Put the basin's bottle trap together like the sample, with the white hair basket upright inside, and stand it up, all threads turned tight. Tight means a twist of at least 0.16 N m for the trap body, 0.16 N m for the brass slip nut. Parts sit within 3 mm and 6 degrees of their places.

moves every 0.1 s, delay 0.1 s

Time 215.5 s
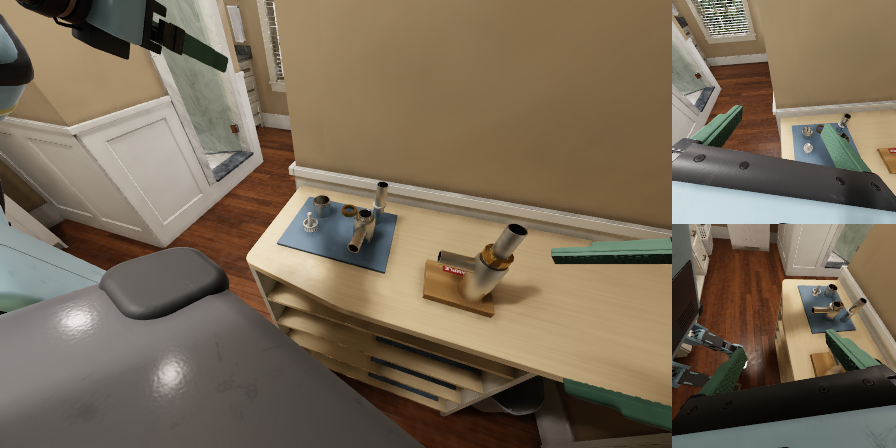C543 R556552274435561546532467589110e620579209 L449511355529546584586526456110e378540306

hold
B501502502
B503508508
B507517516
B510524524
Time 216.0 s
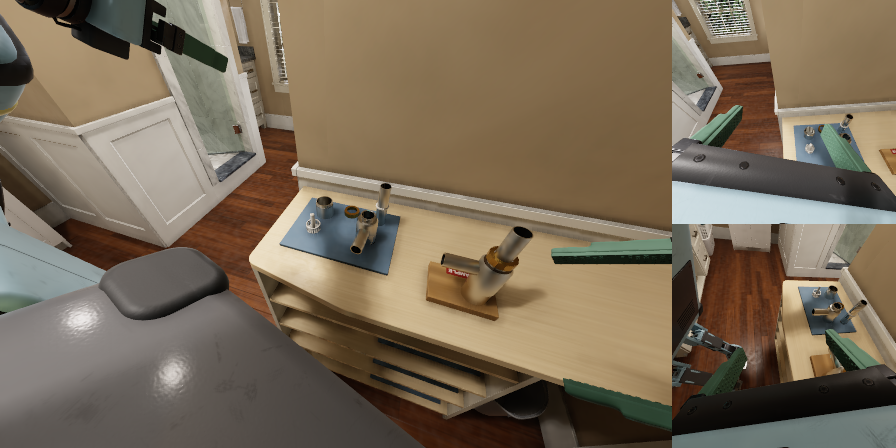C543 R556552274435560546532467589110e620579208 L449511354529546584586527456110e379540306

B511529528
B512531530
B512530530
B511527528
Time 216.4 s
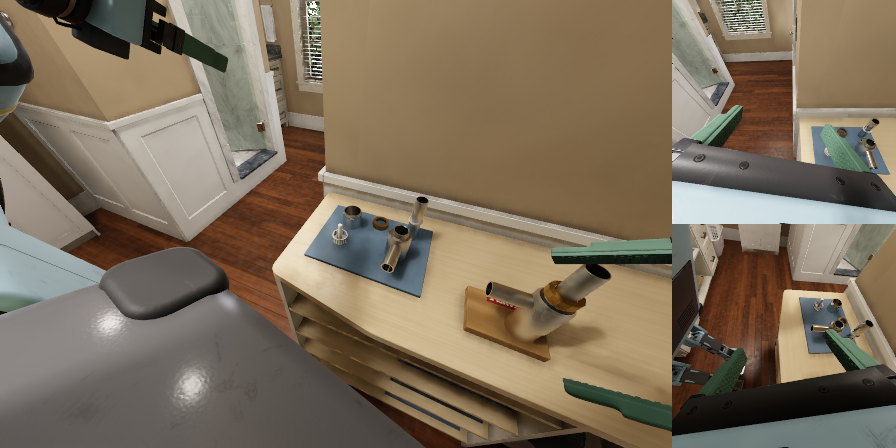C544 R556552274435561546532467589110e621579206 L449511355529546584586526456110e381540305

B509522523
B506515515
B503507507
hold
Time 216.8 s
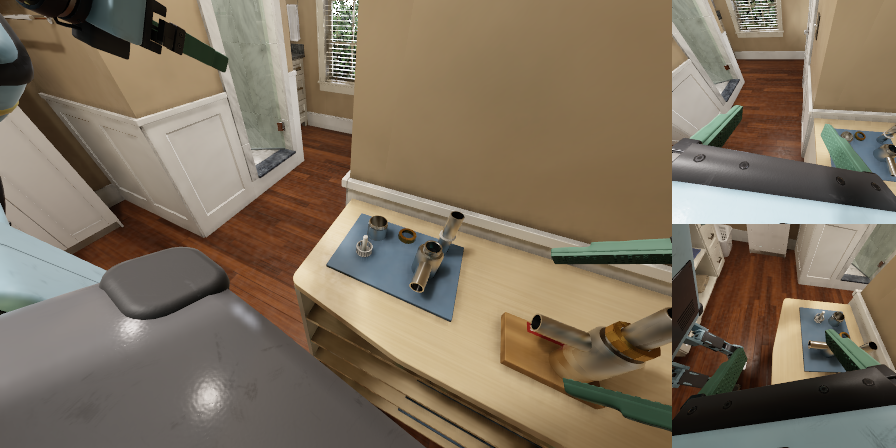C544 R556552274435561546532468589110e621579208 L449511355529546584586526456110e379540305

hold
hold
hold
hold
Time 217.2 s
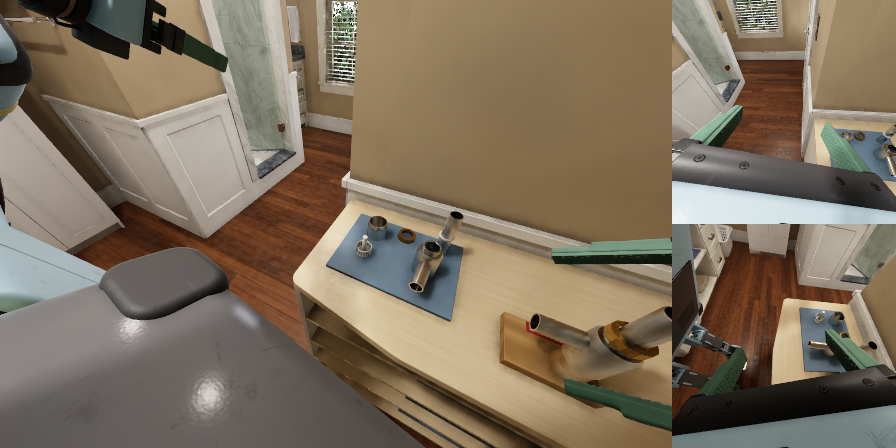C543 R556552274435561546532467589110e620579209 L449511355529546584586526456110e378540306

hold
hold
R494503506500503502500 L499510503499500500500
R486506513500507504495 L498522507497501501494
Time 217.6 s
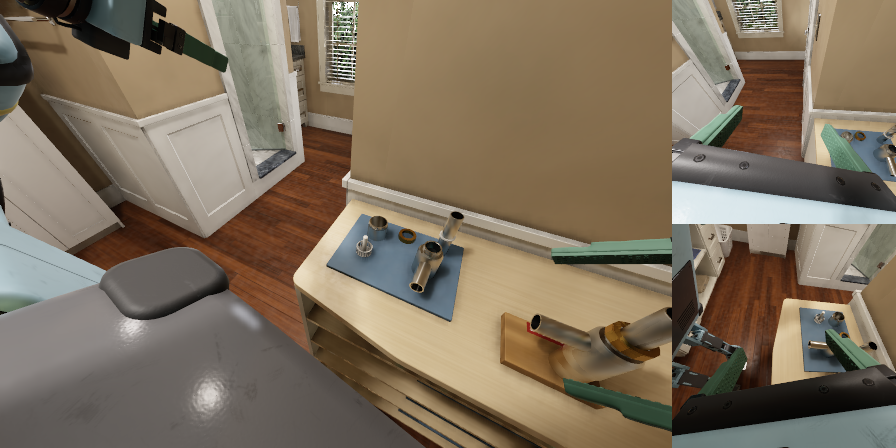C543 R556552274435560546533467589110e620579209 L449511355529546584586526456110e378540306

R478510519499510506500 L497537513494501501500
R474513522499511507500 L496547516492501501494
R475514521499510507500 L498552516491502501500
R479514518500509505495 L501551515492502501496
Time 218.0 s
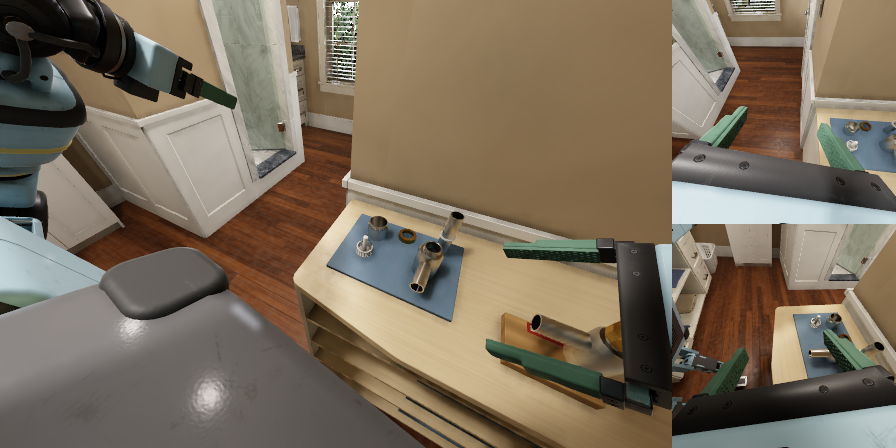C544 R546557283437555555548472583105e616583213 L448529360530554578585523452098e380554308

R481515516500508504500 L505543511493501501500
R482515515500507504500 L508534507494501500494
R482516515500506504500 L513532505494501500500
R482517516501506505495 L517534504494501500494
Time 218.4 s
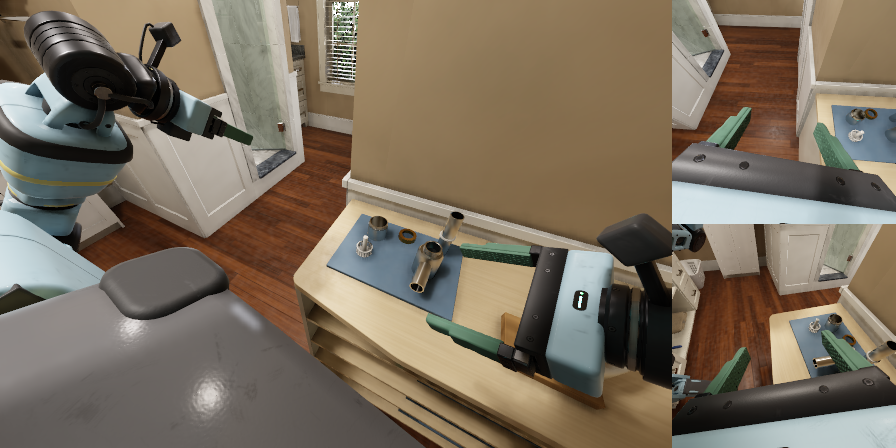C543 R538564290440551562559476577100e610589218 L450547365531562572583518448088e383568307

R483518516501507505500 L520531502494502499500
R484519515500507505496 L522528500494502498495
R485520515500507505500 L522524499495501498500
R486521515500507505497 L524523498495501498493
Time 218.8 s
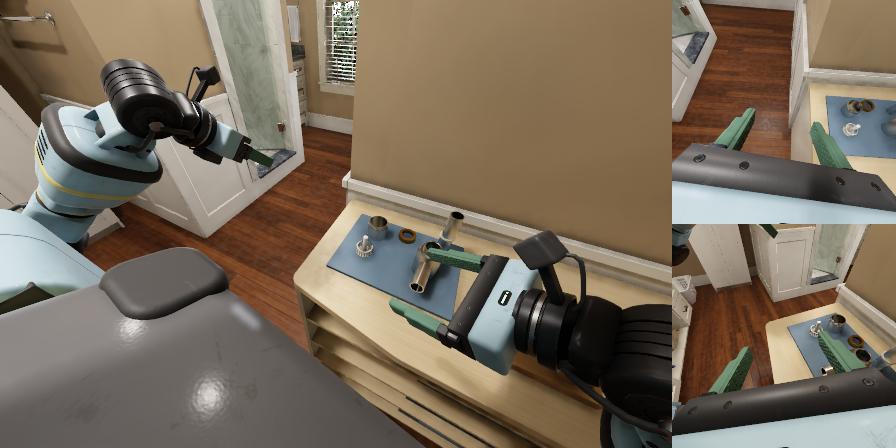C544 R530573297443547568568481570091e603598219 L459561365534568565582512445077e383569306

R488521515500506505500 L528522497494502498500e497477506
R490522515500506505500 L531522495493502498494e498471509
R491522514501506505500 L529520494494502498500e507487512
R492522513501506505496 L527517494495502497495e517511514
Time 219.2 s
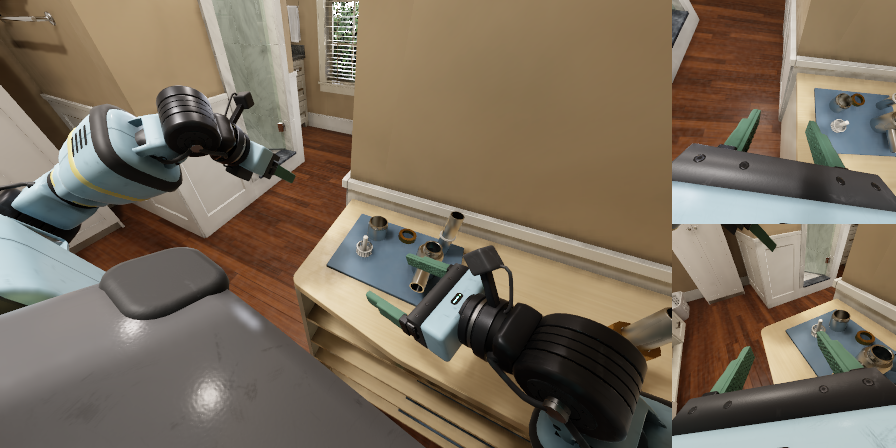C543 R525582304447542573576486563088e594606218 L471571364537573558582505442064e383560309

R493522513500507506500 L528515493494501497500e525524517
R495523513500507506500 L528515492494501498493
R496524513500506506500 L531516490494502498500
R497525513500507506500 L533517488493502498495
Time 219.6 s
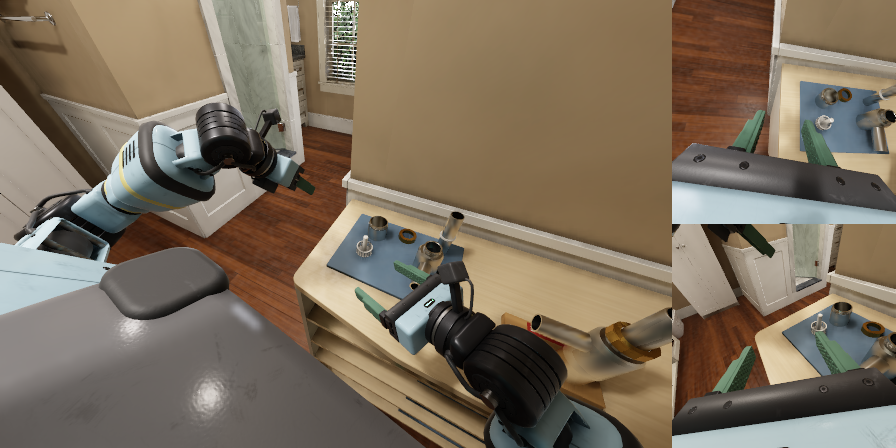C544 R522593310451538578583493555084e585614213 L484578360540576550580497441052e392568316

R498523511500506506500 L532516489493501499500
R499519509500505505500 L529515489494501500495
R500511506 L528515489494501501500
R499504502500501501500 L527515490494501502500
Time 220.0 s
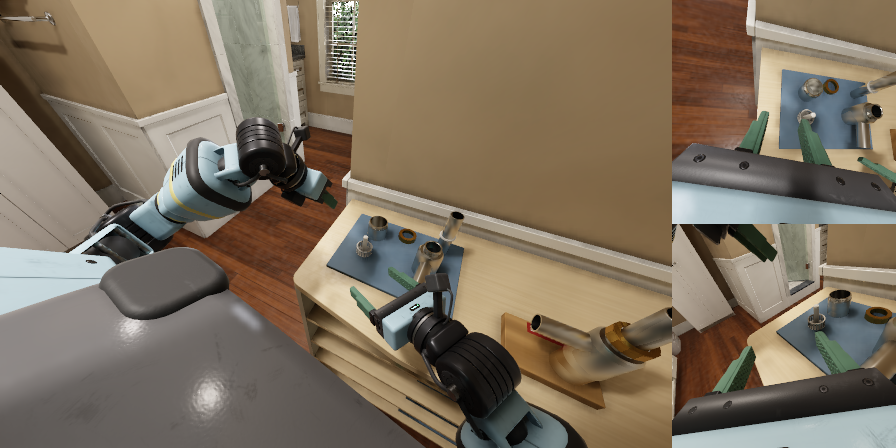C544 R521602314455534582588500548084e578619209 L498585355542581542579490440042e406578322

L528516490495501503500
L528517489496501504500
L528518491497501507500
L527519494498501509497
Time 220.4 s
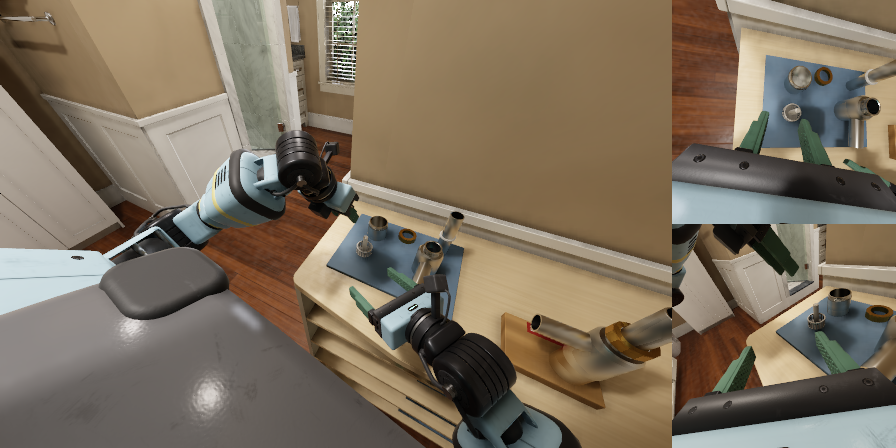C544 R521603315455534582588500548084e577619208 L510592351538586535579490439042e421583325

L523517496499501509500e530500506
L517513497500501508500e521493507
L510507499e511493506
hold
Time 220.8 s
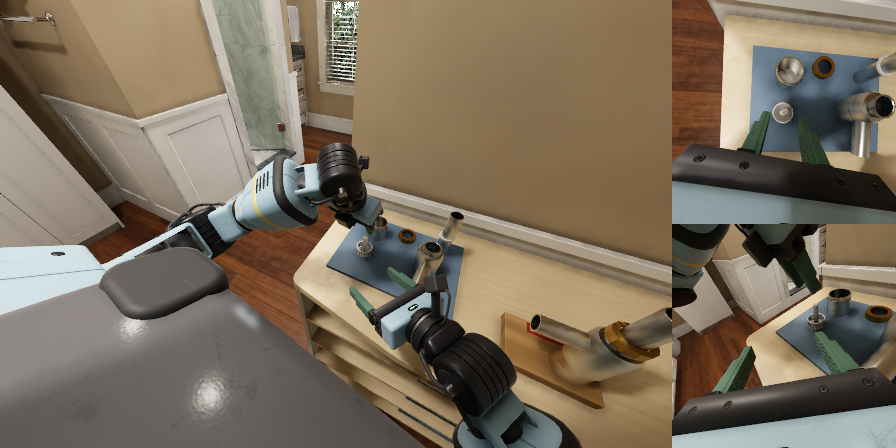C543 R521603315455534582588500548084e577619208 L519599349527590534579500438039e434583328

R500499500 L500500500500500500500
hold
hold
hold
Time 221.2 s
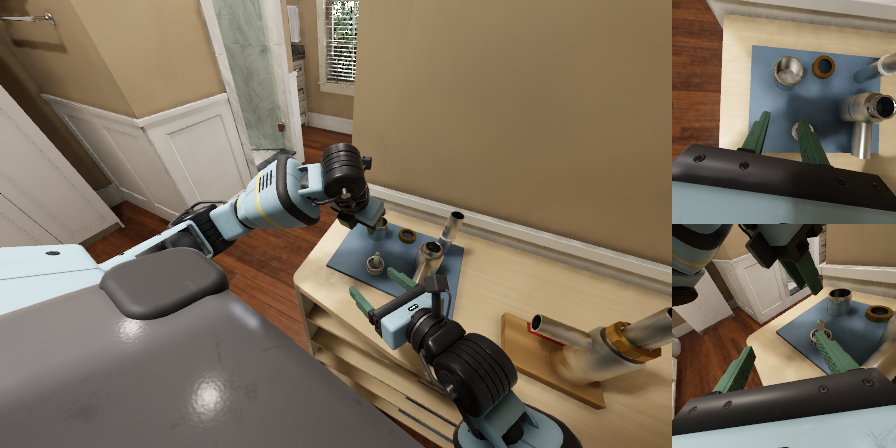C543 R521602314455534582588500548084e577619208 L520599349527590534579500438039e435582329

hold
hold
R504500493 L503500492500502500500
R507500487 L506500483500505501500e503496502
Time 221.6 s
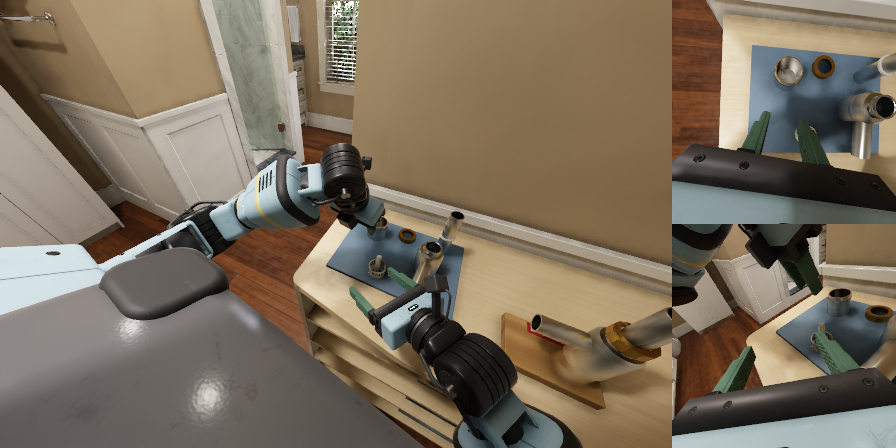C544 R521602314455534582588500548084e577619208 L520599349527590534579500438039e435583329

R508500485 L510500473500507501500e505492504
R508500486 L512500468500508500500e509495503
R504500492 L511500472499507500500e509496503
R501500498 L507500480499505501500e506492504
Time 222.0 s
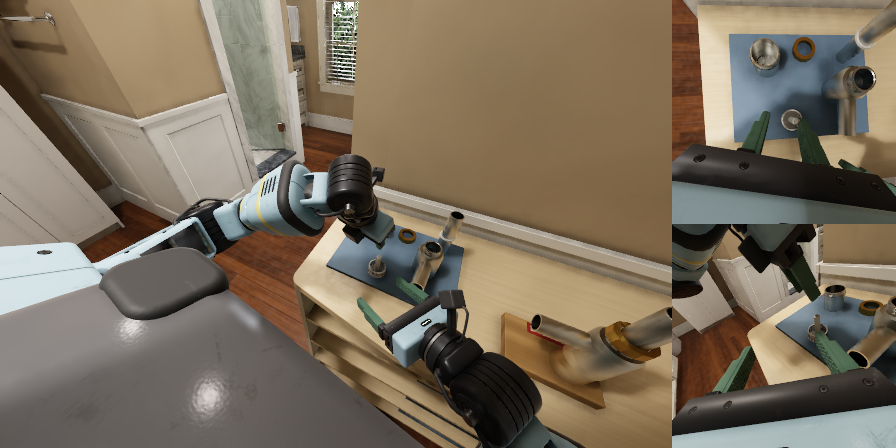C543 R525602308455534583588500548084e580620203 L524599337529591530571500430039e437581330

L503500491e502493503
R500501500 Le500497501
L500500500
hold
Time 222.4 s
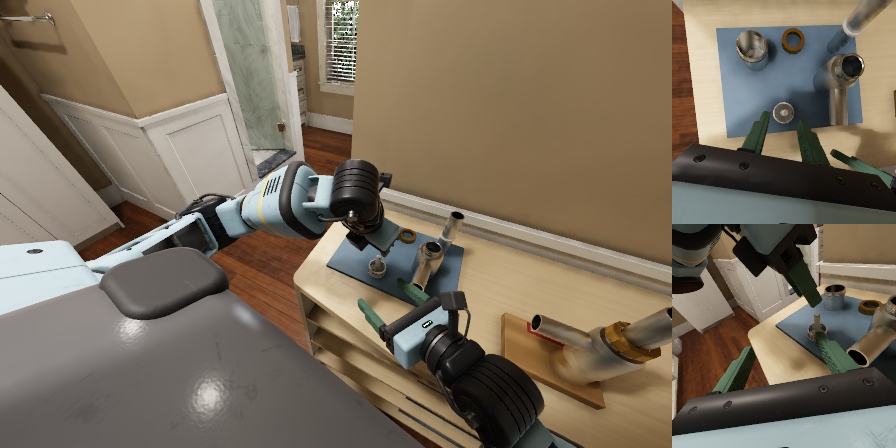C544 R525602308455534582588500548084e581620202 L525599333530591529569501428039e439579331

L501501500
L503507501
L505514503500500500497
L507520504
L508523504500500499491
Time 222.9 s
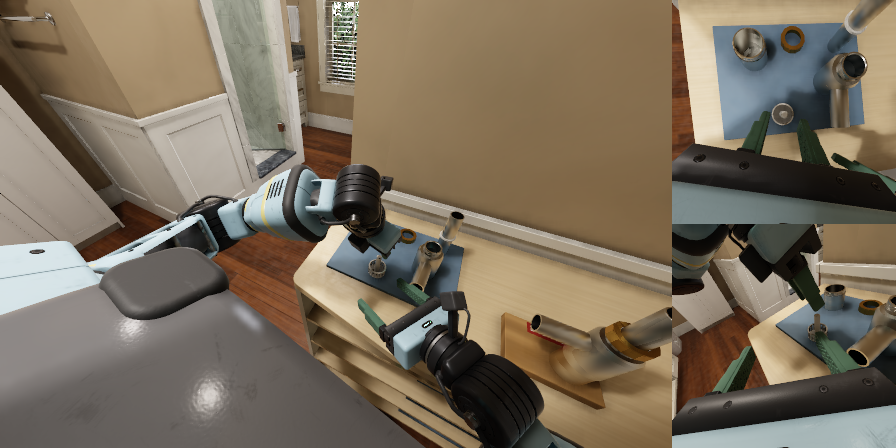C543 R525603308455534582588500548084e581620202 L527602334529591529569501428037e439580331

L505521502
L502516501
L500508500
hold
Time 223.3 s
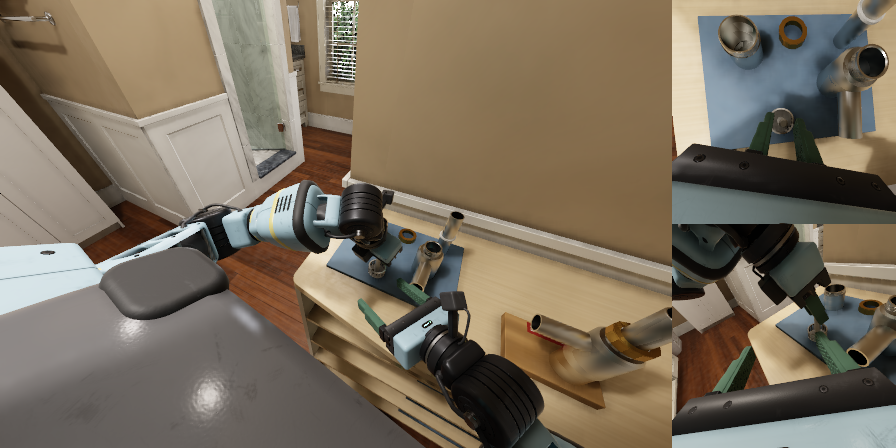C544 R525602308455534582588500548084e581620202 L529611335530591529569500428028e439584329

L500500500
L500500500500500500481
hold
hold
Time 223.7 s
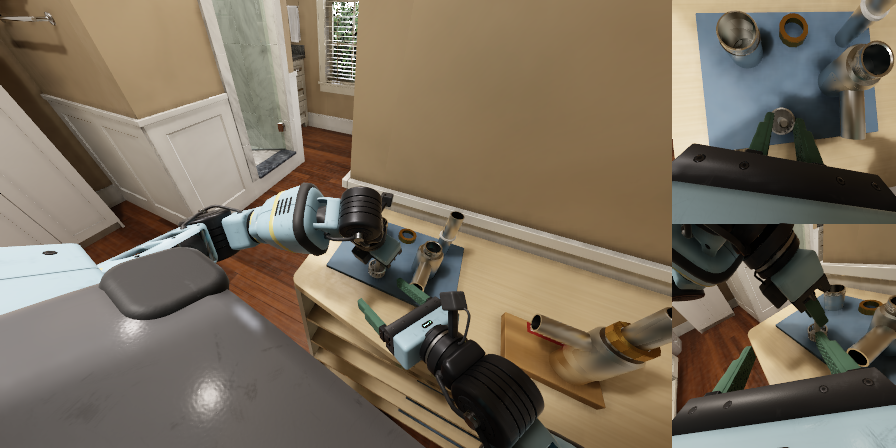C543 R525602308455534582588500548084e581620202 L529612335530591529569500428025e439584329

hold
hold
hold
L500493500
L500484501
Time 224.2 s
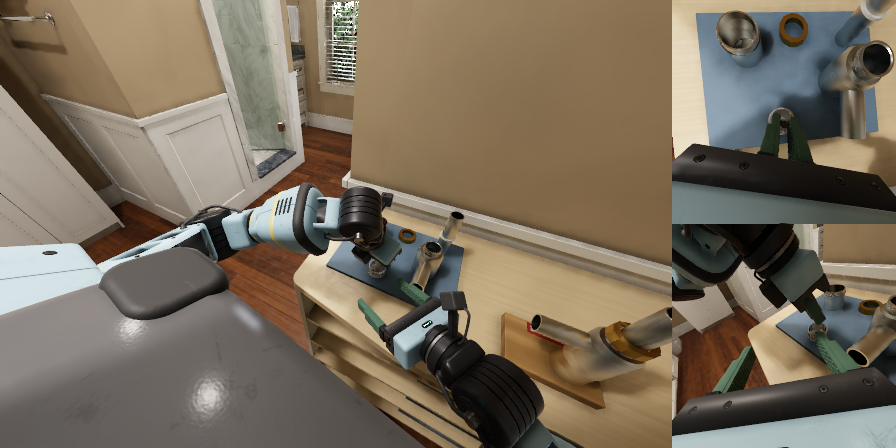C543 R525602308455534582588500548084e581620202 L529612335530591529569500428012e439584329

L501473502
L501466505500499500500
L503469519500496500500
L504478533500493500500
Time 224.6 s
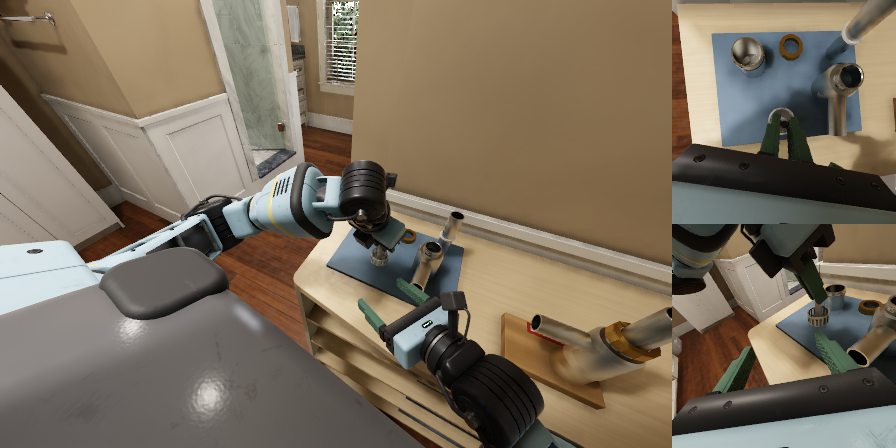C543 R525602308455534582588500548084e581620202 L529599337530591530570500429012e441579331

L505488538500493500500
L505495537500493500500
L504498528500495500500
L503498518501497500500
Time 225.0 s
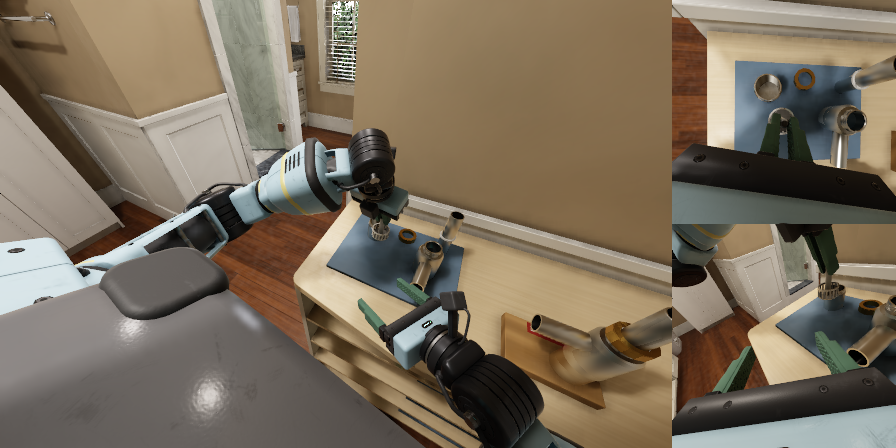C544 R525603308455534582588500548084e581620202 L531595353526591532577500437012e445574333

L501500508501498500500
hold
L500500501
hold
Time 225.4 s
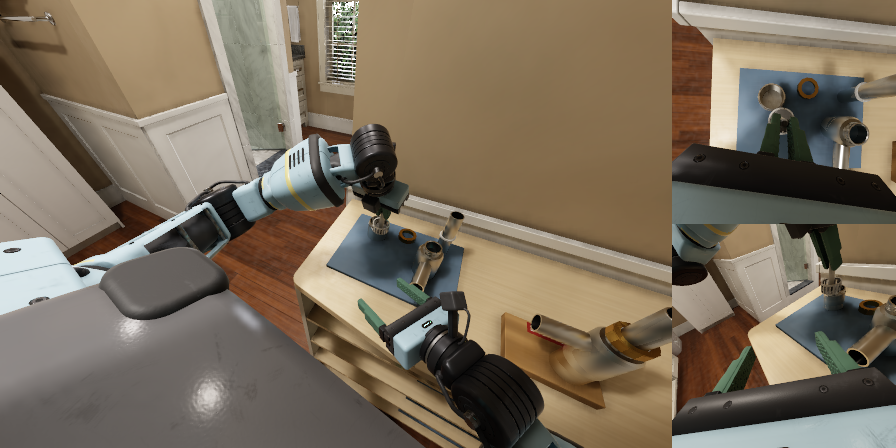C543 R525602308455534582588500548084e581620202 L532594356526591533579500438012e446574333

L500500501
L500500507
L501501515
L503501523
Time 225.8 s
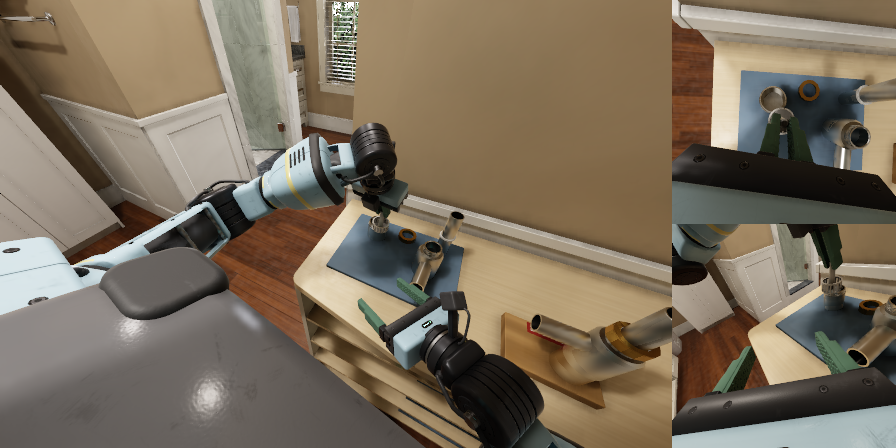C543 R525602308455534582588500548084e581620202 L532594359526591533579500439012e446573334

R500500500 L503502526
L502507519
L501512509
L500516503
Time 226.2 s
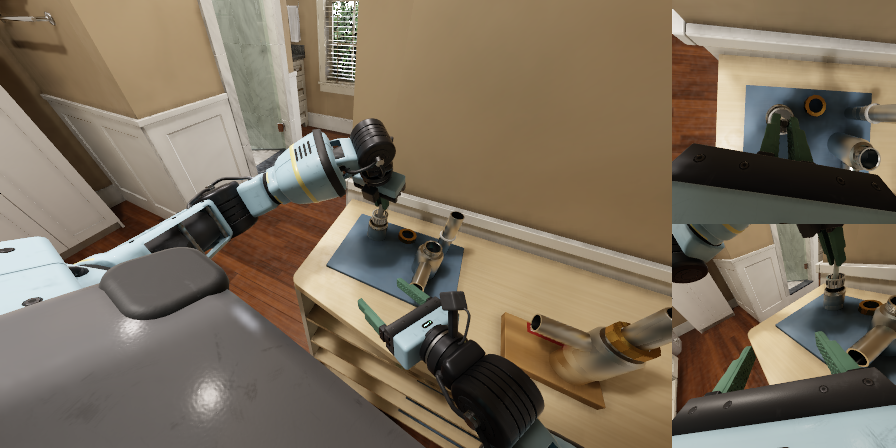C544 R525602308455534582588500548084e581620202 L533597368526591533579500439012e448572334

L500519501
L500522500
L500524500
L500520500
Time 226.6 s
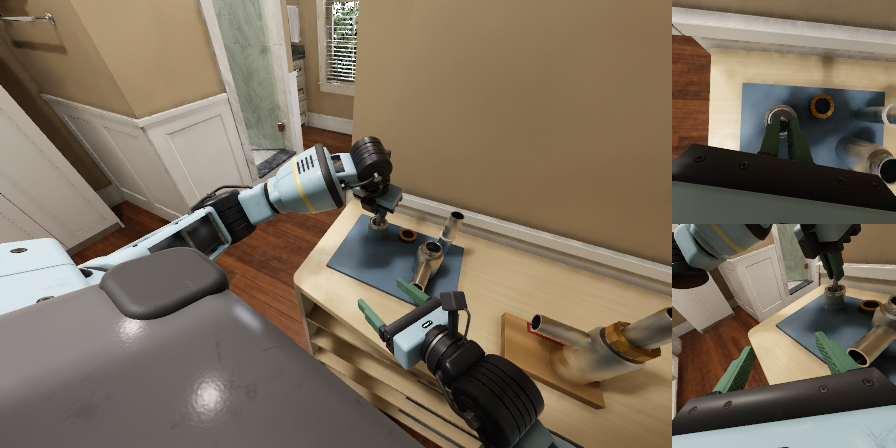C544 R525602308455534582588500548084e581620202 L533606368526591533579500438012e447576333

L500514500
L500507500
hold
hold
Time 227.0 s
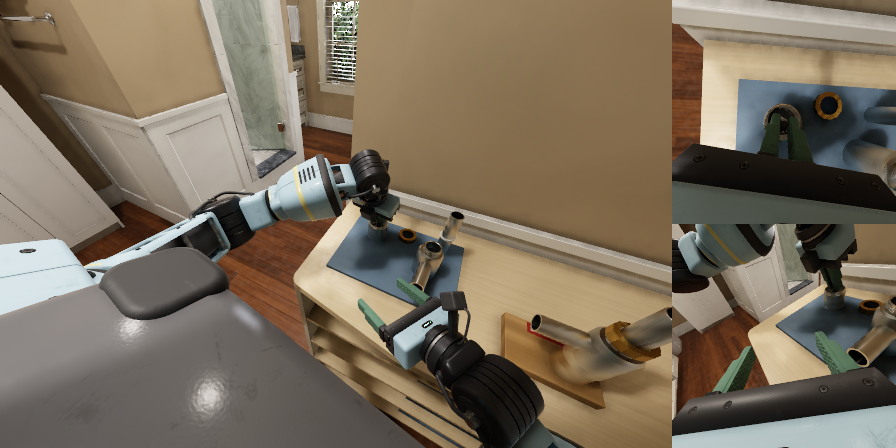C544 R525602308455534582588500548084e581620202 L533611368526591533579500439012e446578332

L500500500500500500507
hold
hold
hold
L500498500
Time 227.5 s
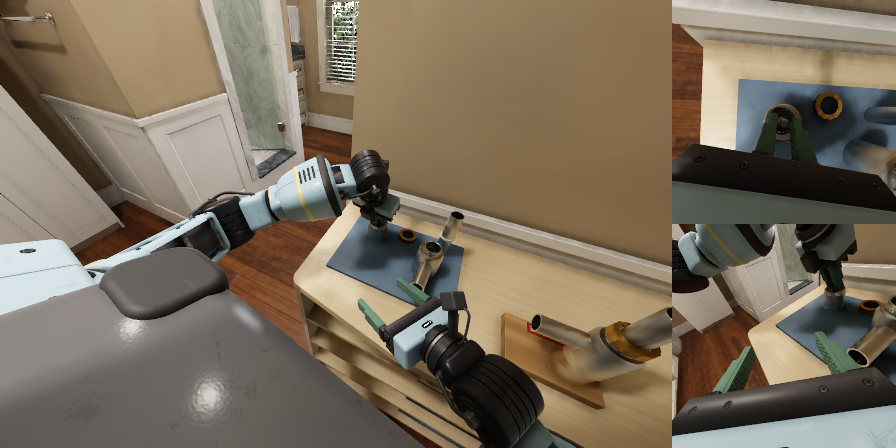C543 R525602308455534582588500548084e581620202 L533611368526591533579500439019e446578332

L500492500
L502485498499498500509
L509481489495489501500
L518480478491480502512
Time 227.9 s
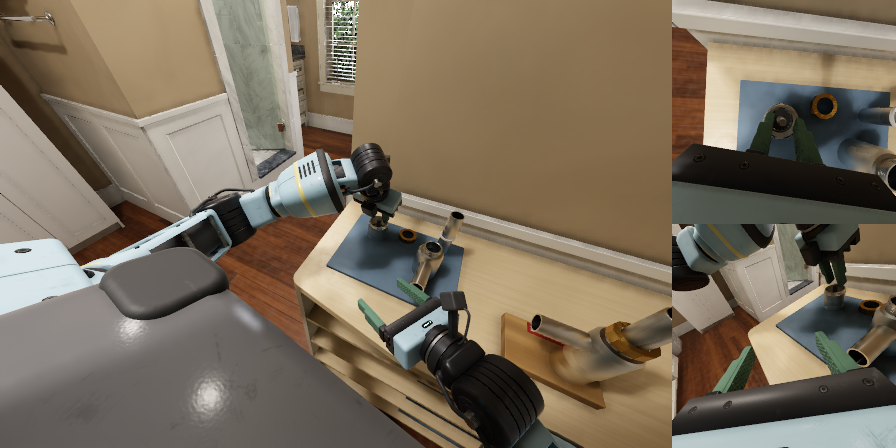C544 R525602308455534582588500548084e581620202 L534606367524591533581499441028e447577332

L526482469487472502500e546489498
L530484464485466502511e548477498
L531484462485465503500e546467498
L531483462485465502509e543463496
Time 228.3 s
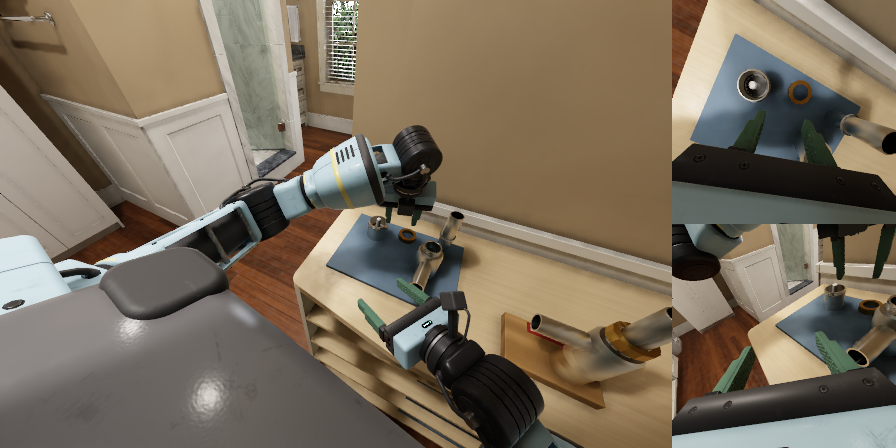C544 R525602308455534582588500548084e581620202 L545598353509597522598495483051e465571332

L529486464486467502500e537467493
L526486469488472502504e531470491
L519490477490479501500e521478493
L513494486494486500500e512485496
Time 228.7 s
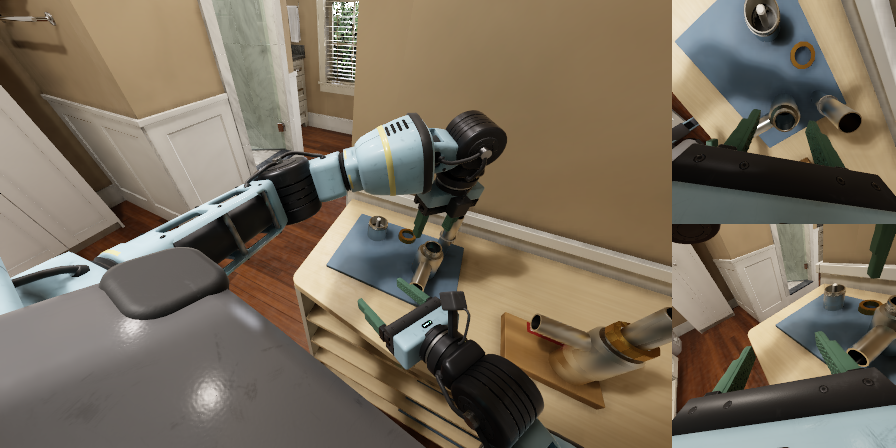C543 R525602308455534582588500548084e581620202 L557592339500600504596499529064e482556329

L506498493497493500500e506493498
hold
hold
hold
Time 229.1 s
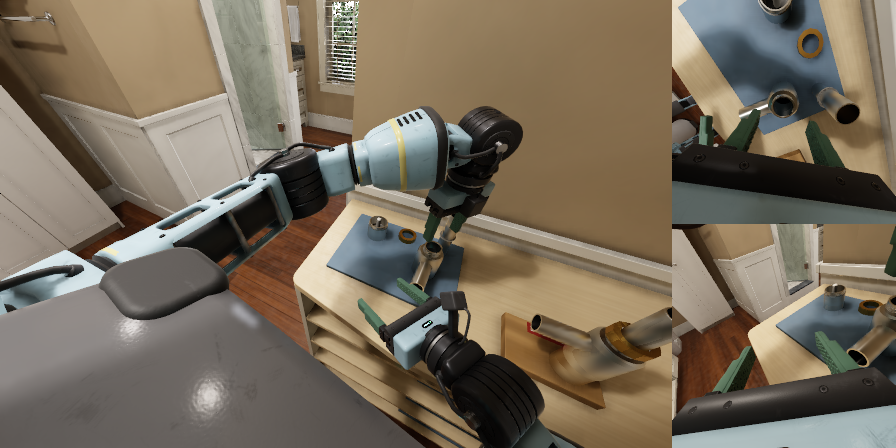C543 R525602308455534582588500548084e581620202 L560591336499600500592501538064e485552328

L499508501
L499516501500500500497
L498523501
L498527501500500500492
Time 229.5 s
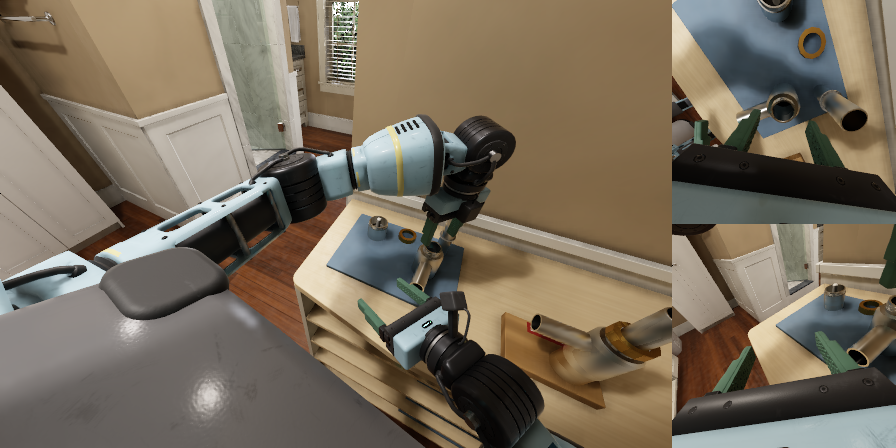C543 R525602308455534582588500548084e581620202 L559596336499600500592501538061e485554328

L499524500
L500517500
L500508500
L500503500
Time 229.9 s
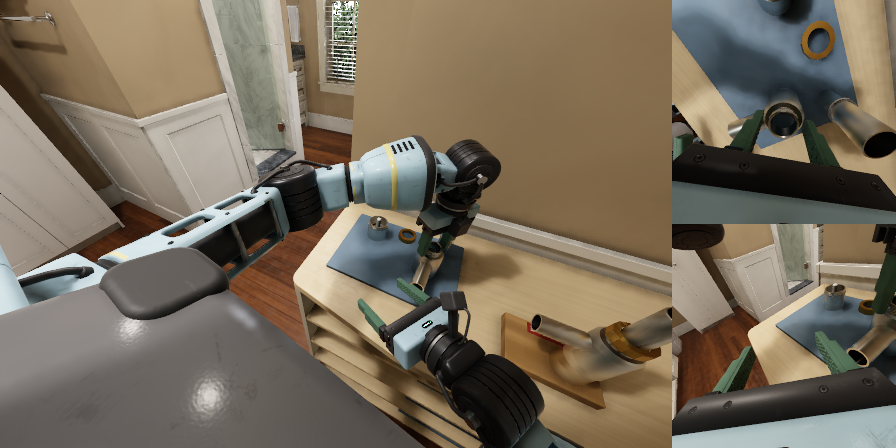C544 R525602308455534582588500548084e581620202 L559605336499600500592501538056e483559328

hold
L500500500500500500473
hold
hold
hold
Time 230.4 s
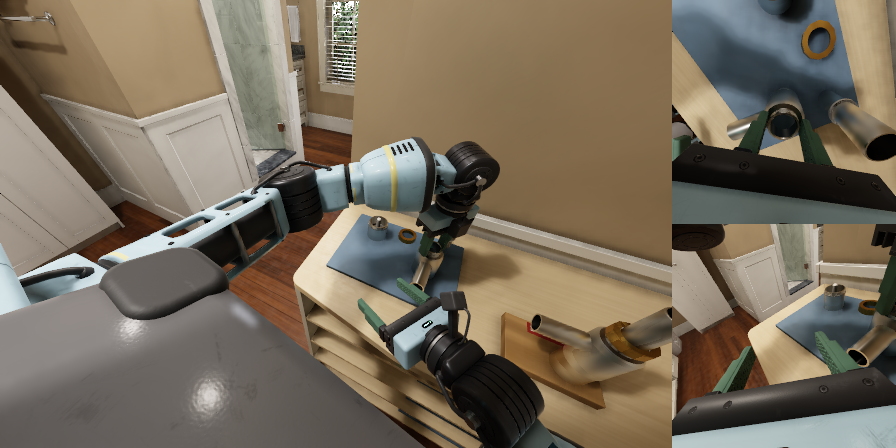C543 R525602308455534582588500548084e581620202 L559605336499600500592501538039e483559328

hold
hold
L500490500
L498481503500496500500
L490476513500481500500
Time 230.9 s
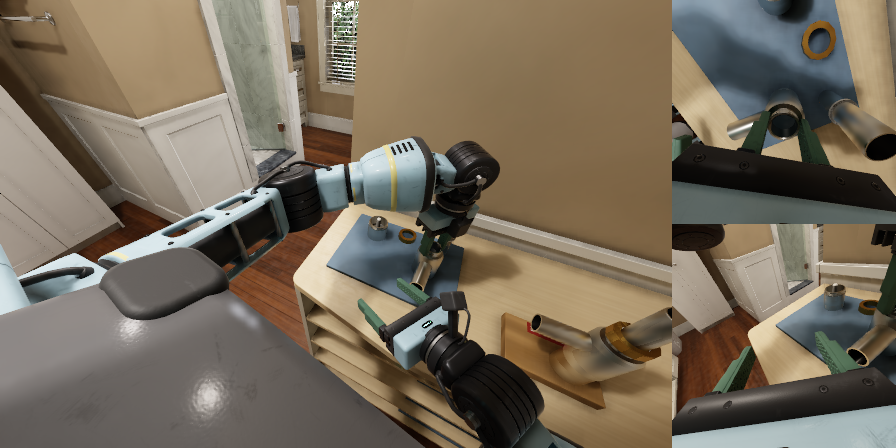C544 R525602308455534582588500548084e581620202 L559604336499600500592501538039e483559328

L480476523500465500500
L474478530500457500500
L473480531500454500500e478485511
L474482530500454500500e479484510
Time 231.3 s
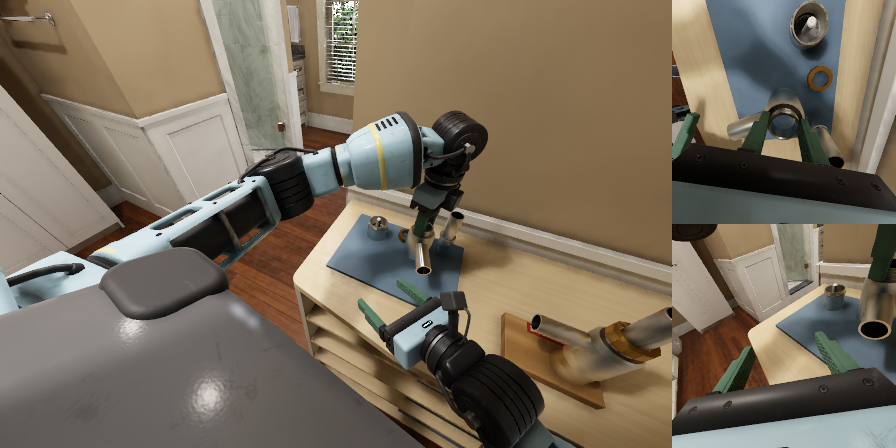C544 R525602308455534582588500548084e581620202 L551594345500600500566500575039e478555331

L476483529500457500500
L481487523500467500500
L487491515500478500500
L494495507500488500500
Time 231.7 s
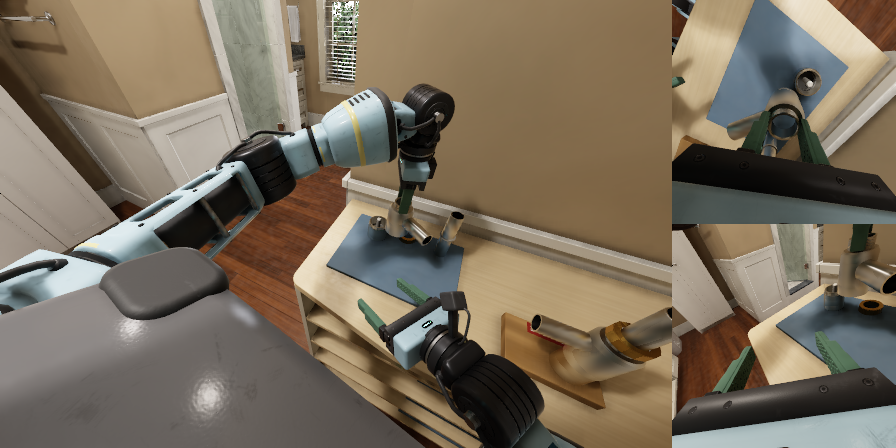C544 R525602308455534582588500548084e581620202 L541587357500600500510500600039e470550334

hold
L500499500
hold
L499499501
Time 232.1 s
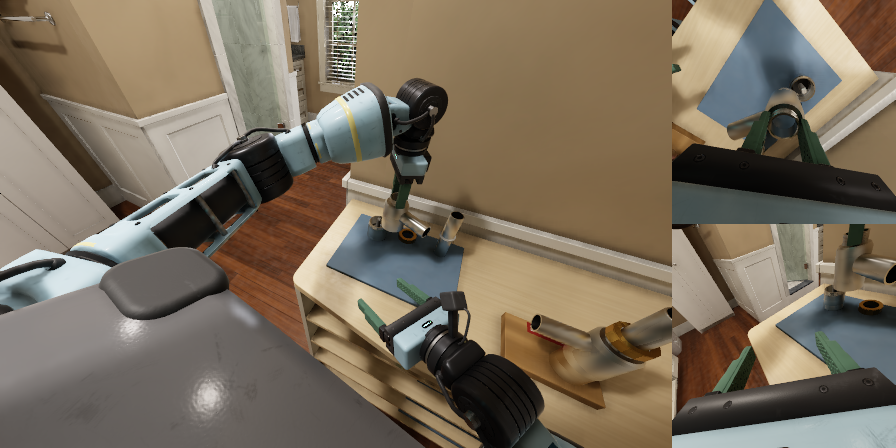C544 R525602308455534582588500548084e581620202 L539586359500600500499500600039e469549335

L495500505
L490501511
L485502517
L484503520
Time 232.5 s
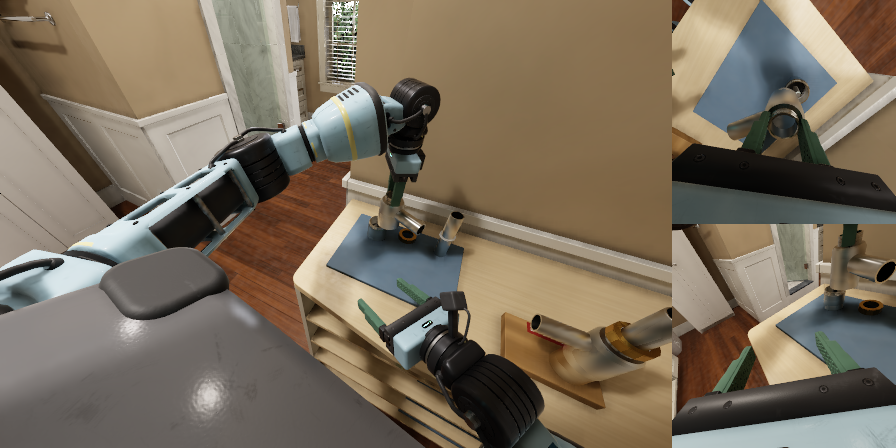C544 R525602308455534582588500548084e581620202 L536587363500600500499500600039e467549335

L489507514
L495511506
L498512501
L500510500
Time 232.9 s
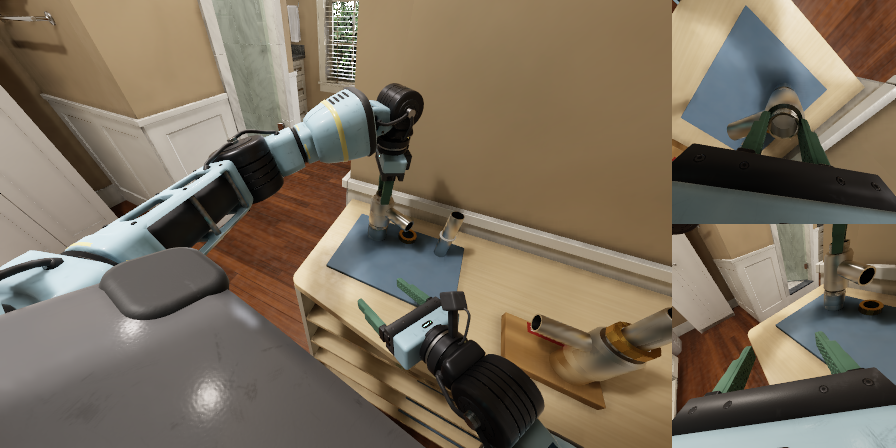C544 R525602308455534582588500548084e581620202 L532590368500600500499500600039e464551336

L500506500
hold
hold
L500503500500524500500
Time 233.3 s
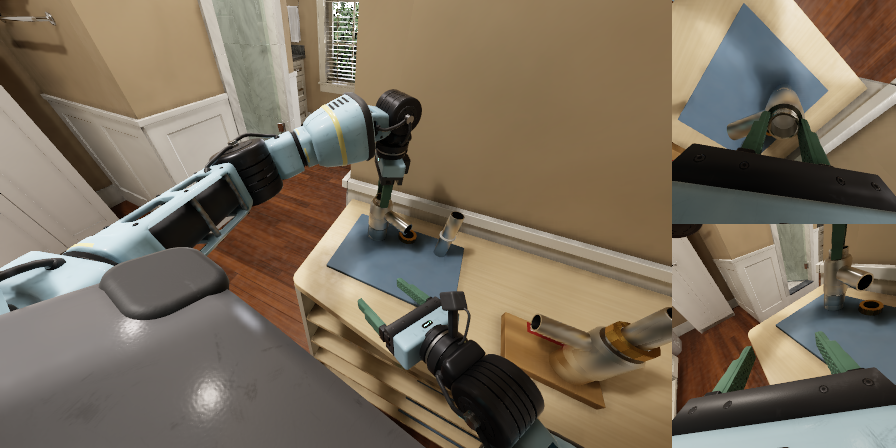C543 R525602308455534582588500548084e581620202 L532592368500600500500500600039e464552336

L500504500500549500500
L499504500500558501500
L500504500500559501500
L500504500500559500500
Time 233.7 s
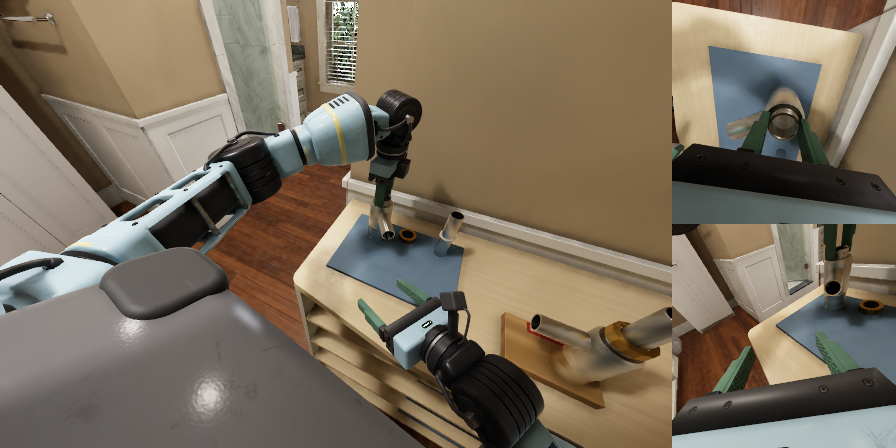C543 R525602308455534582588500548084e581620202 L532592368500600500564500577039e464551336

L500504500500559500500
L500504500500559501500
L500503500500554501500
L499501500500534500500
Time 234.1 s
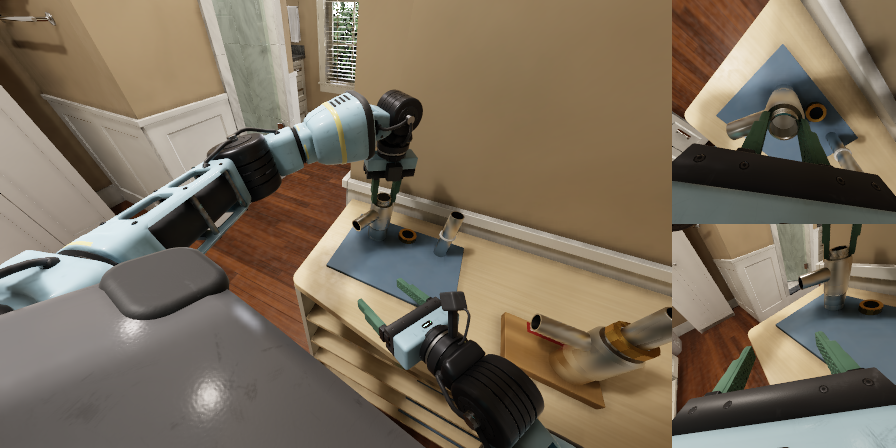C543 R525602308455534582588500548084e581620202 L533592368500600500600500500039e464550336

L498497500
L496493499500502501500
L492490497
L484492494
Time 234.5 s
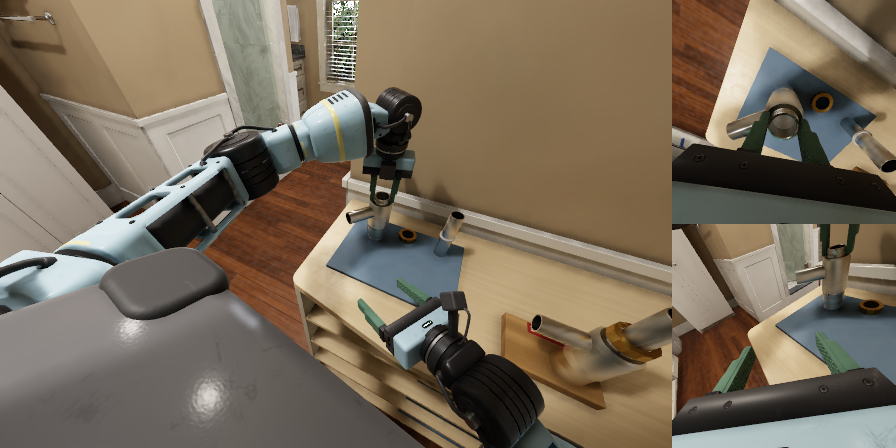C544 R525602308455534582588500548084e581620202 L531591367499600500598501480039e463549336

L477496491
L475499491
L478501492
L487505495
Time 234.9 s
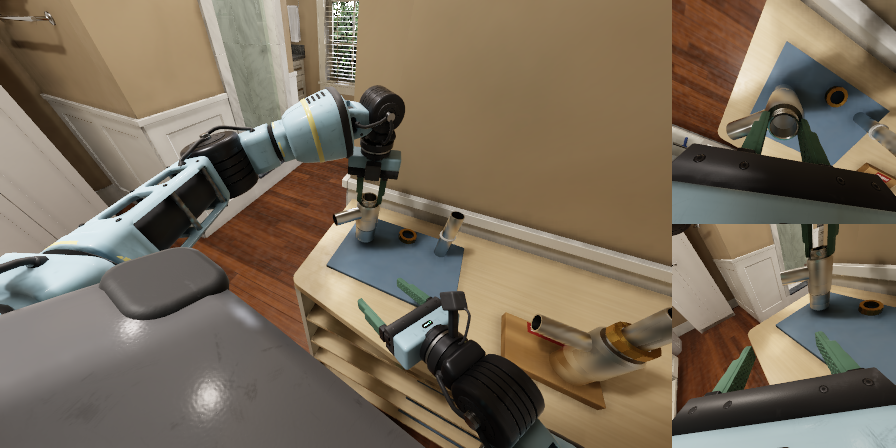C544 R525602308455534582588500548084e581620202 L522590364499600500598501480039e452550338

L496509498500504500500e493501500
L501507499500525500500e497493500
L501503500500547500500e500492501
L499503500500556501500
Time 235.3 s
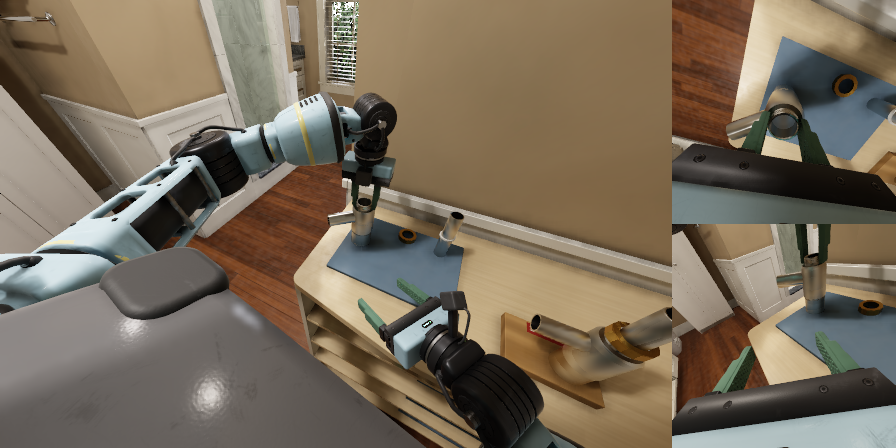C543 R525603308455534582588500548084e581620202 L520593363500600500589500455039e448550338

L499503500500558501500
L499503500500558501500
L499503500500558501500
L499503500500557501500
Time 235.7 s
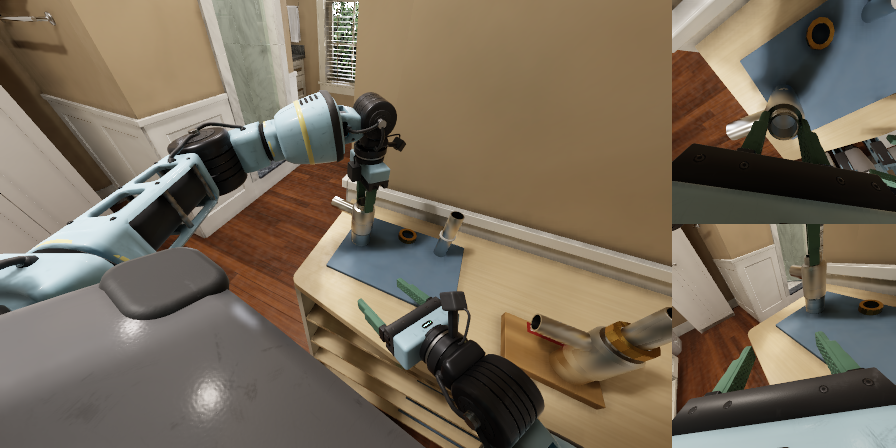C543 R525602308455534582588500548084e581620202 L520593363500600500522500402039e448548338

L499503500500558501500
L499503500500558500500
L499503500500558500500
L499503500501558500500
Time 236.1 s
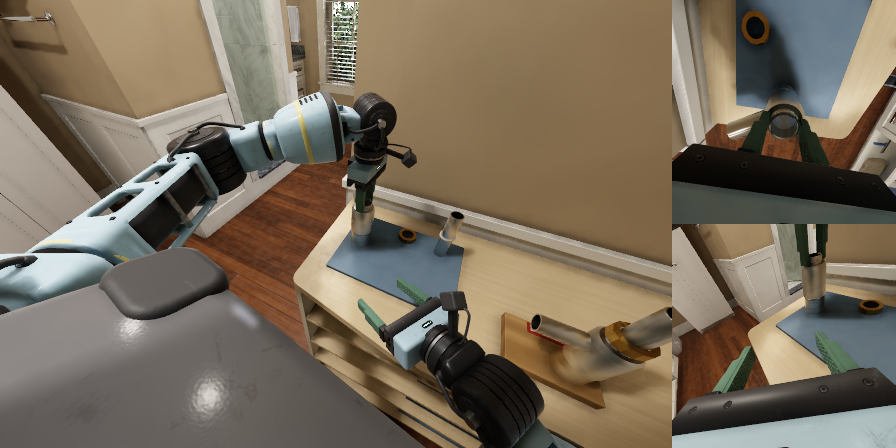C543 R525602308455534582588500548084e581620202 L520593363500600500438500422039e447548339

L499503500501558500500e498497500
L499503501500558500500
L499503501500558501500
L499503501500558501500
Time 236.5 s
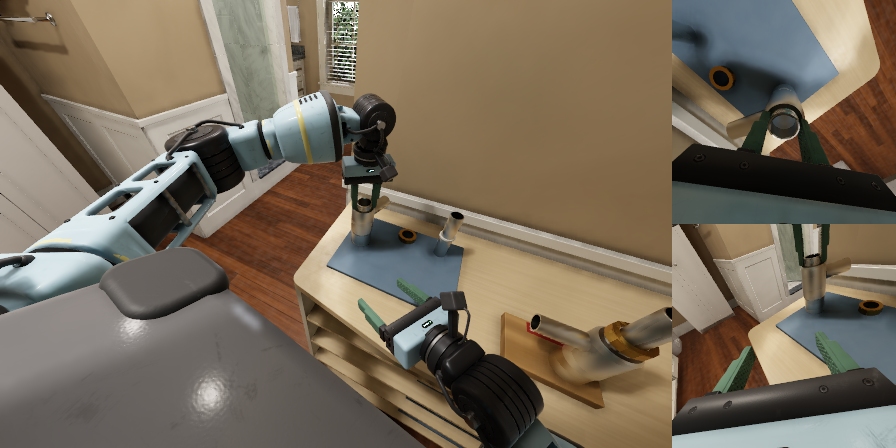C543 R525603308455534582588500548084e581620202 L520593363500600500400500499039e447547339

L500503501500558500500
L500503501500558500500
L500503501500554500500
L500502501500533500500
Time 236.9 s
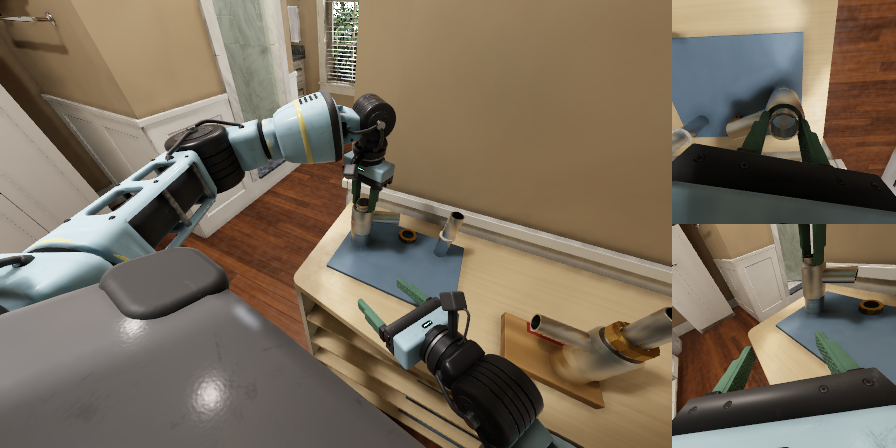C543 R525603308455534582588500548084e581620202 L519593363500600500436500576039e447547339

L500502501500511500500
hold
hold
L500500500
L500500500500500500515
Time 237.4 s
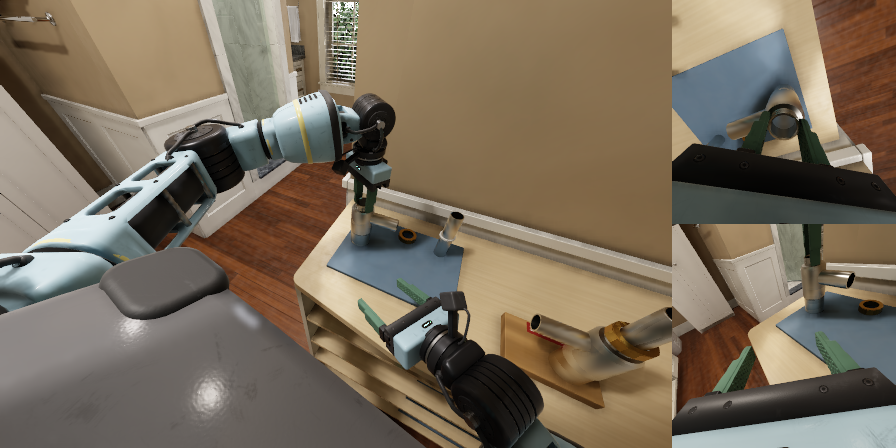C543 R525603308455534582588500548084e581620202 L519593363500600500452500588039e447547339

hold
hold
hold
L500500500500495500500
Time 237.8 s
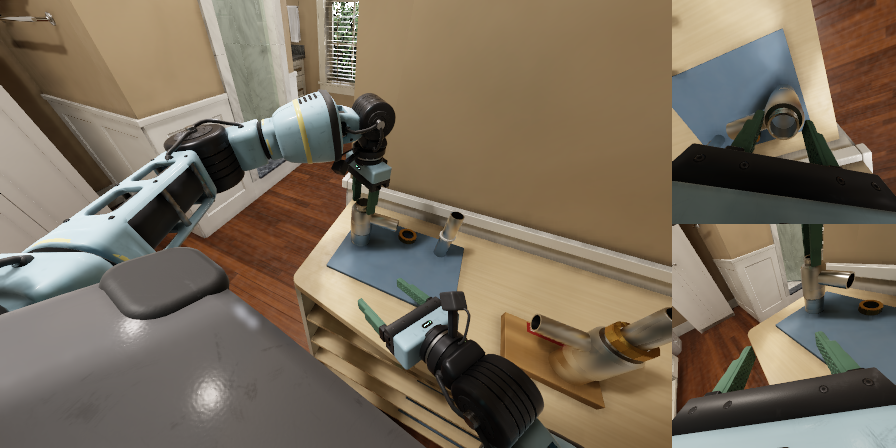C543 R525603308455534582588500548084e581620202 L519593363500600500452500588054e447547339

L500500500500476500500
L501501500500455500500
L501501500500446500500
L500500500500444500500e502497501
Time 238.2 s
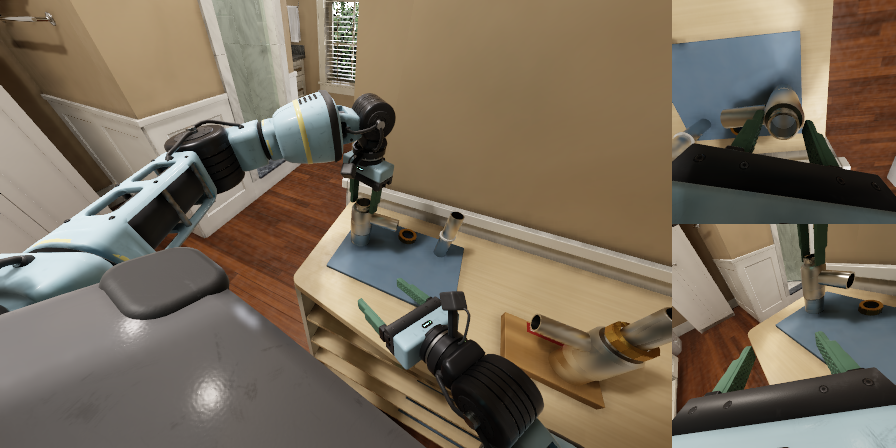C543 R525603308455534582588500548084e581620202 L519593363500600500424500565054e447547338

L500500500500444500500
L500499500500444500500
L500500500500444500500
L500501500500444500500
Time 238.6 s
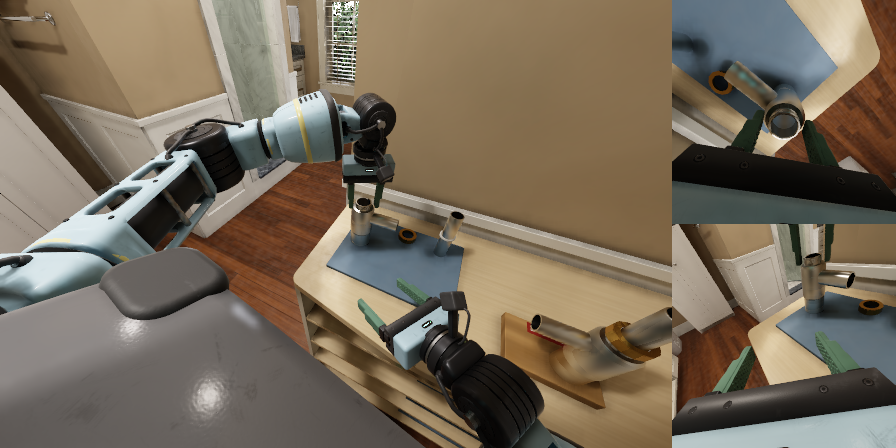C543 R525602308455534582588500548084e581620202 L519593363500600500401500486054e447547338

L500501500500444500500
L500500500500444500500
L500500500500444500500
L500500500500444500500
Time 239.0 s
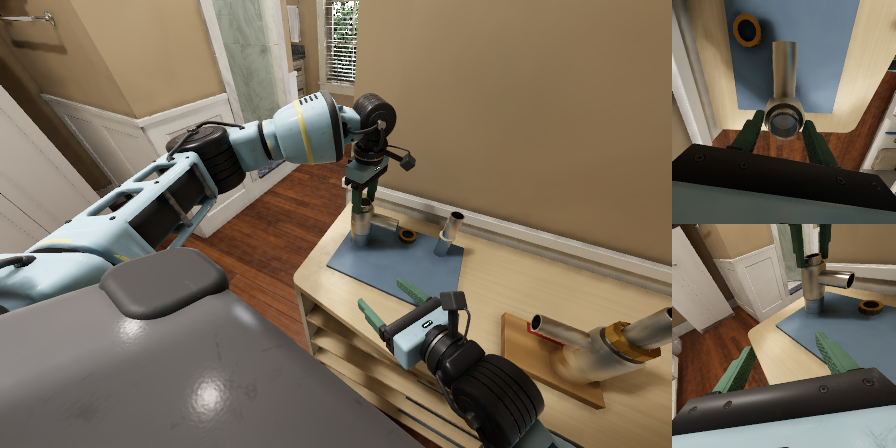C543 R525602308455534582588500548084e581620202 L519593363499600500446499416054e447548338

L500500500500444500500
L500500500501444500500e499498500
L500500500501444500500
L500499500500444500500
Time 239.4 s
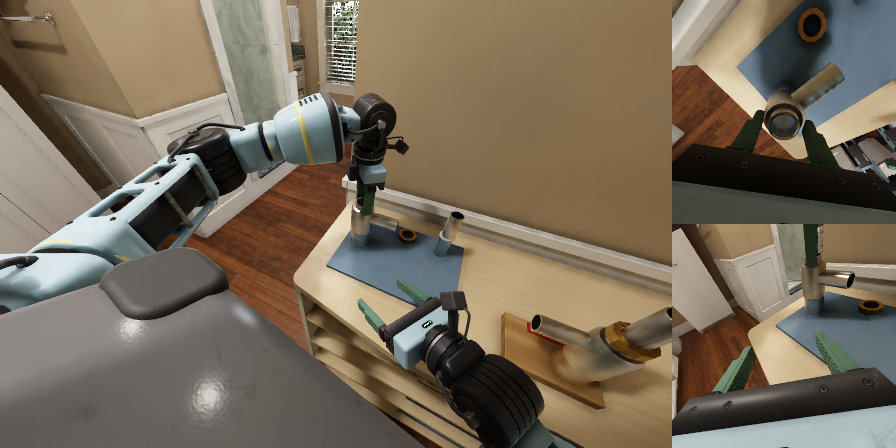C544 R525602308455534582588500548084e581620202 L519593363499600500528500404054e447548338

L500500500500444500500
L500500500500444500500
L500500500500444500500
L500501500500444500500
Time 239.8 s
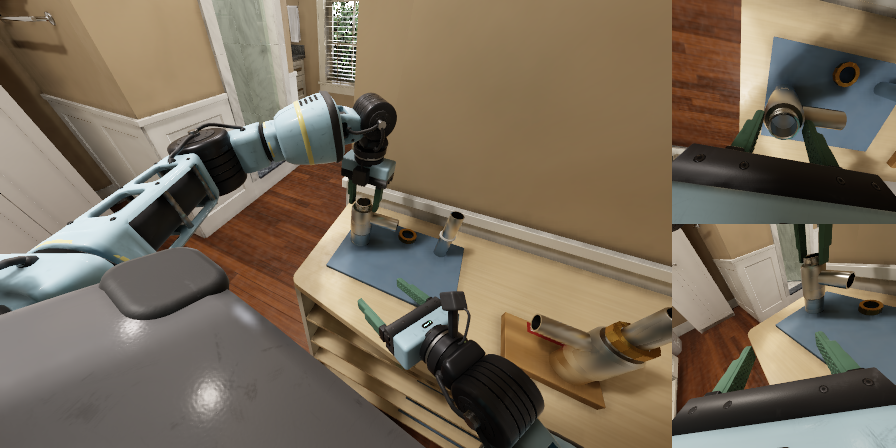C544 R525602308455534582588500548084e581620202 L519593363499600500591501458054e448549338

L500501500500444500500
L500500500500444500500
L500499500500446500475
L500500500500466500500
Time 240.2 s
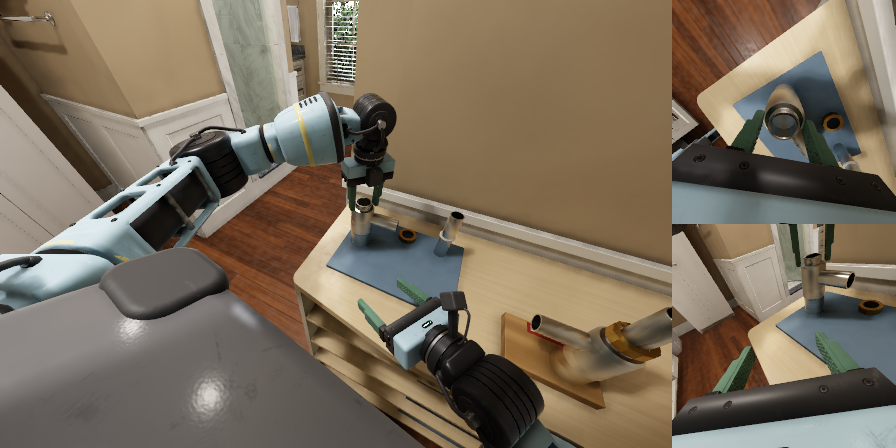C544 R525602308455534582588500548084e581620202 L520593363499600500591501541054e448550338

L500501500500487500500
hold
hold
hold
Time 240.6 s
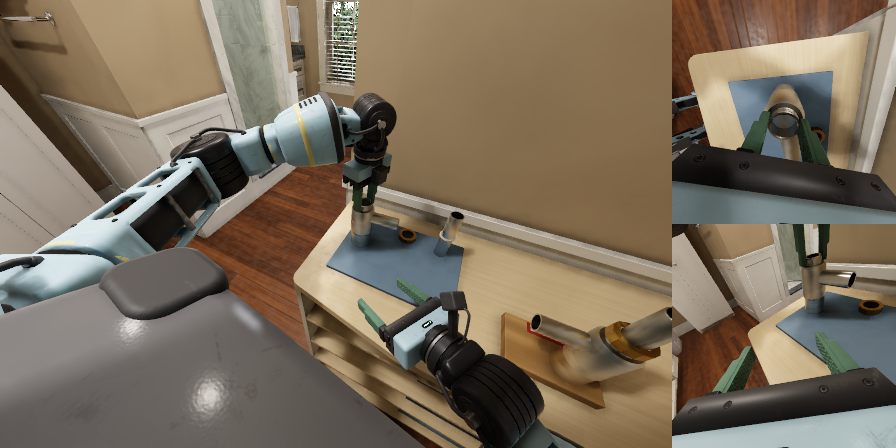C543 R525602308455534582588500548084e581620202 L520593363500600500574500568040e448550338

L499503501500524500500e498496500
L499504501500548500500
L500505500500556500500
L500505500500556500500
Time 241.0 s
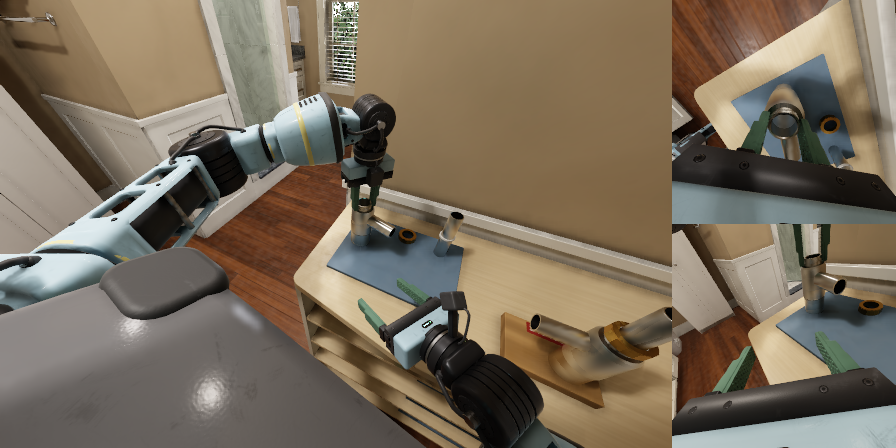C543 R525603308455534582588500548084e581620202 L520593363500600500596500528040e448549339

L500505500500557500500
L500505501500557500500
L500505501500557500500
L500505500500556500500
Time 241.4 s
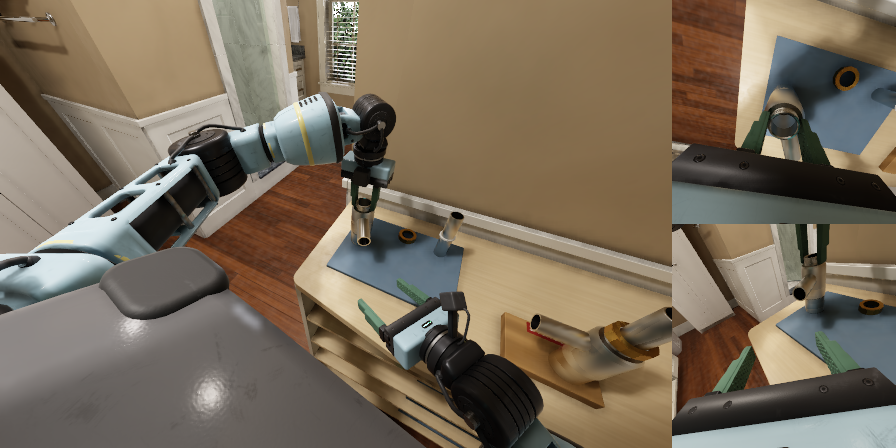C543 R525603308455534582588500548084e581620202 L520593363500600500584500446040e448549339

L500505500500556500500
L500505500500557500500
L500505500500557500500
L500505500500557501500
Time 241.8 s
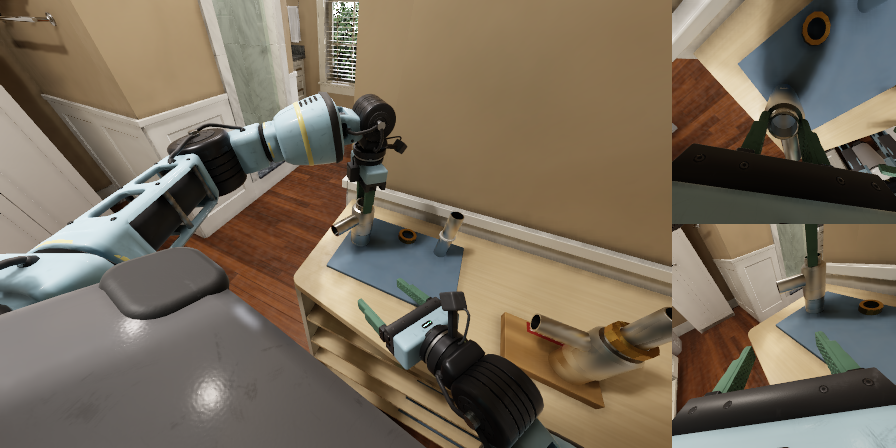C543 R525603308455534582588500548084e581620202 L520593363500600500514500401040e447549339

L500504500500556501500
L500504500500556500500
L500504500500557500500
L500504500500557500500
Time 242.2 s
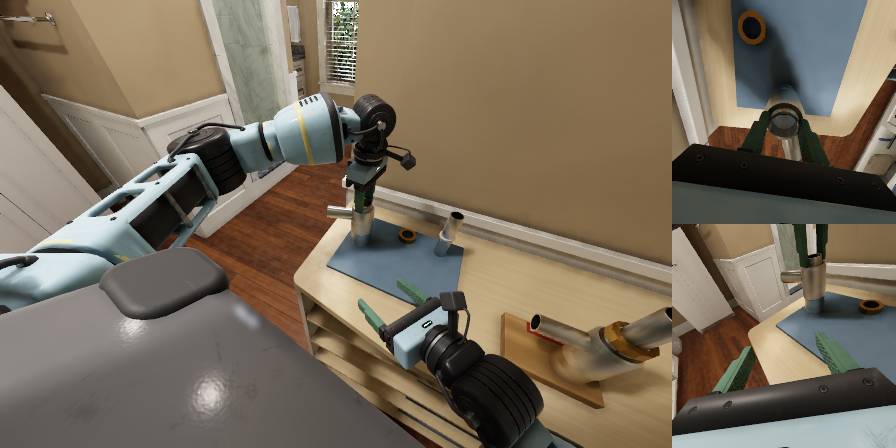C543 R525603308455534582588500548084e581620202 L520593363500600500434500425040e447548339

L500504500500556500500e498497500
L500504500500556500500
L500504501500556501500
L500504501500557501500
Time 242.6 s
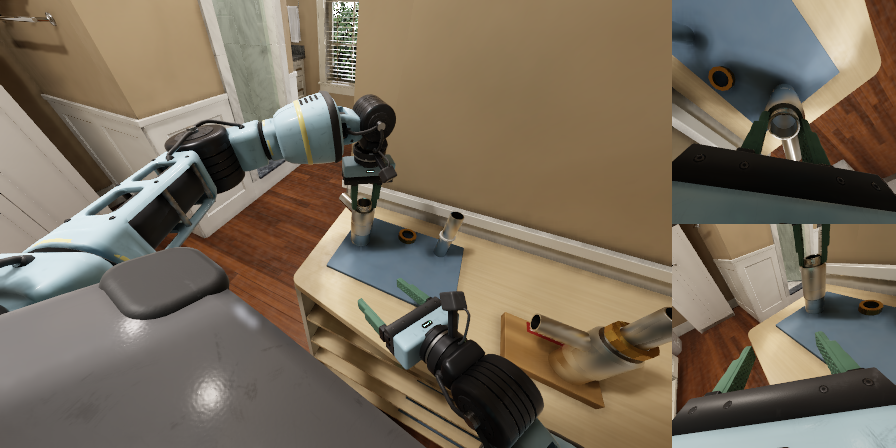C543 R525603308455534582588500548084e581620202 L520594363500600500400500500040e447547339

L499504500500557500500
L499502500500556500500
L500501500500553501500
L500500500500535501500
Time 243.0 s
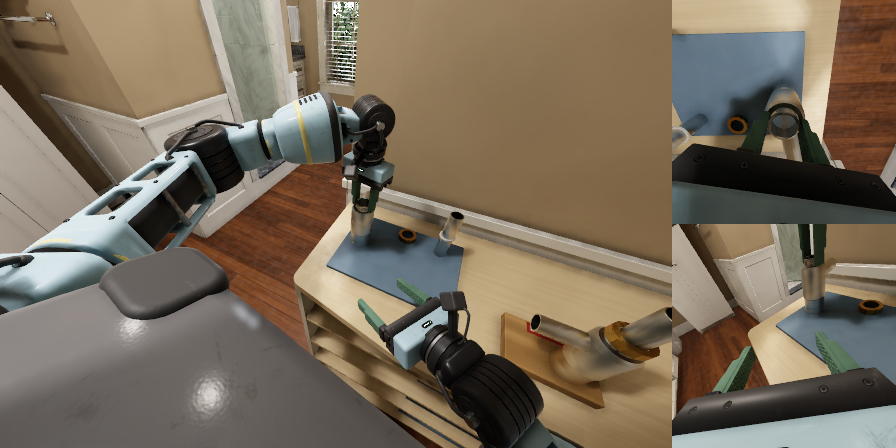C543 R525603308455534582588500548084e581620202 L519594363500600500434500575040e447547339

L500500500500514500500
hold
hold
L500500500500500500514
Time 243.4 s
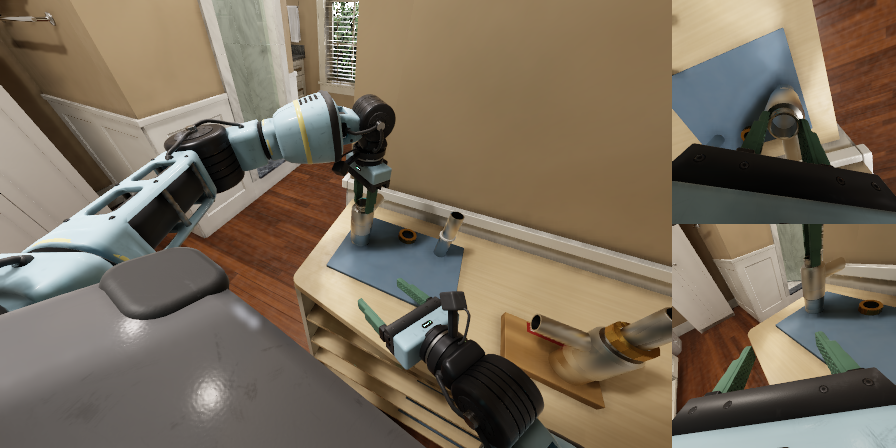C544 R525603308455534582588500548084e581620202 L519594363500600500452500588040e447547338

hold
hold
hold
L500500500500497501500
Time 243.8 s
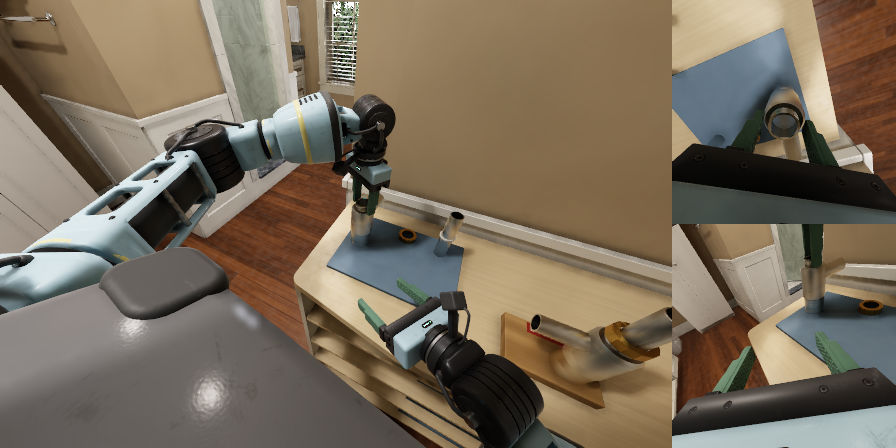C543 R525603308455534582588500548084e581620202 L519594363500600500452500588054e447547339

L500500500500478500500
L500500500500457500500
L499500500500446500500
L500500500500444500500e500498500
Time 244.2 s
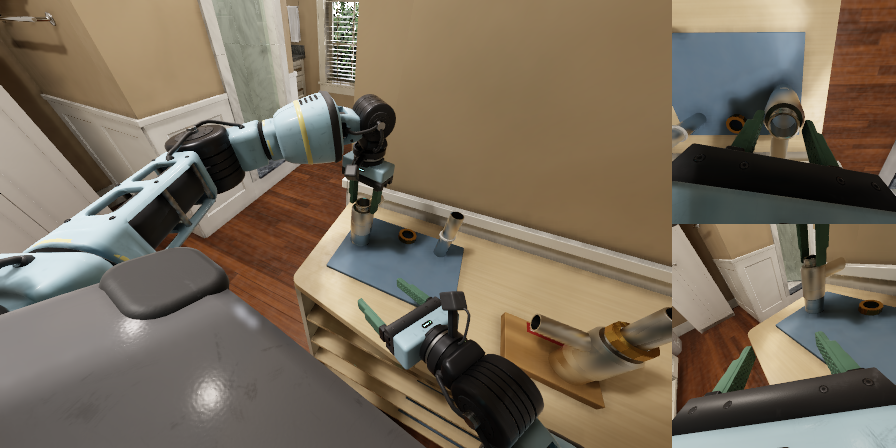C543 R525603308455534582588500548084e581620202 L519593363499600500419500559054e447547338

L500500500500444500500
L500500500500444500500
L500501500500444500500
L500500500500444500500
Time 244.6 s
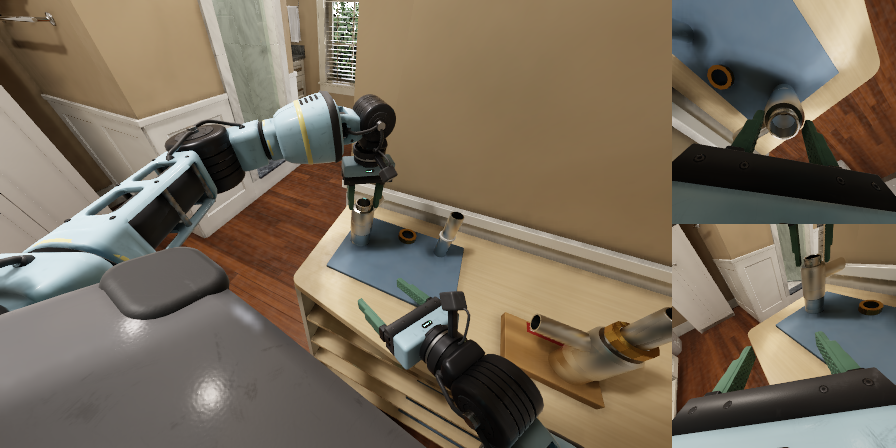C543 R525603308455534582588500548084e581620202 L519594363499600500403499477054e447547339

L500500500500444500500
L500500500500444500500
L500500500501444500500
L500500500501444500500
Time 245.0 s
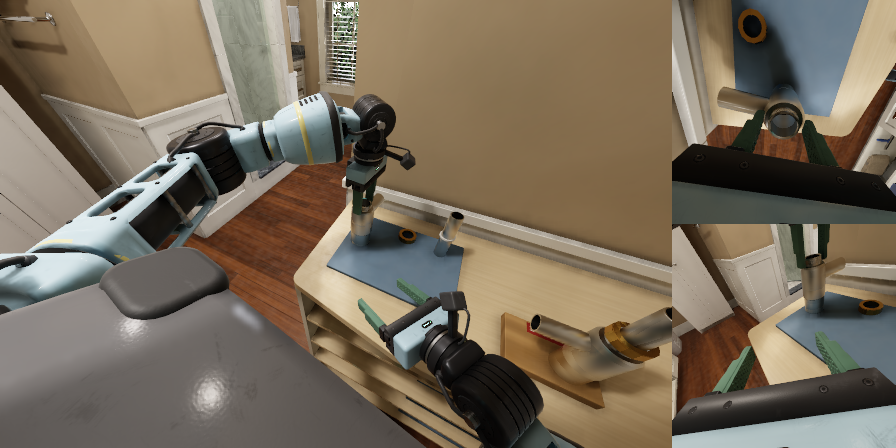C543 R525603308455534582588500548084e581620202 L519593363499600500453499412054e447548338

L500500500500444500500e499499500
L500500500500444499500
L500500500500444500500
L500500500500444500500
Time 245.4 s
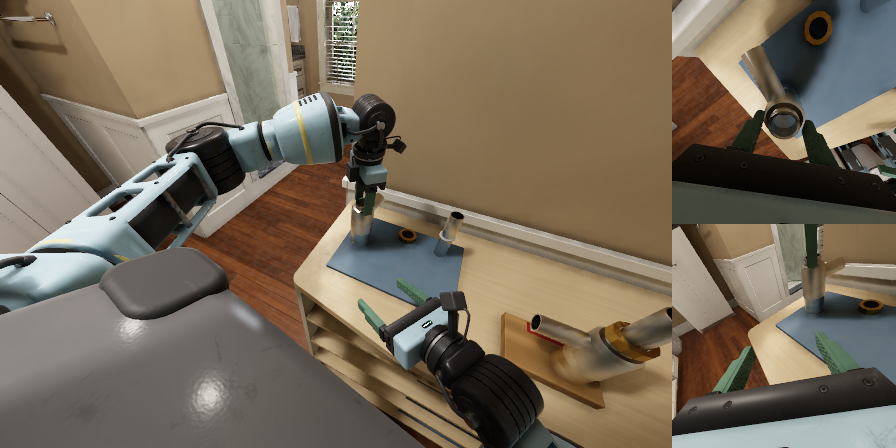C544 R525603308455534582588500548084e581620202 L519593363500600500536500407054e447548338

L500501500500444500500
L500501500500444500500
L500500500500444500500
L500500500500444500500
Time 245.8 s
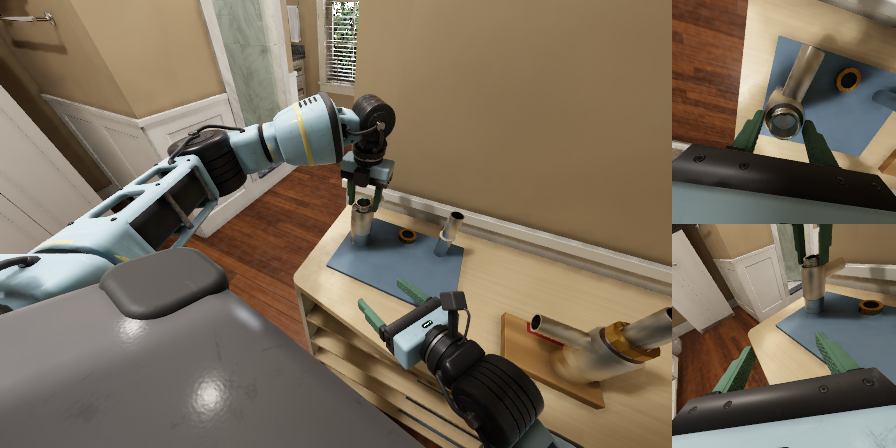C544 R525603308455534582588500548084e581620202 L519593363500600500594500466054e447549338

L500500500500444500500e500498500
L500500500500444500500
L500499500500446500475
L500501500500463500500
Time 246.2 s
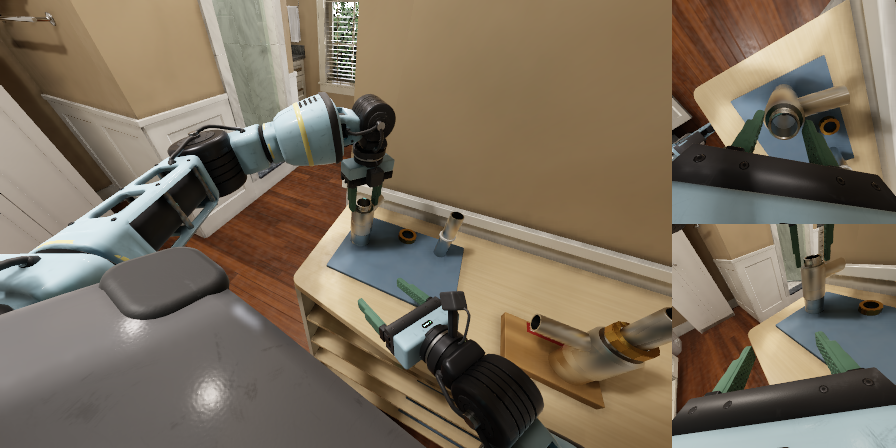C543 R525603308455534582588500548084e581620202 L519594363500600500588500548054e447549338

L500500500500485500500
hold
L500500500500502500500
L500502500500520500500
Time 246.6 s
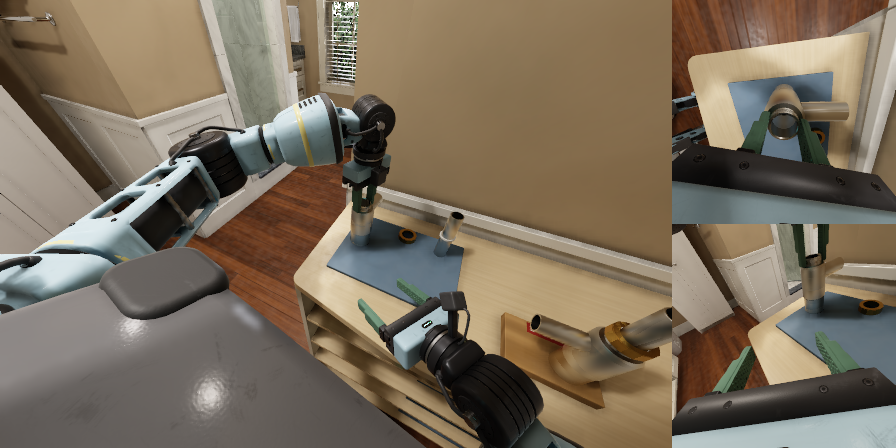C544 R525603308455534582588500548084e581620202 L519594363500600500574500567039e447550338

L500504500500542500500
L500504500500553500500
L500504500500556500500
L500504500500557500500
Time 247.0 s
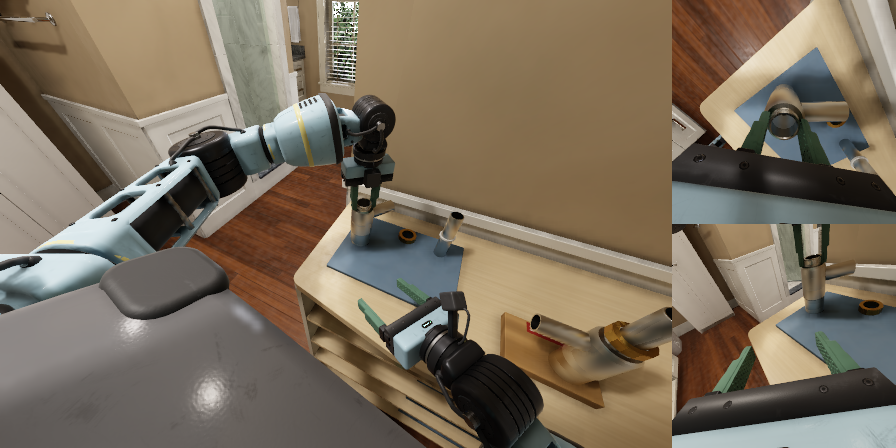C543 R525603308455534582588500548084e581620202 L519594363500600500599500511039e447550339

L500504500500556501500
L500504500500556501500
L499504500500556500500
L499504500500557500500
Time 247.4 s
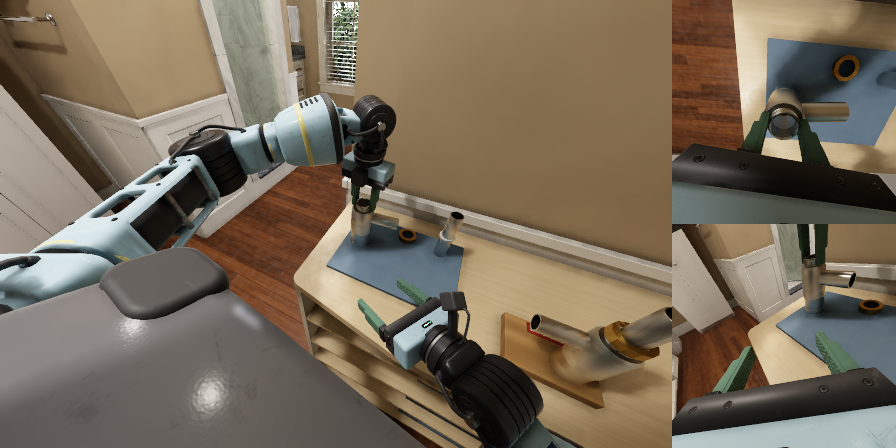C543 R525603308455534582588500548084e581620202 L520594363500600500573501432039e448549339

L499504500500557501500
L500504500500556501500
L500504500500556501500
L499504500500557500500e500497501
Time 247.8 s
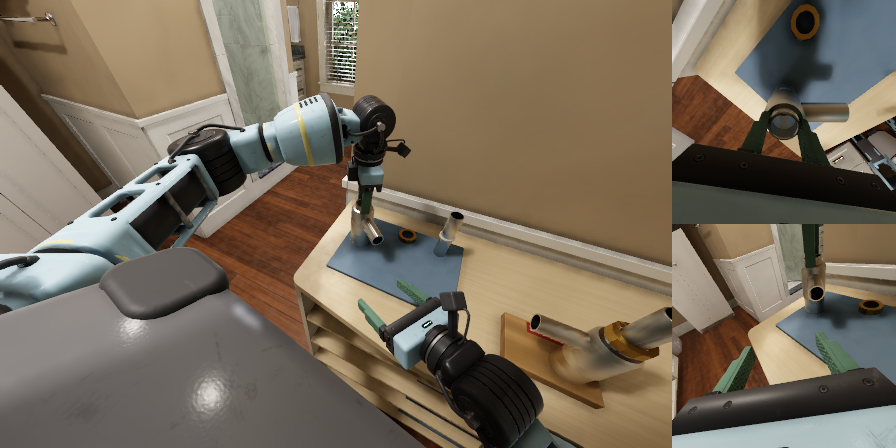C543 R525603308455534582588500548084e581620202 L520594363500600500497500400039e447549339

L499504500500556500500e499497501
L499504500500556500500e498499500
L499504500500557501500
L499504501500557501500
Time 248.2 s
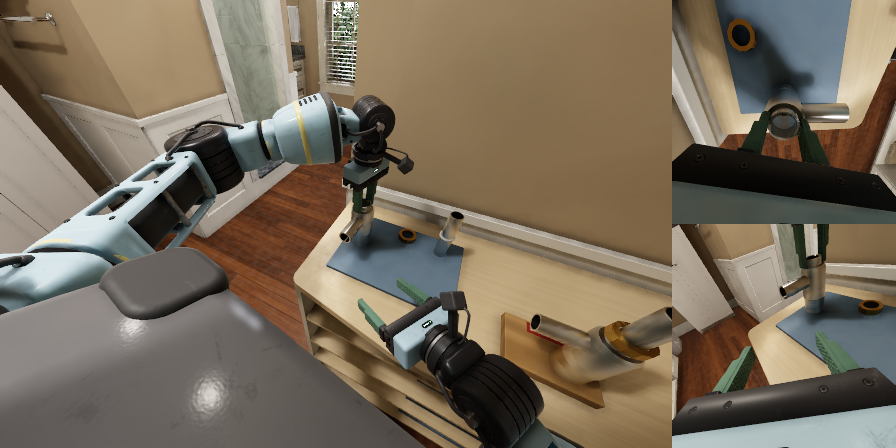C543 R525602308455534583588500548084e581620202 L519594363500600500423500437039e447548339

L499504501499556501500
L499504501500556501500
L500504500500557500500
L500504501500557500500
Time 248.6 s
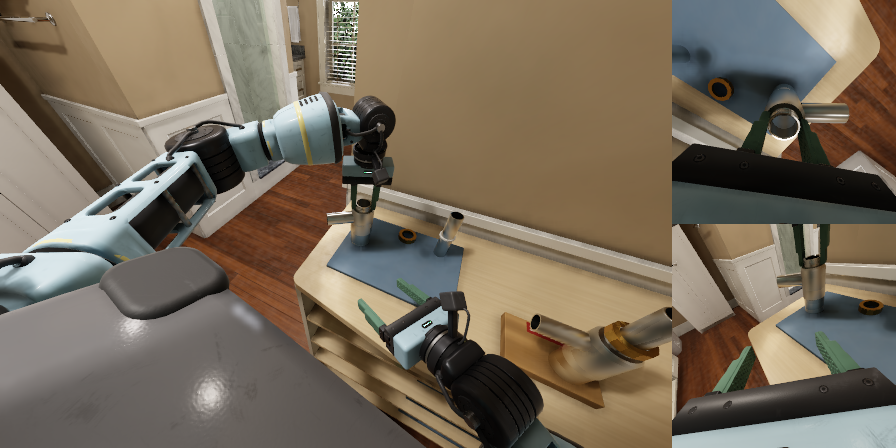C543 R525603308455534582588500548084e581620202 L519594363500600500401500517039e447547339

L500502500500556501500
L500501500500555501500
L500500500500539501500
L500500500500517500500
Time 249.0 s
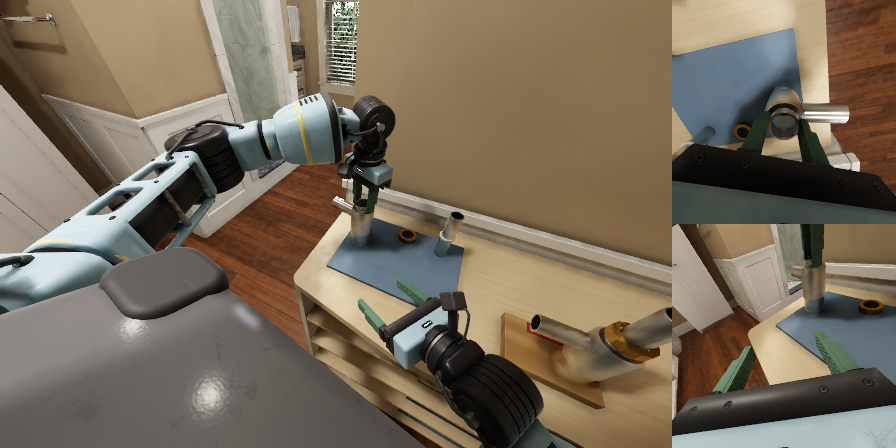C544 R525603308455534582588500548084e581620202 L519594363500600500445500584039e447547338

hold
hold
L500500500500499500515
hold
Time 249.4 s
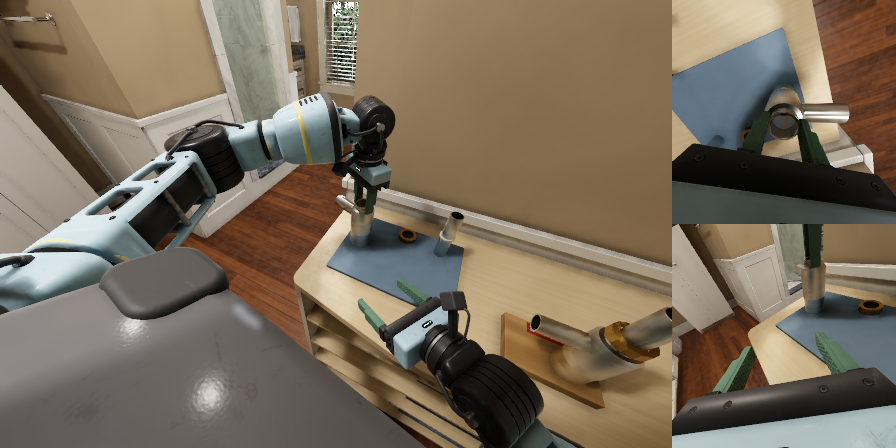C544 R525603308455534582588500548084e581620202 L519594363500600500452500588041e447547339

hold
hold
hold
L500500500500483500500
L500500500500460500500
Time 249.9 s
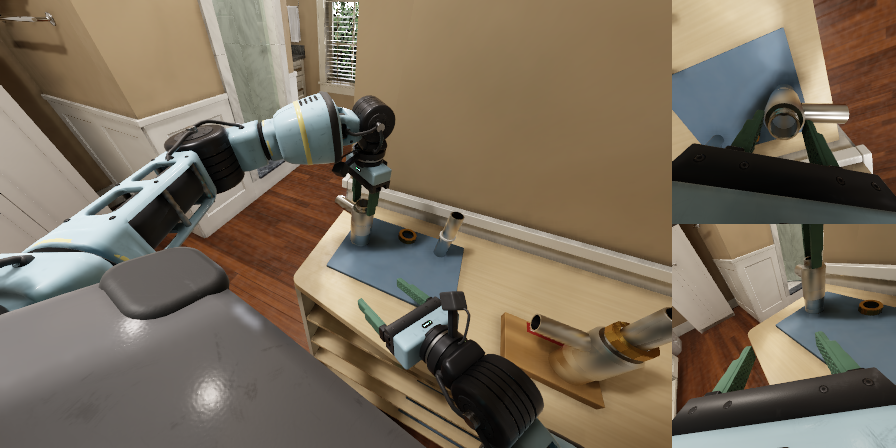C543 R525603308455534582588500548084e581620202 L519594363500600500448500585054e447547339

L500500500500448500500
L500500500500445500500e499497500
L500500500500444500500
L500499500500444500500
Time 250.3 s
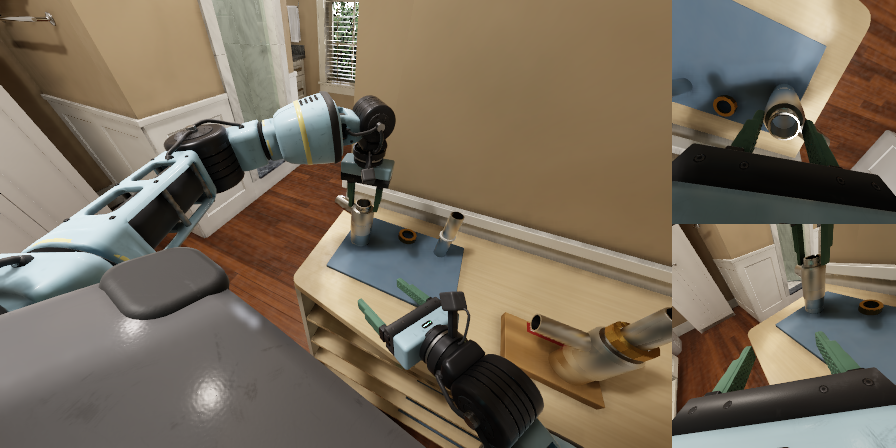C544 R525603308455534582588500548084e581620202 L519594363500600500403499524054e447547338

L500500500500444500500
L500501500500444500500
L500501500500444500500
L500500500500444500500
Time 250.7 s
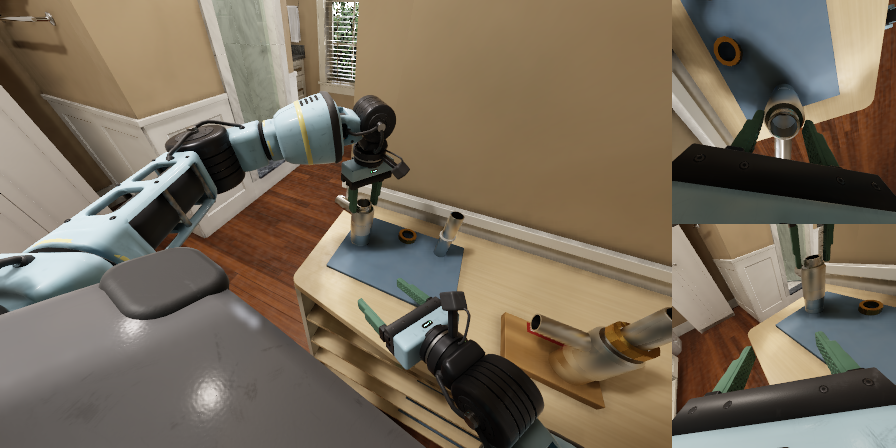C544 R525603308455534582588500548084e581620202 L519594363499600500418499442054e447547338

L500499500500444499500
L500500500500444499500
L499500500500443500500
L500500500500443500500e500498500
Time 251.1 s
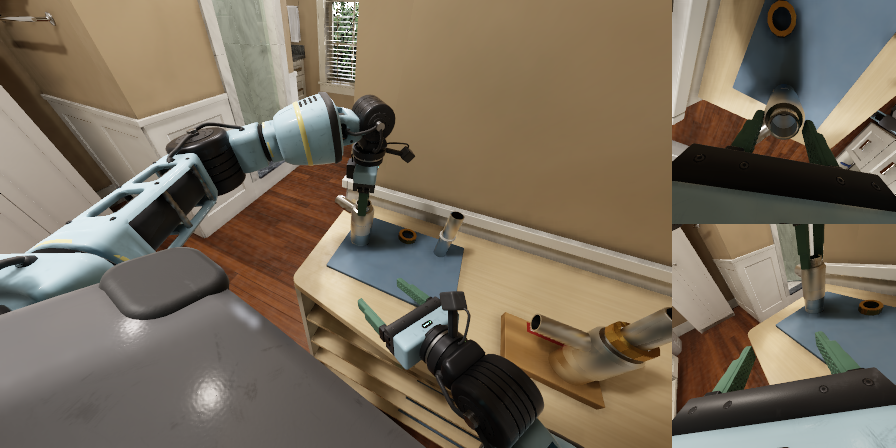C543 R525603308455534582588500548084e581620202 L519594363500600500490500401054e447548338

L501500500500444500500
L500500500500444500500
L500501500500444500500
L500500500500444500500
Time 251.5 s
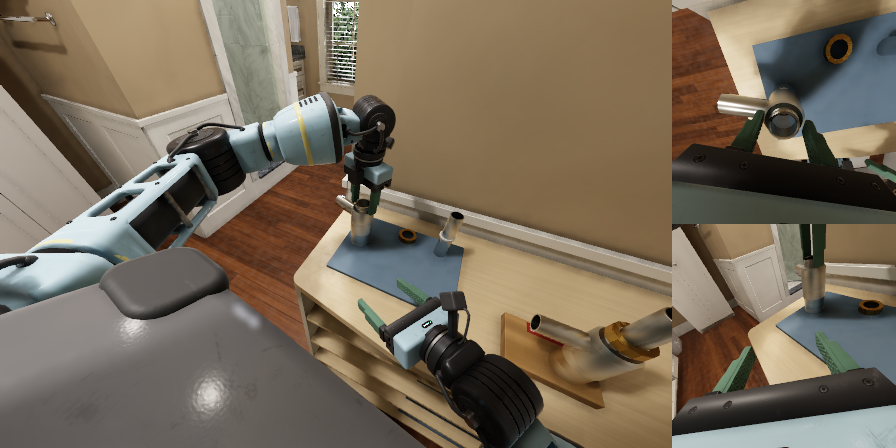C543 R525603308455534582588500548084e581620202 L519594363500600500569500427054e447548338

L500500500500444500500
L500500500500444500500
L500500500500444500500
L500500500500444500500
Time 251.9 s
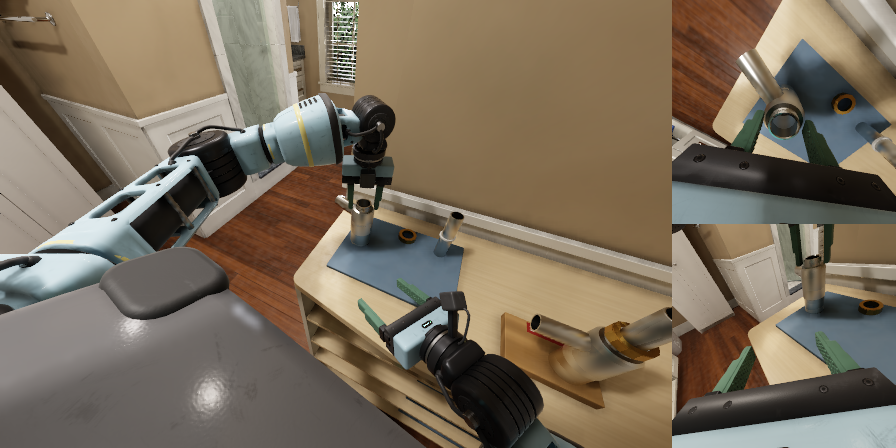C543 R525603308455534582588500548084e581620202 L519594363500600500600500504054e447549338

L500500500500444500500e500499500
L500500500500449500500
L499500500500456500475
L499501500500470500500
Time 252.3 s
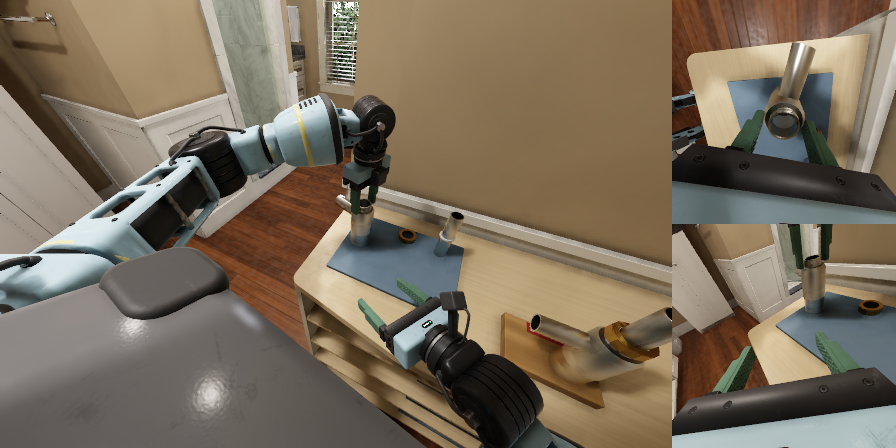C543 R525603308455534582588500548084e581620202 L519594363500600500567500575053e447550338

L500500500500487500500
hold
L501500500500500500500
hold
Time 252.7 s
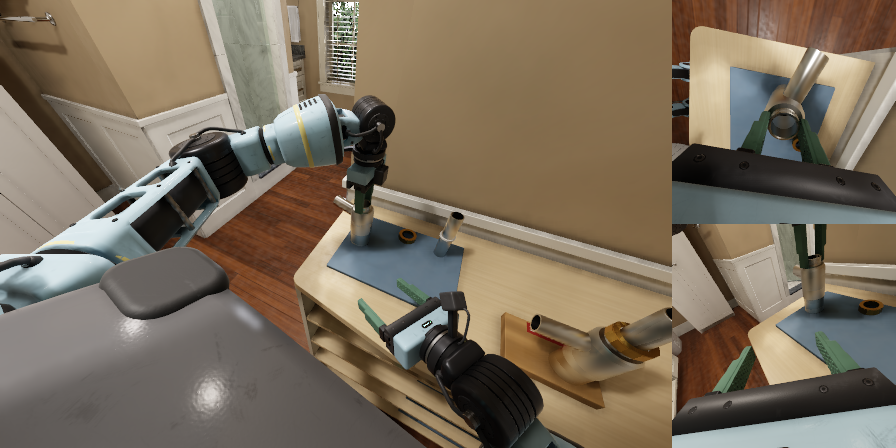C544 R525603308455534582588500548084e581620202 L519594363499600500551500586039e447550338

hold
L500503500500524500500
L500506500500548500500
L500507500500557500500
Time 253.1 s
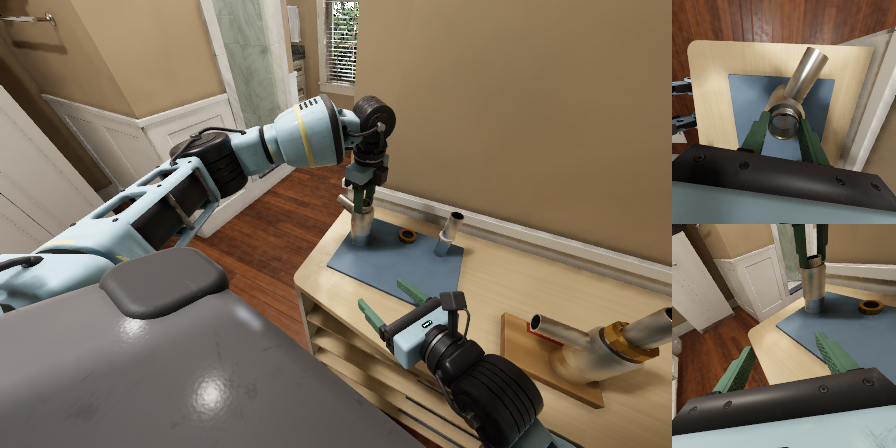C543 R525603308455534582588500548084e581620202 L520594363500600500571500571039e448550339

L499506500500558500500
L499506500500558500500
L499506500500557501500
L499506500500557501500
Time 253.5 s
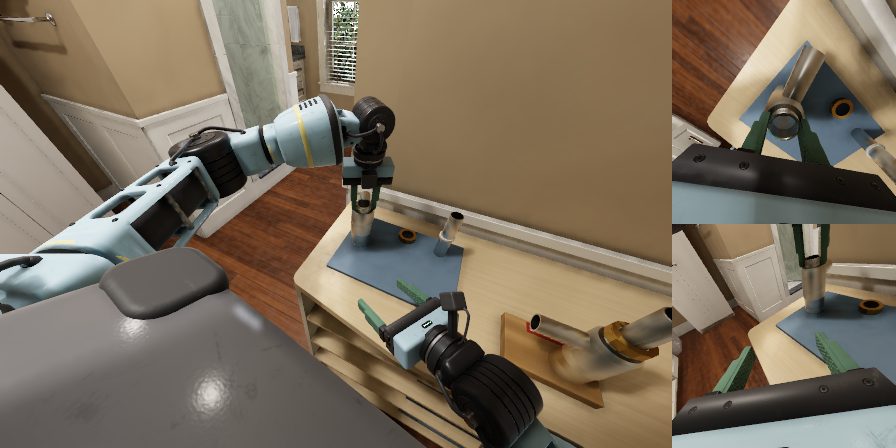C543 R525603308455534582588500548084e581620202 L520594363500600500600500491039e447550339

L499506500500557501500
L499506501500557501500
L499506501500558501500e497497500
L498506501500558501500
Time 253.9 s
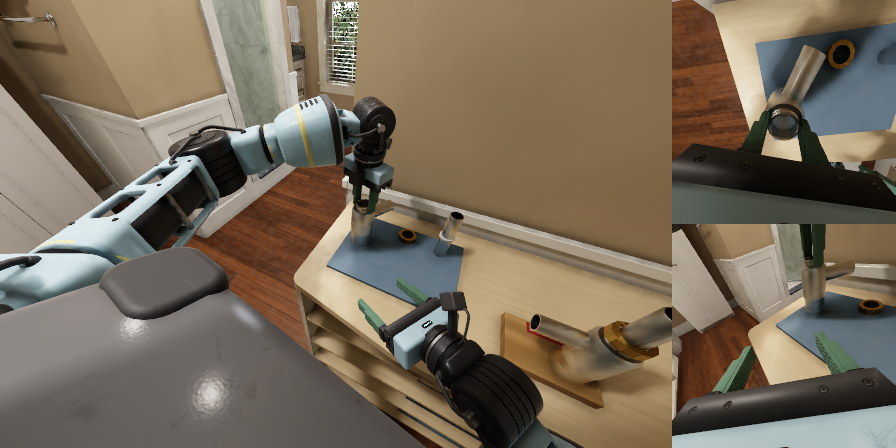C543 R525603308455534582588500548084e581620202 L520594363500600500557500418039e447549339

L498506501500557501500
L498506501500557501500
L499506501500557501500
L499506501500557501500
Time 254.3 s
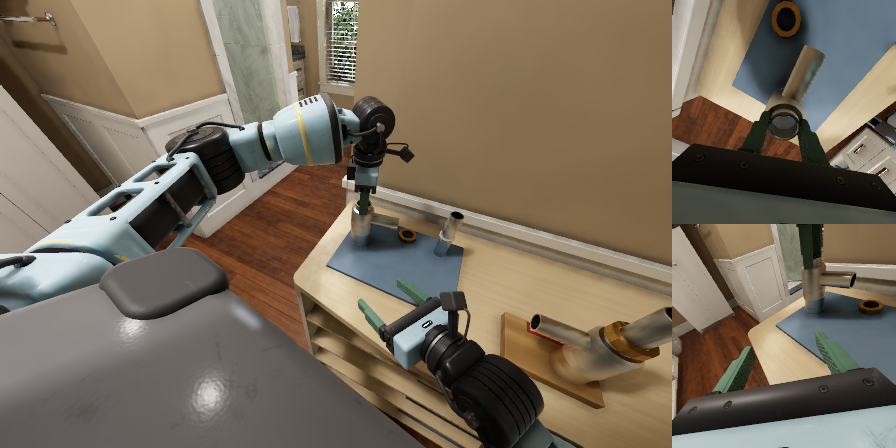C543 R525603308455534582588500548084e581620202 L520594363500600500474500403039e447548339

L499506501500557501500
L498506501500558501500
L498506501501558501500
L499506501501557500500
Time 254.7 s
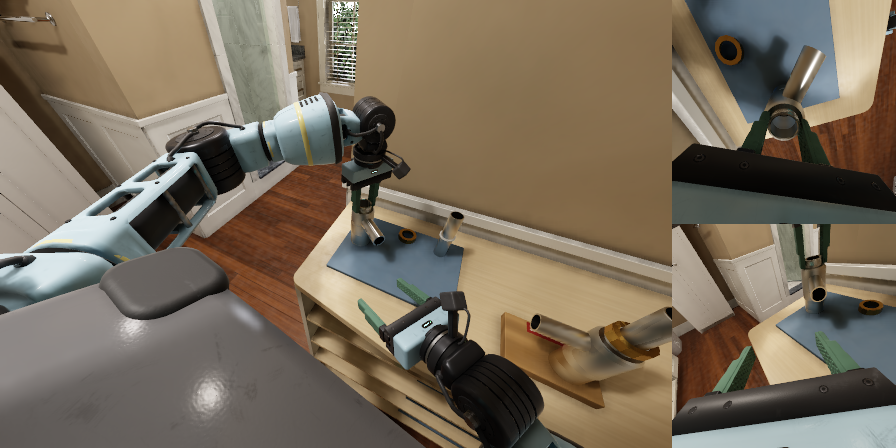C543 R525603308455534582588500548084e581620202 L520594363500600500409500458039e447548339

L499506501500557501500
L499506501500557501500
L499505501500557501500
L499503501500558501500
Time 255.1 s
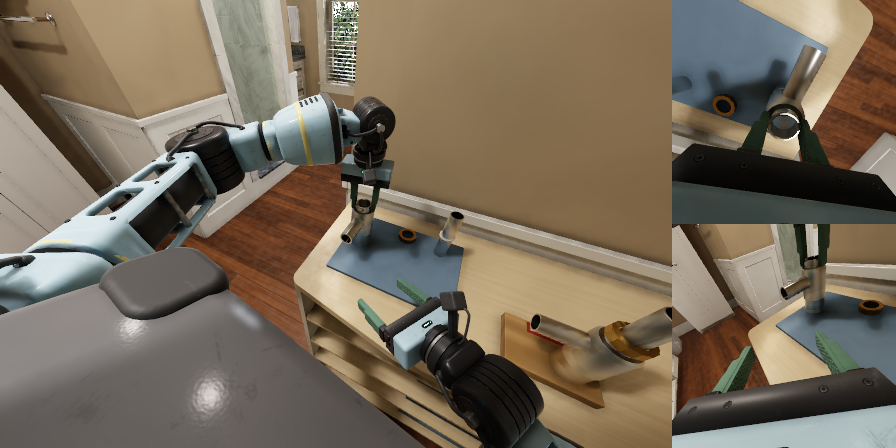C543 R525603308455534582588500548084e581620202 L520594363500600500409500542039e447548339

L499500500500554501500e499495500
L499500500500534501500
hold
hold
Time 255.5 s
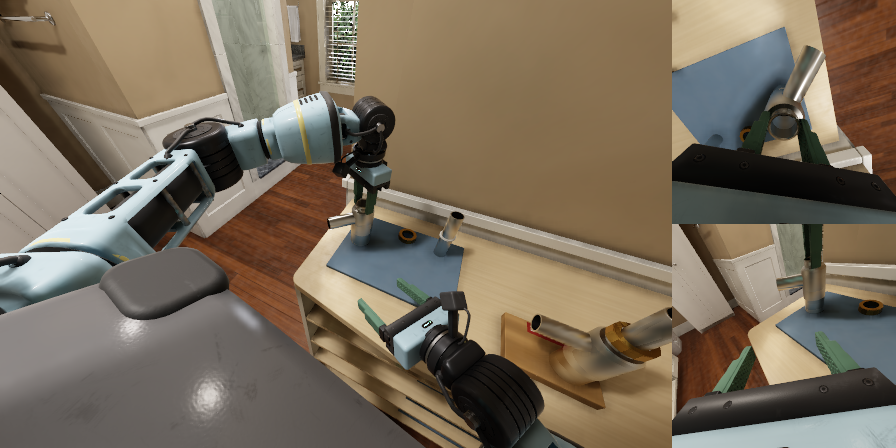C544 R525602308455534582588500548084e581620202 L519594363500600500451500587039e447546338

hold
L499499500500500500515
hold
hold
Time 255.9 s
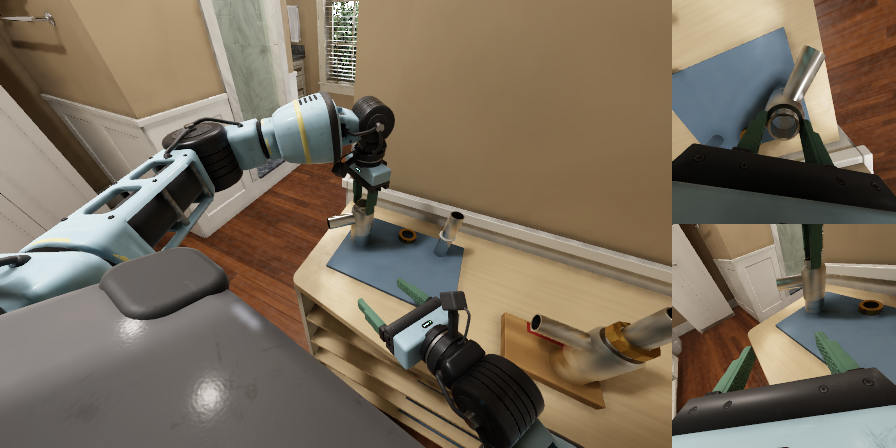C544 R525602308455534582588500548084e581620202 L519594363500600500451500587052e446546338

L500501500500500501500
L500495500
L500485500
L503476500500493499500
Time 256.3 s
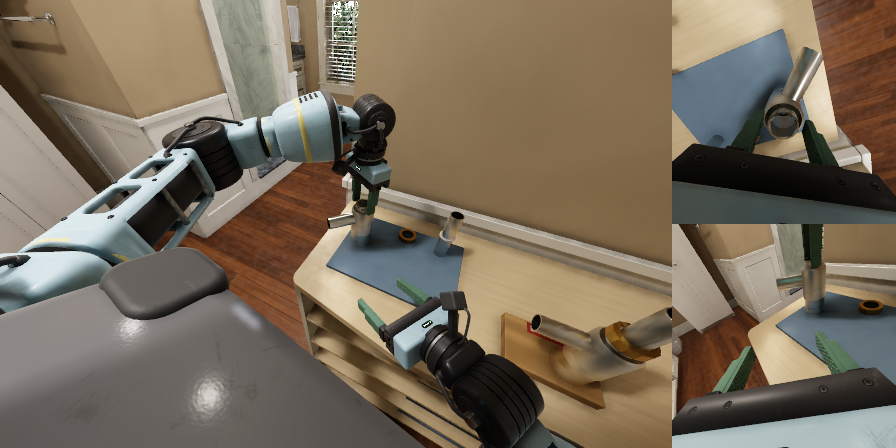C544 R525602308455534582588500548084e581620202 L519592363499600500451500587054e447546338

L508472499500479497500
L512476498501466494503
L514487498501458493500
L516497499501454493500
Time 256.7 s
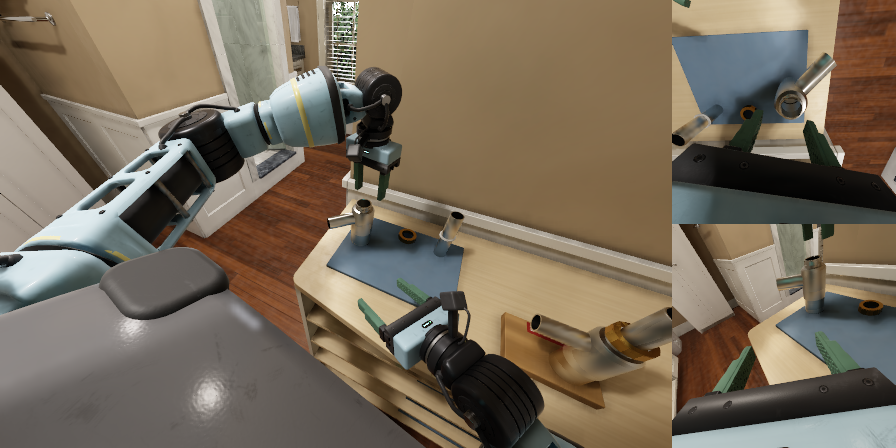C543 R525602308455534582588500548084e581620202 L523582363505600502423503563057e448542338

L516502499501452493500
L516503499501452492503
L515503499501452492500
L515503499501452492500
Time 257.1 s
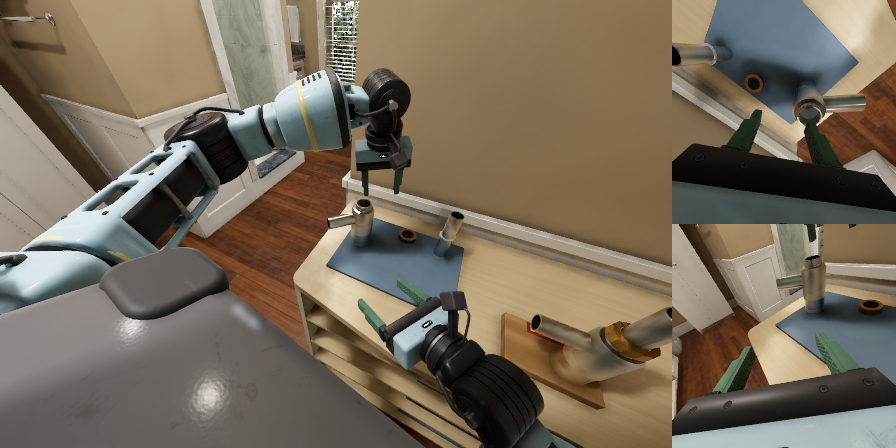C544 R525603308455534582588500548084e581620202 L530582362512599511401513496060e450542338

L515503499500452492500e509499499
L515503499499453490503
L515502499498454488500
L515503498496453486500
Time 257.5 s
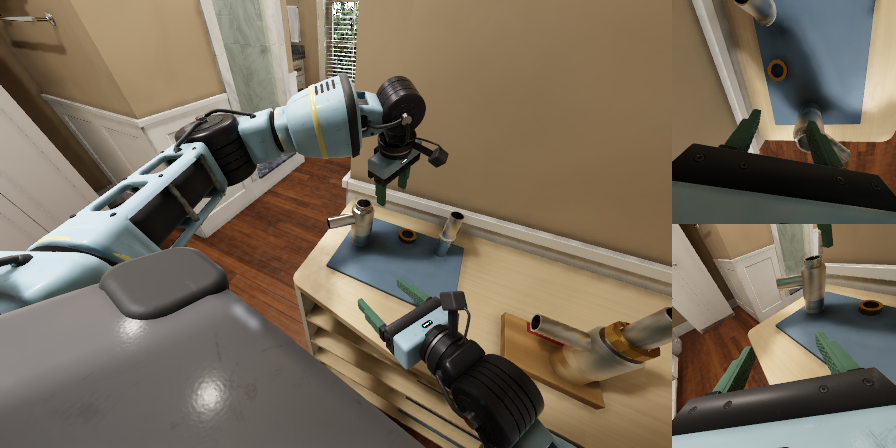C543 R525602308455534582588500548084e581620202 L537584362514597520431524432063e453543338

L515503498495454484500
L516504498495455483503
L516503499495455482500
L515504499495455482500
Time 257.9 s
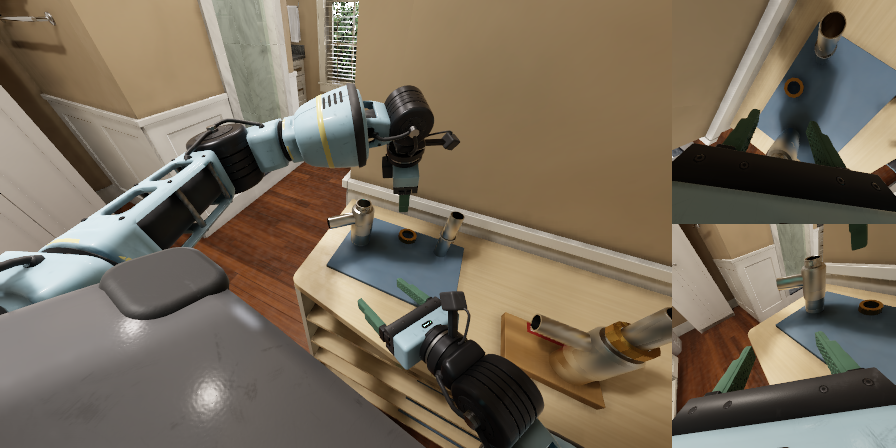C544 R525603308455534582588500548084e581620202 L544585361522594526497527404066e456547338

L515506499495455483500
L515513499495455483503
L514521500496456483500
L512532499496463485500
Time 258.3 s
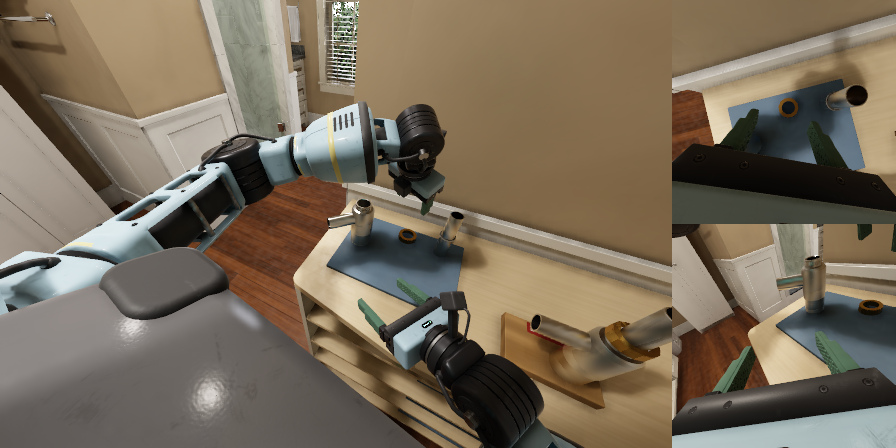C543 R525603308455534582588500548084e581620202 L550589361525590536565512425069e460552337

L507542499497476490500
L503542500499487495500
L501531500
L500518500
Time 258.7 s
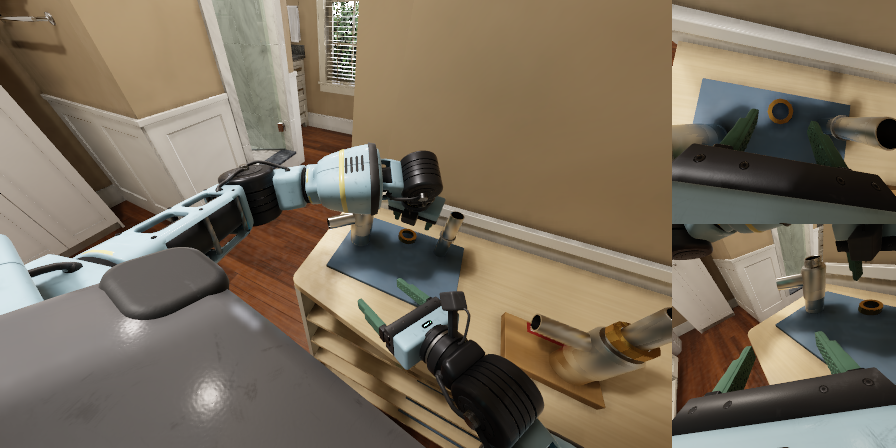C544 R525603308455534582588500548084e581620202 L553606360524588541586500449069e463563334

hold
hold
hold
L500500500
L501501501
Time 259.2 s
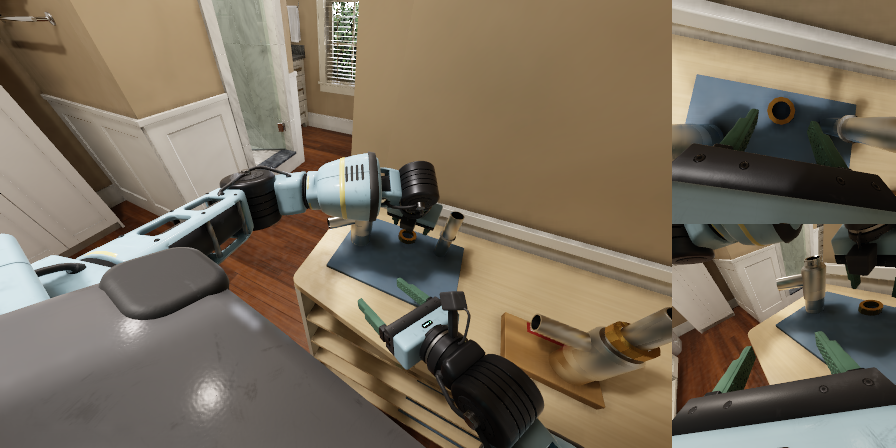C543 R525602308455534582588500548084e581620202 L553609360524588541586501449069e463565334

L502508504500501500500
L503516507
L504524510499502500500
L505528511499503500496
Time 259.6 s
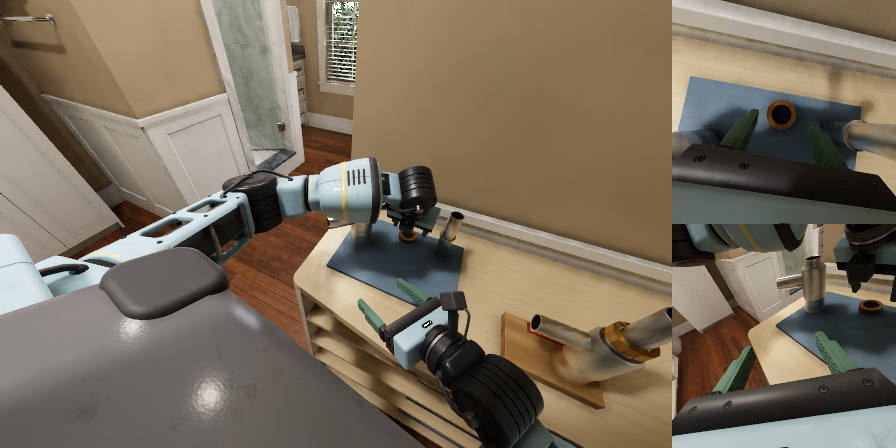C543 R525603308455534582588500548084e581620202 L554614363524588541585500448069e464566334

L503524507
L501518502
L500509500
hold
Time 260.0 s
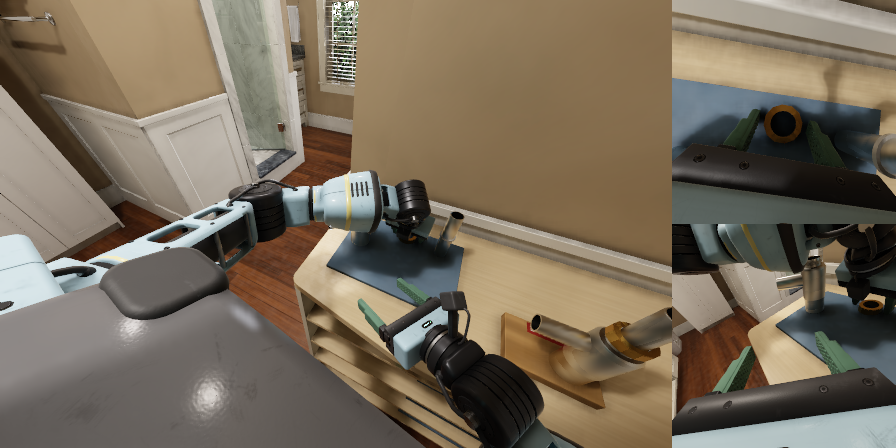C544 R525603308455534582588500548084e581620202 L555623365525588539584500446065e465571332

hold
L500500500500500500473
hold
hold
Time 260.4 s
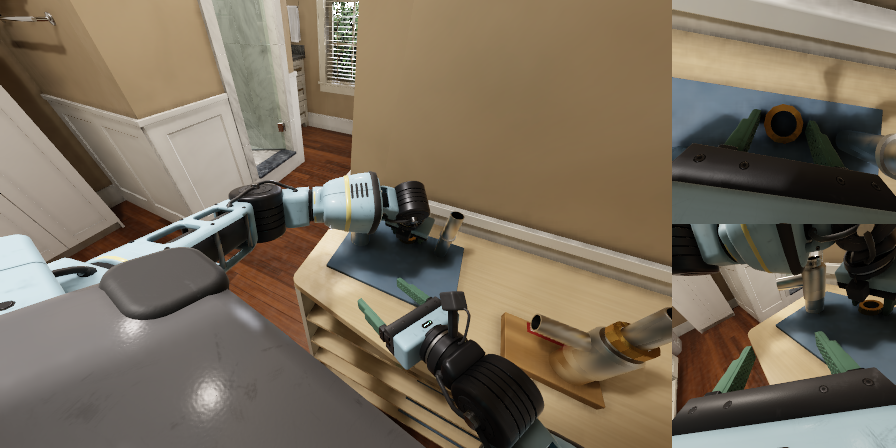C544 R525603308455534582588500548084e581620202 L555623365525588540584500446056e465571332

hold
hold
hold
L500490500
L500478500
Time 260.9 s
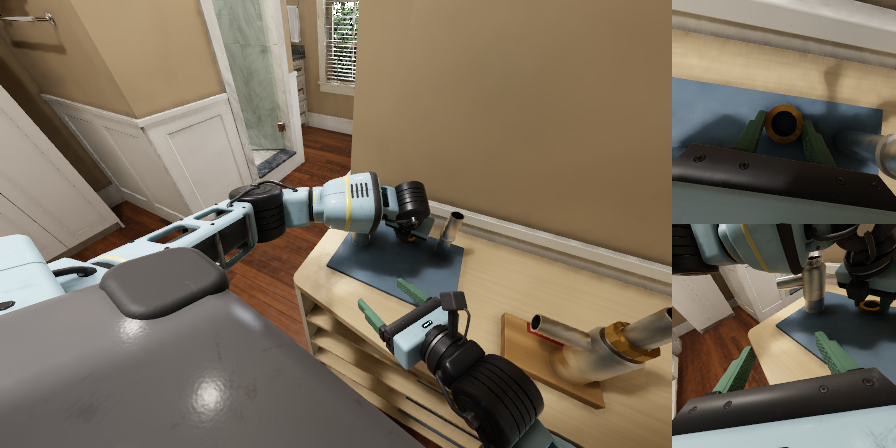C543 R525603308455534582588500548084e581620202 L555623365525588539584500446049e465571332

L500463500e499480506
L501453498500501500500
L505448494500505500500
L509449488500510500500
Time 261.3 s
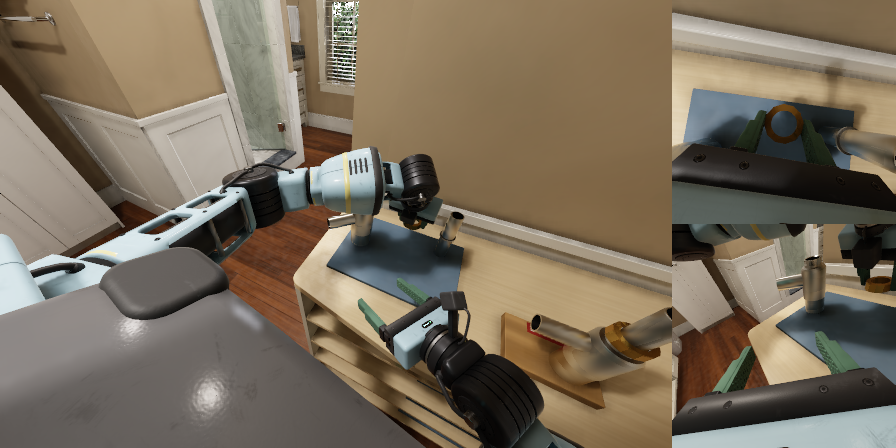C544 R525602308455534582588500548084e581620202 L556606365526588539583500445049e465563334

L515453481500517500500
L519461476500521500500
L517472478500519500500
L512483484500514500500
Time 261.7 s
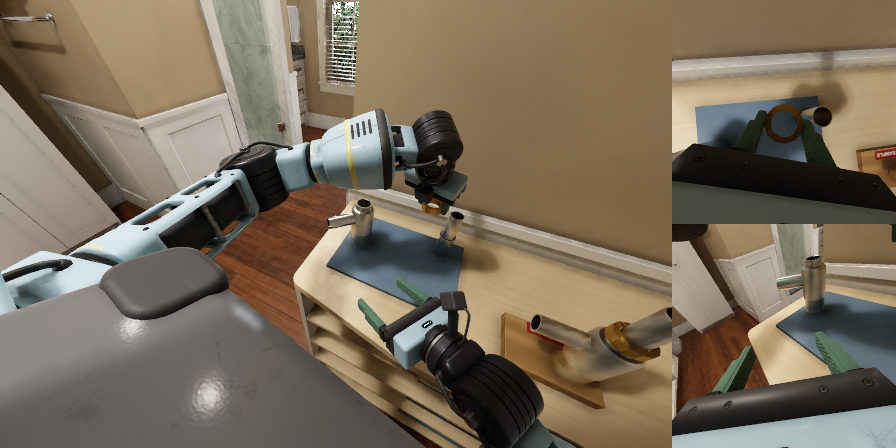C543 R525603308455534582588500548084e581620202 L562587356535588531566500425049e467554335

L506492492500508500500
L502498497
hold
hold
L508500499
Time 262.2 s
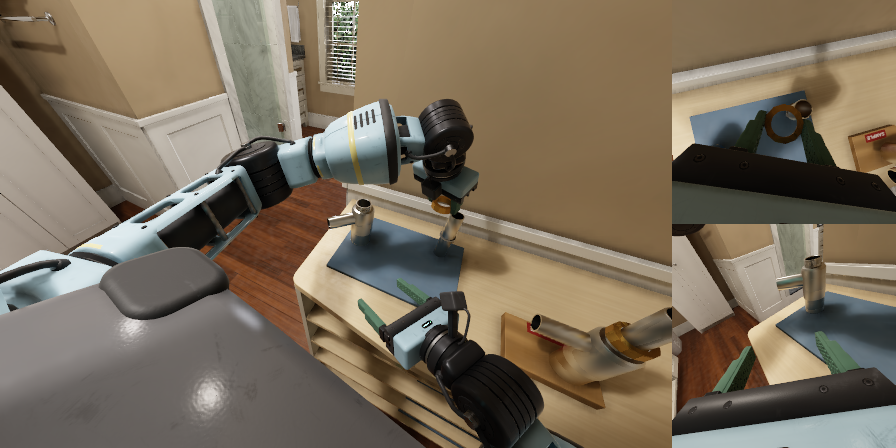C544 R525603308455534582588500548084e581620202 L565584353538588528558500419049e469552335

L516501498
L523504496
L524506495
L515509497
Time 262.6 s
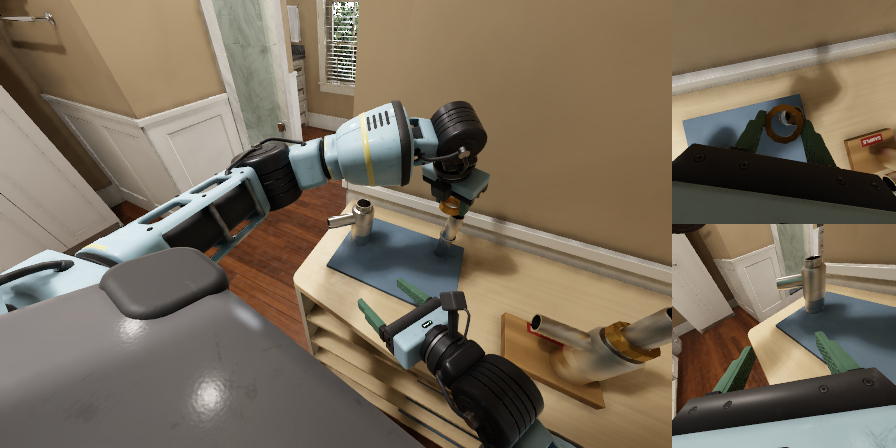C544 R525603308455534582588500548084e581620202 L571585352538588528558500419049e475552333

L505513499
L500518500
L500520500
L500524500
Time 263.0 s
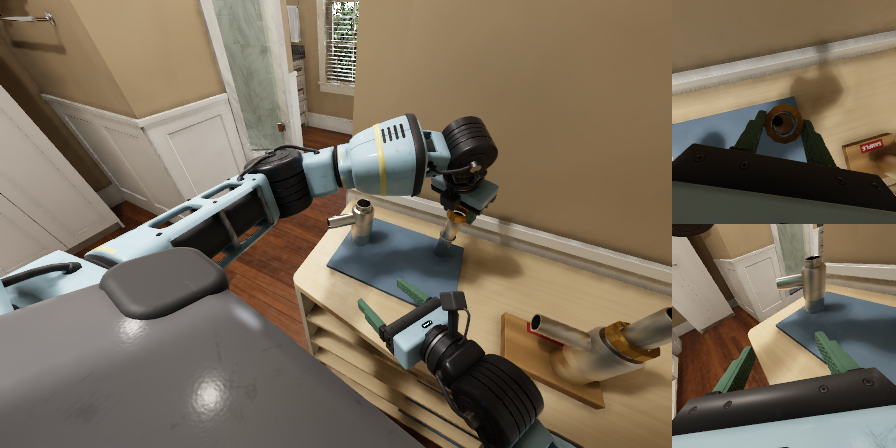C544 R525603308455534582588500548084e581620202 L575590351538588528558500419049e478555331

L500526500
L499527500
L500525500
L500521500
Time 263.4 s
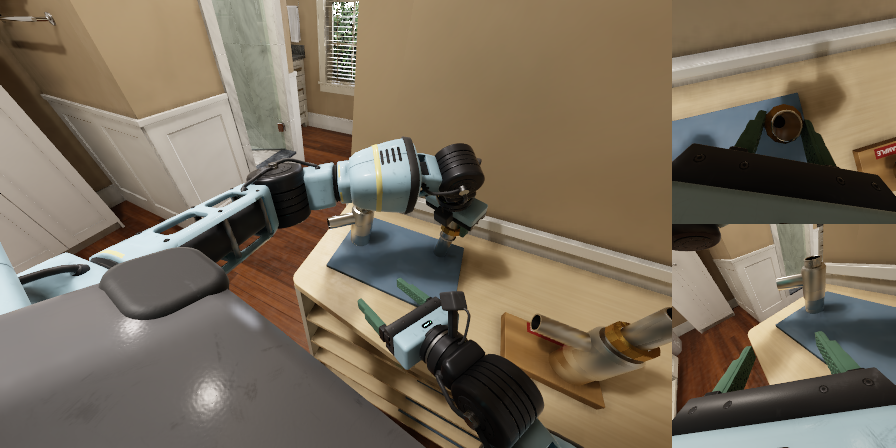C544 R525603308455534582588500548084e581620202 L575601351538588528558500419049e477560330

L500514500
L500507500
hold
hold
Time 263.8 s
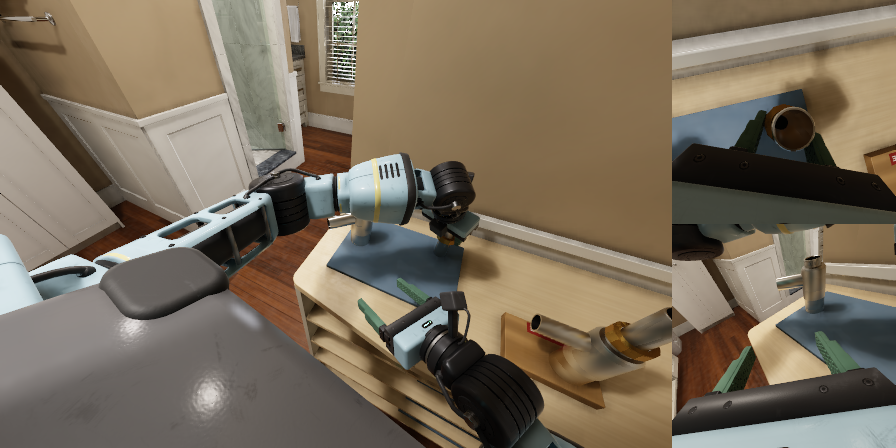C544 R525603308455534582588500548084e581620202 L575608351538588528558500419049e477564330

L500500500500500500514
hold
hold
hold
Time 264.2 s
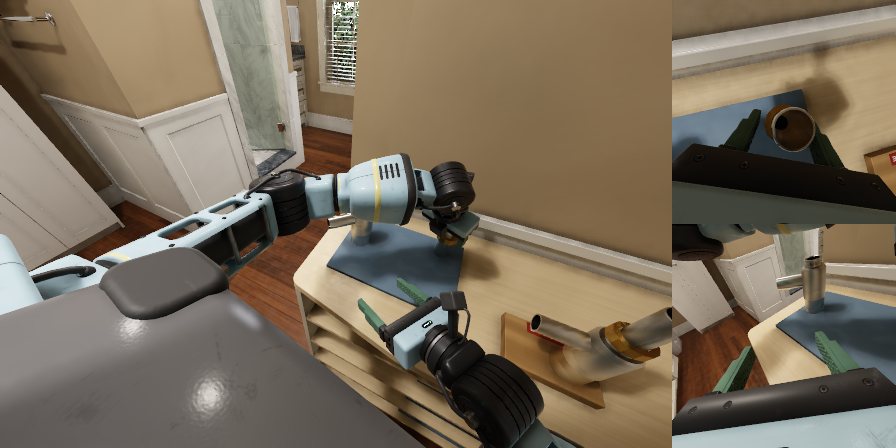C543 R525603308455534582588500548084e581620202 L575608351538588528558500419063e477564330

L500499500
L500491500
L500483500500500500486
L502481502
L503485502
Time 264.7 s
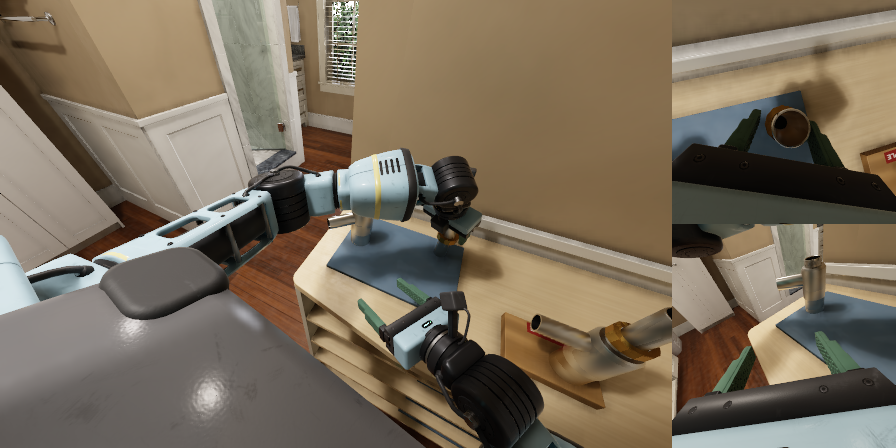C544 R525603308455534582588500548084e581620202 L575604351538588528558500419063e477562330

L503491501
hold
hold
L500500500500499500472
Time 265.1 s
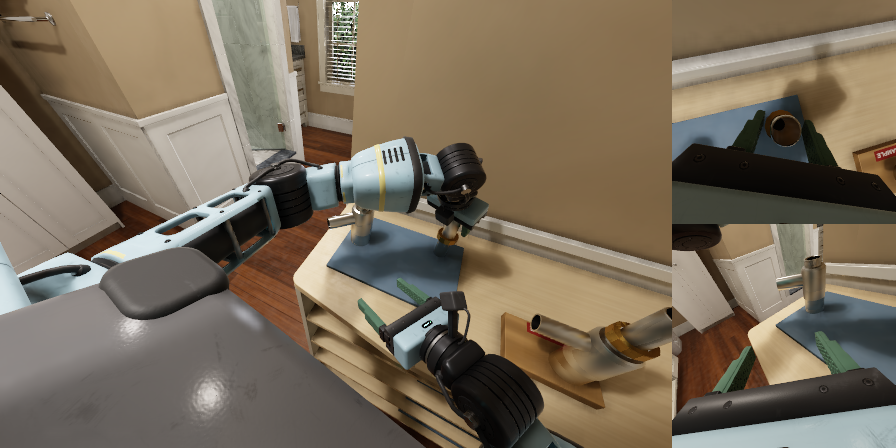C543 R525603308455534582588500548084e581620202 L576600352538588528558500419049e479559330

hold
hold
hold
hold
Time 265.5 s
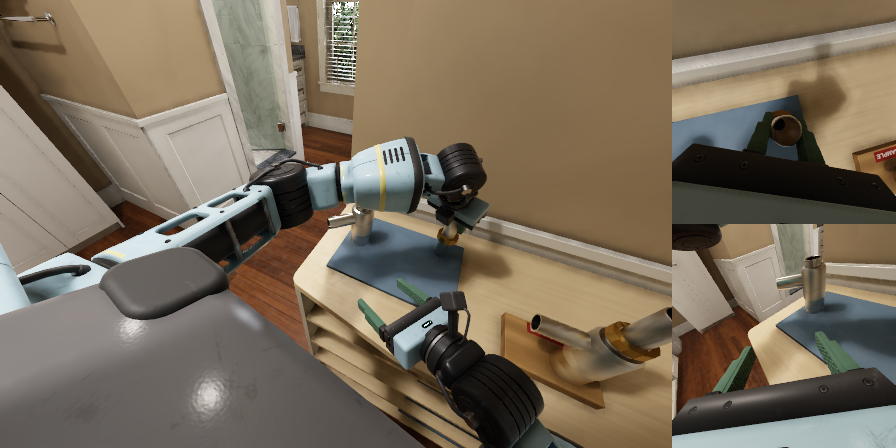C543 R525603308455534582588500548084e581620202 L576600352538588528559500419032e479559330

hold
R500502508 L500491500
R501504517 L500480500
R501505522 L498466501
R501506524 L495457501
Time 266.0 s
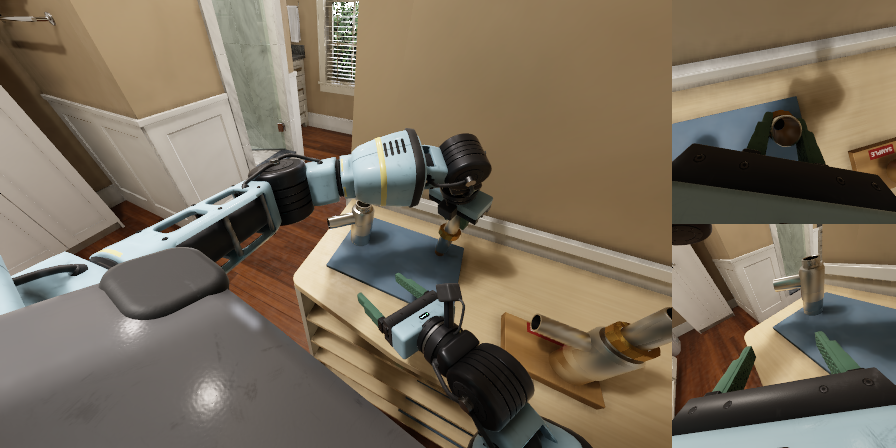C544 R525604313455534582588500548084e580619204 L576594352538588528559500419032e479557330

R501506524 L484454502500497500500
R501506524 L472458502500493500500
R501506524 L461467504500491500500
R501506525 L454475505500490500500
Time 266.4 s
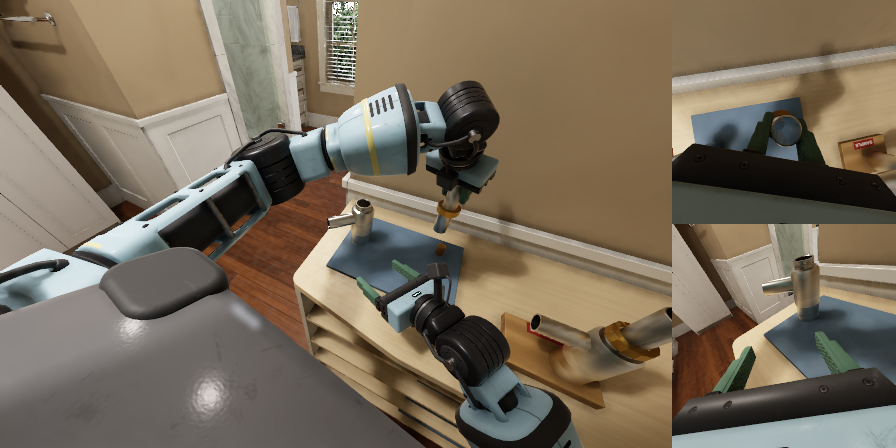C543 R526607324455534582588500548084e579617212 L567575352536588531564501424032e475549333

R502506525 L451479506500489500500
R501506525 L451480505500489500500
R502506524 L453481505500489500500e464490506
R501506524 L456483505500490500500
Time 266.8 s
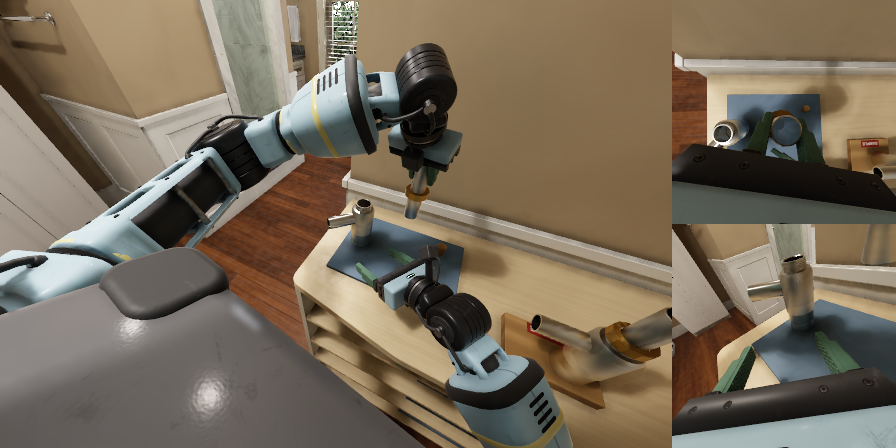C544 R526609335455534582588500548084e578614220 L546566355531588536576500435032e459545337

R501506524 L466487503499492500500
R501506524 L478491502499495501500
R502505522 L490495501500498501500
R502504517
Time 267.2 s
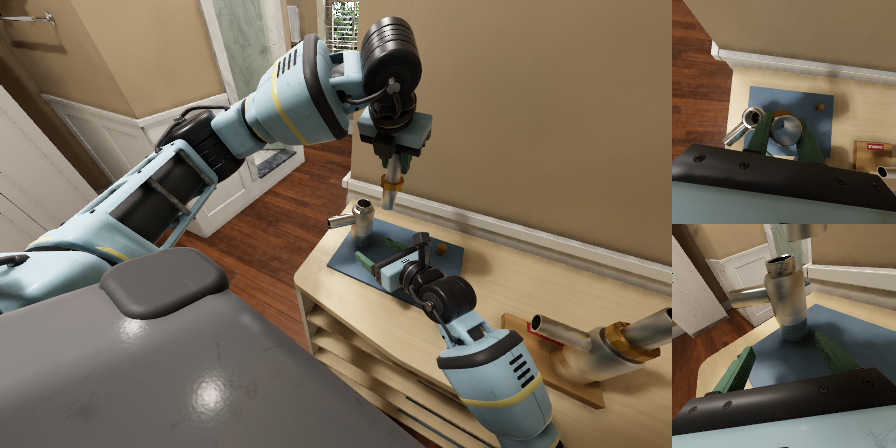C544 R527612346455534582588500548084e576610228 L533561356527588539582500443032e448542338

R501502509
R500500503500501499500
R500500500
R500500499500500500500
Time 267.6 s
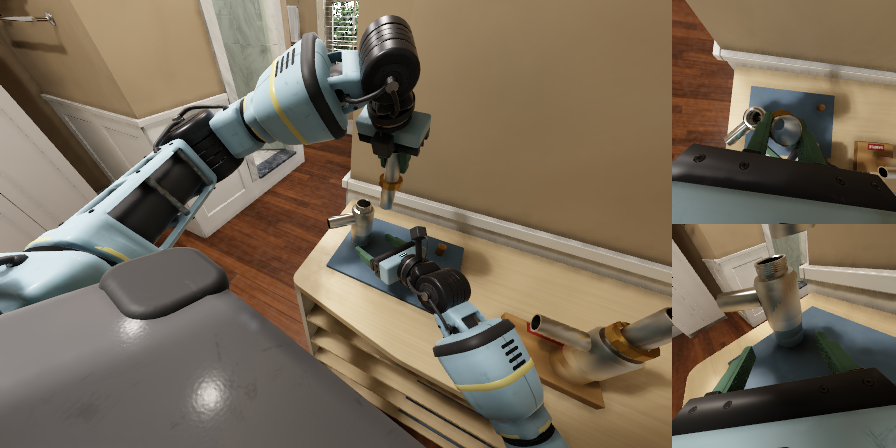C544 R527613349455534583588500548084e575608232 L533561356526588539582501443032e447542338

L500500500
hold
R500500502 L499500501
R498503509 L493500505
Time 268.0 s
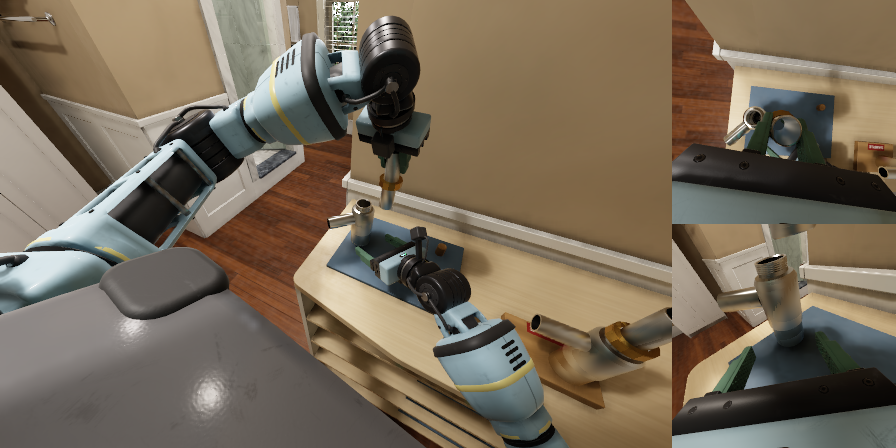C544 R527613349455534583588500548084e575608232 L533561356526588539582501443032e447542338

R494507517500500500497 L486500510
R492509522 L479501515
R491510524500500500496 L476502518
R490509522 L480505515
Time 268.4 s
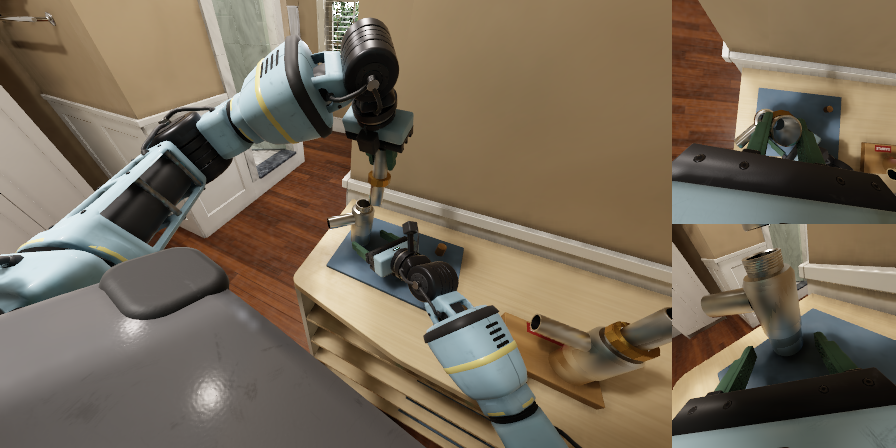C544 R525616357455534583588500548077e572605237 L526562361526588539582501443032e442543338

R491508519500500500497 L487509510
R492507517 L494513504
R493505514 L499516501
R496503508 L500520500
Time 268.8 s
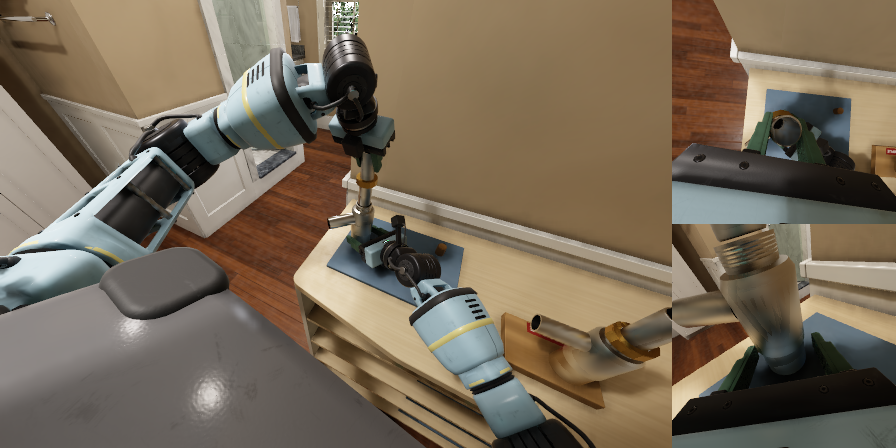C544 R520619365455534582588500548074e566599245 L521566365526588539582501443032e435546338

L500525500
L500527500
L500526499
L500520499
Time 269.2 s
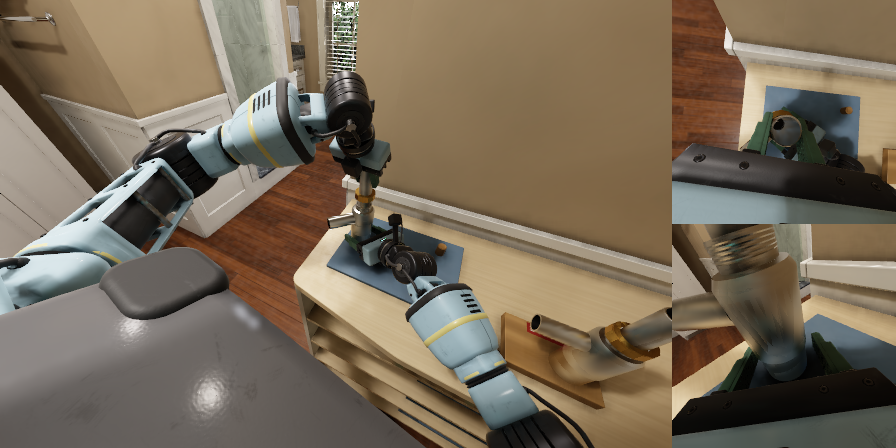C544 R520620367455534582588500548074e564597247 L521578365526588539582501443032e433551338

L500514500
L500507500
hold
hold
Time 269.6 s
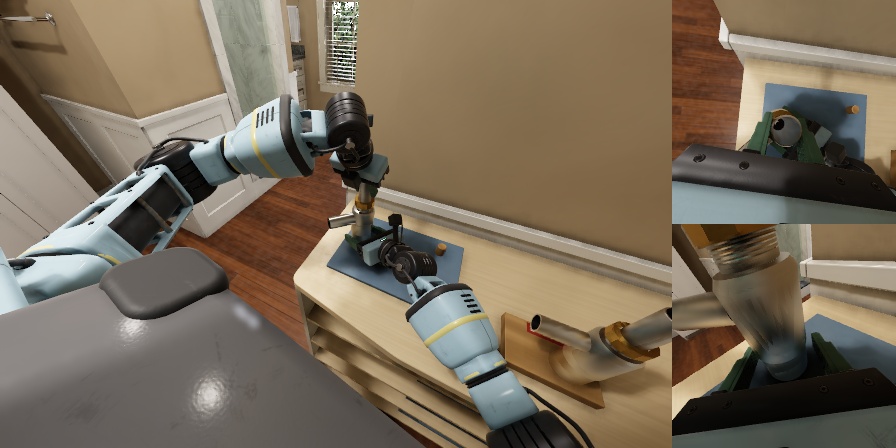C544 R520620367455534582588500548074e564597247 L521583365527588539582501443032e432554337

R500500500500500500471
hold
hold
R500500500
hold
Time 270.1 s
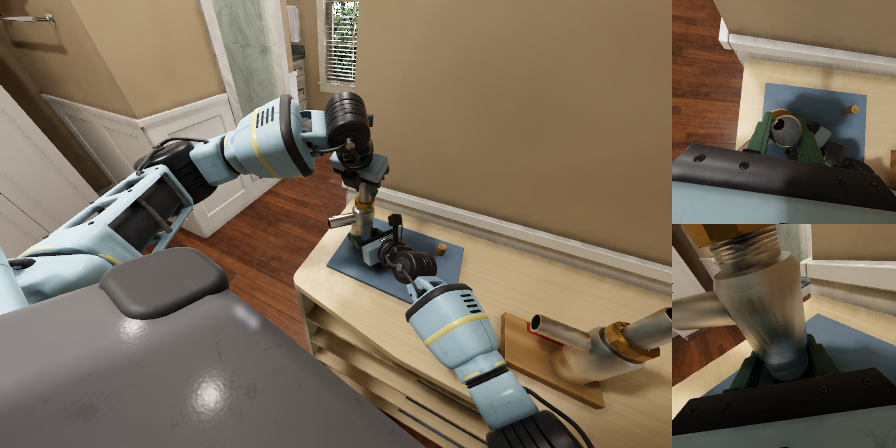C544 R520620367455534582588500548056e564597247 L521583365527588539582500443032e432554337

hold
L500500500500500500536
hold
hold
hold
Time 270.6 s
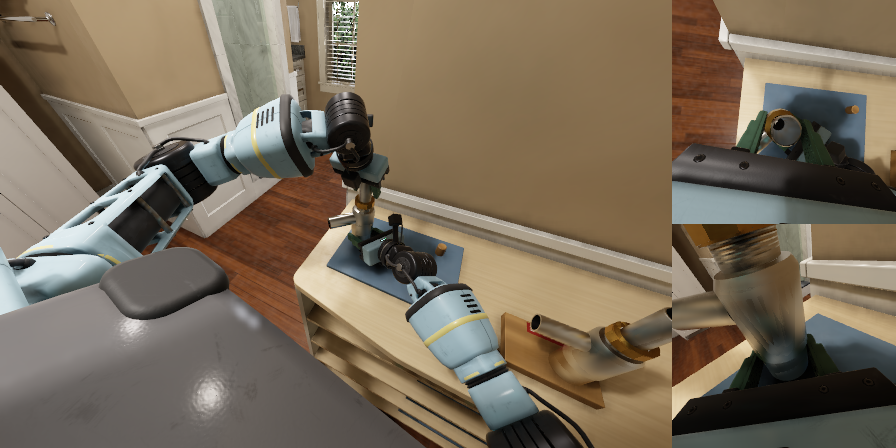C543 R520620367455534582588500548055e564597247 L521583365527588539582500443054e432554337

hold
hold
L499502500494488498500
L499506499483468494500e512501502
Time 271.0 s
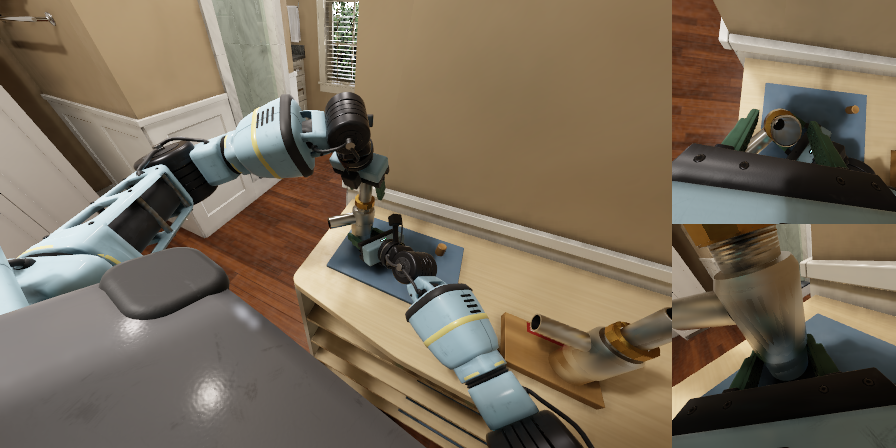C543 R520620367455534582588500548055e564597247 L521583365526589539583499445068e432554337

L499509498477454492500e517502502
L499509498477449493500
L499508498479447496500
L499509498480447499500
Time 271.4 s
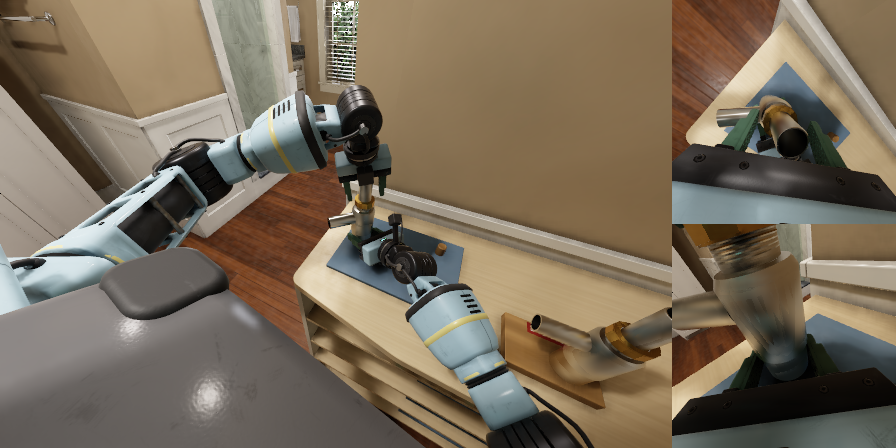C543 R520620366455534582588500548055e564597247 L520586364514596522597482514068e439555338

L499509498482446501500e519496500
L499509498484445504500e516485501
L498506499488445504500e512487501
L499503499495445502500
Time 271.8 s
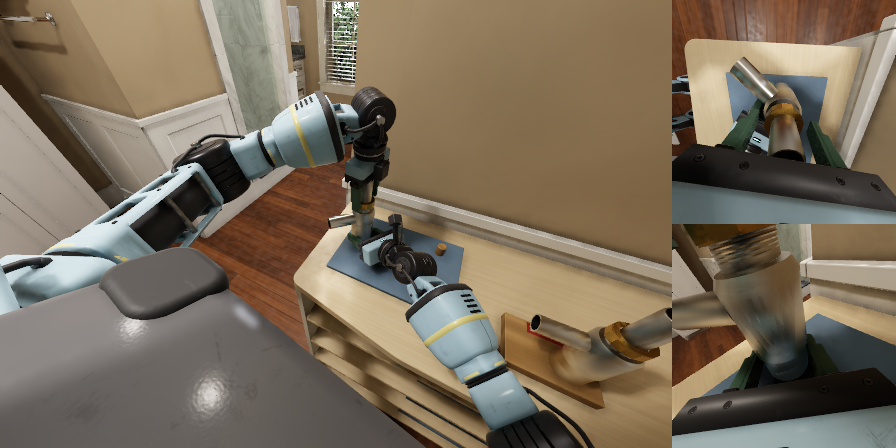C543 R520620367455534582588500548055e564597247 L520590363501600502554498584068e448553338

L500500500499458500471
L500500500500481500500
hold
hold
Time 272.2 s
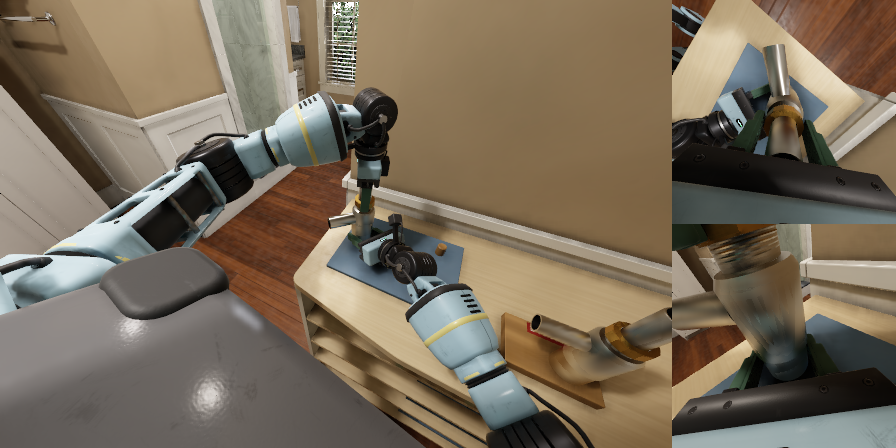C544 R520620367455534582588500548055e564597247 L520591363499600500508500600049e449553338

hold
hold
L500500500500513500500
L500501500500536500500
L500501500500552500500
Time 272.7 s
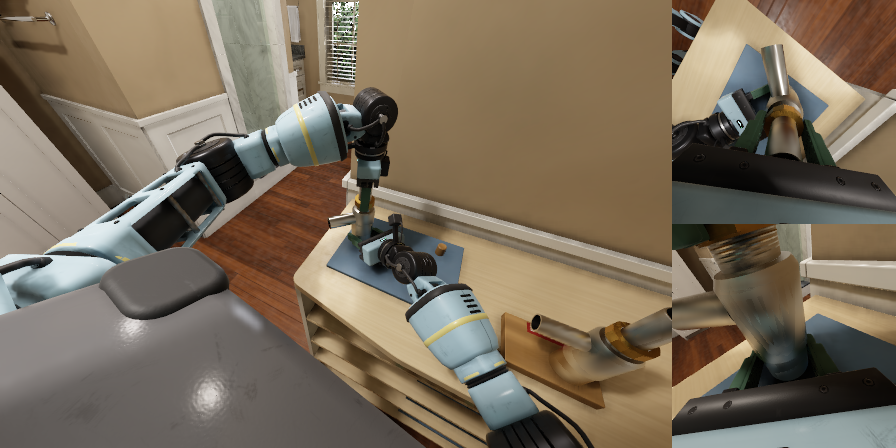C544 R520620367455534582588500548055e564597247 L520591363499600500516501599049e449553338

L500501499500556500500
L500501499500557500500
L500501499500557500500
L500501499499557500500
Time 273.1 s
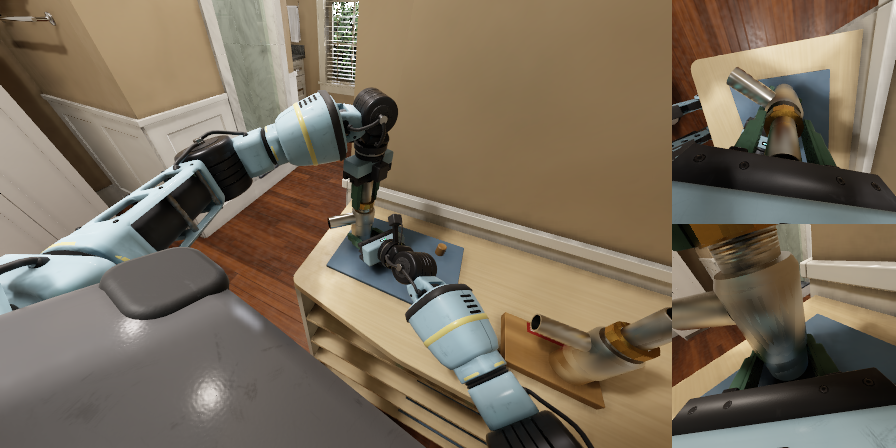C544 R520620367455534583588500548055e564597247 L520591363499600500583500556049e449552338

L500501499499557500500
L500501500500557500500
L500501500500558500500
L499501500500557500500
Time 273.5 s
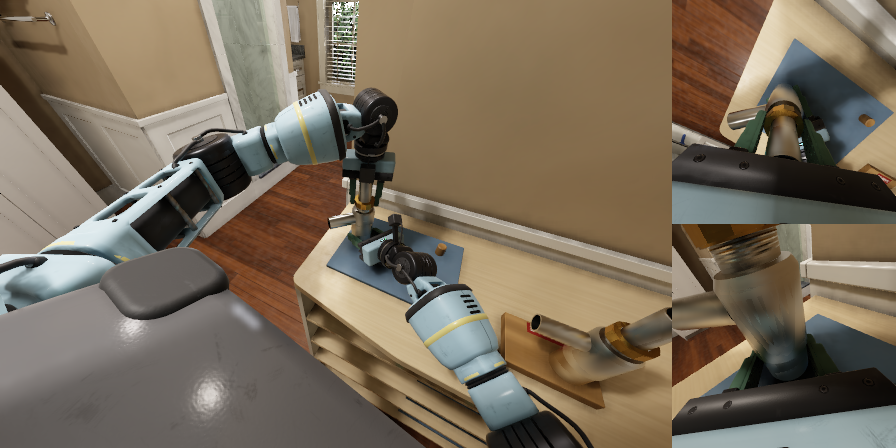C543 R520620367455534583588500548055e564597247 L520591363500600500596500472049e449551338

L499501500500557500500
L499501500500557500500
L499501500500557500500
L499501500500557501500
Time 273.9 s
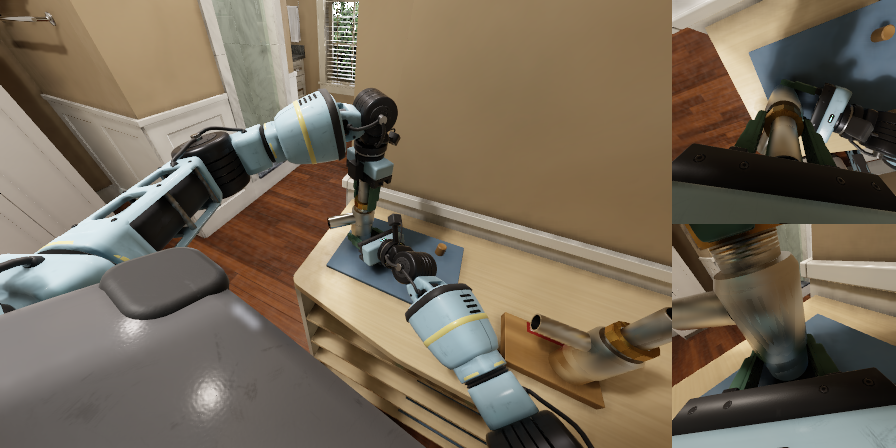C543 R520620367455534582588500548055e564597247 L520591363500600500541500409049e448550338

L499501500500557501500
L499501500500557500500
L499501500499557500500
L499501500500558501500
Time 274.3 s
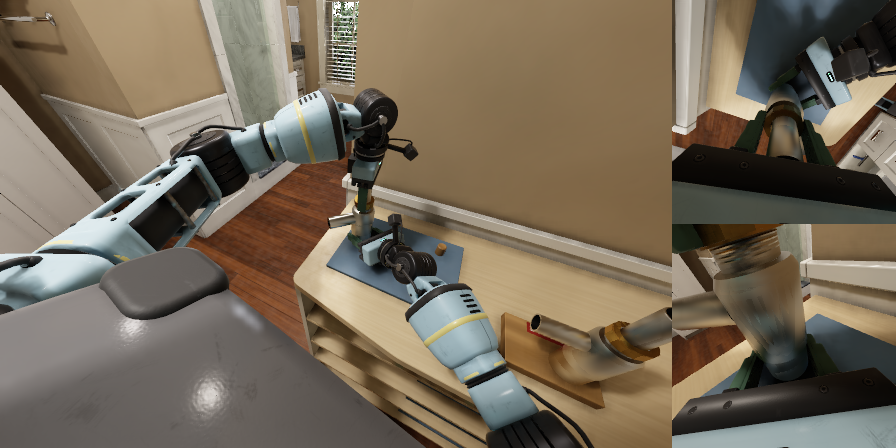C543 R520620367455534582588500548055e564597247 L520591363500600500456500410049e448549338

R500500500500500500500 L499501500500557501500
L499501501500557501500
L499501501499557500500
L500501500500557501500
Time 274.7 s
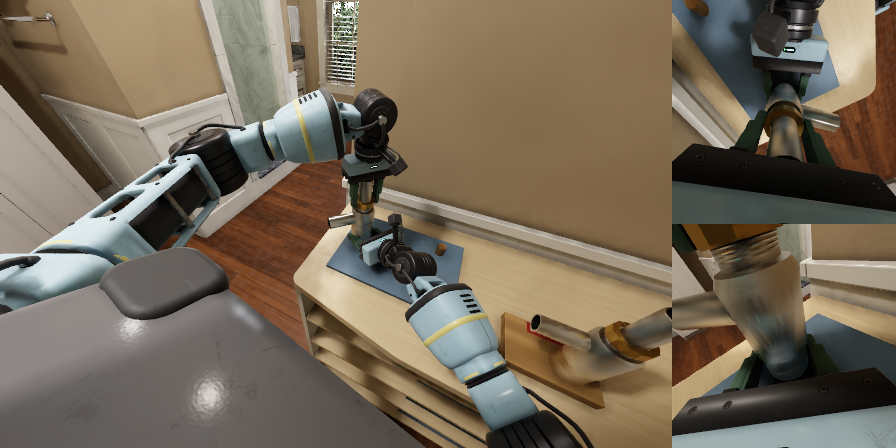C543 R520620367455534582588500548055e564597247 L520591363500600500403500476049e448549338

L500501500500557501500
L500500500500557501500
L500500500500557500500
L500500500500545500500
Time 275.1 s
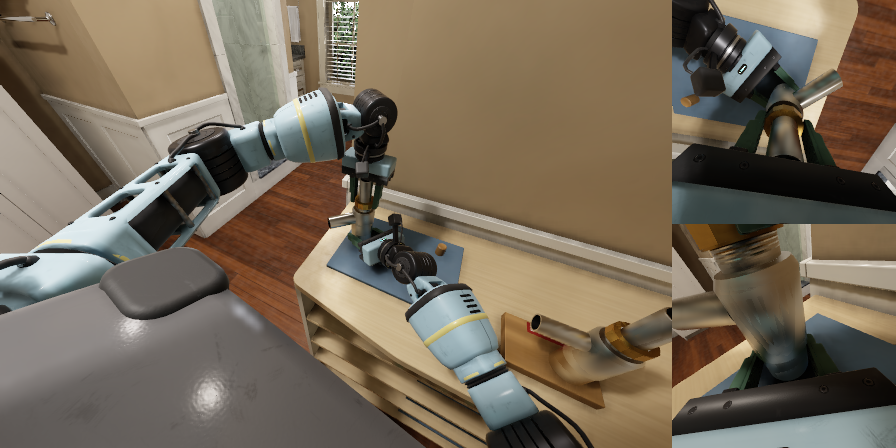C543 R520620367455534582588500548055e564597247 L520591363500600500419500558049e448548338

L500500500500522501500
hold
L500500500500500500500
hold
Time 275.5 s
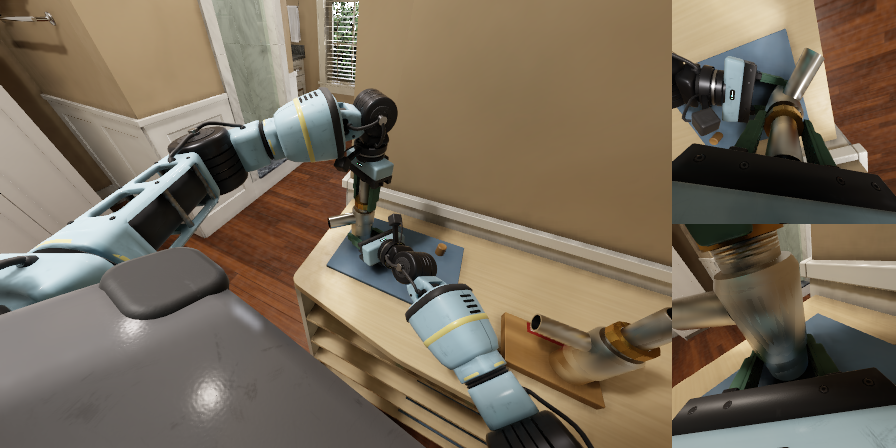C544 R520620366455534582588500548055e564597247 L520591363500600500449500586049e448548338

L500500500500500500514
hold
hold
hold
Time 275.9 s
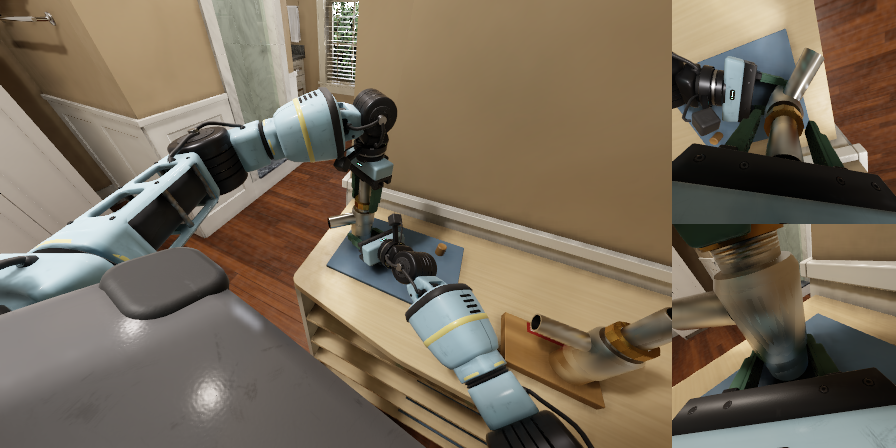C543 R520620367455534582588500548055e564597247 L520591363500600500449500586063e448548338

L500500500500487500500e499496500
L500500500500464500500
L500500500500449500500
L500500500500445500500
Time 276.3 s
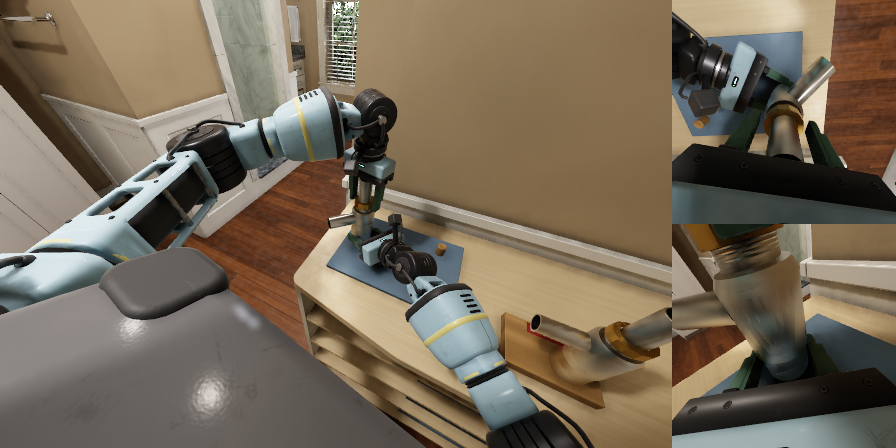C543 R520620367455534582588500548055e564597247 L520591363500600500422500562063e448547338

L500500500500444500500
L500500500500444500500
L500500500500444500500
L500500500500443500500
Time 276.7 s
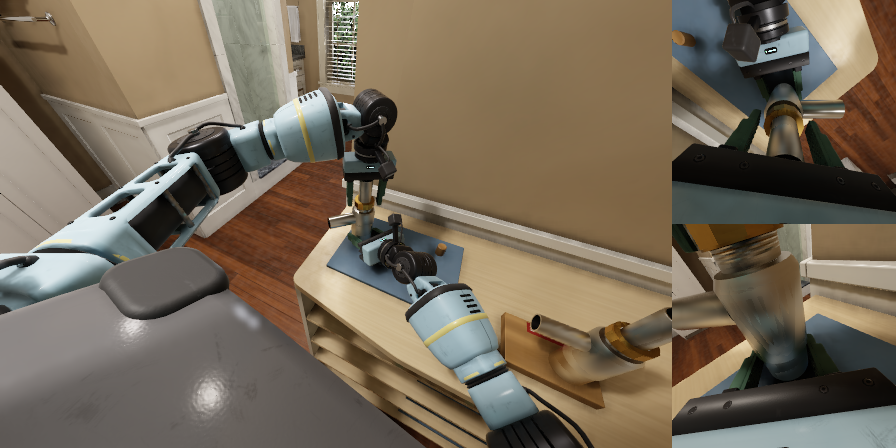C544 R520620367455534582588500548055e564597247 L520591363500600500402500483063e448548338

L500500500500444500500
L500500500500444500500
L500500500500444500500
L500500500500444500500
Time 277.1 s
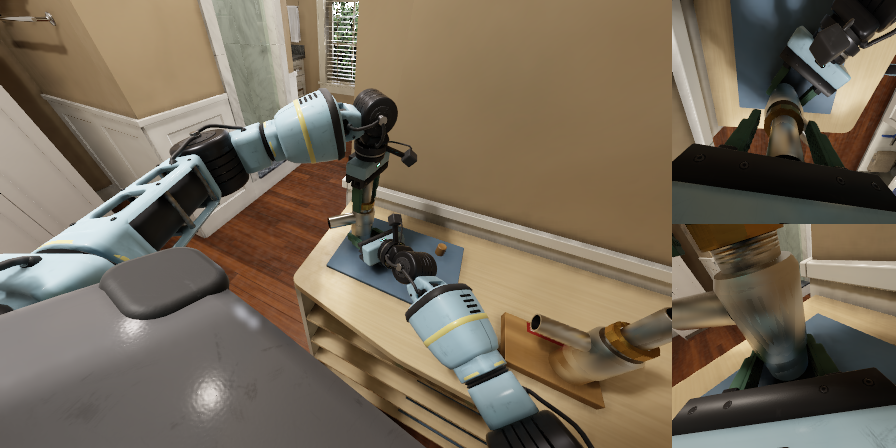C544 R520620367455534582588500548055e564597247 L520591363500600500449500414063e448549338

L500500500500444500500
L500500500500444500500e499499500
L500501500500444500500
L499500500500444500500
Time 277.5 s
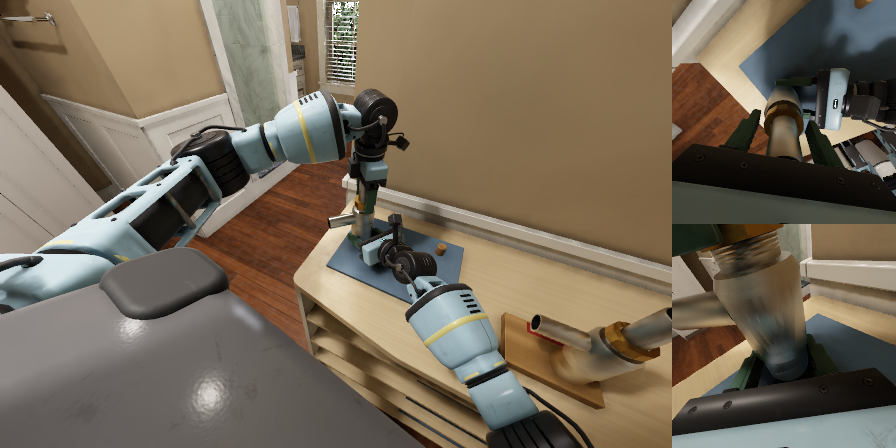C544 R520620366455534582588500548055e564597247 L520591363499600500531500405063e448549338

L499500500500444500500
L500500500500444500500
L500500499500444500500
L500500500500444500500
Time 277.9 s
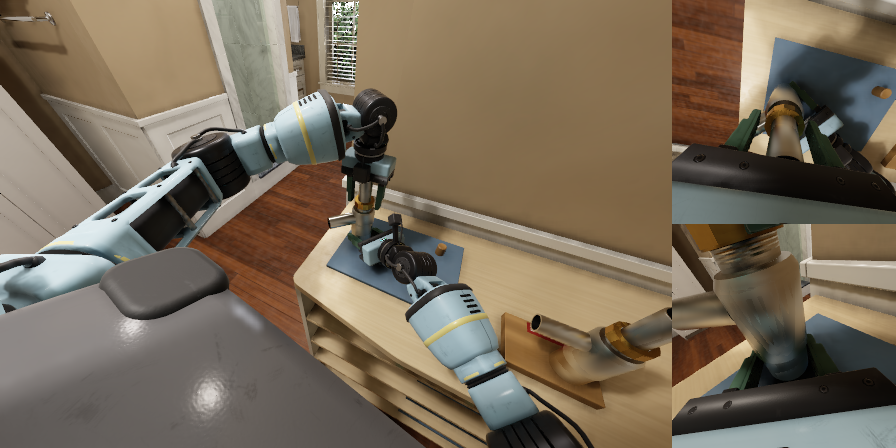C544 R520620366455534582588500548055e564597247 L520591363500600500592500461063e448550338

L500500500500444500500
L500500500500450500500
L500500500500461500500
L500500500500475500475
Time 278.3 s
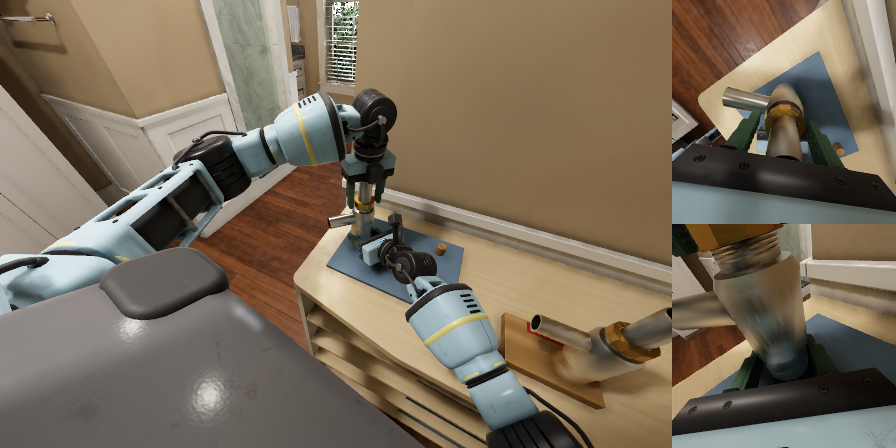C544 R520620366455534582588500548055e564597247 L520591363500600500593500538063e448552338

L500500500500489500500
hold
hold
L500501499500513501500
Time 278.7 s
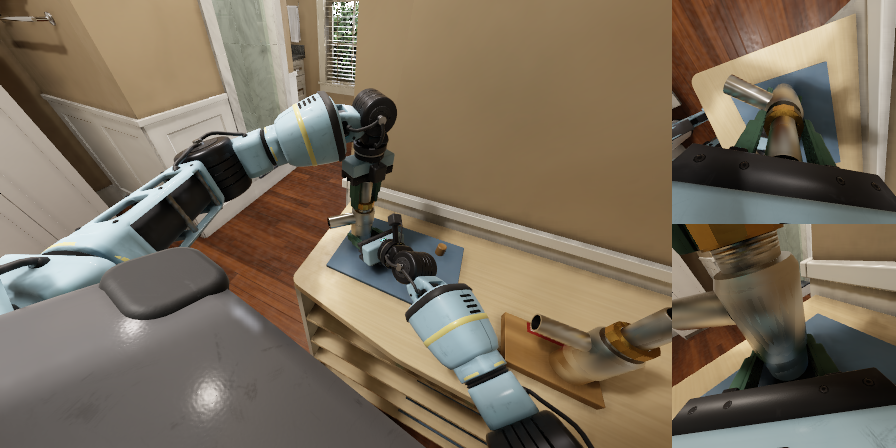C544 R520620366455534582588500548055e564597247 L520591363500600500586500552049e449552338

L500501499500536501500
L500502500500551500500
L500502500499556500500
L500502500500556501500
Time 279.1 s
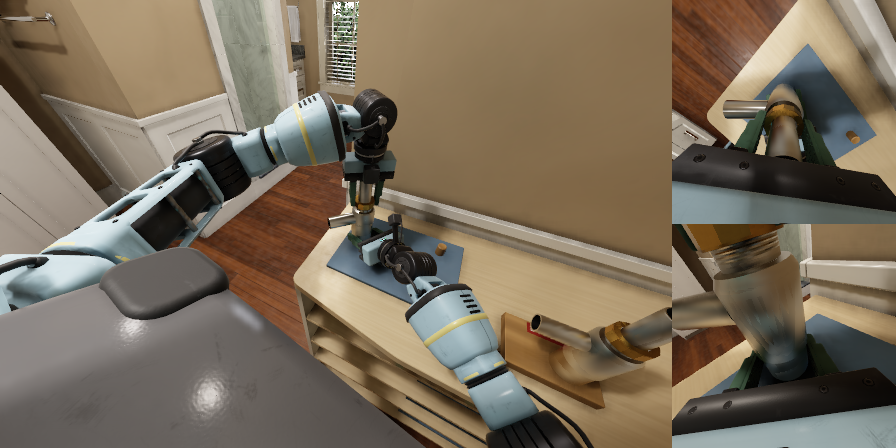C543 R520620367455534583588500548055e564597247 L520591363500600500600500498049e449552338

L500502499500556500500
L499502499500556500500
L499502500500557500500
L500502500500557501500
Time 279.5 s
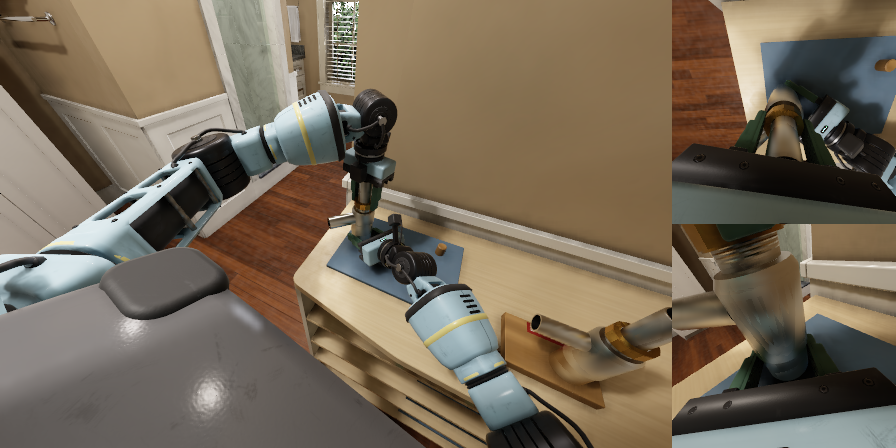C543 R520620366455534583588500548055e564597247 L520591363500600500564500423049e448551338

L500502500500556501500
L499502500500556501500
L499502500500556500500
L499502500500556500500
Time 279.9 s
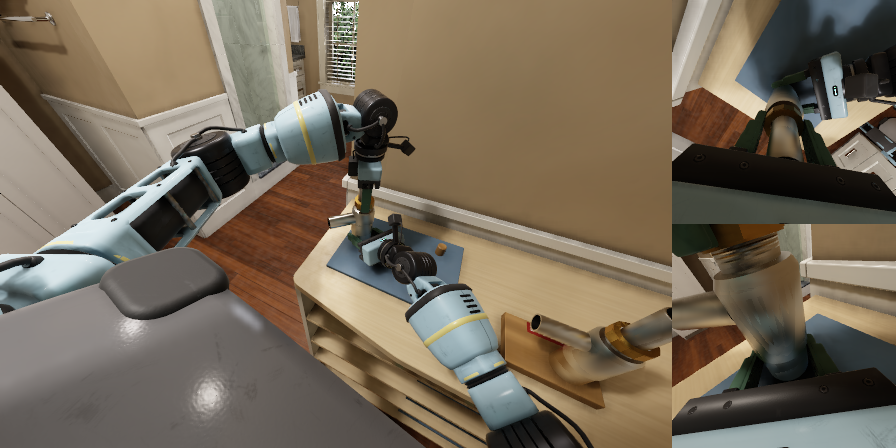C543 R520620367455534583588500548055e564597247 L520591363500600500483500401049e448550338

L499502500500556501500
L500502500500556501500e499495500
L500502500500556500500
L499501500500556500500
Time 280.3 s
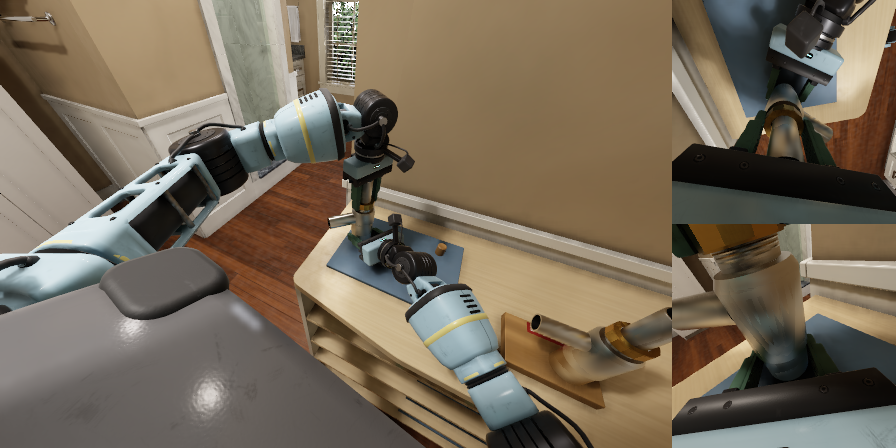C543 R520620366455534583588500548055e564597247 L520591363500600500415500448049e448548338

L499501500500556500500
L500501501500556500500
L500501500500556501500
L500501500500557501500
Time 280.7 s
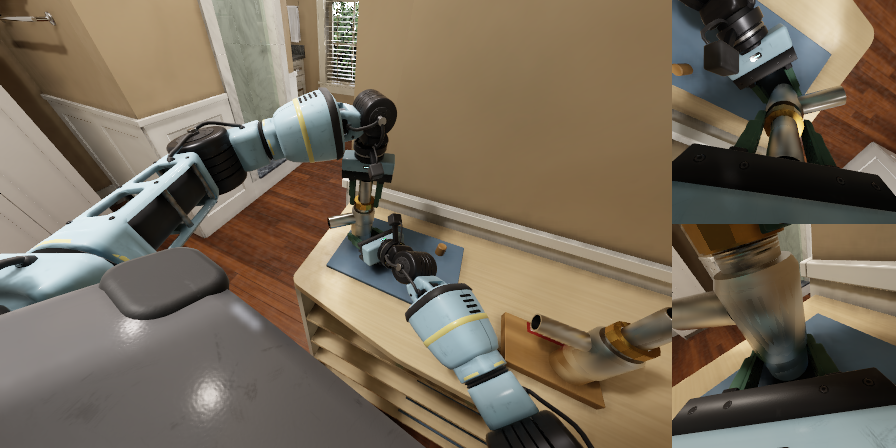C543 R520620367455535582588500548055e564597247 L520591363500600500405500530049e448548338

L500501500500557500500
L500501500500543500500
L500501500500520500500
hold
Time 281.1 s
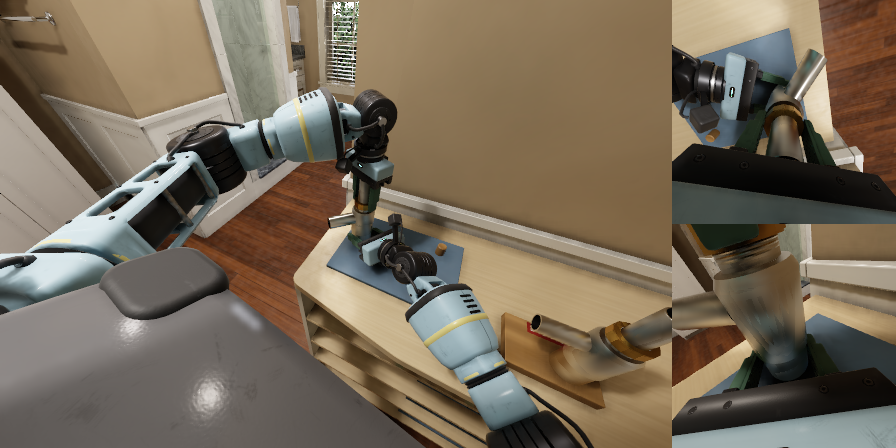C543 R520620366455534582588500548055e564597247 L520591363500600500447500585049e448547338

hold
L500500500500500500514
hold
hold
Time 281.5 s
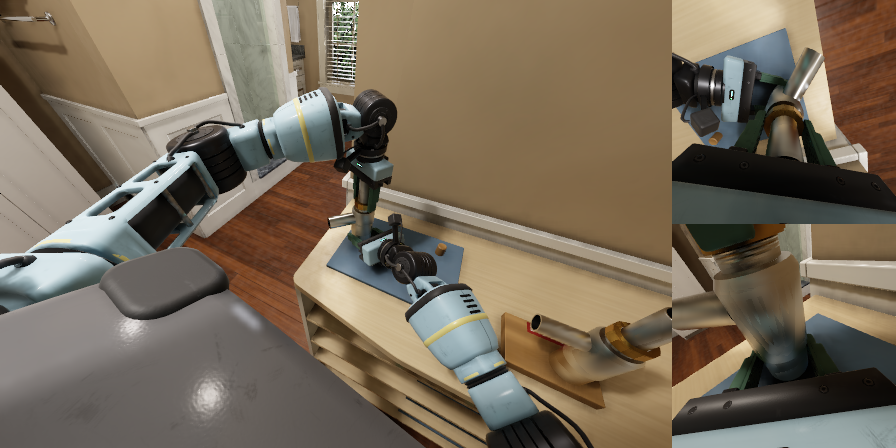C543 R520620366455534582588500548055e564597247 L520591363500600500449500586057e448547338

hold
L500500500500496500500
L500500500500476500500
L500500500500455500500
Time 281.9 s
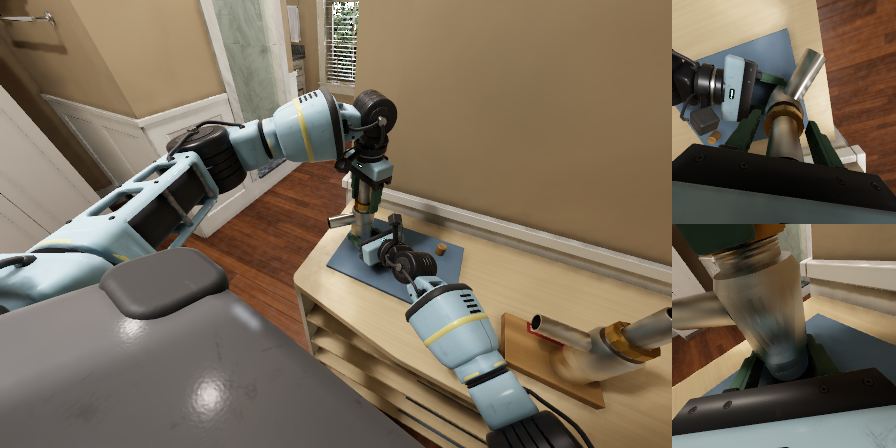C543 R520620366455534582588500548055e564597247 L520592363500600500442500582063e448548338

L500500500500446500500
L500500500500444500500
L500500500500444500500
L500500500500444500500e500498500
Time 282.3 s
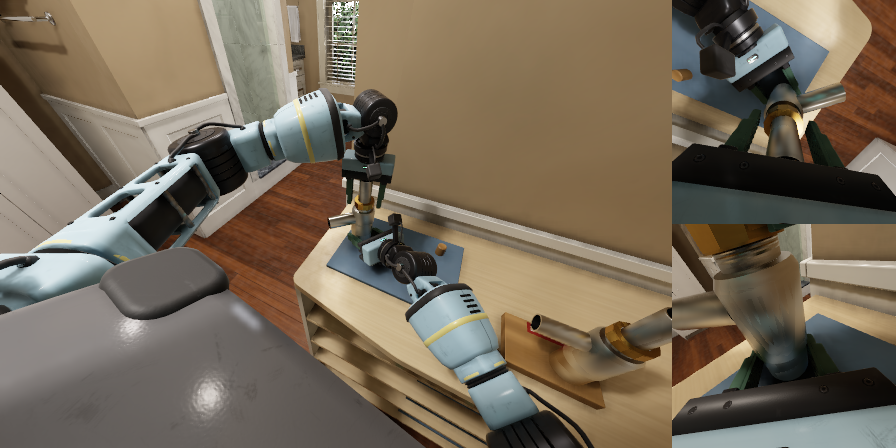C544 R520620366455534582588500548055e564597247 L520591363499600500401499514063e448548338

L500500500500444500500
L500500500500444500500
L500501500500444500500
L500500500500444499500
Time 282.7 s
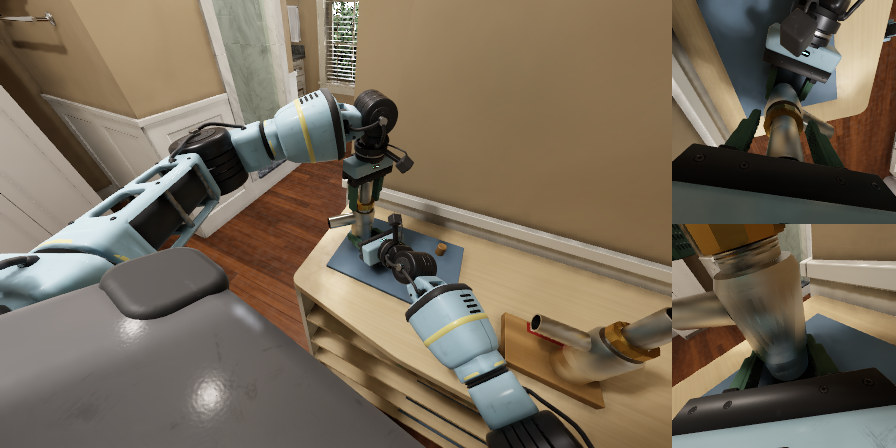C543 R520620366455534582588500548055e564597247 L520592363499600500424499435063e448548338

L500500500500444499500
L500500500500444500500
L500500500500444501500
L500500500500444500500
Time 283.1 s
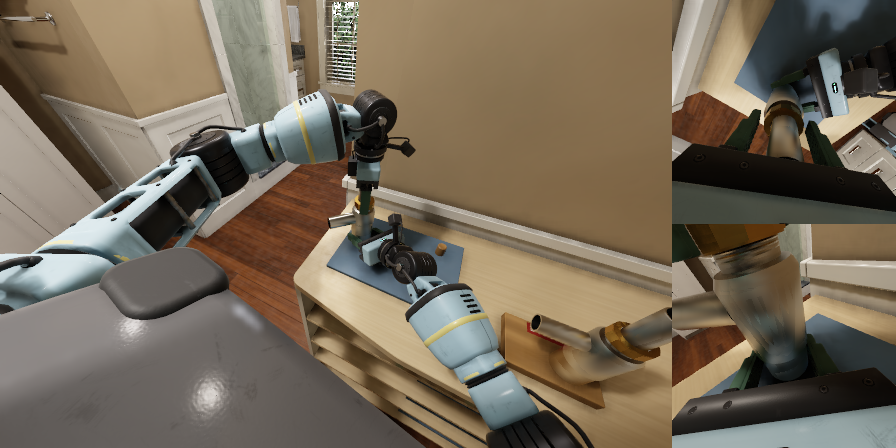C544 R520620366455534582588500548055e564597247 L520592363500600500500500400063e448549338

L500500500500444500500
L500500500500444500500
L500500500500444500500
L500500500500443500500
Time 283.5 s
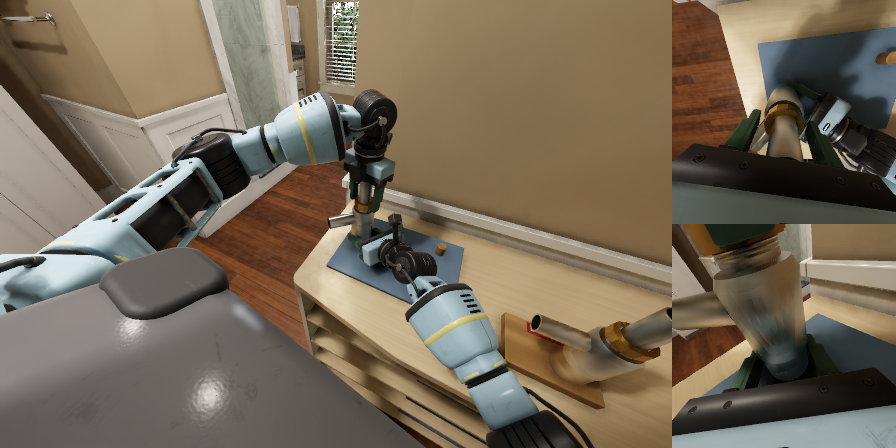C544 R520620366455534582588500548055e564597247 L520591363500600500575500434063e448551338

L500500500500444500500e500499500
L500500500500444500500
L500500500500445500500
L500500500500455501500
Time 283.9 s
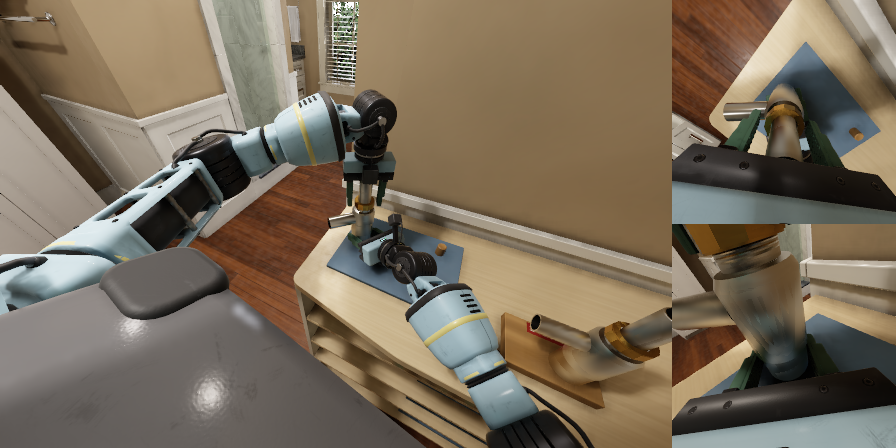C543 R520620367455534582588500548055e564597247 L520592363500600500599500513063e448551338

L500500500500468501475
L500500500500483500500
hold
L500500499500499500500
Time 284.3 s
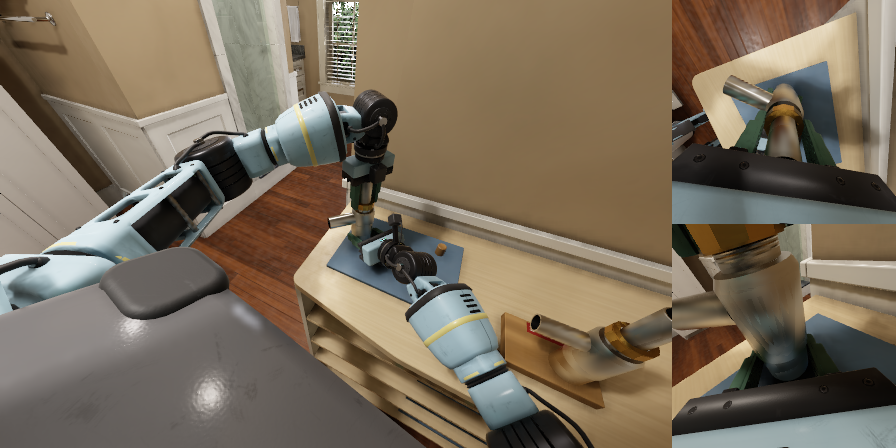C544 R520620367455535582588500548055e564597247 L520592363499600500586501551049e449552338

L500500499500504500500
L500501500500524500500
L500502500500545500500
L500502500500554500500
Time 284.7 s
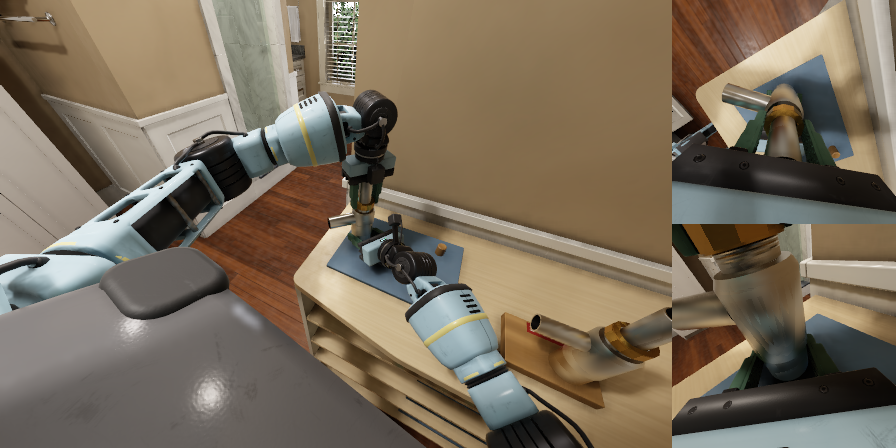C543 R520620367455534582588500548055e564597247 L520592363499600500596500529049e449552338

L500502500500556500500
L500502500500557500500
L500502500500557500500
L499502500500556500500
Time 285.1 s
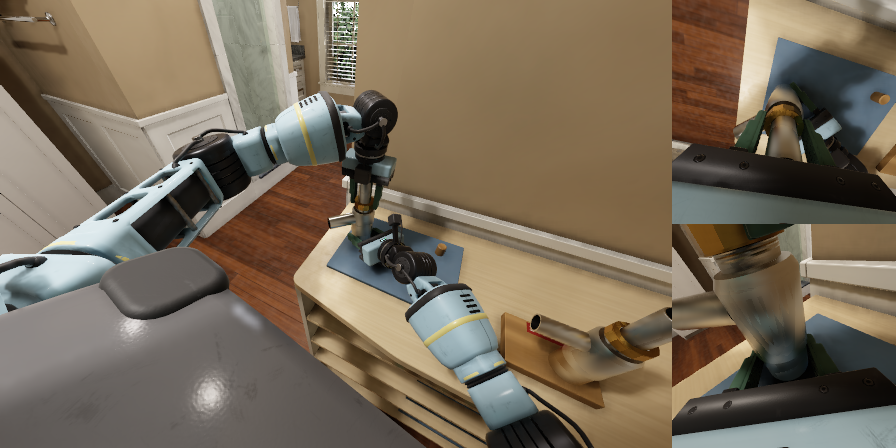C543 R520620367455534582588500548055e564597247 L520592363500600500585501447049e449551338

L499502500499556500500
L499502500499556500500
L499502499500556500500
L499501499500557501500
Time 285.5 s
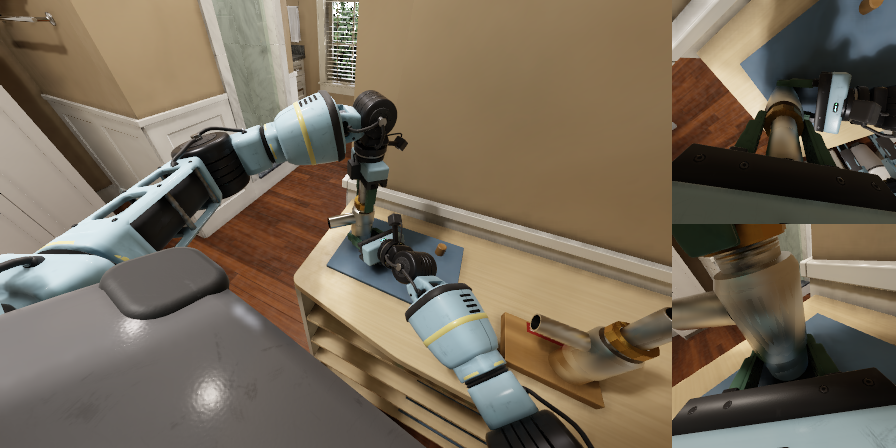C543 R520620367455535582588500548055e564597247 L520592363500600500516500401049e448550338

L499501500499557501500
L499501500499556501500
L499501500500556501500
L499501500500556501500
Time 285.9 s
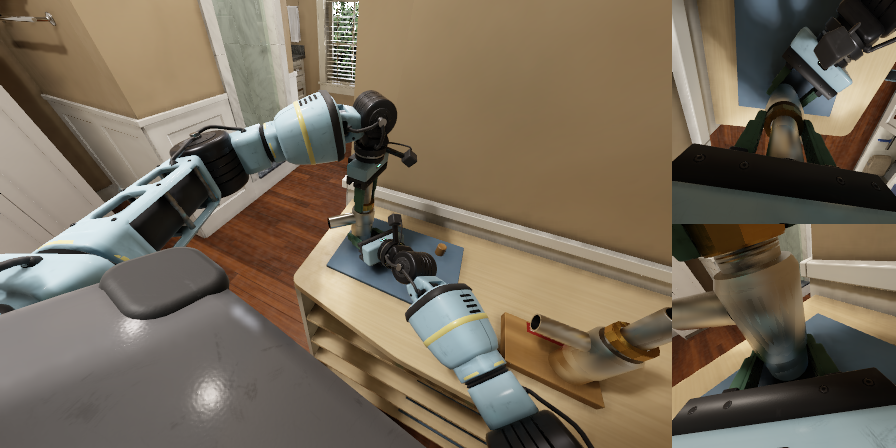C543 R520620367455534582588500548055e564597247 L520592363500600500435500424049e448549338

L499501500500556501500
L499501500500556501500
L500501500500556501500
L500501500500556501500
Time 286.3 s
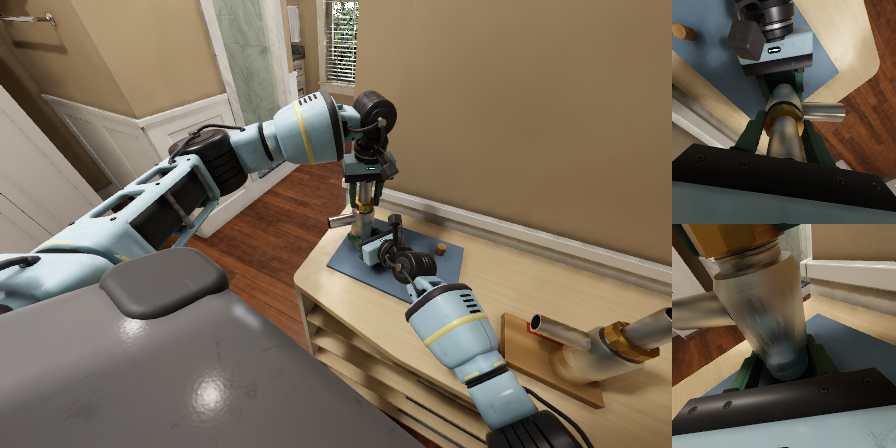C543 R520620367455534582588500548055e564597247 L520592363500600500400500499049e448549338

L500501500500556501500
L499501500500557501500
L500501500500553500500
L500500500500532500500
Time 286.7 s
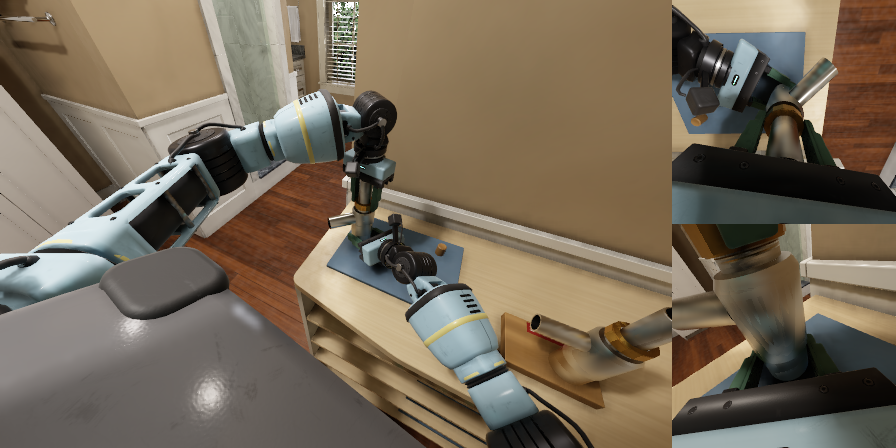C543 R520620367455534582588500548055e564597247 L520592363500600500433500575049e448548338

L500500500500511501500
hold
hold
L500500500500500500514
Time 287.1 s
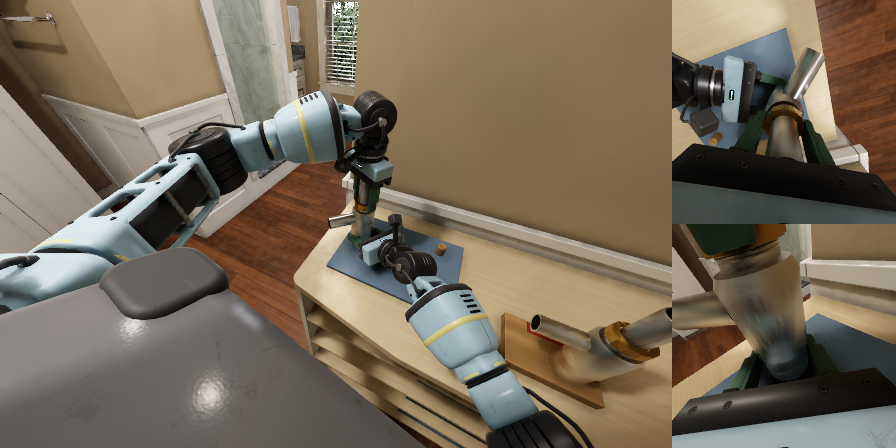C544 R520620367455534582588500548055e564597247 L520592363500600500449500586049e448548338

hold
hold
hold
L500500500500496500500
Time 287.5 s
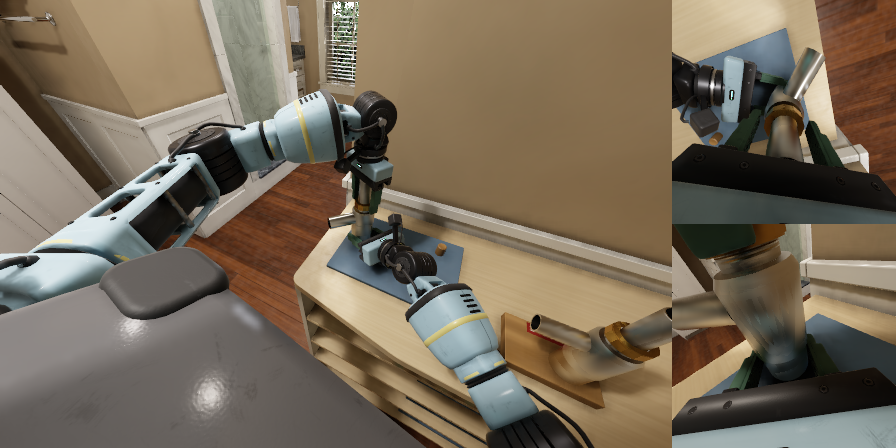C544 R520620367455534582588500548055e564597247 L520592363500600500449500586063e448548338

L500500500500476500500e499497500
L500500500500455500500
L500499500500446500500
L500499500500444500500
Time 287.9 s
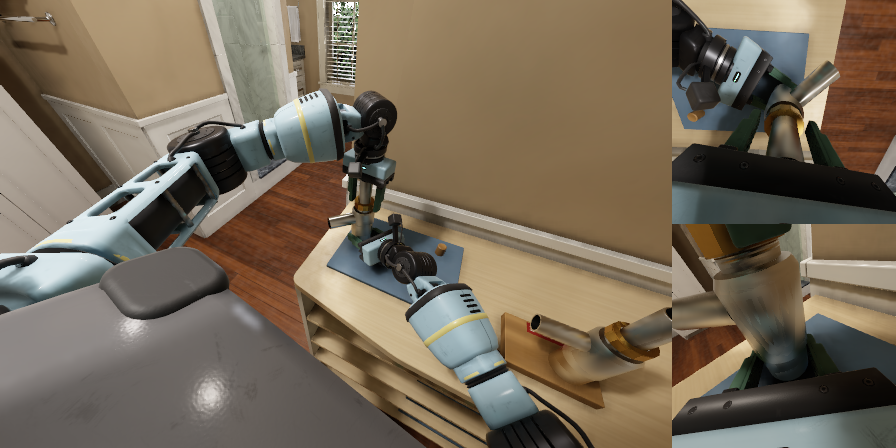C543 R520620367455534582588500548055e564597247 L520592363500600500416500554063e448548338

L500500500500444500500
L500500500500444500500
L500500500500444500500
L500500500500444500500
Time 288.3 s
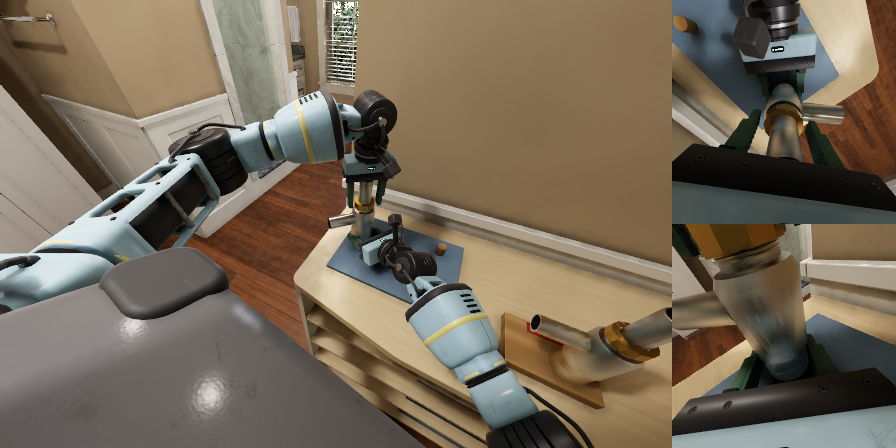C544 R520620367455535582588500548055e564597247 L520592363500600500404500472063e448548338

L500500500500444500500
L500500500500444500500
L500500500500444500500
L500500500500444500500e499500500
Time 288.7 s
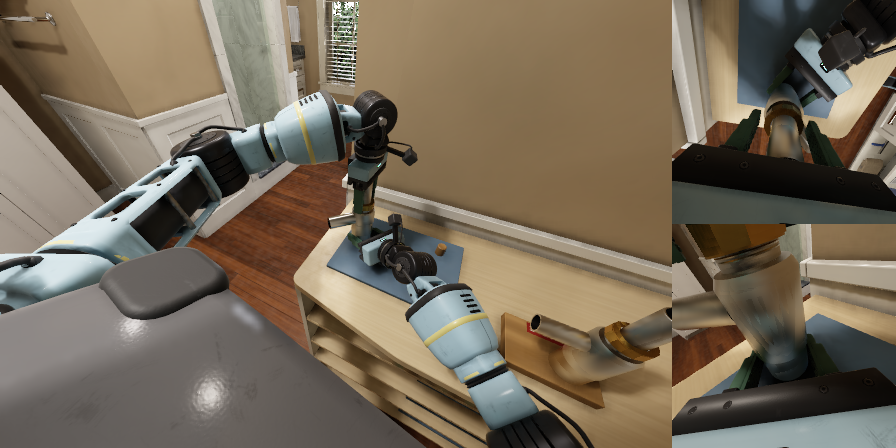C544 R520620367455534582588500548055e564597247 L520592363500600500458500409063e448550338

L500500500500444500500
L500500500500444500500
L500500500500444500500
L500500500500444500500
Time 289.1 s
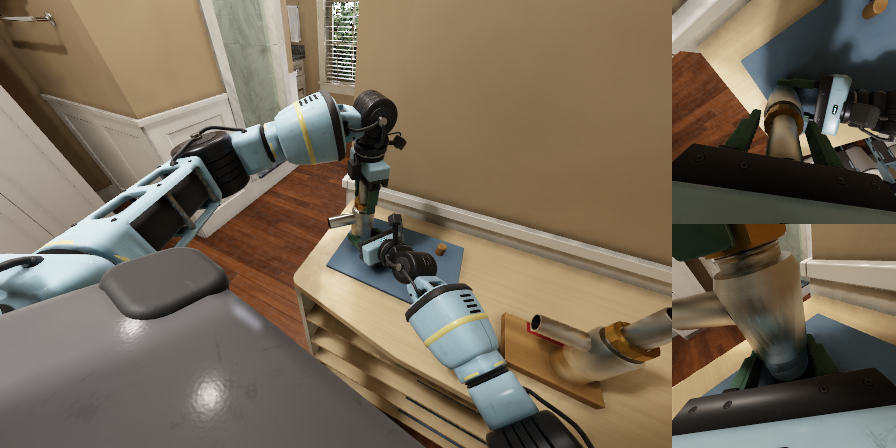C544 R520620366455535582588500548055e564597247 L520592363500600500541500409063e448550338

L500500500500444500500
L500501500500444500500
L500500500500444500500
L500500500500444500500e500499500
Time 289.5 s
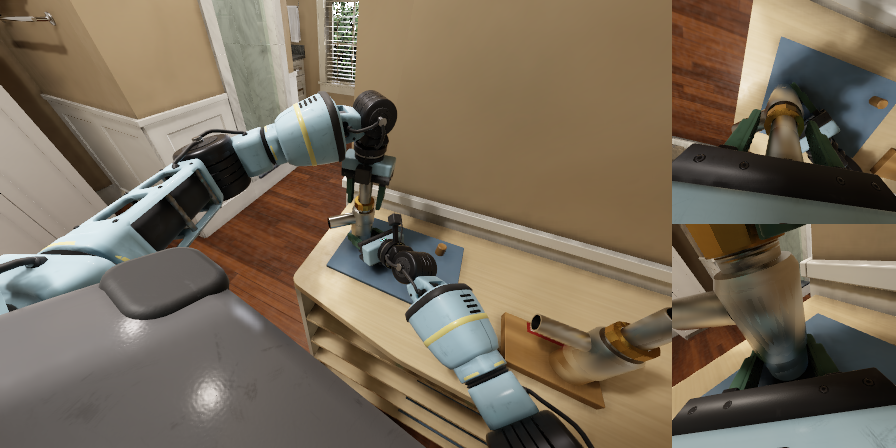C544 R520620366455534582588500548055e564597247 L520592363500600500596500471063e449551338

L500500500500443500500
L500500500500443500500
L500500500500445500500
L500500500500451500500
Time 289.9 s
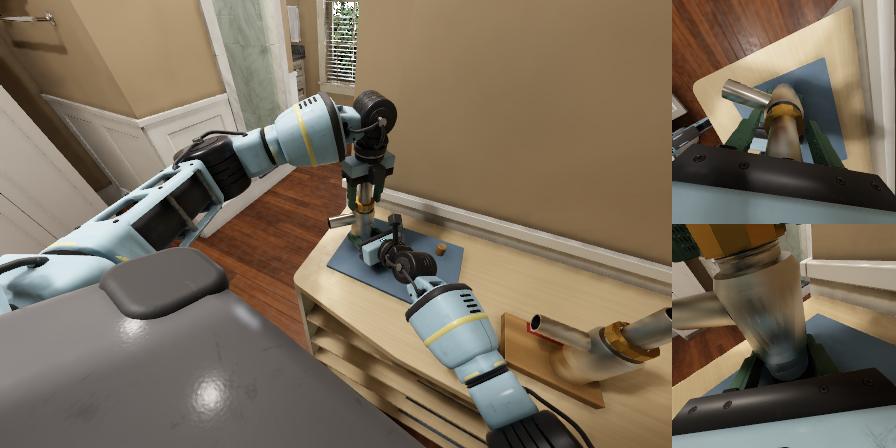C543 R520620367455534582588500548055e564597247 L520592363500600500584500554063e449552338

L500500500500459500475
L500500499500476500500
L500500500500492500500
L500500500
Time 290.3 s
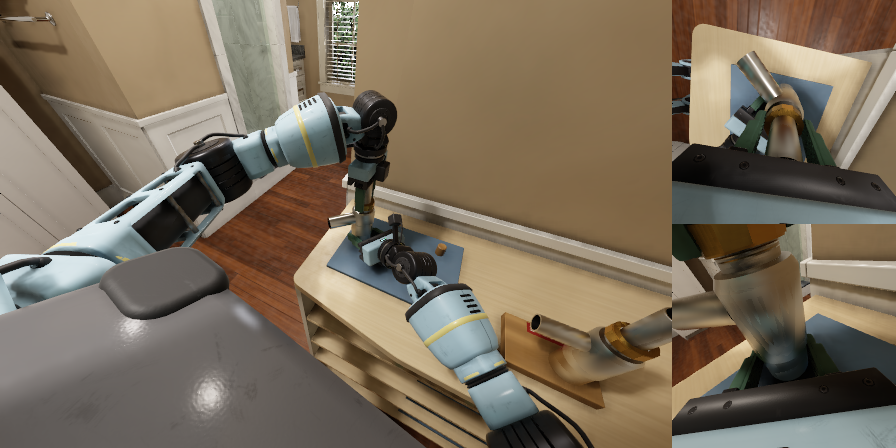C544 R520620366455534582588500548055e564597247 L520592363500600500549500587049e449553338

hold
hold
L500501500500525500500e497483502
L500502500500549501500e497478502
L500502500500557500500
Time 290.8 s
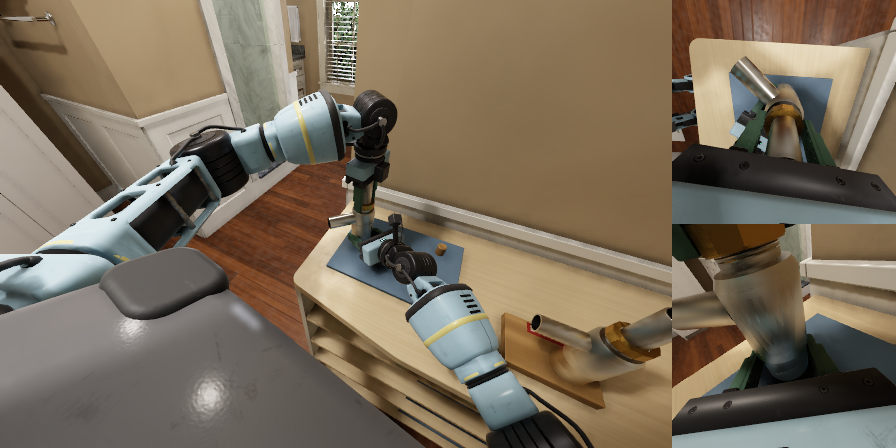C543 R520620366455535582588500548055e564597247 L520592363500600500569500572049e448549338

L500502500500558500500
L500502499500559501500
L500502499500559501500
L500502500500559501500
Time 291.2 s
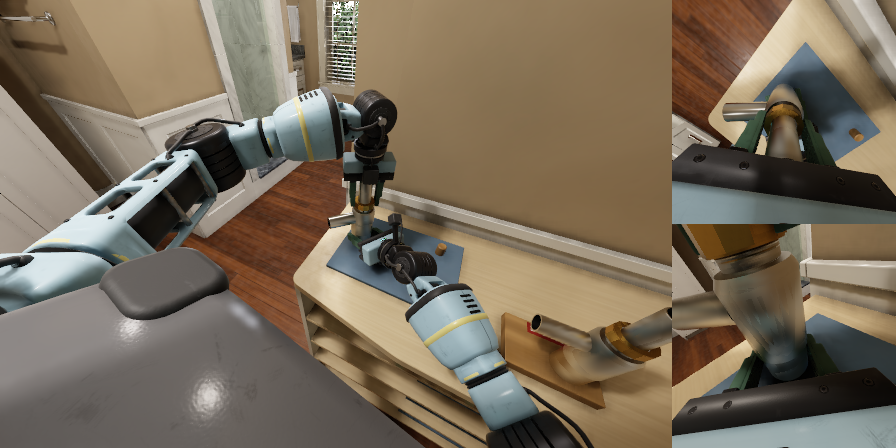C543 R520620366455534582588500548055e564597247 L520592363500600500600500492049e448547338

L500502500500558501500
L499502500500558500500
L499501500500559500500
L500501500500559501500
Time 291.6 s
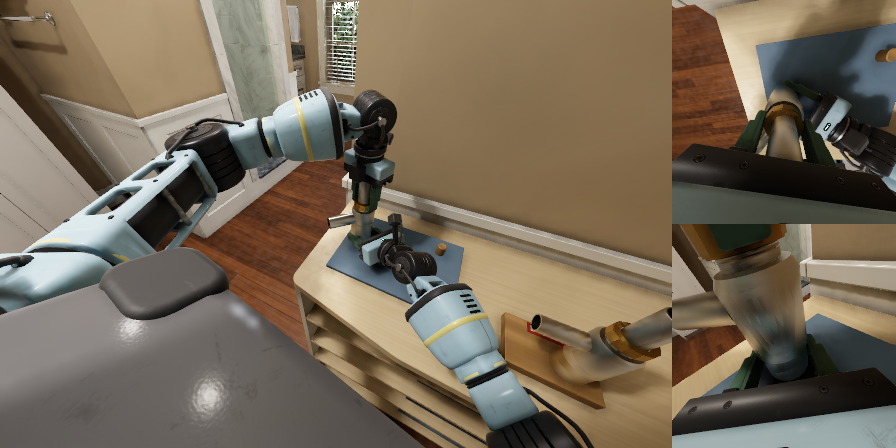C543 R520620366455535582588500548055e564597247 L520592363500600500556500417049e447547338

L500502500500558501500e501497500
L500501500500558500500
L499501500500558500500
L500501500500559500500
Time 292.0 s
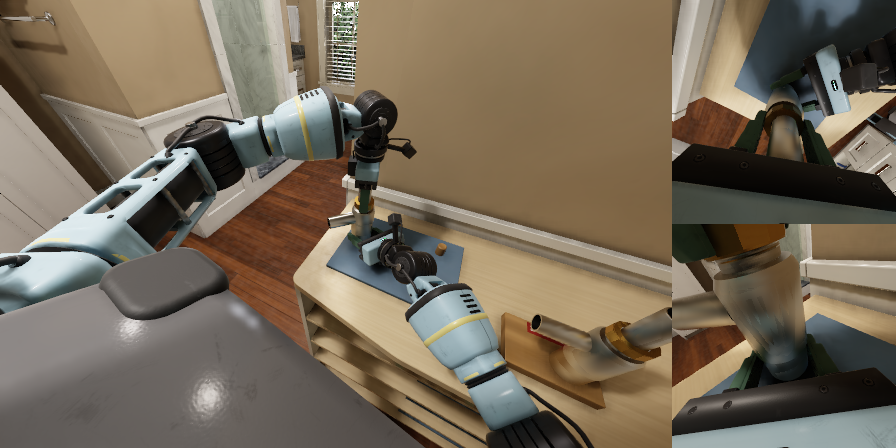C543 R520620366455535582588500548055e564597247 L520592363500600500472500404049e448546338

L500501500500559500500
L500501500500558500500
L500501500500557500500
L500501500500551500500
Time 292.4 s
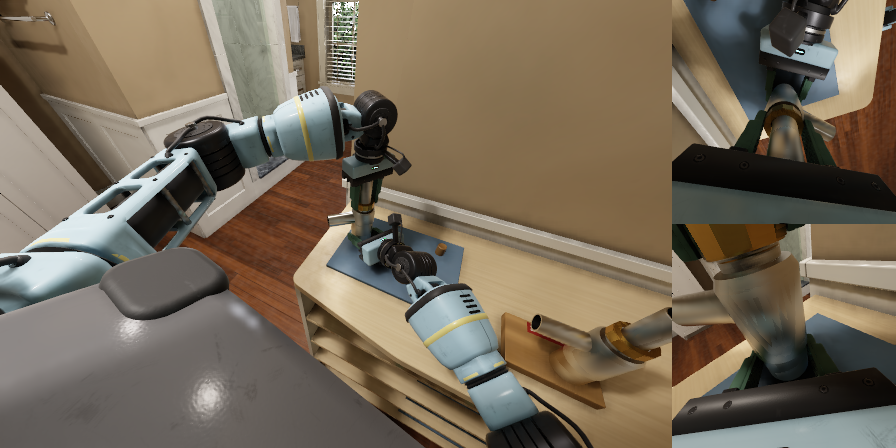C543 R520620366455535583588500547055e564597247 L520592363500600500408500461049e448546339

L500501500500544500500
L500501500500541500500
L499501501500541500500
L499501501500541500500
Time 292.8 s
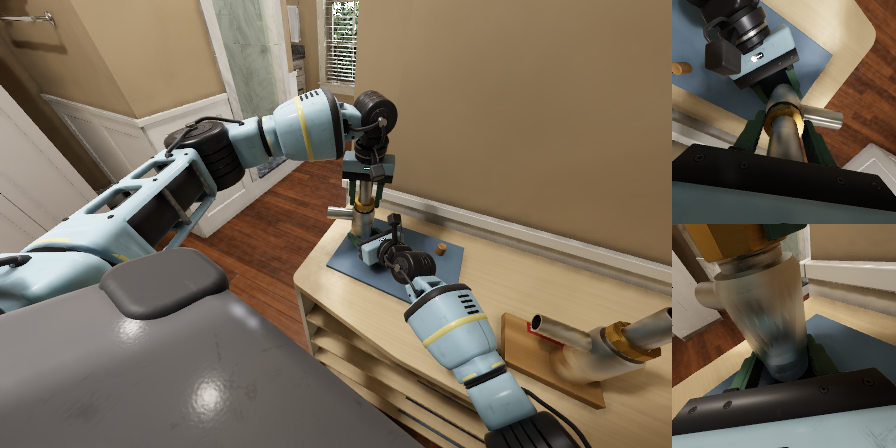C543 R520620367456534583588500547055e563598247 L520592363500600500403500526051e448546339

L500501500500541501500e501496500
L500500500500541501500
L499500500500538500500
L499500500500525500500
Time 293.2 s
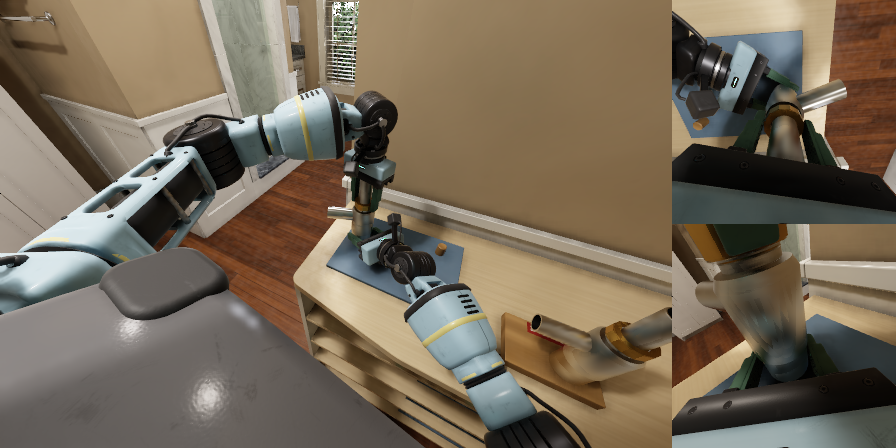C543 R520620367456534583588500547055e563598247 L520592363499600500435500576051e448545339

hold
hold
hold
R500500499500499500529 L500500500500500500516
hold
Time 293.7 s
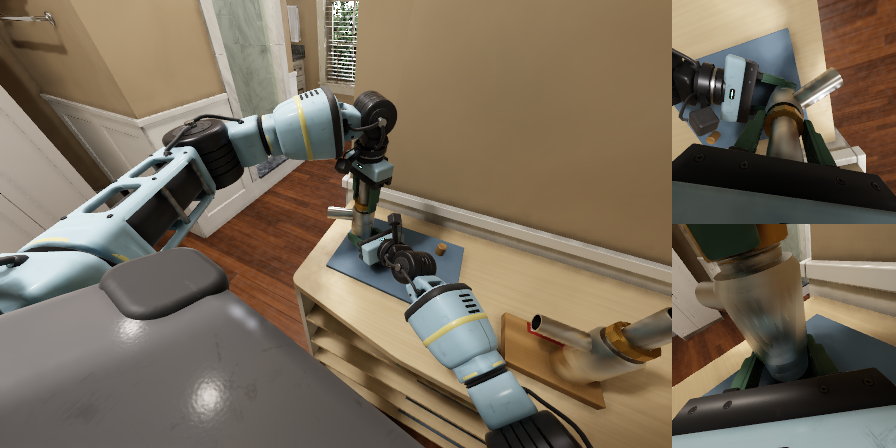C544 R520620367456534583588500547055e564597247 L520592363500600500446500584050e447545338

hold
hold
hold
hold
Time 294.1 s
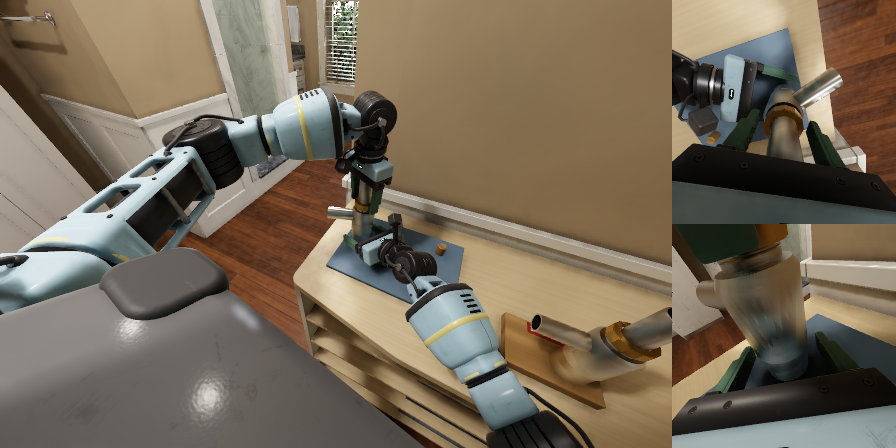C543 R520620366455535582588500548084e564597247 L520592363500600500446500584066e447545338

R502498496 L500495500
R506495488 L500486500
R511492478 L500475500
R516488469 L500464499
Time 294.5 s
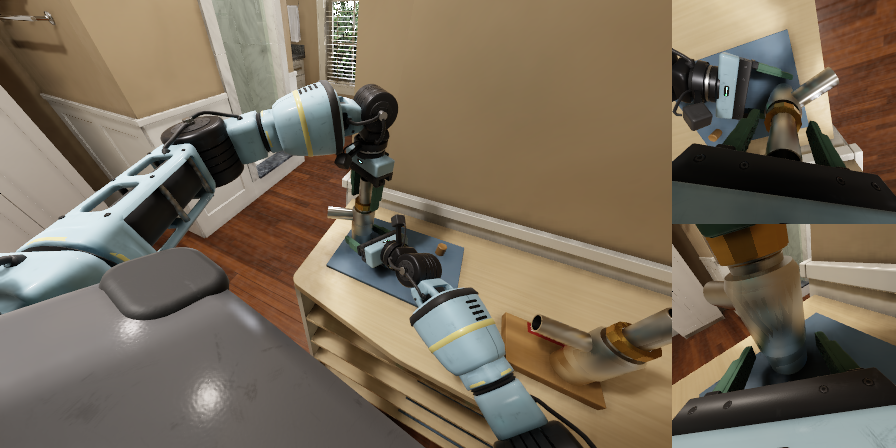C544 R522618363455535582588500548084e566599244 L520588363499600500446500584066e448544338

R519483464 L500456499
R520477463 L500453500
R518473465500500501505 L496455495503500498508e496473497
R516469469 L490459486508501495500
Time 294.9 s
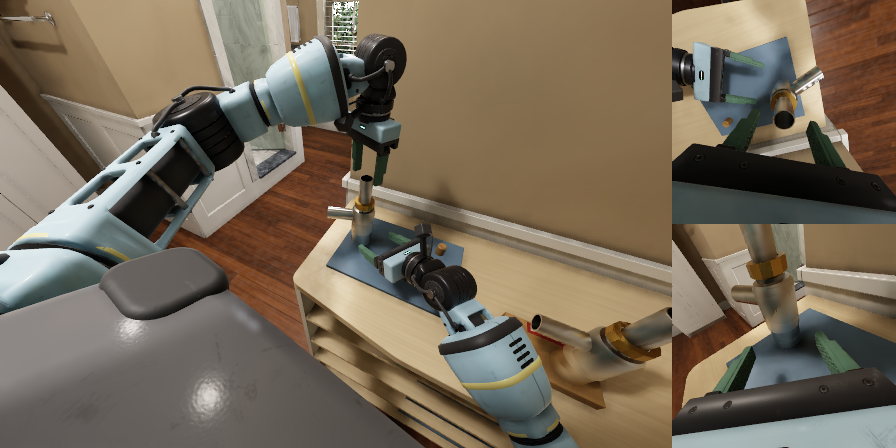C544 R530609347455534583588500548084e576607232 L520569363500600500446500584066e449536338

R512471476 L484468479513500491520
R508479484 L481481474515500489500
R504487491 L482488475514500490524
R502494497 L487493481510500493500
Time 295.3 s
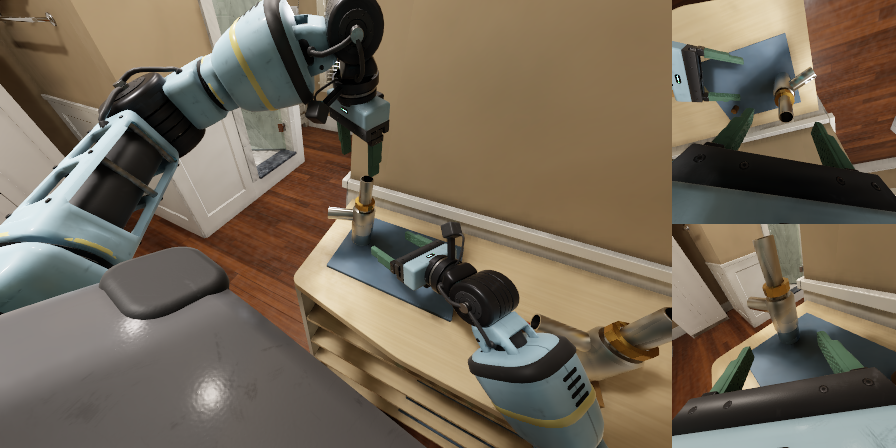C543 R535599338455534583588500548089e584608225 L513557353514597520446490584088e435530337

R501498500 L493497489506500496500
L497499496503500498500
hold
L500500500
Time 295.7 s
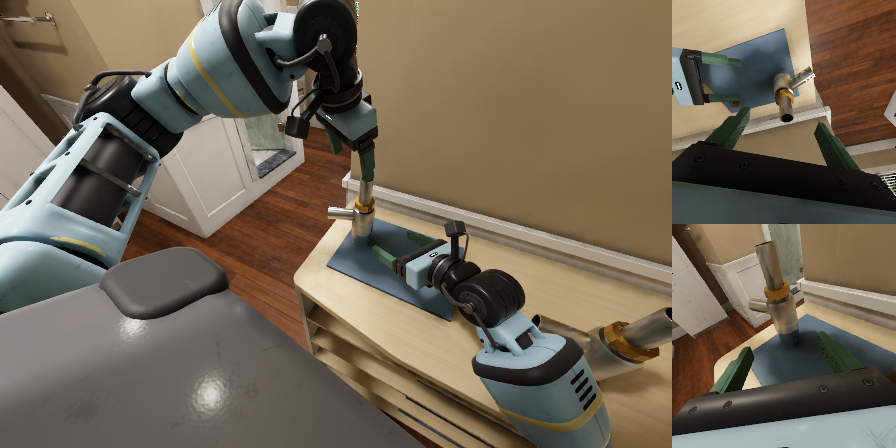C543 R535598338455534583588500548089e585608225 L510556349519594529445486582091e427530335

hold
hold
hold
hold
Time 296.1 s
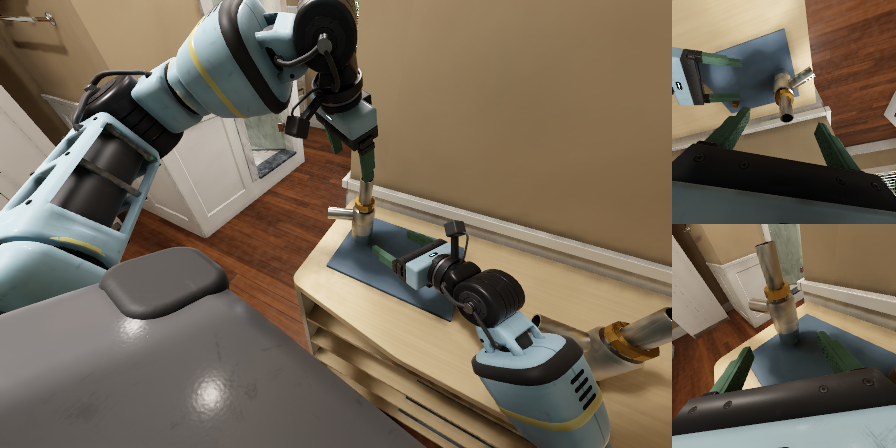C543 R535598338455534583588500548089e585608225 L510556349519594528445486583091e427530335

hold
hold
hold
hold
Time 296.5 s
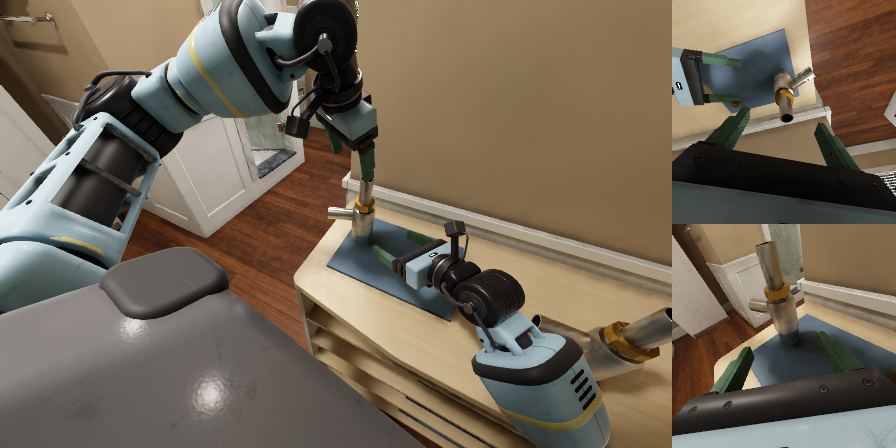C543 R535598338455534583588500548089e585608225 L510556349519594528445486583091e427530335

done
